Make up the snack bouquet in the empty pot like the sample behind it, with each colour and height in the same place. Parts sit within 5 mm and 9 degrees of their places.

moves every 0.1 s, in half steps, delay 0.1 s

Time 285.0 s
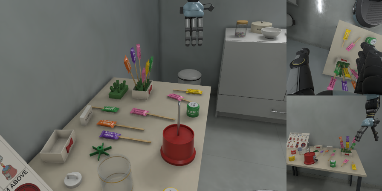C530 R561581540500600500493500400152t500408676i530590678m500590678r470590678e600415491

hold
B505500497
B517500491
B533499482
B547499474
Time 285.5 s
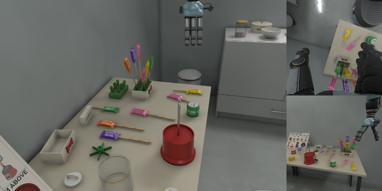C530 R561581542499600500491500400152t500408676i530590678m500590678r470590678e598415491

R499502501 B556498469
B559498469
B555499470
B545499477
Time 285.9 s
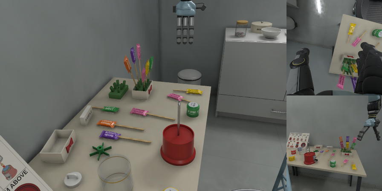C530 R553581551500600500483500402152t500408676i530590678m500590678r470590678e588415497

B530500483
R503498500
hold
hold
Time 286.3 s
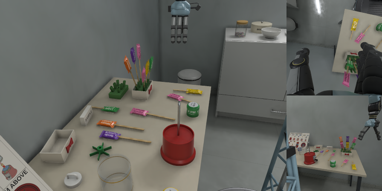C530 R549581556500600500479500402152t500408676i530590678m500590678r470590678e580415501

hold
hold
R498500499
hold
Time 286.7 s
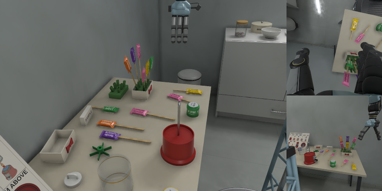C530 R549581556500600500479500402152t500408676i530590678m500590678r470590678e580415501

hold
hold
R477496494500508500500t500502500i500498500m500498500r500498500
R453490484502516501500t500505500i500495500m500495500r500495500
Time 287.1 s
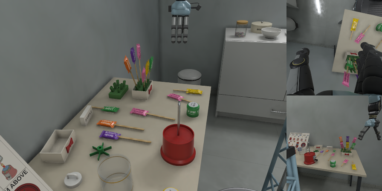C530 R549581556500600500479500402152t500408676i530590678m500590678r470590678e580415501

R422484475502524501500t500508500i500492500m500492500r500492500
R405480468502530501500t500510500i500490500m500490500r500490500
R397480466502534501500t500510499i500490499m500490499r500490499
R397480466502534501500t500509499i500490499m500490499r500490499
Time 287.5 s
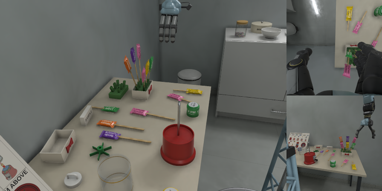C530 R533578550499600501461501408138t500418677i530579679m500579679r470579679e570412498

R397480466502534501500t500507500i500490500m500490500r500490500
R398480467502534501500t500506500i500490500m500490500r500490500
R397482466500534503500t500507500i500489500m500489500r500489500
R397482466500534503500t500507500i500489500m500489500r500489500
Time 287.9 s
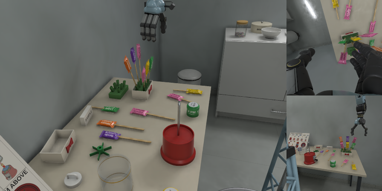C530 R513574544498600503440501420117t500426676i530566678m500566678r470566678e552408491

R398482465502536501500t500508499i500489500m500489500r500489500
R398482465502536501500t500509499i500489500m500489500r500489500
R397486462499536502500t500509500i500488500m500488500r500488500
R400490461499536502500t500509500i500489500m500489500r500489500
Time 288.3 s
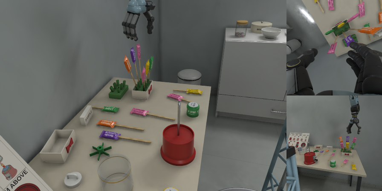C530 R492571537498600504422501438094t500436676i530553678m500553678r470553678e536407483

R404494462499536502500t500510500i500495500m500495500r500495500e422510448
R406498460500536503500t500511500i500496500m500496500r500496500e425512447
R410504461500538503500t500510500e431520452
R416512463500538500500t500500499i500499500m500499500r500499500e435528454
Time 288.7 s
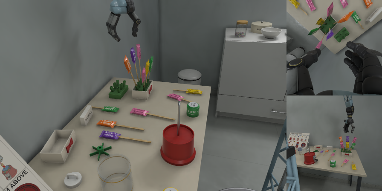C530 R470570528497600504407499463073t500448676i530545678m500545678r470545678e518410471

R424520466499538502500t500506500i500495500m500495500r500495500
R429526469500536503500t500501500i500499500m500499500r500499500
R441536473500536503500t500505500
R448544476499536502500t500505500i500499500m500499500r500499500
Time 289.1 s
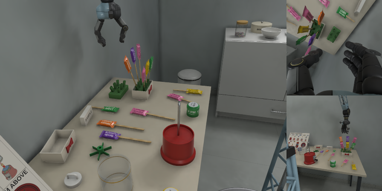C530 R457574522497600504401498486069t500450676i530542678m500542678r470542678e509416465

R460556484499538502500t500513498i500494499m500494499r500494499
R469566495500538500500t500502500i500501500m500501500r500501500
R482578505498538499500
R494588515497536500500
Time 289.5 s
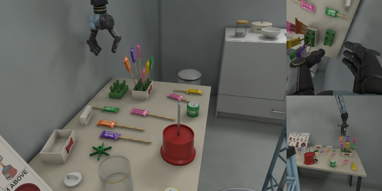C530 R449588520499600503401499516062t500457675i530542678m500542678r470542678e500432460

R508588523497530500500
R516578529497524500500
R517558524498516499500
R513542519498510499500
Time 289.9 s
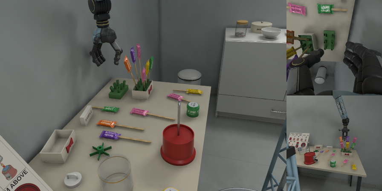C530 R451604525500600500406500533065t500455676i530543678m500543678r470543678e500450464

R508520510
hold
hold
hold
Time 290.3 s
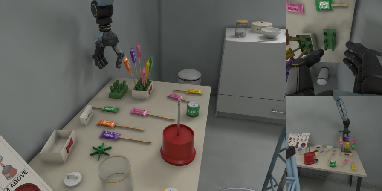C530 R452607526500600500406500535065t500455676i530543678m500543678r470543678e501453465

hold
hold
hold
R507526497499498502500
R513554495
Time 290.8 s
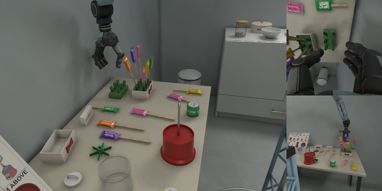C530 R452607526500600500406500535065t500455676i530543678m500543678r470543678e501453465

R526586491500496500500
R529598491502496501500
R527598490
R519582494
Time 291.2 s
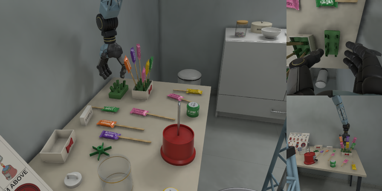C530 R457624524500600500405500532065t500455676i530543678m500543678r470543678e503464466

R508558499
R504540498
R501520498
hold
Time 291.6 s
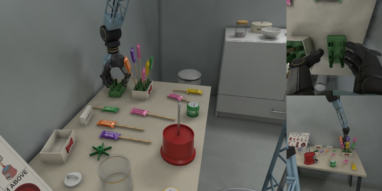C530 R458635524500600500405500533067t500455676i530544678m500545678r470544678e505476466

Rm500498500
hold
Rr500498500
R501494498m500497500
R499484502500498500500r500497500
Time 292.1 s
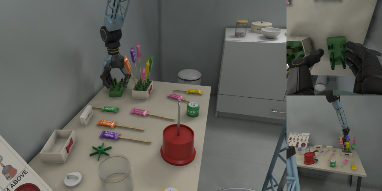C530 R458635524499600500405499533067t500455676i530544678m500545678r470545678e505477466

R494472508503494502500
R490468518507490505500m500497500
R494482523503486502500r500496500
R497504522498484496500r500498500
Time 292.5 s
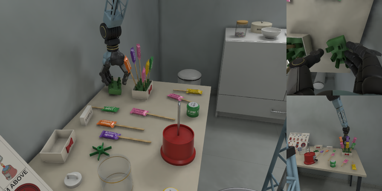C530 R457630526497600503404496528065t500455676i530544678m500543678r470543678e505472468

R501524516495488494500m500500499r500501500
R500530510495494497500m500501500r500501500
R502524504497498498500m500501500r500502500
R502514501
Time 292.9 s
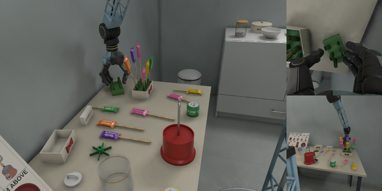C530 R457633529500600500402500521065t500455676i530544678m500543678r470542678e508480468

Rr500502500
hold
hold
hold
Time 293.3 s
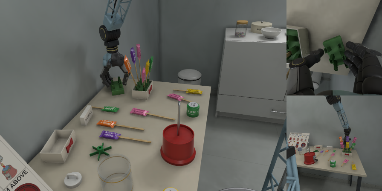C530 R457635529500600499402500521065t500455676i530544678m500543678r470544678e508483468

hold
Rr500499500
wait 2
R500484500502496501500
R498472503503490502500
R496468509505482503500
R496478512505474503500
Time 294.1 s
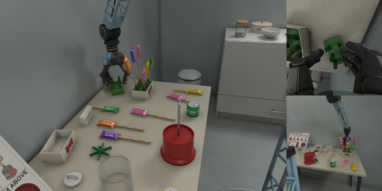C530 R457633529499600501402499518065t500455676i530544678m500543678r470543678e508479468

R496488517506468502500
R493496520503464500500
R496508517500464497500
R497514515495470497500
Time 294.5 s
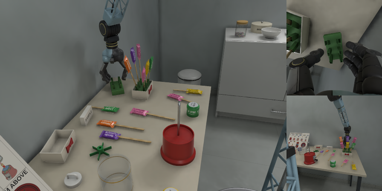C530 R456630532498600503400498497065t500455676i530544678m500543678r470543678e509476470

R496524509495480497500
R497532505497486498500
R497524500
hold
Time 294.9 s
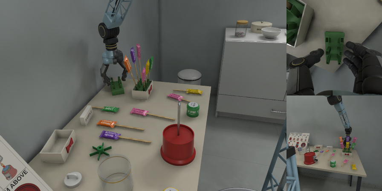C530 R455634535500600500402500480065t500455676i530544678m500543678r470543678e512487470

hold
hold
hold
hold
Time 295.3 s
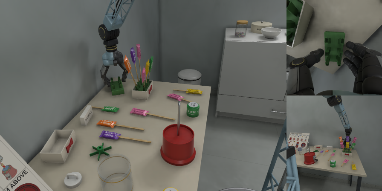C530 R455635535500600500402500480065t500455676i530544678m500543678r470543678e513489470

hold
Rt500503500i500497500m500497500r500497500
Rt500505500i500495500m500495500r500495500
Ri500495500r500495500
Rt500505500i500495500m500495500r500495500
Rt500505500i500495500m500495500r500495500
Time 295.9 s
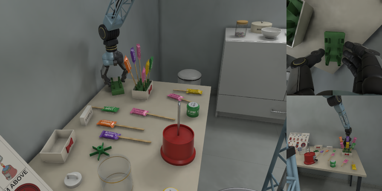C530 R455635535500600500402500480056t500459676i530539678m500539678r470538678e513489470

Rt500505500i500495500m500495500r500495500
Rt500499500i500495500m500495500r500495500
Rt500499500i500495500m500501500r500495500
Rt500504500i500499500m500499500r500499500
Rt500512498i500498499m500496499r500498499
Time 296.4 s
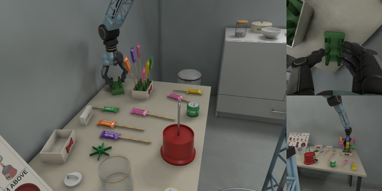C530 R455635535500600500402500480052t500460676i530534678m500535678r470533678e513489470

Rt500517496i500495498m500493498r500495498
R500500500i500493498r500493498
Rt500515496i500491498m500492498r500492498
Rm500492499
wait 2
R500482500
R498464496
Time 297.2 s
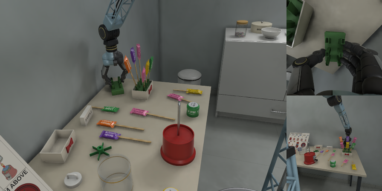C530 R455635535500600500402500480048t500463676i530535678m500534678r470533678e513489470

R487446476500502500500e467418491
R476442447501504498500e450408477
R468446421504506498500
R465454407504506498500
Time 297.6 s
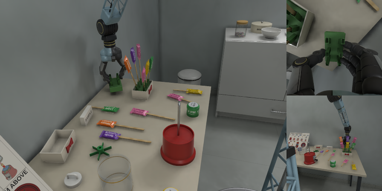C530 R452625528500600501402500481048t500464676i530535678m500534678r470533678e504470467

R468462399501506498500
R467466398500508500500
R468472397500508500500
R470476393500508500500
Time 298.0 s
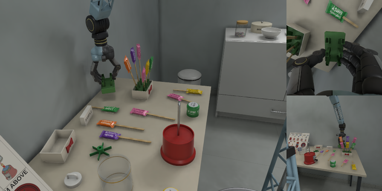C530 R446619511500600503401500486048t500464676i530535678m500534678r470533678e497458459

R474480394500508500500
R478484392500508500500
R484488391500506500500
R488488389500506500500
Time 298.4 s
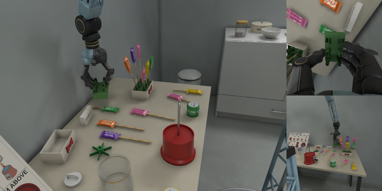C530 R441615489500600504400500491048t500464676i530535678m500534678r470533678e488448446

R493490388500508500500
R497492390497508500500
R502494389497508500500
R505494391498508499500
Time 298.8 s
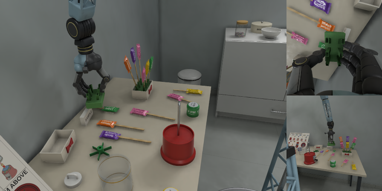C530 R439613464499600503400499497048t500464676i530535678m500534678r470533678e481440430

R508496388498508499500e475478424
R511498388498506499500
R509498389497506500500
R507498393497508500500
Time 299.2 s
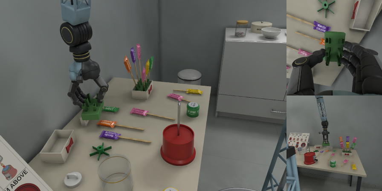C530 R441613442499600503400499502048t500464676i530535678m500534678r470533678e477436416

R503500402497508498500
R499502411497508498500
R493500434
R489500456498504499500
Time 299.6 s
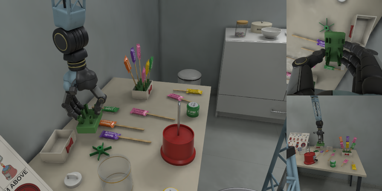C530 R441613424500600501400500507048t500464676i530535678m500534678r470533678e475435406

R491498479
hold
hold
R502498501499500502500
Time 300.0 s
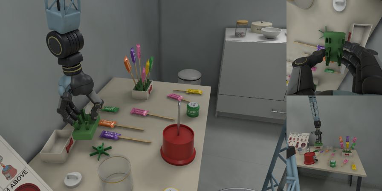C530 R440613418500600500400500509048t500464676i530535678m500534678r470533678e474435401

hold
hold
hold
R482496497503500502500
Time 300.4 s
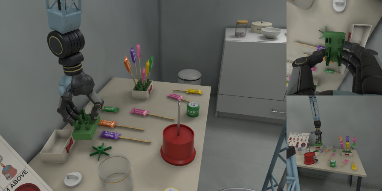C530 R440613418500600500400500509048t500464676i530535678m500534678r470533678e474435402

R460494494505500506500
R436492487510498510500
R423494480514498512500
R415494479515500513500
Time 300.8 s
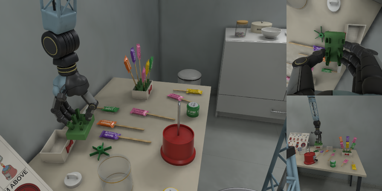C530 R433613417496600503400496509048t500464676i530534678m500534678r470533678e473436397

R416496480512500514500
R425504484511500512500
R440514487510500510500
R464522492507500507500
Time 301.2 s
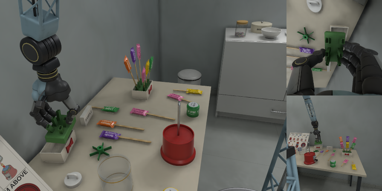C530 R416612413488599512401487508048t500464676i530535678m500534678r470533678e472441383

R483524496
R499526502
R502526501
R507520493500500500500
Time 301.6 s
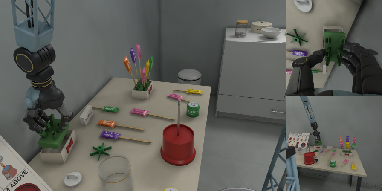C530 R411617412485598515402484507048t500464676i530534678m500534678r470533678e472448378

R508512489497500498500
R503510495491500491500
R494512508485500487500
R488518514481500482500
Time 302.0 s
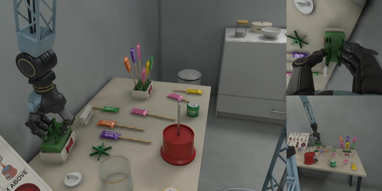C530 R412621411488598513401487508048t500464676i530535678m500534678r470533678e471451380

R488520514481500482500e502546553
R493522510488500489500
R498522503
R499514502
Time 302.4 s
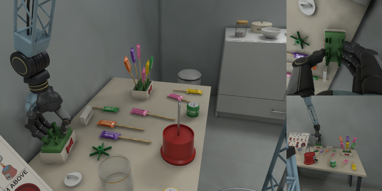C530 R410626413499600502400499508048t500464676i530535678m500534678r470533678e472461389

hold
hold
hold
R500500500
R500506500
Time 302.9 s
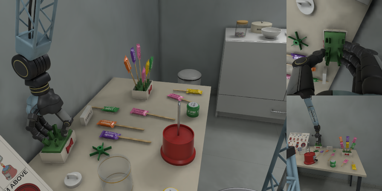C530 R410627413498600501400498508048t500464676i530535678m500534678r470533678e472462390

R502510501498500499500
R502512501
R500510500
R501510498
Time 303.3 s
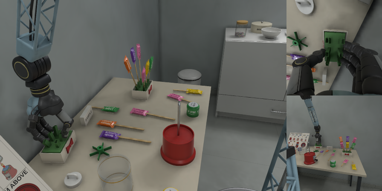C530 R410629414499600501400499508048t500464676i530535678m500534678r470533678e472465391

R501510498
R502510501
R502510501
R500512500
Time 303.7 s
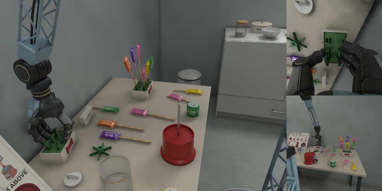C530 R410631413499600501400499508048t500464676i530535678m500534678r470533678e472467391

R501512498
hold
hold
R500498500m500491498r500493499
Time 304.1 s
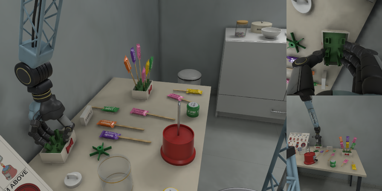C530 R410633413499600501400499509047t500464675i530535678m500534678r470533678e472469391

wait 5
R505498503
R511500508
R518500515
R525500520
R525500520
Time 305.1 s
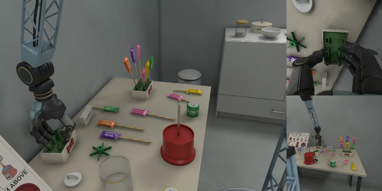C530 R411633414499600501400498508047t500464675i530535678m500535678r470534678e472468392

R520500517
hold
hold
hold
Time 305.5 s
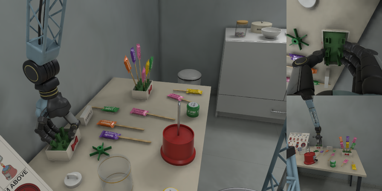C530 R414633417498600501400498508047t500464675i530535678m500535678r470534678e472466394

hold
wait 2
Rt500510498i500494499m500494499r500494499
Rt500503500i500498500m500498500r500498500
Rt500499500i500501500m500501500r500501500
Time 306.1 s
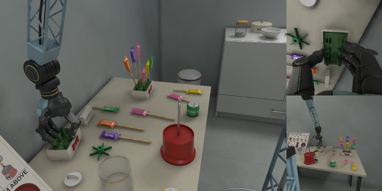C530 R415633417499600501400499509050t500462676i530536678m500536678r470535678e472466394

hold
Rt500499500i500501500m500501500r500501500
Ri500501500m500501500r500501500
Rt500497500i500503500m500503500r500504500
Rt500495500i500504500m500504500r500506500
Rr500504500
Rt500497500
Rt500499500r500502500
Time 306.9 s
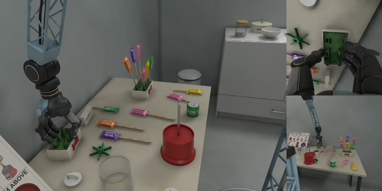C530 R415633417499600501400499509058t500458676i530539678m500539678r470539678e472466394

Ri500502500m500502500
Rr500501500
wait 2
R500488500i500502500
R502476501m500499500
R500464500
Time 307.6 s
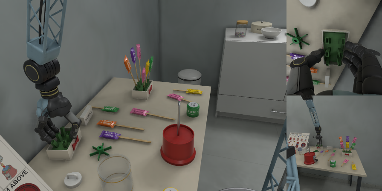C530 R415633417499600501400499508060t500457676i530541678m500541678r470541678e472465394

R502462501i500499500
R500474500i500499500
R500488500
hold
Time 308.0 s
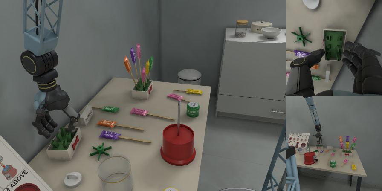C530 R415626418498600501400498508060t500457676i530541678m500540678r470541678e472458394

hold
R500500500
R502498501500504500500t500503500i500497500m500496500r500496500
R506492502499508502500t500507500i500493500m500493500r500493500
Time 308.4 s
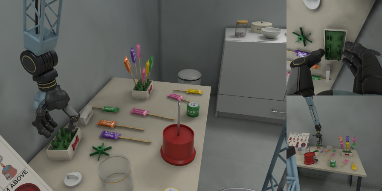C530 R415626418499600501400499509059t500457676i530541678m500540678r470541678e472458394

R515486503500516503500t500510500i500490500m500490500r500490500
R525482506501524506500t500512500i500489500m500489500r500489500
R535484505501532506500t500512500i500488500m500489500r500488500
R541486507501536506500t500508500i500493500m500494500r500493500
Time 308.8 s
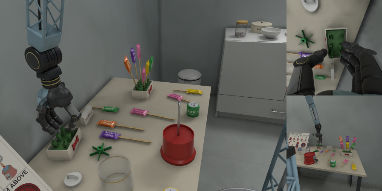C530 R419623418496600501402496521038t500468676i530530678m500529678r470529678e472454394

R544490507499538504500t500504499i500498499m500497499r500497499
R547492506499538504500t500501500i500499500m500499500r500498500
R547494509499538504500t500503500i500496500m500496500r500496500
R549498507499538504500t500504500
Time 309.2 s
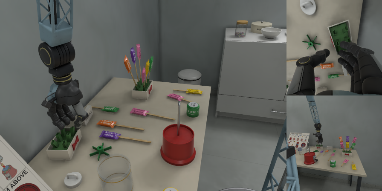C530 R427621420493600503412493546028t500473676i530525678m500524678r470524678e472447396

R549500507500538503500t500502500i500499500m500499500r500499500
R550504506499538502500t500507498i500497499m500496499r500496499
R550504506499538502500t500499500i500501500m500499500r500499500
R549506507499540502500t500504499i500498499m500497499r500497499
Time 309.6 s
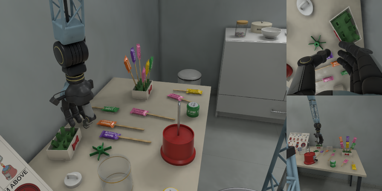C530 R437622421492600504427491568019t500478675i530521677m500520678r470520678e473443400

R550508506499540502500t500499501i500500501m500501500r500501500
R550510506499538502500t500501500i500499500m500499500r500499500
R550512506497538500500t500499501i500500501m500501501r500501501
R550512508497538500500
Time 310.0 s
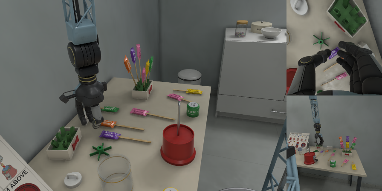C530 R447623422492599506449491585018t500478675i530521678m500520678r470519678e474441406

R550516506497538498500r500501500
R550516506497538498500
R549518503497538498500
R550518506497540500500
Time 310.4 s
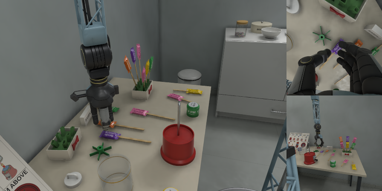C530 R458627424494600506477493597020t500478676i530521678m500521678r470520678e476443417

R547520506496540499500
R548522505497538498500
R547522503497538498500e520524558
R547524503497538498500e524524563
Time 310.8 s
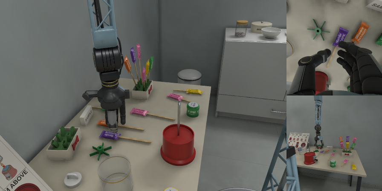C530 R468631424497600505504495600020t500478676i530521678m500521678r470520678e480447429

R543524508495536497500e525526562
R538528505495532497500e521528549
R528524502497526498500
R520522499497520498500
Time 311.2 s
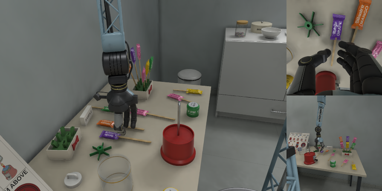C530 R475636425500600503527498596020t500478676i530521678m500521678r470520678e485453440

R512514501498512499500
R506508502500506500500
hold
R500500500
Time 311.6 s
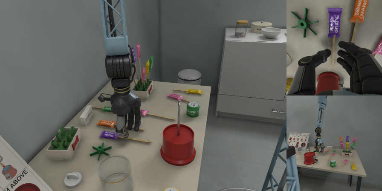C530 R477638426500600502532498595020t500478676i530521678m500521678r470520678e486455442

hold
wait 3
R501502498
R501506498
R502510497498498499500
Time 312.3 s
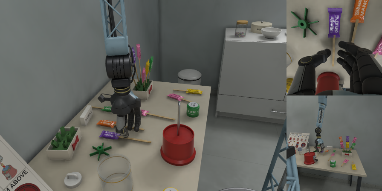C530 R477639425500600502532498595020t500478676i530521678m500521678r470520678e486455442

R502512497
R502514497
R503514500500498500500
R502512501
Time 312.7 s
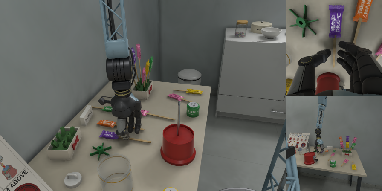C530 R478642425501600501531499595020t500478676i530521678m500521678r470520678e485458441

R499510502
R500512500
R500512500
R500512500
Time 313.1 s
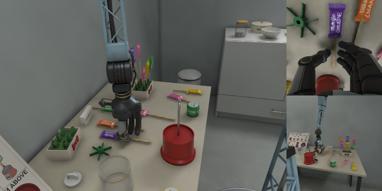C530 R478644425501600501531499595020t500478676i530521678m500521678r470520678e485460441

R500512500
R500512500
R500512500
R500512500
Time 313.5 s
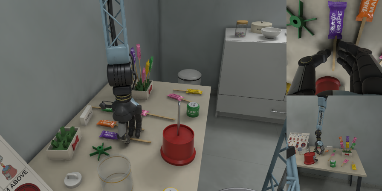C530 R477646425501600501531499595019t500478676i530521678m500521678r470520678e485463440

R500500500t500499500
hold
hold
hold
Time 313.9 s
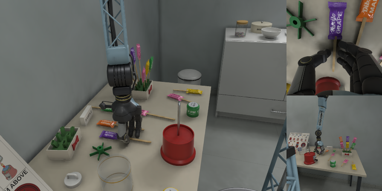C530 R477646425501600501531499595019t500478675i530521678m500521678r470520678e485463441

Rt500499501
hold
R502500501i500498500m500498500r500499500
Rt500503500i500495500m500495500r500496500
Rt500505500i500494500m500494500r500495500
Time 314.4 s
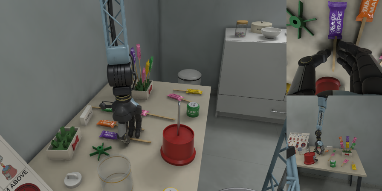C530 R477646425501600501531499595019t500477676i530520678m500520678r470520678e485463441

Ri500494500m500494500r500495500
R500500500t500505500i500494500m500494500r500495500
Rt500505500i500494500m500494500r500495500
Rt500505500i500494500m500494500r500495500
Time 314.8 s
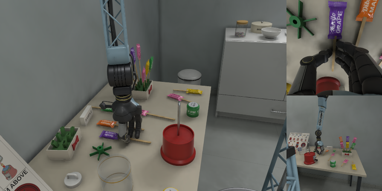C530 R477646425501600501531499595007t500483676i530513679m500513678r470514678e485463441

Rt500505500i500494499m500495499r500495500
Rt500502500r500495500
R500502500t500502499i500498499m500498499r500500499
Rt500503498m500498499r500500499
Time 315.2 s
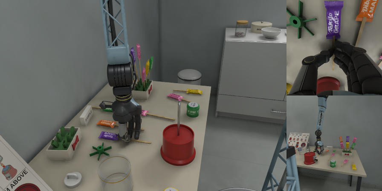C530 R477646425501600501531499595000t500486676i530508678m500508678r470509677e485463441

Rr500501499
Rt500505498i500497499m500497499r500499500
R504502501500498500500t500504499
R512502501501494498500
R525502503501488498500
R534502504502482501500
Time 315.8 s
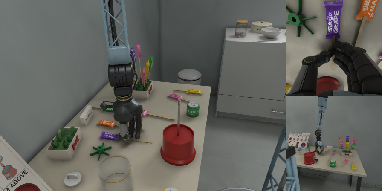C530 R479646425501600502528498596000t500487675i530508678m500508678r470509677e485463441

R540502506500480500500
R538502505500480500500
R529502501500484500500
R522502501500490500500
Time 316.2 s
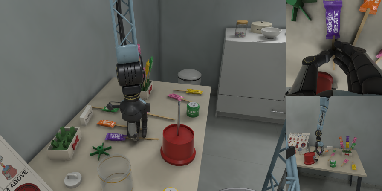C530 R486646426500600502514498599000t500487676i530508678m500508678r470509677e490464449

R513502502500494500500
hold
hold
R497496500i500499500
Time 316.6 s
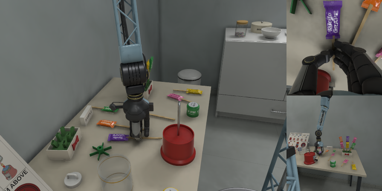C530 R488646426500600502512498599000t500487676i530507678m500508678r470509677e491464450

R494490505t500501500m500499500
R480482515499504502500t500499500i500501500m500501500
R464474526498506503500t500496500i500506500m500505500r500504500
R444468541497508505500t500493500i500510500m500508499r500508500
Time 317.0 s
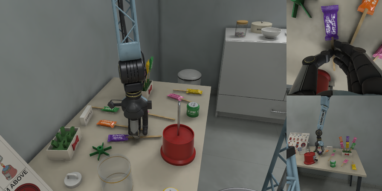C530 R485644428500600502513498599000t500487676i530507678m500509678r470508677e490462450

R432470552497510505500t500490500i500512500m500510500r500511501
R423474558498512503500t500489500i500512500m500511500r500512500
R420478558499512502500t500488500i500512500m500512500r500512500
R418482557500514503500t500488500i500512500m500512500r500512500
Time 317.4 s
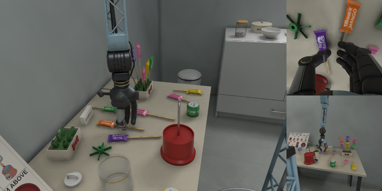C530 R472638439497600500520501598020t500477676i530521678m500520678r470520678e487455445

R421486557502514501500t500487500i500512500m500512500r500512500e455504397
R429494553502514497500t500489500i500511500m500511500r500511500e455524387
R432502545502512494500t500493500i500507500
R448512532503510495500t500497500
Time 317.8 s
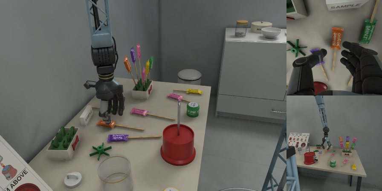C530 R457636450498600500530501595048t500463676i530535678m500534678r470534678e478455425

R469520520503506495500
R488516511
hold
hold
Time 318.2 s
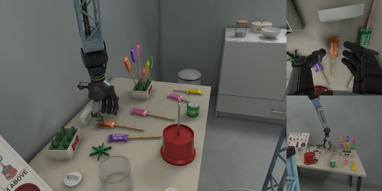C530 R450639453501600501533499594052t500461676i530537678m500537678r470537678e475464412

hold
hold
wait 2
R500502500
R498506499
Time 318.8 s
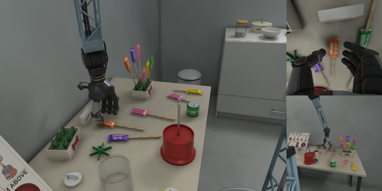C530 R450639453500600501533498594052t500461676i530537678m500537678r470537678e475464412

R498510499
R498512499
R500512500501498498500
R500512500
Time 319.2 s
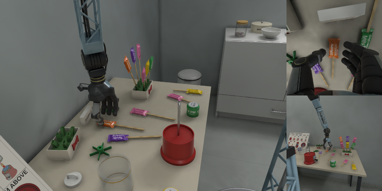C530 R450641453501600501533498594052t500461676i530537678m500537678r470537678e475467411

R498512499
R498512499
R500512500
R500512500
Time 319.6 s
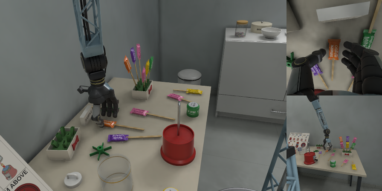C530 R450643453501600502532498595052t500461676i530537678m500537678r470537678e475469411

R500512500
R500512500
R500512500
R501512498
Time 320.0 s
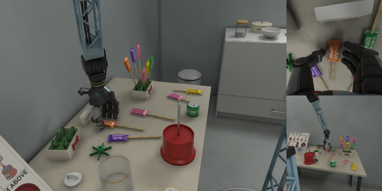C530 R450646453501600502532498595052t500461676i530537678m500537678r470537678e475472411

R501512498
R500500500
hold
hold
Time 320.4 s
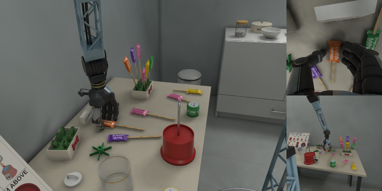C530 R450646453501600501532499595051t500462675i530537678m500537678r470537678e476472412

R503500500
hold
hold
Rt500502500i500498500m500498500r500498500
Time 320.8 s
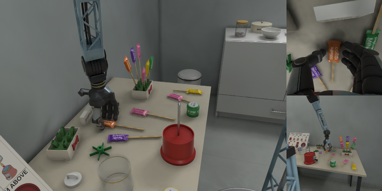C530 R450646453501600502532498595052t500461676i530537678m500537678r470537678e475472411

Rt500505500i500495500m500495500r500496500
Rr500496500
Rt500505500i500495500m500496500r500496500
Rt500505500i500496500m500496500r500496500
Rt500505500i500496500m500496500r500496500
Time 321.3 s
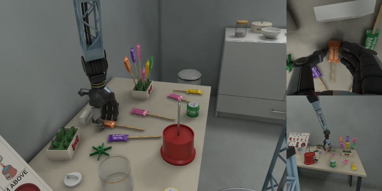C530 R450646453501600502532498595043t500466676i530532678m500532678r470533678e475472411

Rt500504500i500496500m500496500r500496500
Rt500504500i500496500m500496500r500496500
Rt500504500i500496500m500496500r500496500
Rt500499500i500501500m500500501r500496500
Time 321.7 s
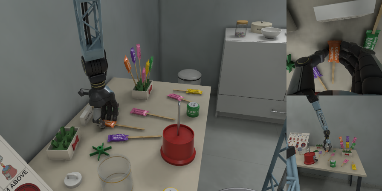C530 R450646453501600502532498595034t500470676i530527678m500527678r470528678e475472411

Rt500501500i500499500m500500499r500501500
R500502500t500504499m500499500r500500499
hold
Rm500498500r500499500
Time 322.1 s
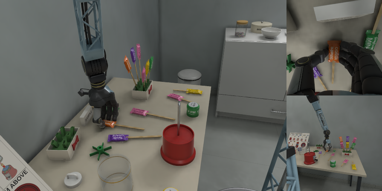C530 R450646453501600502532498595034t500470676i530527678m500527678r470528677e475472411

R500502500500498500500i500498499
R501502498499494502500t500504499
R502502497499488502500
R502502494500480500500r500498500
R500502490500472500500
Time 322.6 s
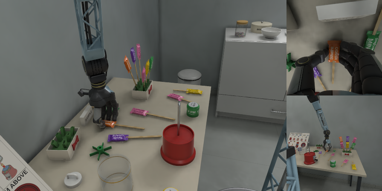C530 R450646453500600501529499596033t500471676i530527678m500527678r470527678e476471413

R498502482500470500500
R496502478500468500500
R490502473500468500500
R485502472499468502500
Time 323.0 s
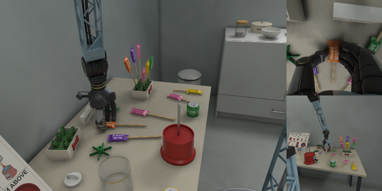C530 R450646449500600502506498600033t500471676i530527678m500527678r470527678e476470413

R484502474499470502500
R486500478500470500500
R491500479500470500500
R493502483500470500500
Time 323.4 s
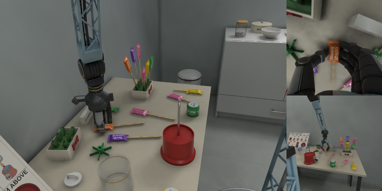C530 R447646445500600502488498599033t500471676i530527678m500527678r470527678e475469412

R491502489500470500500
R488502486499468502500
R485502480499468502500
R488502479500470500500
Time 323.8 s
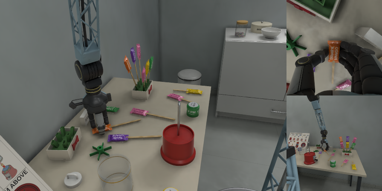C530 R445646442499600502467498594033t500471676i530527678m500527678r470527678e475469412

R491502481500470500500
R494502488498470499500
R491502496498470499500
R487502501500470500500
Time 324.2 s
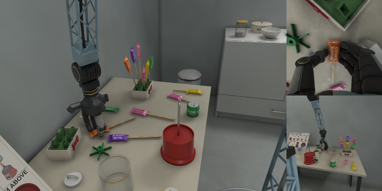C530 R444646439499600502448498585033t500471676i530527678m500527678r470527678e475468412

R487502508500468500500
R494502515500468500500
R506502523500470500500
R519502525499472502500
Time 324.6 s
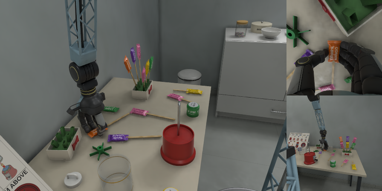C530 R442646440499600501429498570033t500471676i530527678m500527678r470527678e476469415

R532502527499474502500
R543502530500476500500
R546502528500480500500
R546502528498482499500
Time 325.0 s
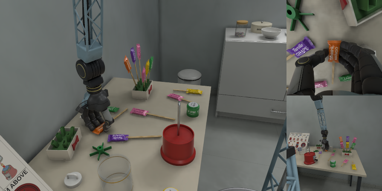C530 R447646445498600501419498558033t500471676i530527678m500527678r470527678e478467423

R546502532498482499500
R544502531498478499500i500499500m500497499
R537502524500474500500
R532502510500472500500
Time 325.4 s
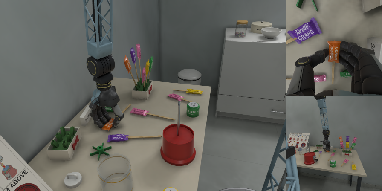C530 R456646451498600500411498546033t500471676i530527678m500527678r470527678e482465433

R526502501500470500500
R530502496500470500500
R537502489498472499500
R536502486498478499500
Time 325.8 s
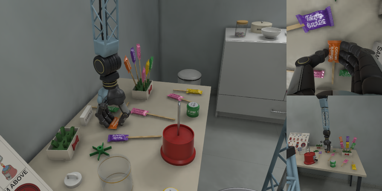C530 R462646452498600500403498525033t500471676i530527678m500527678r470527678e485463440

R528502485501482498500
R515502489501488498500
hold
hold
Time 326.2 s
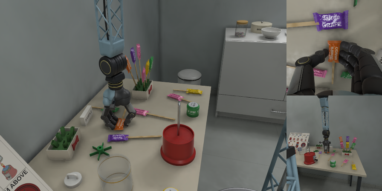C530 R467646449498600500401498514033t500471676i530527678m500527678r470527678e485463440

hold
R500496500500500500500t500502500m500498500r500499500
R500490500500500503500t500501500i500499500m500499500r500499500
R500476500503500507500t500499500i500501500m500501500r500501500
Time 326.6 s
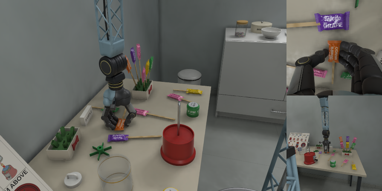C530 R467646449498600500401498514033t500471676i530527678m500527678r470527678e485462440

R502464501504500508500m500502500
R500456500t500495500i500505500m500506500r500505500
R500456500498500499500t500492500i500508500m500508500r500508500
R500468500496500495500t500492500i500508500m500508500r500508500
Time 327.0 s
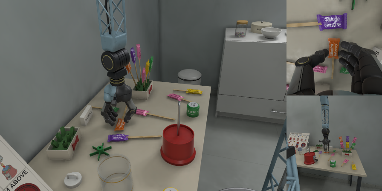C530 R467638449494600502401494513038t500469676i530529678m500530678r470530678e486454442

R499482502496500492500t500494500
hold
R498498499
hold
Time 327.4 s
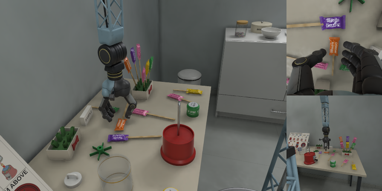C530 R467635449498600500401498513051t500462676i530536678m500536678r470536678e485452441

hold
hold
Rt500497501i500505501m500503501r500505501
Rt500485505i500523503m500516504r500521503
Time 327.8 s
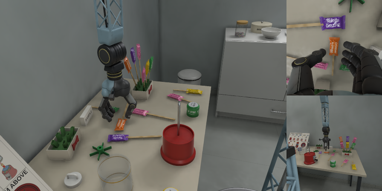C530 R467635449498600500401498513052t500462676i530536678m500536678r470536678e485452441

Rt500465505i500555499m500535504r500551500
Rt500452500i500571485m500544500r500567488
Rt500459495i500561477m500537496r500557482
Rt500476494i500530485r500533483
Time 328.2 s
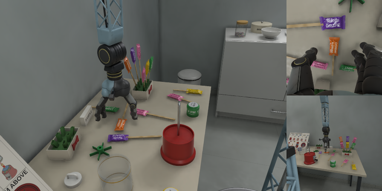C530 R467635449498600500401498513140t500418680i530608669m500581681r470604672e485452441

Rt500489496i500516489m500509497r500516489
Ri500507494r500512491
hold
Rt500503500m500497500
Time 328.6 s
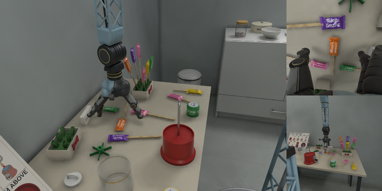C530 R467635449498600500401498513152t500408676i530622659m500590678r470622659e485452441

R500500503t500507500m500493500
R500500503502500501500t500510500m500491500
R500502503t500510500m500490500
R500502503500500503500t500509500m500490500
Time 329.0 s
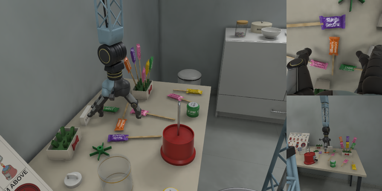C530 R467635449498600500401497513142t500416676i530621660m500581678r470624657e485452441

R501502506502500504500t500508499m500490499
Rt500507499m500490499
R500500503t500506500m500490500
R500500503502500501500t500506500m500489500
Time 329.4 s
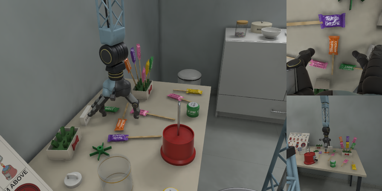C530 R467635450496600501401496513117t500426676i530621660m500567678r470624657e486452442

R501502506502500504500t500507500m500489501
R503502507502500504500t500509499m500488500
R503502507t500509500m500489500
R500502507502500501500t500509500m500489498
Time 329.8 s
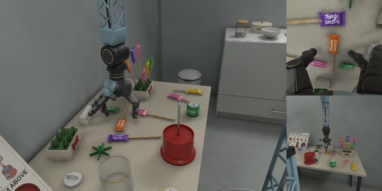C530 R467636451494600503401494513097t500434676i530621660m500554678r470624657e486452443

R500502507502500501500t500509500m500489492
R501502508t500509500m500488488
R503504510t500509500m500489485
R501504508t500509500m500496493
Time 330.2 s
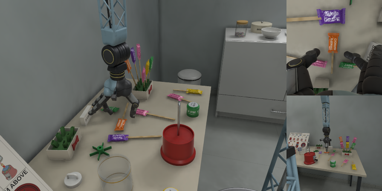C530 R467636453493600503401493513072t500443676i530621660m500539668r470624657e487453444

R501504508t500510495m500498494
R500504507t500511490
R503504507500500497500t500511486
R501504506498500496500t500509488m500499499
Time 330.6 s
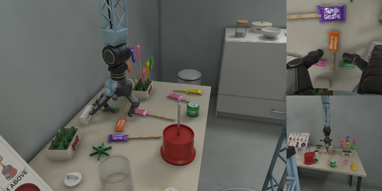C530 R468637455493600503401493513055t500456670i530621660m500535660r470624657e487454445

R499504504t500505499i500501499m500496499r500497502
R501504506500500497500t500496504i500503497m500500501r500500499
R501504506500500497500t500498499m500501500r500501499
R500504503498500496500t500501496m500501500
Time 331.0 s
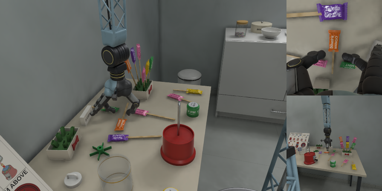C530 R468638456496600502401496513050t500461664i530620661m500533660r470623657e487455444

R500506503t500503494i500505496m500501500
R500506503500500497500t500502496
R502508504500500497500
R502508501t500500499
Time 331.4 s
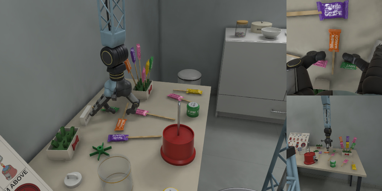C530 R468639456498600501401498513047t500464658i530624658m500534660r470625657e487456444

R502510501498500499500
R499510502498500499500
R499508502
R500508500500500497500
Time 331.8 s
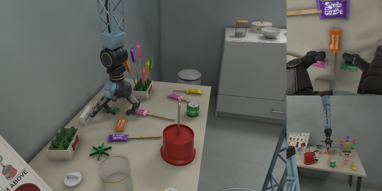C530 R468641457499600500401499513048t500463658i530625657m500534660r470625657e487458445

R500506500
R500506500
R500504500
hold
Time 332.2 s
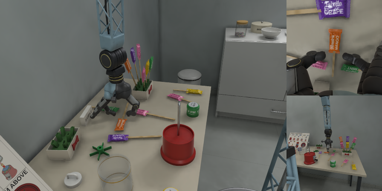C530 R468643457500600500401500513048t500463658i530625657m500534660r470625657e487460444

R500502500
hold
hold
hold
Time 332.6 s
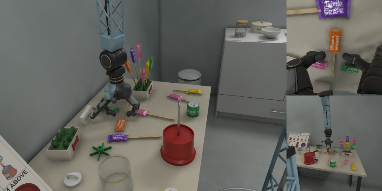C530 R468643457500600500401500513048t500463658i530625657m500534660r470625657e487460444

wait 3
R500502500
R500506500
R500510500
R500512500
R498512499
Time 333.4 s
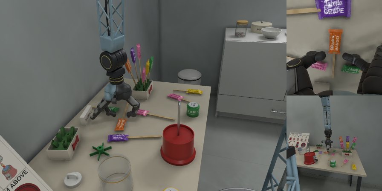C530 R468644457500600500401500513048t500463658i530625657m500534660r470625657e487461444

R498512499499500502500
R500512500
R502512501
R500512500
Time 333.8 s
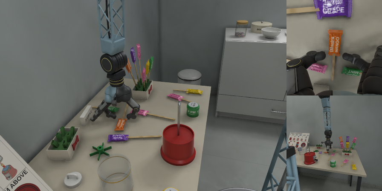C530 R468647457500600500401500513048t500463658i530625657m500534660r470625657e487464445

R500512500
R500512500
R500512500
R500512500
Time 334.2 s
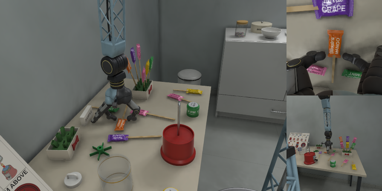C530 R468649457500600500401500513048t500463658i530625657m500534660r470625657e488467444

R500512500
R500512500
R501512498
R500500500
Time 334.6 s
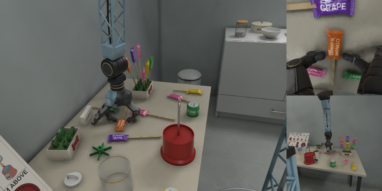C530 R468651457500600500401500513047t500463658i530625657m500534659r470625657e488469444

hold
R500500500
hold
hold
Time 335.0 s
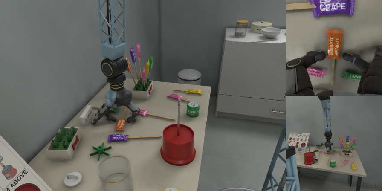C530 R468651457500600500401500513048t500463658i530625657m500534660r470625657e488469444

hold
Rt500501500m500498500
Rt500504500m500495500
hold
Rm500495500
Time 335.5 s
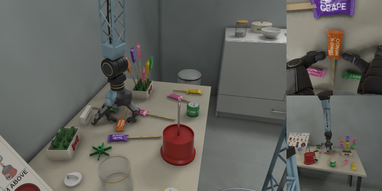C530 R468651457500600500401500513043t500465658i530625657m500532660r470625657e488469444

Rt500504500m500495500
R500502500t500506500
Rt500501500m500500501
Rt500501499i500498502m500497499r500498502
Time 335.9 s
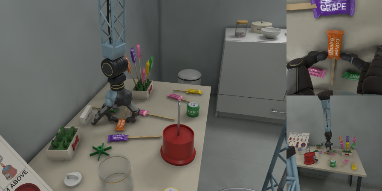C530 R468651457500600500401500513036t500469658i530625657m500528660r470625657e488469444

Rt500503499i500494505m500494498r500493506
Rt500504498i500493506m500493497r500493506
Ri500493506m500493498r500492506
Rt500505499i500492506r500492506
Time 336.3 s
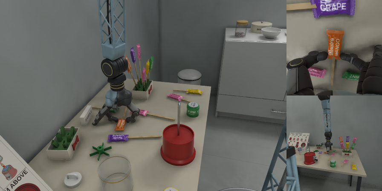C530 R468651457500600500401500513035t500469658i530620661m500527659r470620661e488469444

R503502500t500504499i500492506m500494498r500492506
Rt500503499i500492506m500495498r500492506
Ri500492506r500492506
R500500500500500500500i500493505
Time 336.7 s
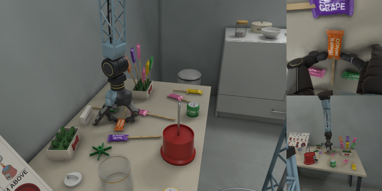C530 R467651457498600500401498513035t500469658i530616664m500527660r470616664e488469445

R500500500500500497500i500496503
R502502501499500494500
Re498508496
hold
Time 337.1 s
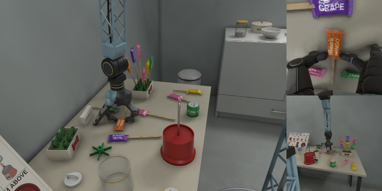C530 R467651457498600500401498513035t500469658i530614666m500527659r470613666e488468445

R503504500e506506509
hold
hold
Re506506509
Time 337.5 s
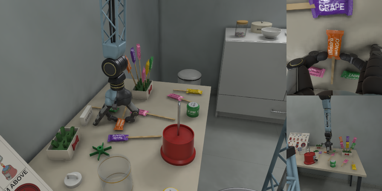C530 R467651457498600500401498513035t500469658i530614666m500527659r470613666e489468447

hold
hold
R504496498
R507484497
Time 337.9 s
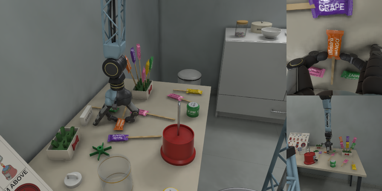C530 R467651457498600500401498513035t500469657i530614666m500527659r470613666e490468448

R502466494497504500500
R490448486495510507500t500504499i500498501m500495499
R478440472493518517500i500497502r500497502
R467442457491522523500t500505499i500495503m500494499r500495503
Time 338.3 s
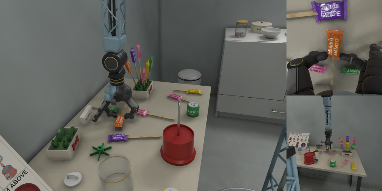C530 R466643455495600498402496518033t500469658i530611668m500526659r470609669e490462450

R461446448490524528500i500493504r500495503
R456448445488526528500t500505498i500494504m500493498r500495503e517462524
R454450443488526528500i500493504r500496502e523468531
R455450442485526528500e526480536
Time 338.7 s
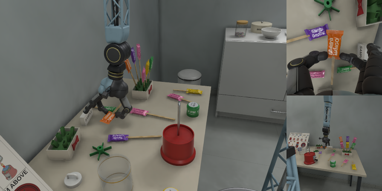C530 R458632444476597494409480535033t500470658i530605672m500526660r470604672e493452454

R454450443486524530500i500497501r500497501e528484537
R453452442486524530500i500497501r500496502e528498537
R451454441485524528500i500497501r500496502e528504537
R451454441484522530500i500496502r500496502e524508532
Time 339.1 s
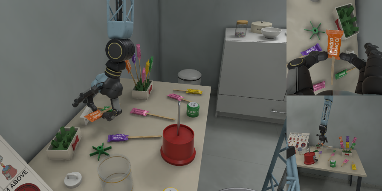C530 R446621431454589492424466555033t500470658i530599675m500526660r470599675e498448461

R454456443483522532500i500496502e517518522
R453456442484522533500e520526527
R454456443484520533500e520534527
R454458443484520533500r500498500e523544531
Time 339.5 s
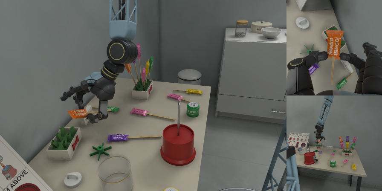C530 R437611420435576492441458569033t500470658i530595676m500526660r470596676e501451465

R455462446483520532500
R454464448483518532500
R455466449484516533500
R458468451483516535500
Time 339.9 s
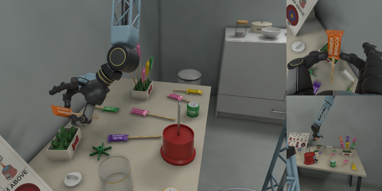C530 R427603409420560493461456581033t500470658i530595676m500526660r470594676e504462468

R460472452483516535500
R459474454482516536500
R458478458484514537500
R460484460485514536500
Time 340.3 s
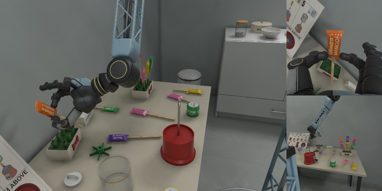C530 R419597401409542497478459588033t500470658i530595676m500526660r470594676e507474469

R463490466484512533500
R466494469485510531500
R472500480487508525500
R478504487491504520500
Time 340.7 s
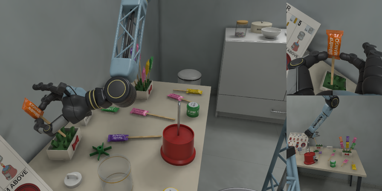C530 R411594395402521502494465593033t500470658i530595676m500526660r470594676e508491465

R486504495494502513500
R495504497
hold
hold
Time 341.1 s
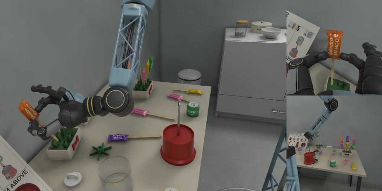C530 R409595394401514502498468595033t500470658i530595676m500526660r470594676e509499462

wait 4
R494500501
R490500503
R488500504500498500500
R488502504
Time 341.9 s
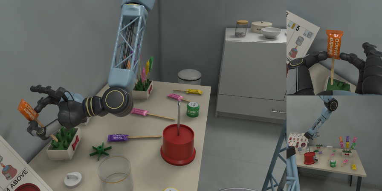C530 R408595394401514502498468595033t500470658i530595676m500526660r470594676e509498462

R488502504500498497500
R489502502500498497500
R488500504
R489502505
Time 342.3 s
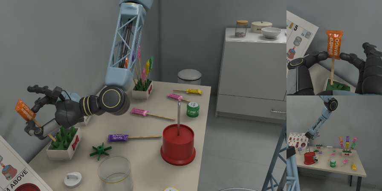C530 R406595395401515501496468595033t500470658i530595676m500526660r470594676e508497462

R489502505500498497500
R489502505
R489502502
R492506501
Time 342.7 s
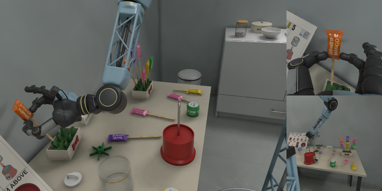C530 R403596396401516500495469595033t500470658i530595676m500526660r470594676e507496462

R493510503
R497510505
R497510505
R499510504
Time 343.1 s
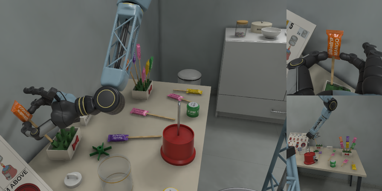C530 R402598396401516500495469595033t500470658i530595676m500526660r470594676e507497461

R502512504
R502512504
R502512504
R502510504
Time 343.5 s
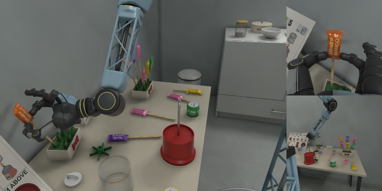C530 R402600397401516500495469595033t500470658i530595676m500526660r470594676e507499460

R504512505
R504512505
R505512503
R503512502e495500494
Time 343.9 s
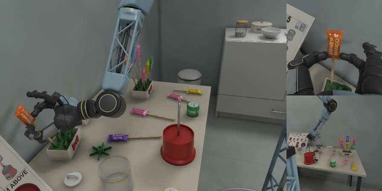C530 R402602398401516500495469595033t500470658i530595676m500526660r470594676e508500460

R502512504e490496490
R502510504e490494490
R502510504e489498488
R503512502e491498489
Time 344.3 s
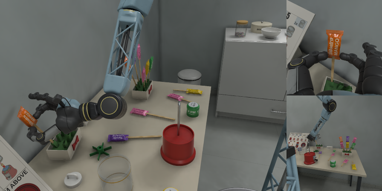C530 R403605399401516500494469595033t500470658i530595676m500526660r470594676e506500458

Re493498493
hold
hold
hold
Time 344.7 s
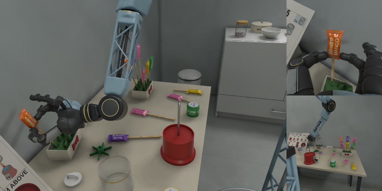C530 R403606399401517500494469595033t500470658i530595676m500526660r470594676e505500457

hold
R500500500
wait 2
Rt500503499m500496499
Rt500501500m500499500
Rt500499500m500501500
hold
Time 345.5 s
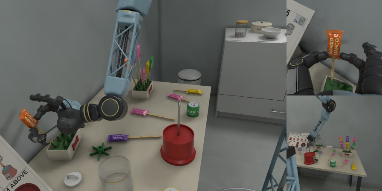C530 R403606399401517500495469595033t500470658i530595676m500526660r470594676e505500457

Rt500499500
Rt500498500m500501500
Rt500495500i500502499m500504500r500502499
Rt500496500
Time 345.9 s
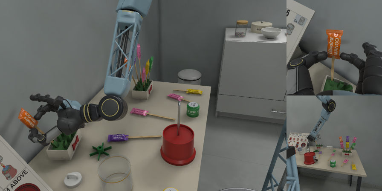C530 R403606399401517500495469595035t500468658i530595676m500527660r470594676e505500457

Rt500498500i500507497r500507497
Ri500515491r500516492
Rt500501500i500517490m500501500r500520489
Ri500516489r500518488
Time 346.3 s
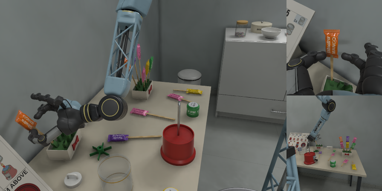C530 R403606399401517500495469595042t500465658i530602673m500531660r470602672e505500457

Ri500514490r500512490
Rr500505496
Rr500505495
Rr500503498
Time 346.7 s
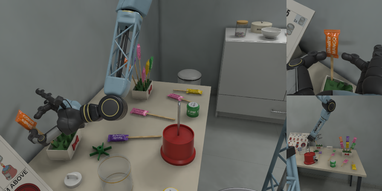C530 R403606399401517500495469595042t500466658i530622659m500531660r470618663e505500457

R510494500t500497500i500501499m500503500r500505496
R526488498
R543482498500500497500i500502498r500504496
R558480501499502492500r500503497
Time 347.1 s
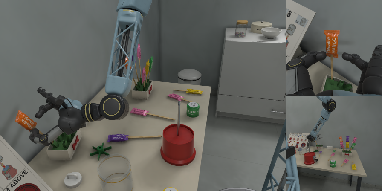C530 R405605399401517500495469595046t500464658i530622659m500533660r470622660e506499458

R560488508497504480500i500503497r500504496
R558502514494506471500
R553514522491506464500i500504497
R553522522492506460500
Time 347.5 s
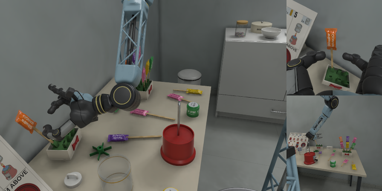C530 R418604401405531502493473596048t500463658i530622660m500534660r470621660e509489466

R553526525492506460500i500502498
R553528525493506461500
R555532529493506461500
R555532529494506459500
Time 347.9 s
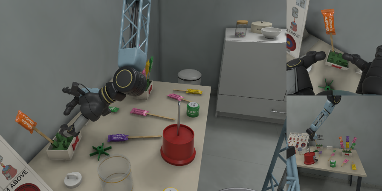C530 R428609405415552503491479597048t500463658i530625657m500534660r470621660e510481470

R557534530493508458500
R557534530492508460500
R559538531493508461500
R560538533494508459500
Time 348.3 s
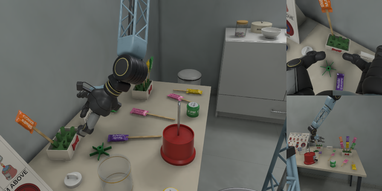C530 R441617412434575503492488599048t500463658i530625657m500534660r470622660e508469471

R561540531494508459500
R560542530494508459500
R560542533494510459500
R560542533494510459500
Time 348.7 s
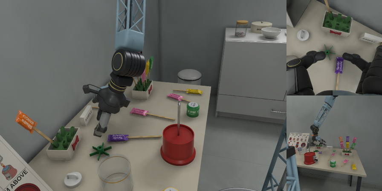C530 R453624417453588503494493600048t500463658i530625657m500534660r470622660e505463468

R559544531494510459500
R558546529494510459500
R553544525496508461500
R544542524497508466500
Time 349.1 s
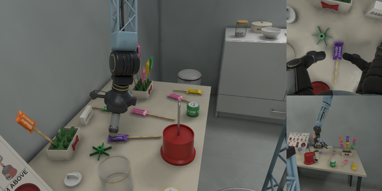C530 R466634423478598501500499600048t500463658i530625657m500534660r470622660e496457458

R532538517500506473500
R522534513499506480500
R510522507499502487500
R503510502502500494500
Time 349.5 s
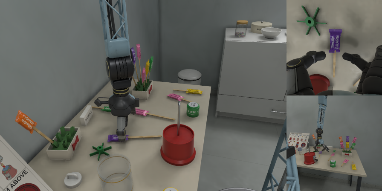C530 R474642427497600499505501600048t500463658i530625657m500534660r470622660e484458439

hold
hold
hold
hold
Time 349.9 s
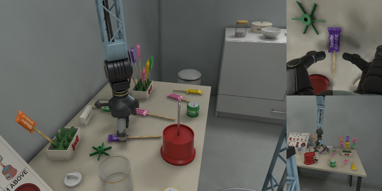C530 R474643427499600500506500600048t500463658i530625657m500534660r470622660e482458434

hold
R500500500
R497504500
R496510499498498499500
R496512499498496499500
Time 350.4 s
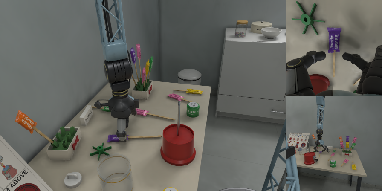C530 R474643427499600500505500600048t500463658i530625657m500534660r470622660e482459433

R494512501501496498500
R496510502501496498500
R498512499
R498512499
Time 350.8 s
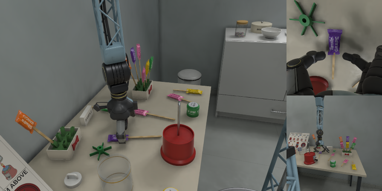C530 R473645427501600500503500600048t500463658i530625657m500534660r470622660e480461429

R500512500
R499510502
R500512500
R500512500
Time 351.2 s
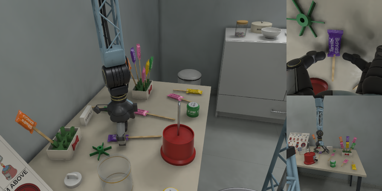C530 R473648427501600500502500600048t500463658i530625657m500534660r470622660e480464429

R500512500
R500512500
R500512500
R500512500
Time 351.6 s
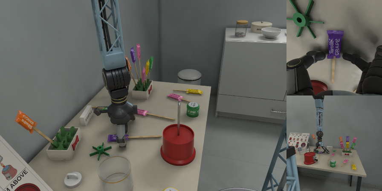C530 R473650427501600500502500600048t500463658i530625657m500534660r470622660e480466428

R500512500
R500498500
hold
hold
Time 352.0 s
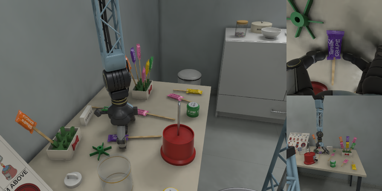C530 R473651427500600500502500600048t500463658i530625657m500534660r470622660e480467428

hold
hold
hold
Rt500503500m500496500r500503497
Rt500505500m500495500
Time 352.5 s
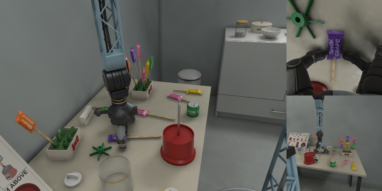C530 R473651427501600500502500600048t500463658i530625657m500534660r470622660e480466428

Rm500495500
Rm500495500
Rt500505500m500495500
Rt500505500m500495500
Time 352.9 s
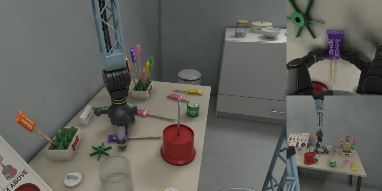C530 R473651427501600500502500600039t500467658i530625657m500529660r470621661e480466428

Rt500501499m500498499
R500502500t500502499i500496503m500495498r500502498
Rt500502498i500493506m500495497r500498501
Rt500504499i500493506m500494498r500497503
Ri500492506r500497503
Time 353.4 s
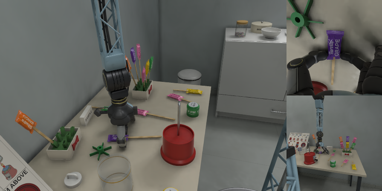C530 R473651427501600500502500600036t500468658i530621660m500527660r470619662e480467428

Ri500492506r500497502
R501502498i500492506r500496503
hold
Ri500492505
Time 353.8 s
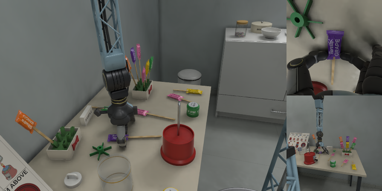C530 R473651427501600501502499600035t500469658i530616664m500527660r470616664e480466427

hold
hold
R501488498497500500500i500492505m500495498
R498474496
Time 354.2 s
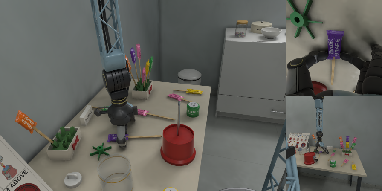C530 R473650427500600501502499600034t500469658i530612666m500527660r470614666e480466427

R487452494504502505500
R476438488513506509500t500504498i500496503m500494498r500501499
R458428480522508518500i500494504r500499500
R447430475527508521500t500505498i500492504m500493498r500499501
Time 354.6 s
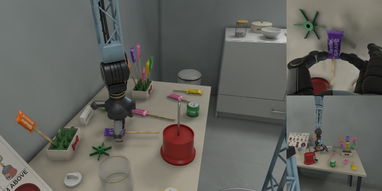C530 R469641426496600507505493600033t500470658i530606671m500526660r470610669e480458429

R440434475526508526500i500493503
R438436473524508532500i500494503r500501499
R440440477520506534500
R441440480518502537500
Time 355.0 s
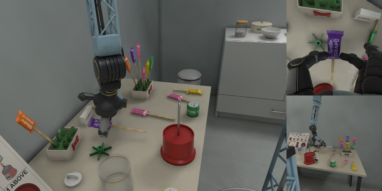C530 R457627421478594525514478597033t500470658i530598675m500526660r470606671e480449428

R442444481514500539500i500498501
R444444483510500541500
R448446488507498542500
R448448490506494541500
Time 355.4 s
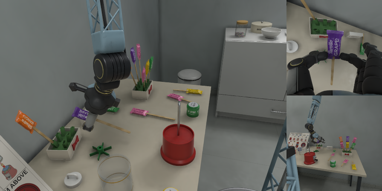C530 R445615418455583533521474594033t500470658i530596676m500526660r470603673e481447430

R451452493503492541500
R450454494500492542500
R453458497500492542500
R454460499498490540500
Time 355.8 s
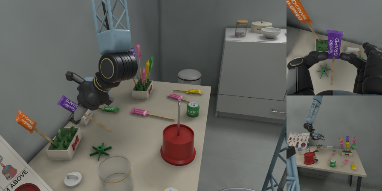C530 R433603416431565531523479595033t500470658i530595676m500526660r470603673e483450435

R454462502496488541500
R455466505496486541500
R459472506494484540500
R458474507495482538500
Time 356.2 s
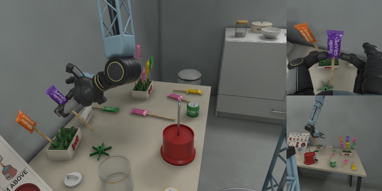C530 R425596416415547524520486597033t500470658i530595676m500526660r470603673e484454439

R457480509494482537500
R457486509492482536500
R461494510491482533500
R466500510492484529500
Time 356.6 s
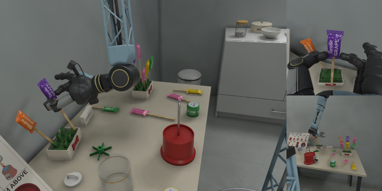C530 R415591417404526512511495599033t500470658i530595676m500526660r470603673e487462444

R474506509494486523500
R481508506496490517500
hold
R497502500
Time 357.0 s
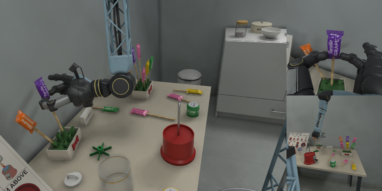C530 R410592418401512503503500600033t500470658i530595676m500526660r470603673e489471446

hold
hold
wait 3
R497502500
R493502503500498500500
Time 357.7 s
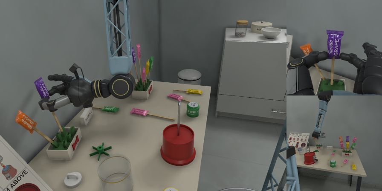C530 R410592418401512503503500600033t500470658i530595676m500526660r470603673e489472446

R490502503500496500500
R489502505
R489504502500496500500
R489504502
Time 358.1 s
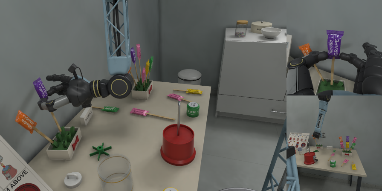C530 R408592419401512501501500600033t500470658i530595676m500526660r470603673e489472446

R489504502499496502500
R489504505
R489504505500498500500
R489502502500498500500
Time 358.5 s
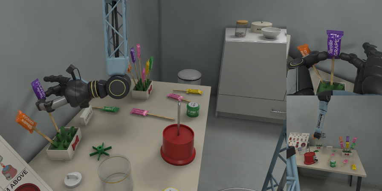C530 R406593419401511499499500600033t500470658i530595676m500526660r470603673e489473445

R493506500
R496510499
R497510500
R494510501
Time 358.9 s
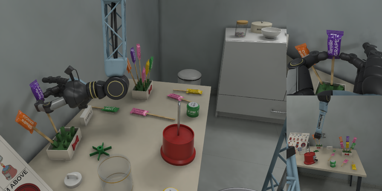C530 R404594420401511498498501600033t500470658i530595676m500526660r470603673e489475445

R497512500e497510490
R501512498
R504512498
R503512500t500505497i500499500m500494499r500505497
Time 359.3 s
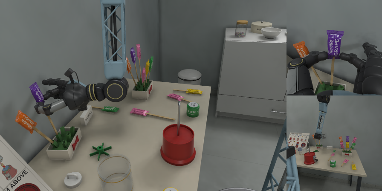C530 R404597420401511498498501600033t500470658i530595676m500526660r470603673e489477444

R502512501
R502510501
R503512500
R503512500
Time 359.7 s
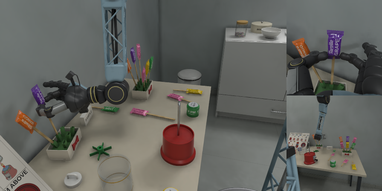C530 R404599420401511498498500600033t500470658i530594676m500526661r470607671e489479443

R503512500
R503512500
R503512500
R503512500
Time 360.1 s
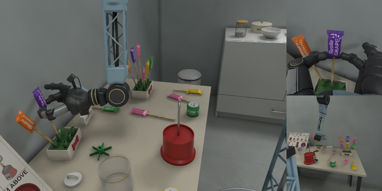C530 R405602420401511498498500600033t500470658i530594676m500526661r470608671e489481443

R502510501
R503508500
hold
hold
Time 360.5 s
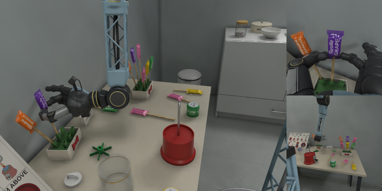C530 R405604420401511498498500600033t500470658i530594676m500526661r470608670e490483443

R500502500
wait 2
Rt500503499m500495498
Rt500501500m500499500
Rt500499500m500501500
hold
Rt500498500m500501500
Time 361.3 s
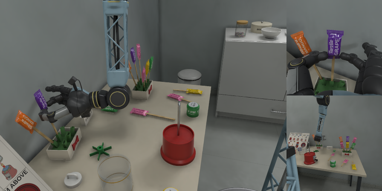C530 R405604420401511498498500600034t500470658i530594676m500527661r470608670e490483443

Rm500501500
Rt500495500m500504500
Rt500497500i500509496r500505497
Ri500516491m500503499r500511492
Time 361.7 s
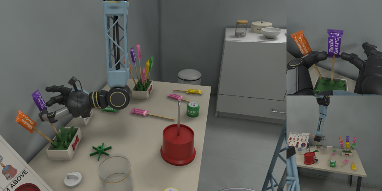C530 R405604420401511498498500600038t500468658i530594676m500529661r470608670e490484443

Ri500517491
Ri500516490r500506495
Ri500513491r500505495
Ri500511491r500507494
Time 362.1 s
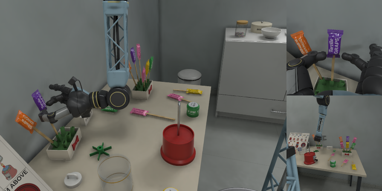C530 R405604420401511498498500600043t500466658i530613666m500532660r470617664e490484443

Rt500501500r500507494
hold
Ri500502498r500502498
hold
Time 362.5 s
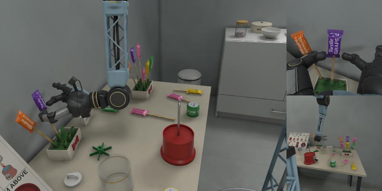C530 R405604420401511498498500600043t500466658i530623658m500532660r470623658e490484443

Rt500499500
R512494501t500497500m500503500
R529488501
R551482504499500494500m500502500
R565482509496502488500
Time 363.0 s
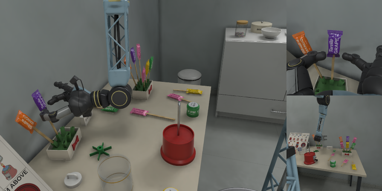C530 R408603420401511498498500600046t500465658i530624657m500534660r470625657e490482444

R571490518494506477500
R572508526493510468500
R570518529492512463500
R571526535492512460500e507440522
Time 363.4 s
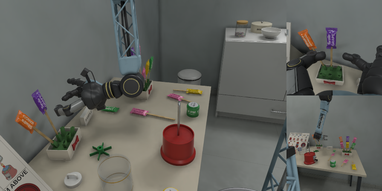C530 R421602423403526501503504600047t500464658i530624657m500534660r470625657e491472450

R571528538492512460500e506438519
R574532540492512460500e509448519
R576532541490512459500
R577534544490514459500
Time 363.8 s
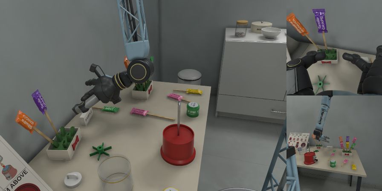C530 R436608430414550507513508599047t500464658i530624657m500534660r470625657e493461454

R579538544490514459500
R581540545490514461500e508466510
R584540547489514460500
R584540547490514459500
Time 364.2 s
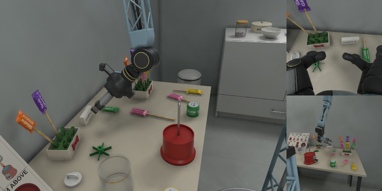C530 R452616439431572510524510596047t500464658i530624657m500534660r470625657e496454458

R583542549490514459500
R583544549489514460500
R581544552489514460500
R580544556489514460500
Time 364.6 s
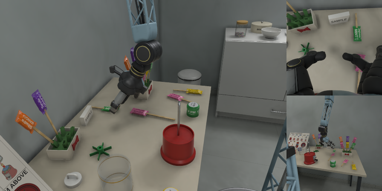C530 R470625448453588509536509593047t500464658i530624657m500534660r470625657e499450462

R575544557489512460500
R572544561489512460500
R562544561490510461500
R550542555491508464500
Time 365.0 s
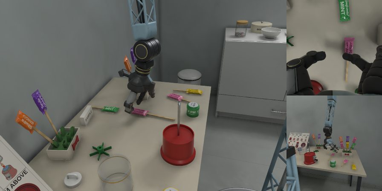C530 R488635461482598504548505588047t500464658i530624657m500534660r470625657e502452466

R533538543492504473500
R521530532495502479500
R511520520498502489500
R503508507499500494500
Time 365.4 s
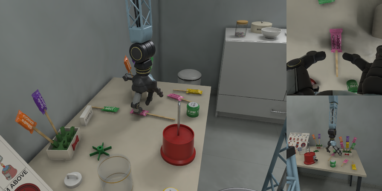C530 R494642468498600500551501586047t500464658i530624657m500534660r470625657e502457466

hold
hold
hold
hold
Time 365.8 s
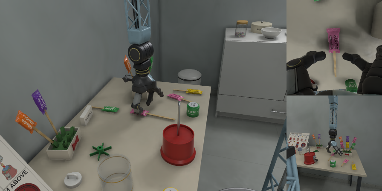C530 R495643469500600499551501586047t500464658i530624657m500534660r470625657e501458465

hold
R500502500
R499506502501502498500
R497510500
R496512502502502501500
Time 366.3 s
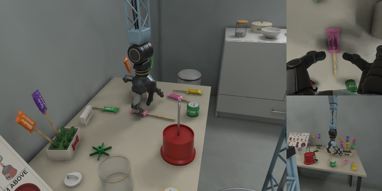C530 R495643469501600500551500586047t500464658i530624657m500534660r470625657e501459465

R499512502
R502512501
R501512498
R501512498
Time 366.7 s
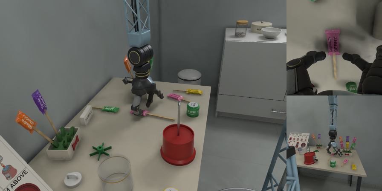C530 R494646470500600500552500585047t500464658i530624657m500534660r470625657e501462464

R500512500
R499512502
R499512502
R500512500
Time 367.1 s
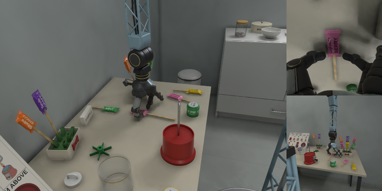C530 R494649470500600500552500585047t500464658i530624657m500534660r470625657e501464464

R501512498
R501512498
R500512500
R500512500
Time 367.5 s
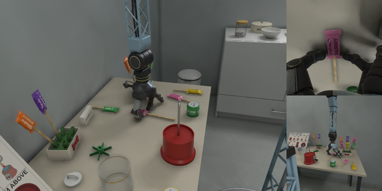C530 R494651470500600500552500585047t500464658i530624657m500534660r470625657e501466464

R500500500
hold
hold
hold
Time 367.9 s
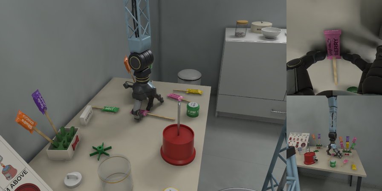C530 R495651470500600500552500585048t500463657i530624657m500534660r470625657e501467464

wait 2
Rm500499501
Rt500504500m500496500
Rm500495500
Rm500495500
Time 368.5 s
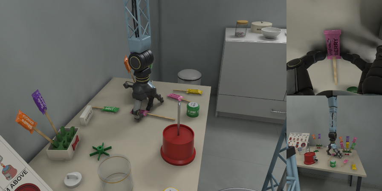C530 R495651470500600500552500585044t500465658i530624657m500532660r470625657e501467464

Rt500504500m500495500
Rt500505500m500495500
Rt500500501m500500501
Rt500501499i500499502m500497499r500498502
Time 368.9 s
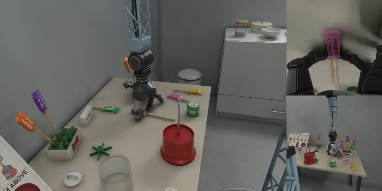C530 R494651470500600500552500585037t500468658i530624657m500528660r470625657e501467464

Rt500503498i500495504m500494497r500493506
Rt500504498i500493506m500493497r500493506
Rt500505499i500492506m500493498r500492506
R500502500t500503499i500492506m500495499r500492506
R498502499i500492506r500492506
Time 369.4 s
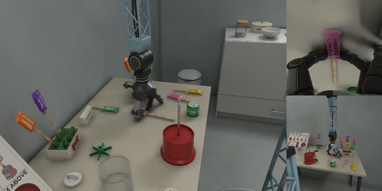C530 R495651470500600500552500585035t500469658i530618662m500527660r470618662e501467464

Ri500492506r500492506
Ri500492505
Ri500492505r500492505
hold
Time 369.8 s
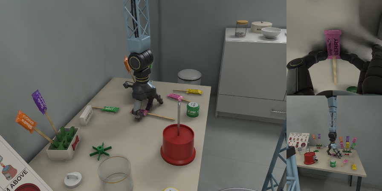C530 R495651470501600501552498585035t500469657i530615665m500528660r470616664e500467462

hold
R498488499497500500500r500492505
R496472495498500503500
R482452487503500510500
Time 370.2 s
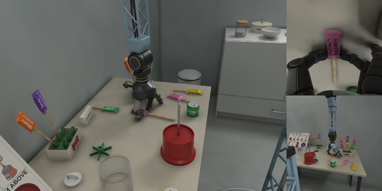C530 R495650470501600502552498585035t500469657i530612666m500527660r470612667e499466462

R469438478508502516500t500504499i500496503m500494498r500496503
R443426470517504524500t500505499i500494504r500494504
R427428461521504529500i500493504m500493498r500492504
R418430457522502535500i500492505
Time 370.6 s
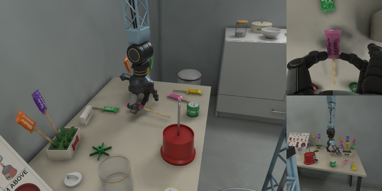C530 R488639467491599508553498585034t500469658i530606670m500526660r470605671e496454459

R415434457519500535500i500492504r500494503e472464453
R416436460517500539500t500505498r500496502e481472467
R414438462514500539500e487480476
R418440464512498542500e496488492
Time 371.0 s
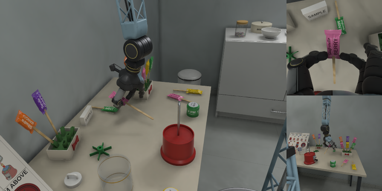C530 R471625458468592521554500584033t500470658i530597675m500526660r470597675e490445449

R421442466509496543500
R423446470506494543500
R422448475504494542500
R426452477502492543500
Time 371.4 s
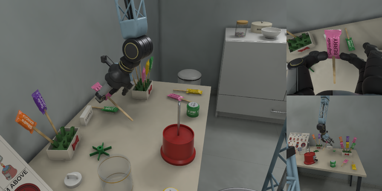C530 R454612452443578526551509585033t500470658i530596676m500526660r470595676e490444449

R427454478501492544500e513532524
R432458482499490543500e513538524
R431462483497488542500e511542520
R433466487497486542500
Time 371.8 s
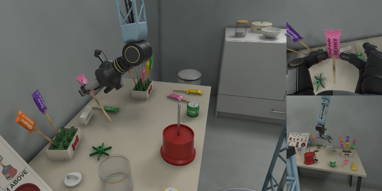C530 R439602447422559523542522588033t500470658i530596676m500526660r470595676e492448453

R435472488497486542500
R438476491494486543500
R439482489494486540500
R444490492495486538500
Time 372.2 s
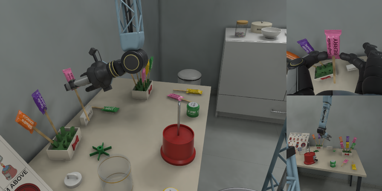C530 R424595444406532513524535590033t500470658i530596676m500526660r470595676e495460457

R449496493496486534500
R461506497497490525500
R471508496497492518500
R484508498
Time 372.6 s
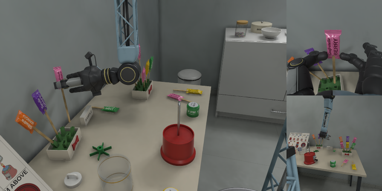C530 R415593443401514505511540591033t500470658i530596676m500526660r470595676e496470457

hold
hold
hold
hold
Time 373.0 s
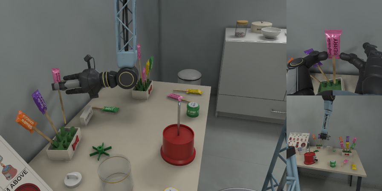C530 R413594443401510503507541591033t500470658i530596676m500526660r470595676e497473457

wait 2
R497500500
R494502501500498500500
R490504500501498498500
R489504502501498498500
R489504502501498498500
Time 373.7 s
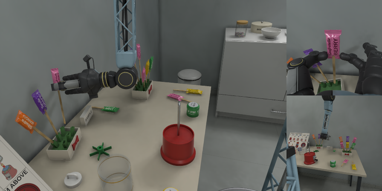C530 R411595443401511502507541591033t500470658i530596676m500526660r470595676e496474456

R490504503500498497500
R489504502500498497500e491496489
R488502504501498498500e492496490
R487504501501496498500
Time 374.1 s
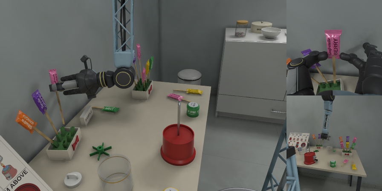C530 R409596444401512501506541591033t500470658i530596676m500526660r470595676e495473455

R489504502
R491506499500498497500
R492508497
R500496500
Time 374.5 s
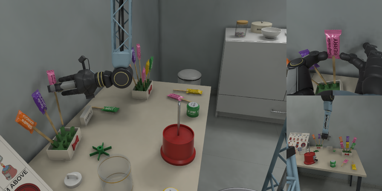C530 R407597444401513500505541591033t500470658i530596676m500526660r470595676e495474454

hold
hold
hold
R498500499
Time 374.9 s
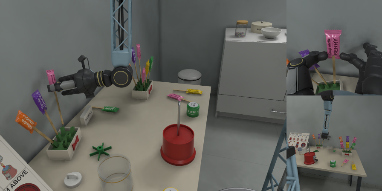C530 R407596444401514500505541591033t500470658i530596676m500526660r470595676e495473455

hold
R498500499502502501500
R500500497503508502500
R499502494503510500500
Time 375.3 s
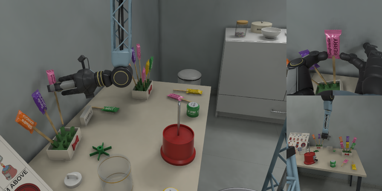C530 R407596444401514500506540591033t500470658i530596675m500526660r470595676e495473455

R499506494503508500500
R497508498
R498512496
R495510497
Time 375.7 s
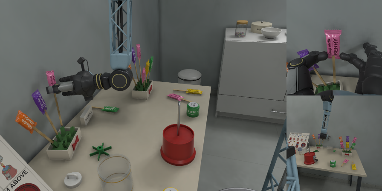C530 R407597443401513506510538592033t500470658i530596676m500526660r470595676e494475453

R499512494
R501512496498500499500
R500500500500500500500
R499496502500500500500
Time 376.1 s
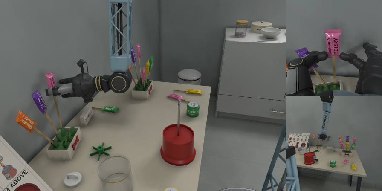C530 R406599442401513506510539592033t500470658i530596676m500526660r470595676e494477453

R499494502
hold
hold
hold
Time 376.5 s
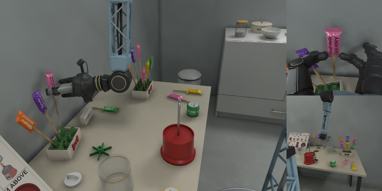C530 R406598443401513506510539592032t500470658i530596676m500526660r470595676e494476453

R502496501500500497500
R502492501
R503490502501502496500
R506492502501504496500
R506492502501506496500
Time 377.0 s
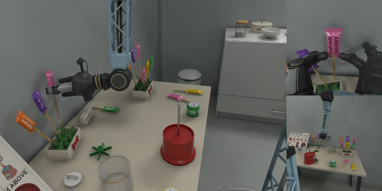C530 R407598443401515506512539592032t500470658i530596676m500526660r470595676e494474453

R509494501
R507498500
hold
hold
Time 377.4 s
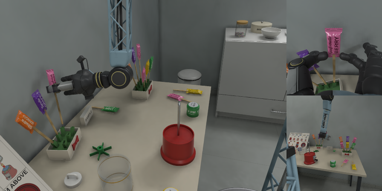C530 R408596443402517509515538591032t500470658i530596676m500526660r470595676e494471454

hold
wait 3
R498500499500502500500
R497504498502502501500
R495506497502502501500
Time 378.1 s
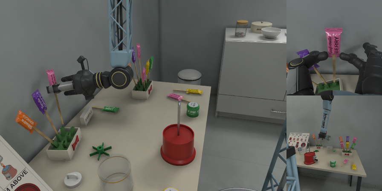C530 R408597443402517509515538591032t500470658i530596676m500526660r470595676e494472454

R495510497
R494510498
R497510498
R497510498
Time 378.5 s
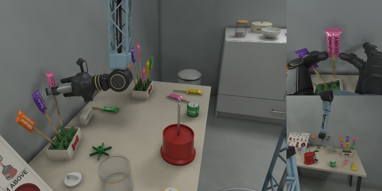C530 R407598442402517510516537591032t500470658i530596676m500526660r470595676e494474453

R501512496
R501512496
R503512495
R501510496
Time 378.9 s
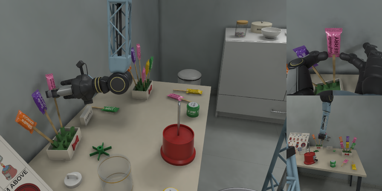C530 R407601442402517510516537591032t500470658i530596676m500526660r470595676e494477452

R501510496
R500510497
R502512497
R503512495
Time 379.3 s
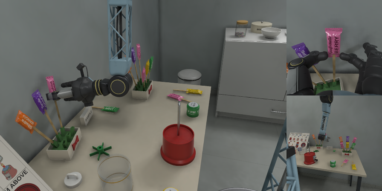C530 R407603441402517510516537591032t500470658i530596676m500526660r470595676e494479451

R502512494
R502512494
R501510496
R501510496501500498500
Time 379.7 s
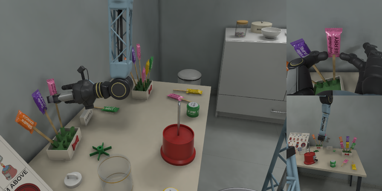C530 R407605440402517510516537591032t500470658i530596676m500526660r470595676e494481451

R500508497
hold
hold
hold
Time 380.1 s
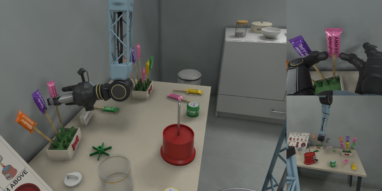C530 R407607440402517510516537592032t500470658i530596676m500526660r470595676e494482450

Rt500504499i500499500m500495499
Rt500501500m500499500
Rt500499500i500501500m500501500
Ri500501500
Rt500498500
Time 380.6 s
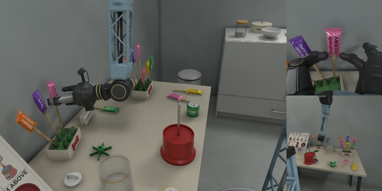C530 R407607440402517510516537592033t500470658i530596676m500526660r470595676e494482450

Rt500498500m500502500
Rt500496500m500504500
Rt500497500
hold
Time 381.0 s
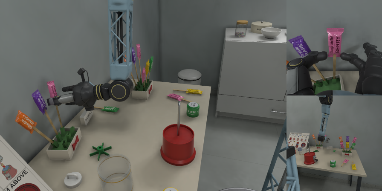C530 R407607440402517510516537592038t500467658i530596676m500529660r470595676e494482450

hold
hold
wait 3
R517492500
R534484500498500499500t500497500i500512494m500504500r500512494
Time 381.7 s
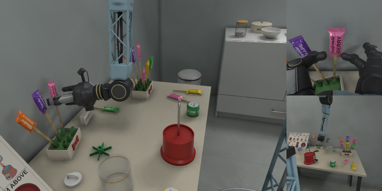C530 R408607439402517510516537592041t500466658i530596676m500530660r470595676e494482451

R557472503499500494500i500518489r500517491
R573464505499500487500i500518489r500517490e503434524
R586460509500502476500i500516489r500516489e499404522
R592460511500504466500i500512491r500513490
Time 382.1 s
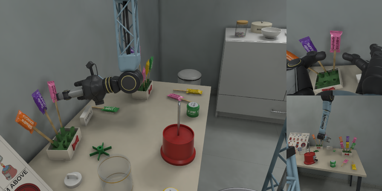C530 R422601440404526511520536591047t500464658i530617664m500534661r470615665e495469455

R596464516502504460500i500507494r500509492
R598470520500506458500i500503497r500505496
R600474529500506458500i500503497e508388503
R602478533500506458500
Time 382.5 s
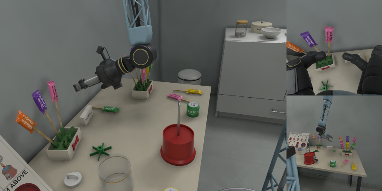C530 R439595443413548514531529590048t500464658i530621660m500534661r470624657e496452458

R603484538503506458500i500505496
R605492542502508460500
R605498549500508461500i500502498
R603504555499506460500e517438500
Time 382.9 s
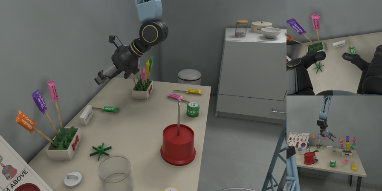C530 R463593453433571519543517589048t500464658i530625657m500534661r470624657e499430458

R599510560499506463500e514450500
R596516562498506464500e515464503
R593522566499504467500
R591526569499504467500
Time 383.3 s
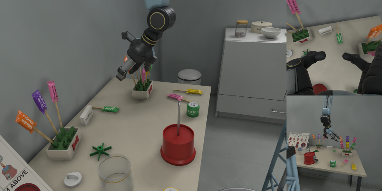C530 R481596463449584520548509587048t500464658i530624657m500534661r470624657e502424459

R589530572497504469500
R584532571496504470500
R583536573496504471500
R582538575495504472500e521516529
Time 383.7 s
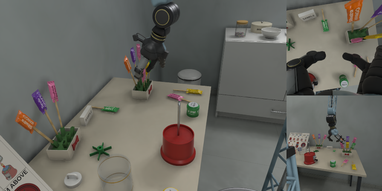C530 R499602477467593519551500586048t500464658i530624657m500534661r470624657e507423465

R580540574494504471500
R580542574494504471500
R579546572494504474500
R577546571494504474500
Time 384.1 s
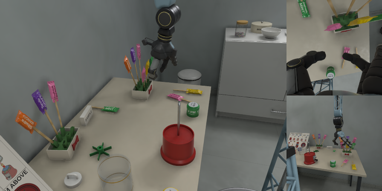C530 R515611492486598515553494585048t500464658i530624657m500534661r470624657e513427473

R567546564493504475500
R556544556493504478500
R543538540495504482500
R528530527498502486500
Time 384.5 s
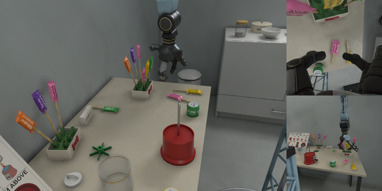C530 R529620505502599511554490583048t500464658i530624657m500534661r470624657e521436482

R512516511
R504506505
R502500501
hold
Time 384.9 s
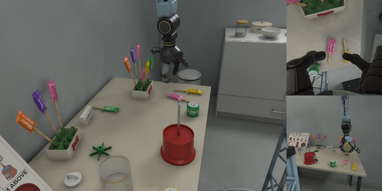C530 R532623507507599510554488583048t500464658i530624657m500534661r470624657e522440483

hold
hold
hold
R500518500
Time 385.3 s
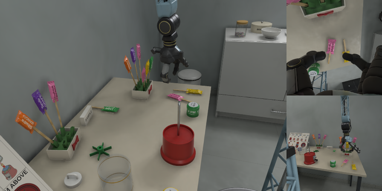C530 R532623507507599510554488583048t500464658i530624657m500534661r470624657e522440483

R498538499500502500500
R498564499
R498576499500502500500
R501578498
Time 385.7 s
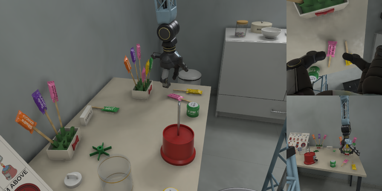C530 R531632507507599510555488583048t500464658i530624657m500534661r470624657e521447483

R500568500
R500550500
R500534497
R500516500
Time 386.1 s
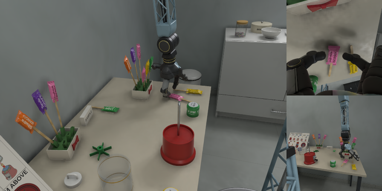C530 R531645507507599509555488583048t500464658i530624657m500534661r470624657e521462483

R500506500
hold
hold
R500502500
R500506500
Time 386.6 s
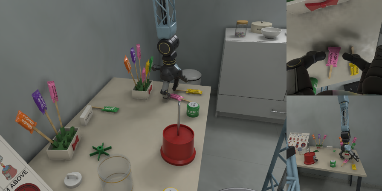C530 R531646507507599510555488583048t500464658i530624657m500534661r470624657e521463483

R501510498
R501512498
R500512500
R500512500
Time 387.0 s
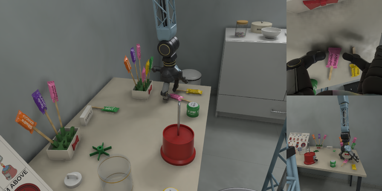C530 R531648507507599510555488583048t500464658i530624657m500534661r470624657e521465483

R500512500
R500512500
R500512500
R500500500
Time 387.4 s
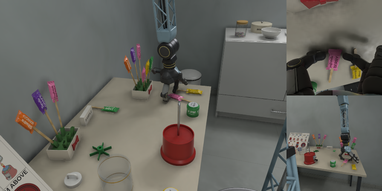C530 R531650507507599510555488583047t500464657i530624657m500534661r470624657e522467483

hold
hold
hold
hold
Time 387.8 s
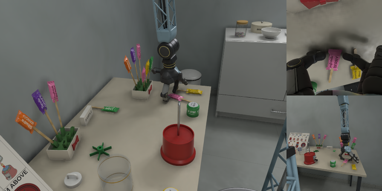C530 R531650507507599510555488583047t500464657i530624657m500534661r470624657e522467483

hold
Rt500500501m500499500
Rt500504501m500496500
R500500500
Rm500495499
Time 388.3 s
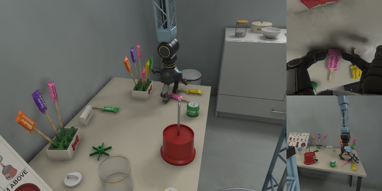C530 R531650507507599510555488583044t500465658i530624657m500532660r470624657e522467483

Rt500504500m500495500
Rt500505500m500495500
Rt500505500m500495500
Rt500504500m500499500
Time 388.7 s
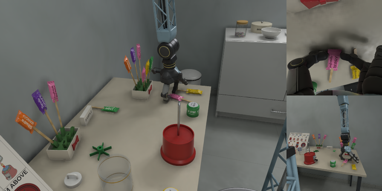C530 R531650507507599510555488583034t500470658i530624657m500527660r470624657e522467483

Rt500500499i500499501m500497498
Rt500501498i500495505m500493497r500497503
Rt500502498i500493506m500491496r500493506
Ri500492506m500493497r500492506
R500502500t500504498i500491507m500492497r500492506
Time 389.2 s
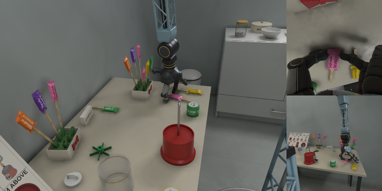C530 R531650507507599510555488583033t500470658i530620661m500526660r470622660e522467483

Ri500494504r500492506
Rt500504499i500497502r500492505
R500502500r500492505
Ri500502499r500492505
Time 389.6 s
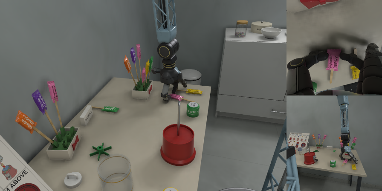C530 R531650507507599510555488583033t500470657i530606672m500526660r470609669e521468483

Rr500492505
Rr500492505
hold
hold
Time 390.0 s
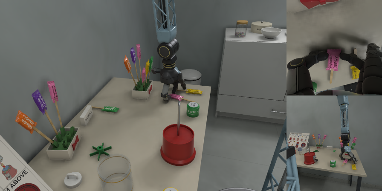C530 R531650507507599510555488583033t500470657i530608670m500526660r470601674e522468483

R500486500
R500470497502500501500
R500446483505496503500
R498430464509492504500
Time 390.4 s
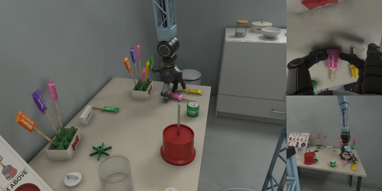C530 R531648507506599510555488582032t500470658i530608670m500525660r470599675e521465483

R490418444513488506500
R479414429514486508500
R468418417516486509500e401442394
R458424414518486510500e398454377
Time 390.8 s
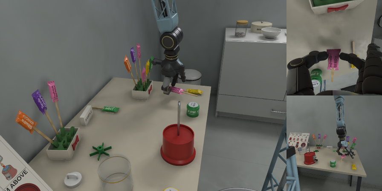C530 R529633497501598518550484585032t500470658i530608670m500525660r470599675e508451472

R449432413516486512500e409468375
R444438412517486514500
R439446413516486516500
R433452411517486517500
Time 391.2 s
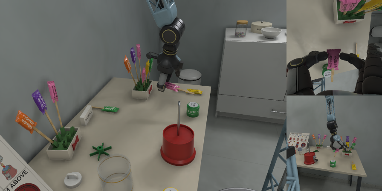C530 R518617478489595530542477588032t500470658i530608670m500525660r470599675e487442443

R426460411516486519500e446496379
R424466410517486521500e452504381
R422470413516486523500e462510388
R421474415516486526500e467514391
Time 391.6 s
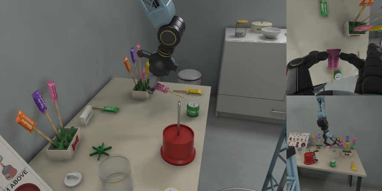C530 R505609463476589537538473589032t500470658i530608670m500525660r470599675e479441425

R418478415515484528500e474522401
R418482415514484529500e478526406
R415484416514484532500e481532409
R415486416514482532500e486540412
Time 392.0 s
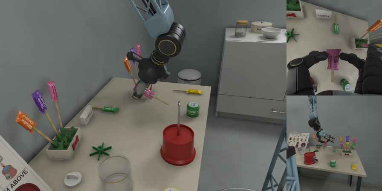C530 R489604446456579543533470589032t500470658i530608670m500525660r470599675e474443405

R417490417515482535500e489548419
R417490420514480536500e494558422
R419492424512480538500
R420492426512480538500
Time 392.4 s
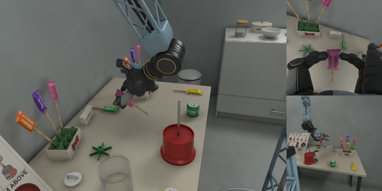C530 R470600428432560542529469591032t500470658i530608670m500525660r470599675e471454384

R422494430511480537500
R425494433512478535500e507566439
R427494437512478535500
R431496439511476537500
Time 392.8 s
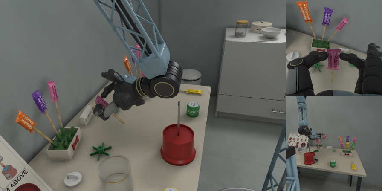C530 R455598415417542537524468592032t500470658i530608670m500525660r470599675e472463376

R433496443511476537500
R434498448509476536500
R432500450510476534500
R435502457509476533500e519572469
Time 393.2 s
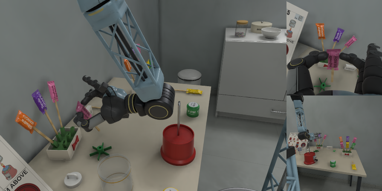C530 R441597403405518525518466592032t500470658i530608670m500525660r470599675e474476367

R442504464508476530500
R451506473508478527500
R463506484505484521500
R474506492502488514500
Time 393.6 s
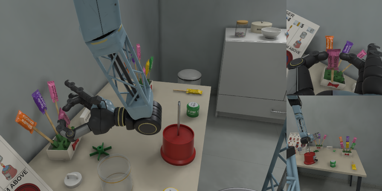C530 R428597395401494508510463592032t500470658i530608670m500525660r470598675e479491362

R488504496
hold
R500500500502500501500
hold
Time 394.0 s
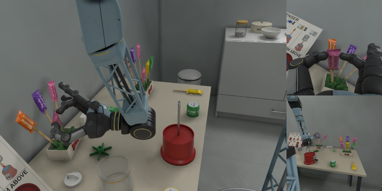C530 R426597394401489504508463593032t500470658i530608670m500525660r470598675e479494362

hold
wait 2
R499502502498500499500
R493504503496502499500
R490506503494504501500
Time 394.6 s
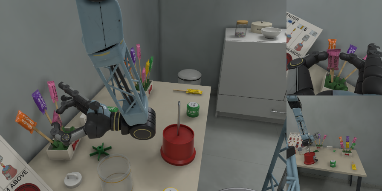C530 R426598394401489504508463592032t500470658i530608670m500525660r470598675e479494363

R490508503494506501500
R493508503494506501500
R493508503496504499500
R492508504
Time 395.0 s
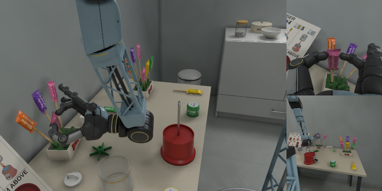C530 R424599394401489509512467594032t500470658i530608670m500525660r470598675e479495365

R494510505
R494510505
R495510504
R497508505
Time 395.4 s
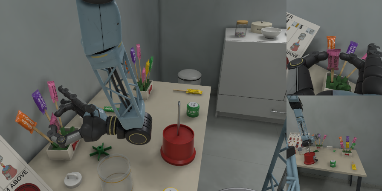C530 R423601395401489509512467594032t500470658i530608670m500525660r470598675e479496365

R499510504
R499510504
R500512503
R500512503
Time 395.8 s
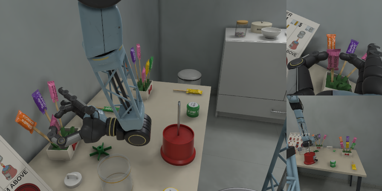C530 R422603396401489509512467594032t500470658i530608670m500525660r470598675e480498366

R501512506
R499512504
R499512504
R500512503
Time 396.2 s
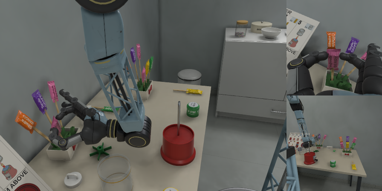C530 R422606397401489509512467594032t500470658i530608670m500525660r470598675e481501367

R499510504
R499512504
R501512506
R502510504
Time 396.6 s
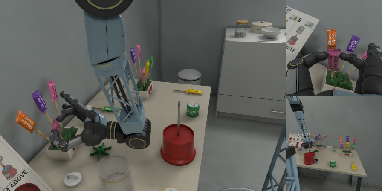C530 R422608398401489509512467594032t500470658i530608670m500525660r470598675e482502368

hold
hold
R499502502t500503499m500496499
Rt500501500m500499500e502504494
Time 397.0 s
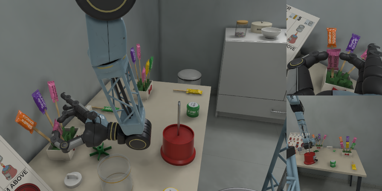C530 R422609398401489509512467594032t500470658i530608670m500525660r470598675e482504369

Rt500499500m500501500
hold
Rt500498500m500502500
Rt500497500i500503498m500504500r500505497
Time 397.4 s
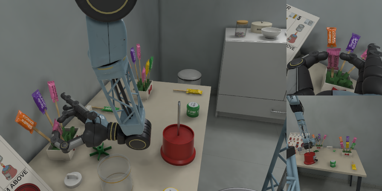C530 R422609398401489509512467594034t500469658i530608670m500526660r470598675e482504368

Rt500496500i500509494m500505500r500514491
Rt500498500i500512491r500519488
Ri500510492r500516489
Ri500509493r500512491
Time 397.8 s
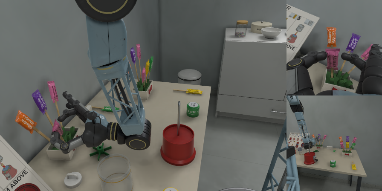C530 R422609398401489509512467594041t500466658i530617664m500531660r470615665e482504368

Ri500505496
Ri500504496
Rr500504496
Ri500502498
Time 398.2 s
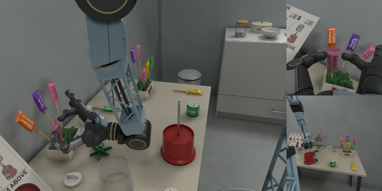C530 R422609398401489509512467594042t500466658i530623658m500531660r470622659e482504368

hold
Rm500501500r500505496
R514498498t500497500m500503500
R531494495m500503500r500503497
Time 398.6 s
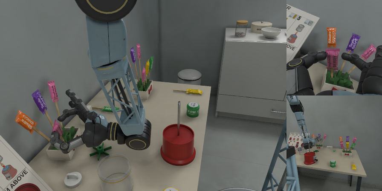C530 R422609398401489509512467594042t500466658i530624657m500532660r470623658e482504368

R548490495498502496500
R554486499497506490500
R554486514495514482500
R548488529492520473500
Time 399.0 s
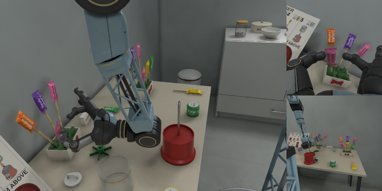C530 R433607398401496514514468594047t500463658i530624657m500534660r470625657e480498367

R544486541490522469500e472420515
R544486548489522468500e473416520
R550488555490520466500
R551490560488522465500
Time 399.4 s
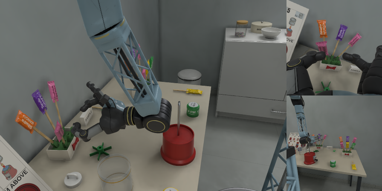C530 R441605406405516526520471593047t500463658i530624657m500534660r470625657e476486370

R556490566488522465500
R558490570488522465500
R565492578486520464500e491422555
R568492580485520465500
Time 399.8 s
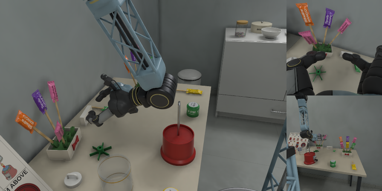C530 R452604419416540536527473592047t500463658i530624657m500534660r470625657e472470379

R572494585485522465500
R574496589487522466500
R578498591486520468500e506436578
R579500590486518468500e510442576
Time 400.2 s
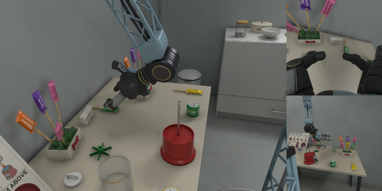C530 R467603436433561542534475591048t500463658i530624657m500534660r470625657e472456393

R578502591485516470500e514446581
R576504590486516471500
R578508591485516472500
R576510590484516474500e528460596
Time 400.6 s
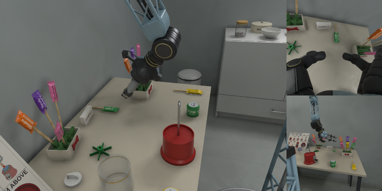C530 R485605456453578541540477589048t500463658i530624657m500534660r470625657e476444414

R578512591484516474500
R576514590484514474500
R574516589483514476500
R574520589483514476500e553478606
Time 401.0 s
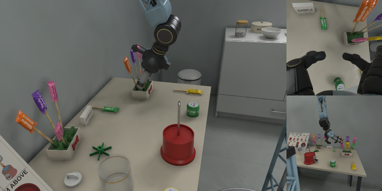C530 R499608472469588536544479587048t500463658i530624657m500534660r470625657e481439429

R574522589481514475500e560482606
R575524587480514476500e571486614
R572526585482512477500e577492613
R568530580481512479500e578502604
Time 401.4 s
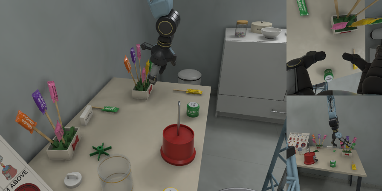C530 R515613490487595527550483585048t500463658i530624657m500534660r470625657e493436452

R560532571482510480500e587506603
R556534566483510483500e597512605
R547532558484510484500
R538530544486508488500
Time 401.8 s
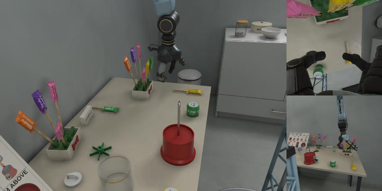C530 R527619504501599515554486583048t500463658i530624657m500534660r470625657e510437473

R519520525493504493500
hold
hold
R500500497500500500500
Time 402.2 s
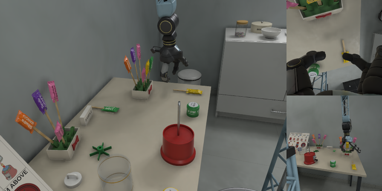C530 R531623509506599511555488582048t500463658i530624657m500534660r470625657e521440482

hold
R500500500
hold
hold
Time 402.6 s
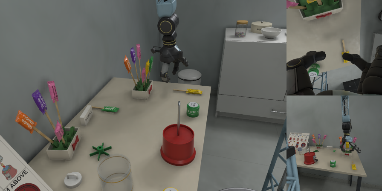C530 R531623509506599511555488582048t500463658i530624657m500534660r470625657e521440483

hold
R502498501498494499500
R503496502498488499500
R507494505497478500500
R511494505497472500500
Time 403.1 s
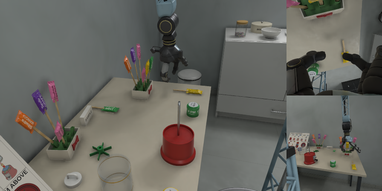C530 R531622509506599510552488585048t500463658i530624657m500534660r470625657e522440483

R514496508497466500500
R516500509497462500500
R516502509496460499500
R518504510496460499500
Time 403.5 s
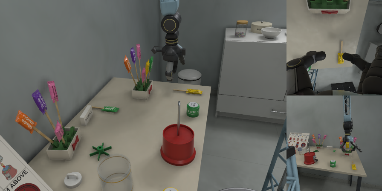C530 R534622510504599509532490594048t500463658i530624657m500534660r470625657e526439486

R518504510496460499500
R516506509496460499500
R516506509497460500500
R519508508497460500500
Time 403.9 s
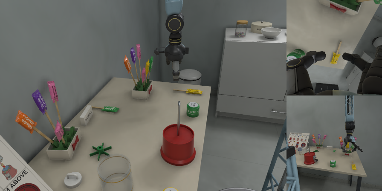C530 R537623512502600507503493600048t500463658i530624657m500534660r470625657e533439490

R519508508497460500500
R519508508498460499500
R517508507498460499500
R515508506498460499500
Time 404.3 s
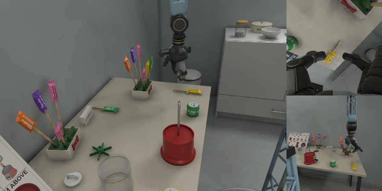C530 R541624514500600506475494597048t500463658i530624657m500534660r470625657e538441494

R517508507498460499500
R518508505498460499500e525506513
R518508505498460499500e522506511
R518508505498460499500e514510508
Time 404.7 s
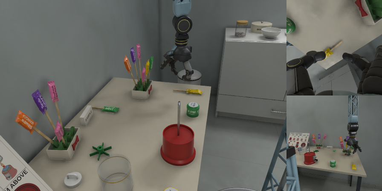C530 R544626515500600505446496584048t500463658i530624657m500534660r470625657e544443497

R517508504497460500500e507512505
R517508504498460499500e505508503
R517510504500460500500e496514499
R515510503500460500500e486514495
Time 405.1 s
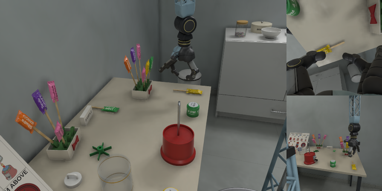C530 R547628516499600504426497568048t500463658i530624657m500534660r470625657e545444497

R515508503500460500500e483510493
R513508502498460499500e481512492
R516508502498460499500
R513506502500460500500
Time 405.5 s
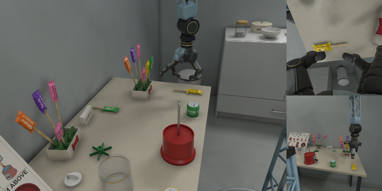C530 R551630517498600502409497541048t500463658i530624657m500534660r470625657e541448496

R517510500500460500500
R516510499500460500500
R516510499498460499500
R514508500501460498500
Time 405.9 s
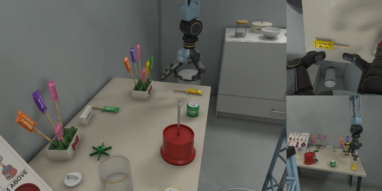C530 R554632517498600502401497517048t500463658i530624657m500534660r470625657e541450496

R514508500501460498500e491514496
R516508499500462500500e491516496
R516508499498460499500
R517510497498460499500
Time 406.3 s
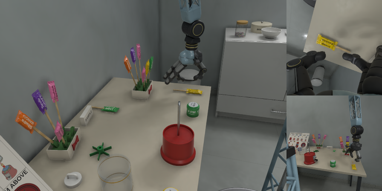C530 R556633517498600501401498488048t500463658i530624657m500534660r470625657e539452495

R515508496500460500500
R518508495500460500500
R518508495501460498500
R516510494501460498500
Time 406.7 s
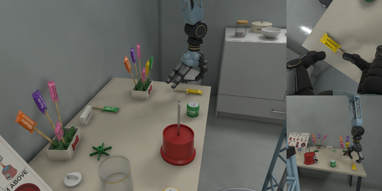C530 R560635516498600500408498461048t500463658i530624657m500534660r470625657e538455494

R516510494500460500500
R518510495500460500500
R518510495501460498500
R517512493501460498500
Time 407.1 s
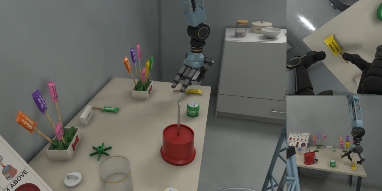C530 R563637515498600500423499436048t500463658i530624657m500534660r470625657e536458493

R519514491501460498500
R520514492501460498500
R519514494501464498500
R516516492500468500500
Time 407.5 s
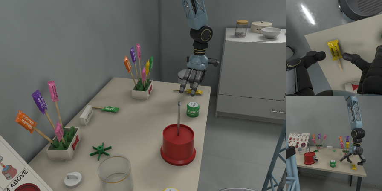C530 R567640514499600500444500417048t500463658i530624657m500534660r470625657e532463491

R512514494500476500500
R508510496500484500500
R504506498501492498500
hold
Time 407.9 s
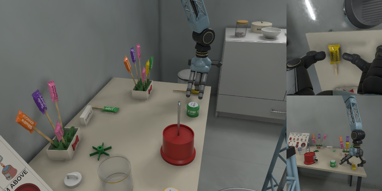C530 R570643513500600500460500408048t500463658i530624657m500534660r470625657e530468489

hold
R501500498500500500500
hold
R500500500
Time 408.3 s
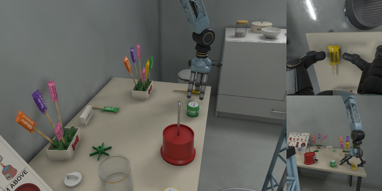C530 R570643513500600500461500408048t500463658i530624657m500534660r470625657e529468488

hold
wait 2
R501502498
R503506500
R506510499
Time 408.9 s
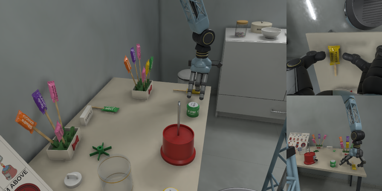C530 R570643513500600500461500408048t500463658i530624657m500534660r470625657e529468489

R504510501
R504510501499500502500
R503512500
R501512498
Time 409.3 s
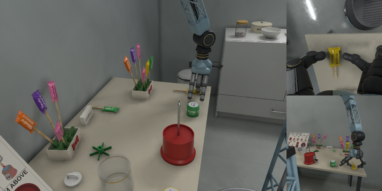C530 R571645513500600500461500408048t500463658i530624657m500534660r470625657e530470489

R500512500
R500512500
R501512498
R500512500
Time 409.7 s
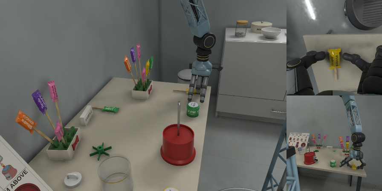C530 R571648513500600500461499408048t500463658i530624657m500534660r470625657e531473489

R500512500
R500512500
R500512500
R500512500
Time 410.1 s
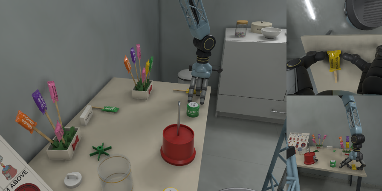C530 R571651513499600500461500408048t500463658i530624657m500534660r470625657e532476489

R501512498
R500498500
R500498500
hold
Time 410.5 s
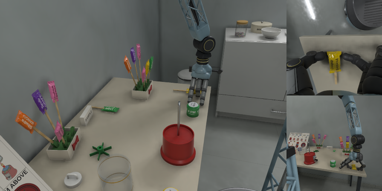C530 R571651512500600500461500408048t500463657i530624657m500534660r470625657e532476489

hold
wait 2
Rt500502500m500499500
Rt500505500m500495500
hold
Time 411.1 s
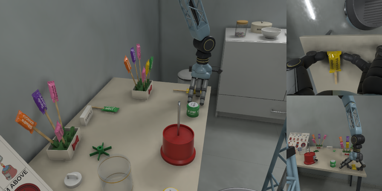C530 R571651513499600500461499408048t500463658i530624657m500534660r470625657e532476489

Rm500495500
Rt500505500m500495500
Rt500505500m500495500
Rt500501500m500499500
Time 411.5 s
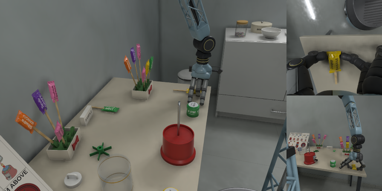C530 R571651513499600500461500408037t500468658i530624657m500528660r470625657e532476489

R500502500t500502499i500496503m500496498r500496503
Rt500503498i500493506m500493497r500493506
Ri500492506r500492506
Rt500504499i500492506m500493498r500492506
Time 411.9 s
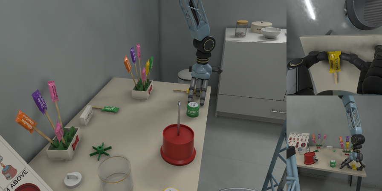C530 R571651513500600500461500408036t500469658i530620661m500528660r470620661e532476489

Ri500492506m500494498r500492506
Rt500503499i500492506m500495498r500492506
hold
Ri500492505m500495499r500492505
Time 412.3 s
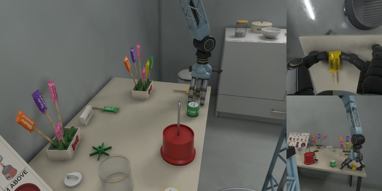C530 R571651512499600499461498408036t500469658i530616664m500528660r470616664e532476489

hold
R500500500501500498500i500492505r500492505e489506492
Re469512478
R500502500504500498500e455524466
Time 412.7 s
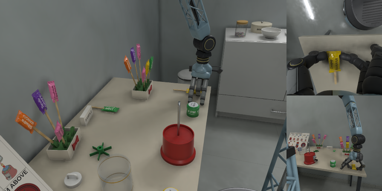C530 R571651512499600498461497408035t500469658i530612666m500527660r470612666e533476489

Re452528461
Re454530461
R500504503e457532460
Re458534458
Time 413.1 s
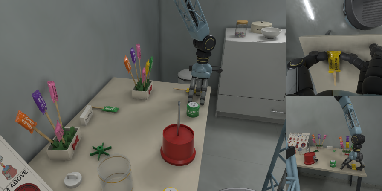C530 R571651512499600498461498408034t500469657i530611667m500527660r470611667e523481482

Re458536456
Re463534459
Rt500504499i500495503m500495498r500495503e464534457
Re465536456
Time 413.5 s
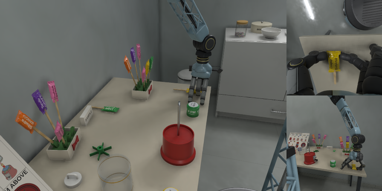C530 R571651512499600498461498408034t500469657i530611667m500527660r470611667e517487475

Re466536454
R500494503
R500480503
R497466500500506500500
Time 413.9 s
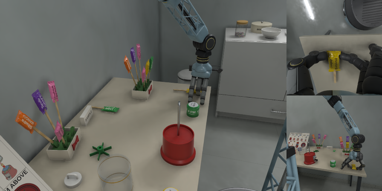C530 R571650512499600498461498408034t500470658i530608669m500527660r470608669e513491470

R489458492493514503500t500504499i500497502m500494498r500497502
R478456482485524504500t500505499i500495503m500493498r500495503e498454513
R471460475480530503500i500494504m500493497r500494504
R461462468478534504500i500493504r500493504
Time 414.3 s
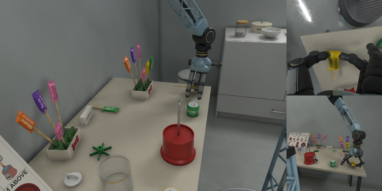C530 R567641509496600491448490415033t500470658i530602672m500526660r470602672e512482472

R455464463477534506500t500505498i500493503r500493503
R452466461475534504500
R449468457473534503500
R442468454473534503500
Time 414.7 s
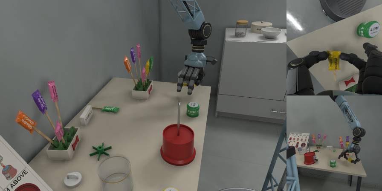C530 R559635502491597479432478430033t500470658i530596675m500526659r470596675e512475473

R439468455476534503500
R436468452476534503500
R433468453475534504500i500499501r500499501
R431470449473534503500
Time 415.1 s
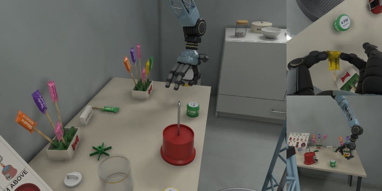C530 R546628493482593466418467452033t500470658i530595675m500526659r470595675e510469473

R430470451473532503500
R426472448472532505500
R426472448474532506500
R423472446474532506500
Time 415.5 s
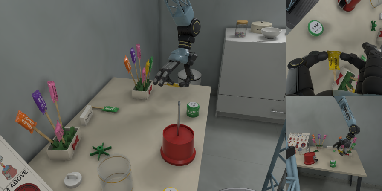C530 R532622482471585456411459479033t500470658i530594676m500526659r470595676e509464472

R422470448472532505500
R420472446472532505500
R420472446473532508500
R420474446473530508500
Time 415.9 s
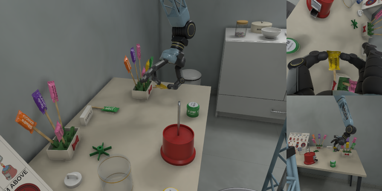C530 R513615470456574448411455511033t500470658i530594676m500526659r470594676e508459472

R422474448473530508500
R420476446471530509500
R420476446471530509500
R422476448473530510500
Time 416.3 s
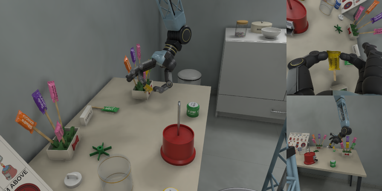C530 R499610460444563446417455534033t500470658i530594676m500526659r470594676e509458473

R421476449473530510500
R424478449472530512500
R424480449472530512500
R425480450472530512500
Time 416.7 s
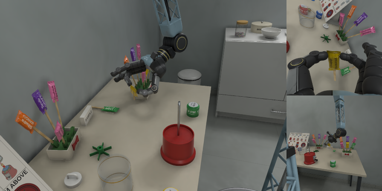C530 R483605450429548449430459558033t500470658i530594676m500526659r470594676e511458475

R427480451474530513500
R430482451472528515500
R430484451472528515500t500505497m500494499
R430484453472528515500
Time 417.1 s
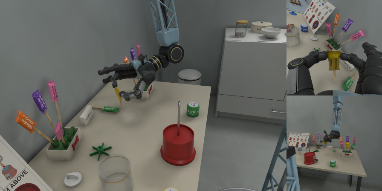C530 R466601439415530458449468580033t500470658i530594676m500526660r470594676e514465477

R431486452472528515500
R433486453474528516500
R435488454474528516500
R435488457473528518500
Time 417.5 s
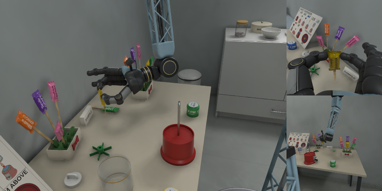C530 R453597431406516469466479592033t500471658i530594676m500527661r470594676e515472477

R434490458473528518500
R437492458473528518500
R438494459473526518500
R443496463476524517500
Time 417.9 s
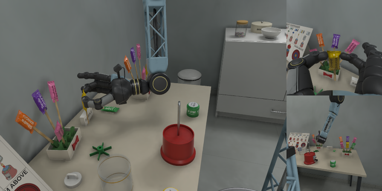C530 R438594422401498488488497599033t500471658i530594676m500527661r470594676e518489475

R449498469478522517500e488564462
R460500477484518513500e474544457
R473504483489512509500e473528462
R486504492492508504500e486516478
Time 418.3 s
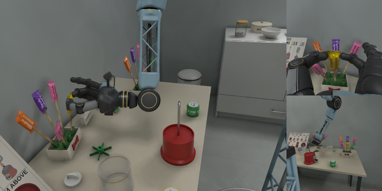C530 R430594418401489500499508600033t500471658i530594676m500527661r470594676e516498469

R497502498
hold
hold
hold
Rm500492497
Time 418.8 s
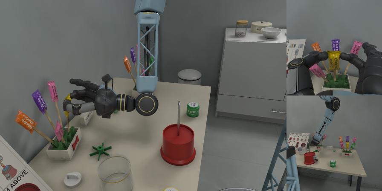C530 R429594417401488503501510599033t500471658i530594676m500527661r470594676e514500466

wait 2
R497500500501500498500
R494502501502500497500
R492504501502500494500
R490504500502500494500
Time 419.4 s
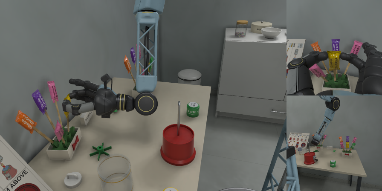C530 R428595417401489502501509600033t500471658i530594676m500527661r470594676e514500466

R490502500503500492500
R490504500503500492500
R489504502503500492500
R489506502502500494500
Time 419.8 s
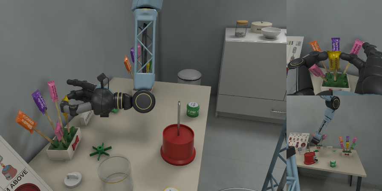C530 R426596417400494502502508600033t500471658i530594676m500527661r470594676e512497466

R490506500501500496500
R493508500
R494508501
R494510501
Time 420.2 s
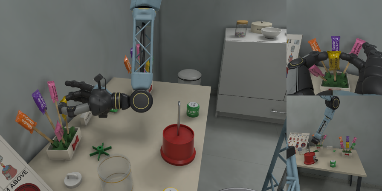C530 R424597418400496502502507600033t500471658i530594676m500527661r470594676e511496466

R496512499
R497512500
R500512500
R500512500
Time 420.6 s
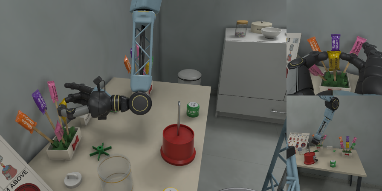C530 R423599418400496502502507600033t500471658i530594676m500527661r470594676e511498465

R500514500e494508488
R499512502e489504485
R498512499e487502484
R500512500e487506484
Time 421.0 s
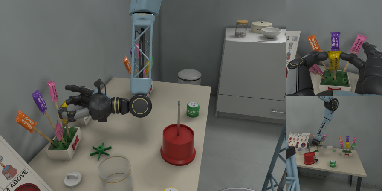C530 R423602418400497502502507600033t500471658i530594676m500527661r470594676e510500462

R500512500e487506484
R499512502e489504485
R498512499e489504485
R500512500e490506486
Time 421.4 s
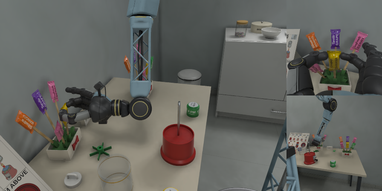C530 R423604418400496502502507600033t500471658i530594676m500527661r470594676e508501460

R500512500e490506486
R500508500t500504499m500492496e492506487
R500500500
Re504500505
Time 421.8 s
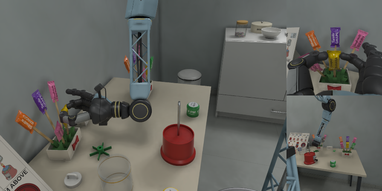C530 R423606418400496502502507600033t500470658i530594676m500526660r470594676e506501457

hold
hold
hold
hold
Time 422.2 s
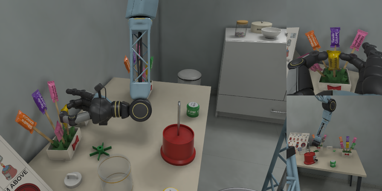C530 R423606418400497502502507600033t500470658i530594676m500526659r470594676e507501458

hold
Rm500494498
Rt500502499m500497499
Rt500499500m500500501
Rm500501500
Rt500499500
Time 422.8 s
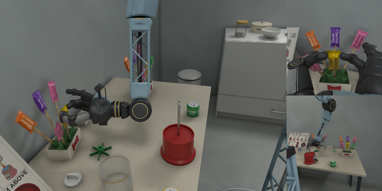C530 R423606418400497502502507600034t500469658i530594676m500527660r470594676e507501458

Rt500499500m500501499
Rt500497500m500502500
Rt500496500m500503500
Rt500497500i500507497m500503500r500507497
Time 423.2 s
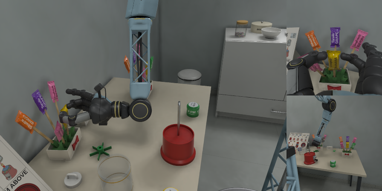C530 R423606418400497502502507600037t500468658i530594676m500528659r470594676e507501458

Rt500499500i500517491r500517491
Ri500520488r500520488
Ri500519487r500519487
Ri500514489m500501501r500514489
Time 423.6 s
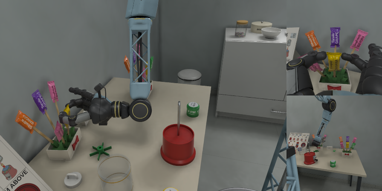C530 R423606418400497502502507600042t500466658i530612667m500531660r470612667e507501458

Ri500509493r500509493
Ri500506496r500505496
Rr500503498
R504498498t500499500i500501499m500502500
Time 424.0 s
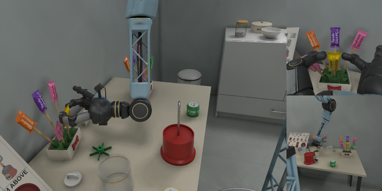C530 R423606418400497502502507600042t500466658i530625657m500531660r470624658e507501458

R518494498t500497500m500503500
R534490500501500498500
R549488503503496495500t500498500i500503497
R549486507509490491500
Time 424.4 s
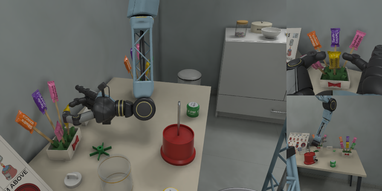C530 R428605418400498502502507600047t500464658i530622660m500534661r470625657e507500459

R537490514515484486500i500504496
R523494516519478479500
R515498518522476476500
R511498520522474476500i500504496
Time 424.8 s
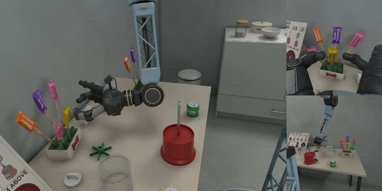C530 R435603420401509491491496599048t500463658i530622660m500534661r470625657e505490462

R511500520522474476500
R509502521523474477500
R511504522522474479500
R510504524522472479500
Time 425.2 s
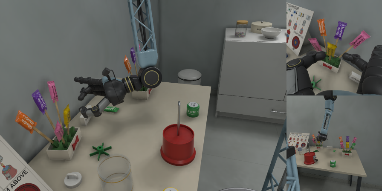C530 R437604423407527476472484595048t500463658i530622660m500534661r470625657e500474461

R509504526522472479500
R509506526521472481500
R509506526523472482500
R510508527523470482500
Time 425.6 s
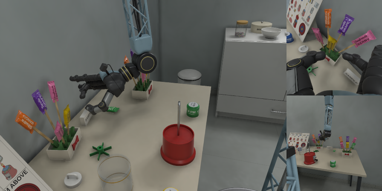C530 R440606429418545463449475582048t500463658i530622660m500534661r470624657e494459456

R510508527522470483500
R510510527522470483500
R509510529522470486500
R508510527522468486500
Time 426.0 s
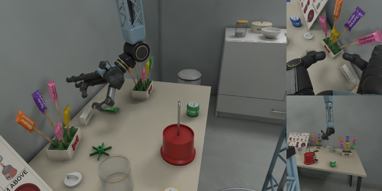C530 R442608434431557456433471568048t500463658i530622660m500534661r470624657e491454451

R511512530522468486500
R511512530522468489500
R511514530522468489500
R510514527521466491500
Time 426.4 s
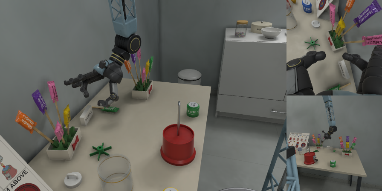C530 R444611439446569452417468546048t500463658i530622660m500534661r470624657e487451445

R509514529521466491500
R512516528521468491500
R513516531520468492500
R513518531520466492500
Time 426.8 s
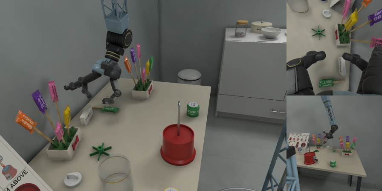C530 R447614446464580452407468517048t500463658i530622660m500534661r470624657e483452436

R512518528521466495500
R511520530521466495500
R511520530521466495500
R513520531521466495500
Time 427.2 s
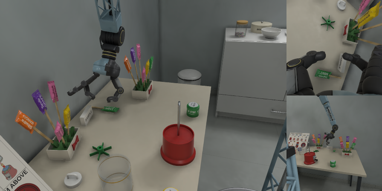C530 R450618451476587456405471493048t500463658i530622660m500534661r470624657e481455432

R511522530520464497500
R513522531521464498500
R511524530520464499500
R513524531520466499500
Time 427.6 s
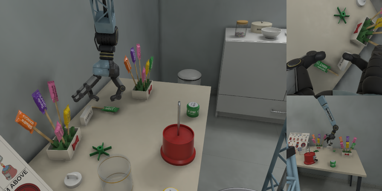C530 R453623459489593465410476463048t500463658i530622660m500534661r470624657e478460424

R511526532518466498500
R511526532520466499500
R510528531519464501500
R510528534519464501500
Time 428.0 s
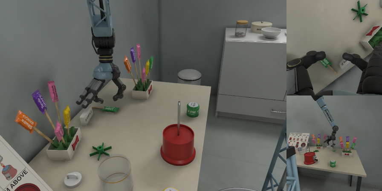C530 R455628465496597474421481442048t500463658i530622660m500534661r470624657e478465421

R510530534519464501500
R510532534519466501500
R509532533520466502500
R510534531520466502500
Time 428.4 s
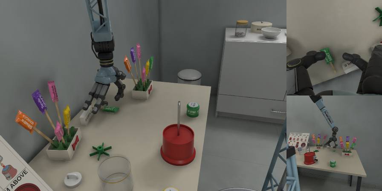C530 R457634472500599486438489423048t500463658i530622660m500534661r470624657e477470419

R508534530518468503500
R505532528515474503500
R505528521510480502500
R504520512507486500500
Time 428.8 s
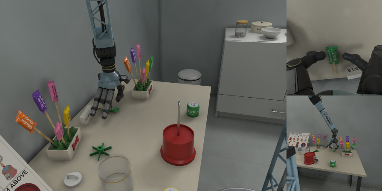C530 R458641478501600497455498410048t500463658i530622660m500534661r470624657e478476417

R501510506504494501500
hold
hold
hold
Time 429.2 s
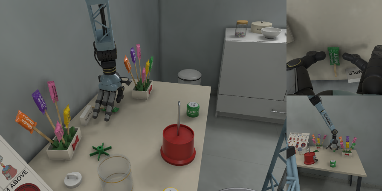C530 R458643479500600500459500409048t500463658i530622660m500534661r470624657e478478417

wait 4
R499504502500498500500
R499510502
R500514503
R502512501502498501500
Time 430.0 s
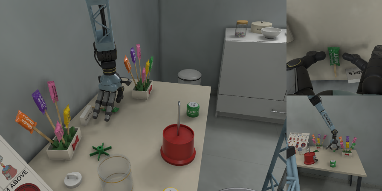C530 R458644479500600500460500408048t500463658i530622660m500534661r470624657e478479417

R502510501
R500510500
R500512500
R500512500
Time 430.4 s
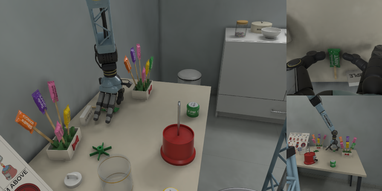C530 R458646480500600500461500408048t500463658i530622660m500534661r470624657e479481418

R500512500
R500512500
R500512500
R500512500
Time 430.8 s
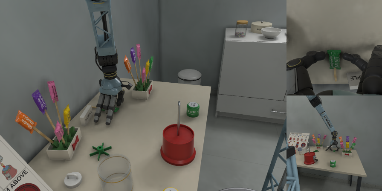C530 R458649480500600500461500408048t500463658i530622660m500534661r470624657e480485418

R500512500
R500512500
R500512500
R500500500
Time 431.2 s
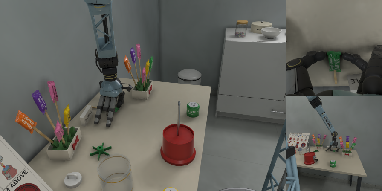C530 R458651480500600500461500408048t500463658i530622660m500534660r470624657e480487418

hold
hold
hold
hold
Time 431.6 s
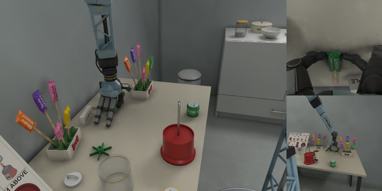C530 R458651480500600500461500408048t500463658i530622660m500534660r470624657e480486418

hold
Ri500503497m500499500
Rt500504500m500495500
hold
Rm500495500
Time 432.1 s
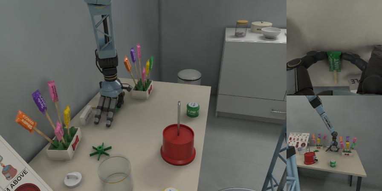C530 R458651480500600500461500408042t500466658i530621660m500531660r470624657e480486418

Rt500504500m500495500
Rt500506500m500495500
Rt500501500m500499500
Rt500501499i500503498m500497499r500499501
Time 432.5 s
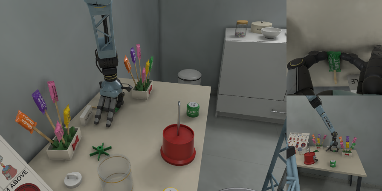C530 R458651480500600500461500408036t500469658i530621660m500528660r470624657e480486418

Rt500502498i500499500m500495497r500496503
R500502500i500496503m500495498r500494505
Rt500504499i500492506m500495498r500494505
R502502501i500492506r500492506
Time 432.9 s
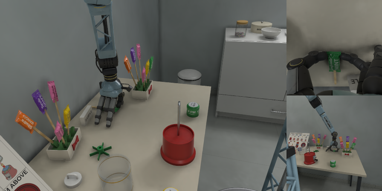C530 R458651479500600500461500408036t500468658i530620661m500527660r470620661e480486418

R502502501i500492506
Rt500503499i500492506r500493506
Ri500492506r500492506
hold
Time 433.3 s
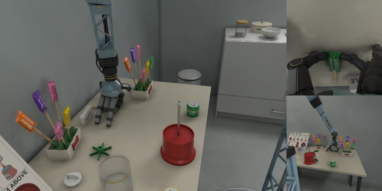C530 R458651479499600499461499408036t500469658i530616664m500528660r470617664e480486419

Ri500492505r500496503
hold
Ri500493505m500495499r500496503
hold
R500496500501500498500i500492505
R502484501503500500500
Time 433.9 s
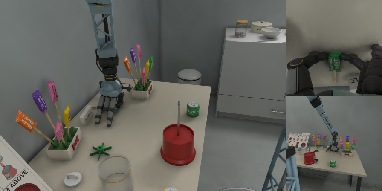C530 R458651479499600499461498408035t500469658i530615665m500527660r470616664e480486419

R501472498501504498500
R499458492497510498500t500504499i500496503m500495498r500498501
R492450484491520496500t500505499i500495503m500494498r500497502
R492452477485528497500i500493504m500493498r500495503
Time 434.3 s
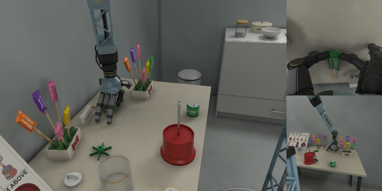C530 R458646479500600498458498409034t500469658i530607670m500526660r470612668e479481418

R491456471481532496500t500505498i500493504r500493504
R494458471478534497500i500493504r500493504
R491458471478536497500i500494503r500493504
R492462473478536497500r500494503
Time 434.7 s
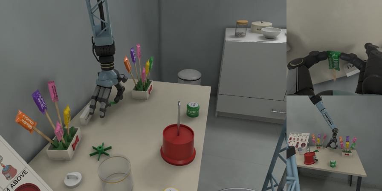C530 R456637473500599486440489421033t500470658i530599674m500526660r470605672e478474419

R491464471477534498500
R491464471478534499500r500496502
R491466474477534498500i500499500r500496502
R491468474477534498500
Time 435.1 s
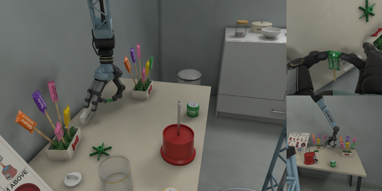C530 R454628466495595471420479443033t500470658i530595676m500526660r470598675e478467424

R492470477476534500500
R493470475476534500500
R492470477476532500500e514478536
R489472478476532500500e515480538
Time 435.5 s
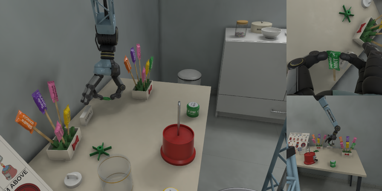C530 R453623462488590459411472465033t500470658i530594676m500526660r470596676e480464428

R491474479476532500500e517482541
R491476479476532500500e517486539
R491476479474532502500e516490536
R489476480474532502500e516496536
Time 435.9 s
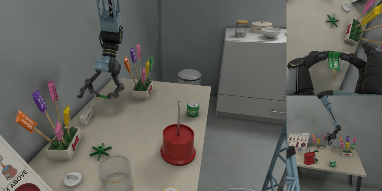C530 R450617457478583449405469490033t500470658i530595676m500526660r470596676e483460436

R490478483474532502500e520494541
R490480483473532503500e522498542
R492482484473532503500e523500543
R489480485473532503500e523500541
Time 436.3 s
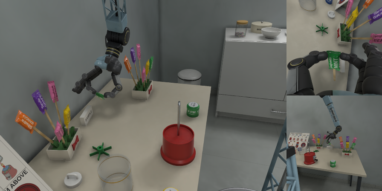C530 R448612453465573441407469517033t500470658i530595676m500526660r470596676e486459443

R490480486473530503500
R490484486472530505500
R489484488471530506500
R489486488471530506500
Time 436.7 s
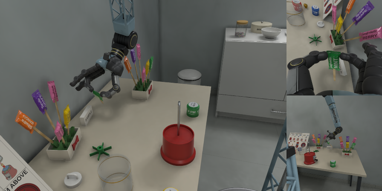C530 R445608450450561438414472543033t500470658i530595676m500526660r470596676e491459451

R491486489472530505500
R491486489473530508500
R491486489473530508500
R492486490473528508500
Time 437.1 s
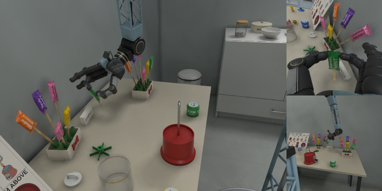C530 R443605448435547440426480564033t500470658i530595676m500526660r470596676e496462458

R490486490471528509500
R490488490471528509500
R490490490473530510500
R490488490473528510500
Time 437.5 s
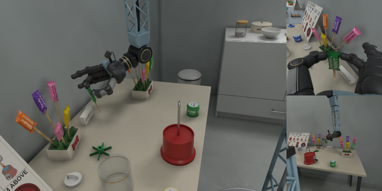C530 R440602446420530448444492582033t500470658i530595676m500526660r470596676e503467467

R490490490472528512500
R491490491472528512500
R491490491472528512500
R490490493472528512500
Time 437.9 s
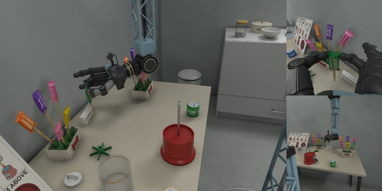C530 R438599444410516459459503591033t500470658i530595676m500526660r470596676e508473471

R489492492474528513500
R489494492474528513500
R487492491472528515500
R487494491472528515500
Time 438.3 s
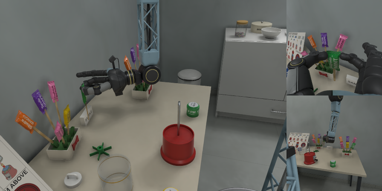C530 R435597443402501478479520596033t500470658i530595676m500526660r470596676e516484475

R487496491474526513500
R487498494476524513500
R487500494481520513500
R491502496486516510500e502538484
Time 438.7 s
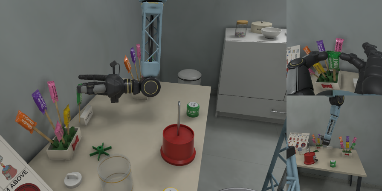C530 R433596442401490494491534594033t500470658i530595676m500526660r470596676e519492475

R493502495491510506500e491522481
Re489508488
R498502499499502502500
hold
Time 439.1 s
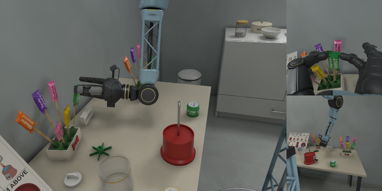C530 R431596442401486503497540591033t500470658i530595676m500526660r470596676e519497473

hold
hold
hold
hold
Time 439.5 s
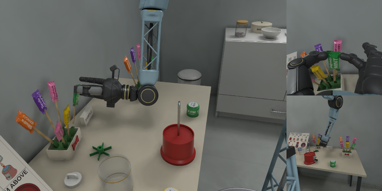C530 R431596442401485503497541591033t500470658i530595676m500526660r470596676e519498472

hold
Re484492488
Re471488479
Re465488473
Re468488475
R499498502501500498500
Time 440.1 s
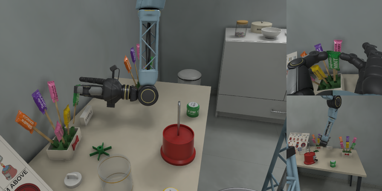C530 R431597442401485503497541591033t500470658i530595676m500526660r470596676e513495468

R494502498502498497500e484490488
R491506499501496496500e489492492
R490506498501494496500
R490506498502494497500
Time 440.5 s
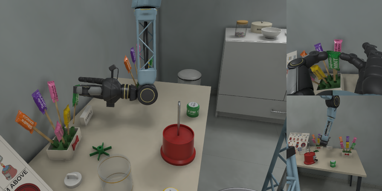C530 R430597442401487501496540592033t500470658i530595676m500526660r470596676e511494466

R490504500503496495500
R490506500503496495500
R491504499501496496500
R492508497
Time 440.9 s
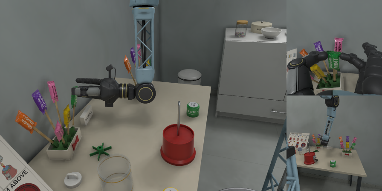C530 R428598441401490498494538592033t500470658i530595676m500526660r470596676e509492465

R492508497501498498500
R493510495
R493508495
R496510495
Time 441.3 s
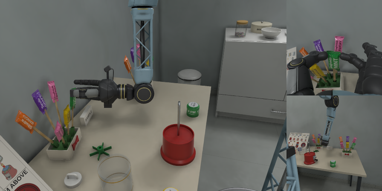C530 R426600441401491496493538592033t500470658i530595676m500526660r470596676e508493464

R498510496
R501512496
R499512494
R498512496
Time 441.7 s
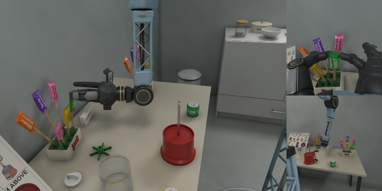C530 R426602440400491496493538592033t500470658i530595676m500526660r470596676e509496463

R498512496
R500512497
R501510496
R500510497
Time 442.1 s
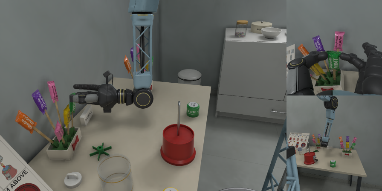C530 R425605439401491496493538592033t500470658i530595676m500526660r470596676e509498462

R498512496
R498512496
R499512494
R501510496
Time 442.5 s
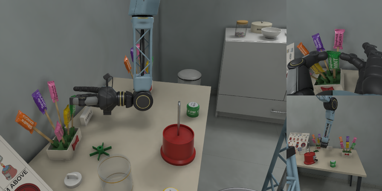C530 R425607438401491496493538592033t500470658i530595676m500526660r470596676e509500461

R500508497
R500500500
hold
hold
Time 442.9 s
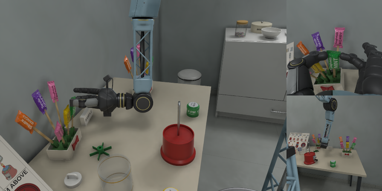C530 R425608438401491496493538592033t500470658i530595676m500526660r470596676e509501461

hold
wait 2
Rm500495499r500499500
Rt500502499m500498499
Rt500499500m500500499r500501500
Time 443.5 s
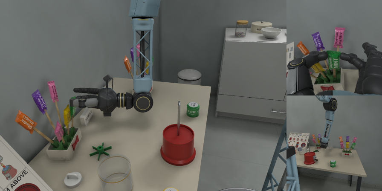C530 R425608438400491496493538592033t500470658i530595676m500526660r470595676e509501461

Rm500501500r500501500
Rt500499500
Rt500498500m500501500
Rt500497500m500502500
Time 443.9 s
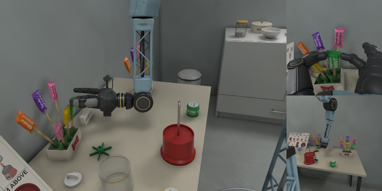C530 R425608438400491496493538592035t500469658i530595676m500527660r470596676e509501461

Rt500496500m500504500
Rt500498500i500506497r500505497
Ri500515492r500515491
Ri500517491r500517490
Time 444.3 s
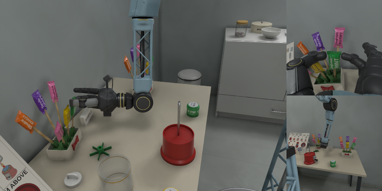C530 R425608438400491496493538592042t500466658i530598675m500531660r470598675e509501461

Ri500516490r500516490
Ri500514490r500514490
Ri500512491r500511491
hold
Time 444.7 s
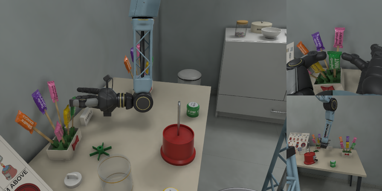C530 R425608438400491496493538592043t500466658i530616664m500531660r470617664e509501461

Ri500504496
R506498502t500498500m500502500r500502498
R518496503i500501499m500503500
R535492505t500498500
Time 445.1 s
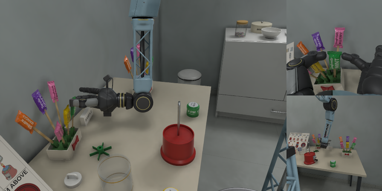C530 R425608438400491496493538592043t500466658i530623658m500532660r470624658e509501461

R554486506501500496500
R559480507504498488500
R549474503508498479500
R536472498511498471500
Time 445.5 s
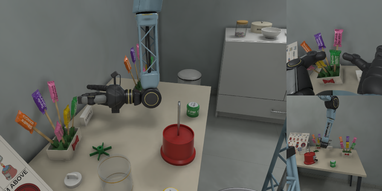C530 R435606439400495496494537593047t500464658i530625657m500534660r470624657e510496465

R529470494513498468500
R529466494516496467500
R533462494519494469500
R538456495520490475500
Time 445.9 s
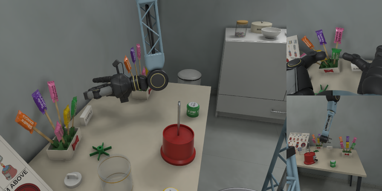C530 R443599438402519495501528596047t500464658i530624657m500534660r470624657e505471468

R542452496520488485500
R541454497519488494500
R533464499515488503500e491470491
R520478499508492506500e495490494
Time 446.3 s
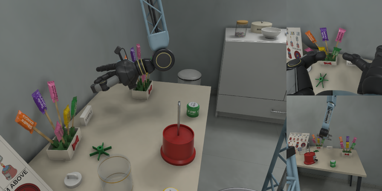C530 R450591438405529492497516599047t500464658i530624657m500534660r470624657e503459467

R507490500504496505500e496498499
Re500502500
hold
hold
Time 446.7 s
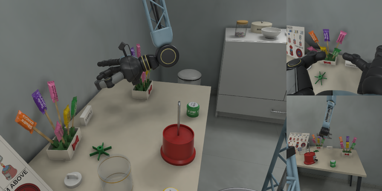C530 R453589437404527490493512599047t500464658i530624657m500534660r470624657e502458466

hold
hold
hold
hold
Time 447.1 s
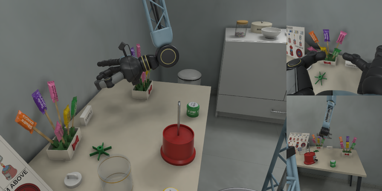C530 R453588437404527490493512599047t500464658i530624657m500534660r470624657e502458466

hold
hold
hold
hold
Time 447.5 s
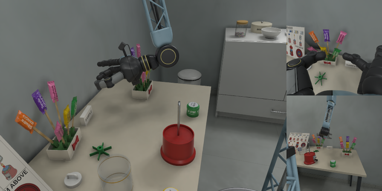C530 R452588437404526490493512599047t500464658i530624657m500534660r470624657e502458466

done
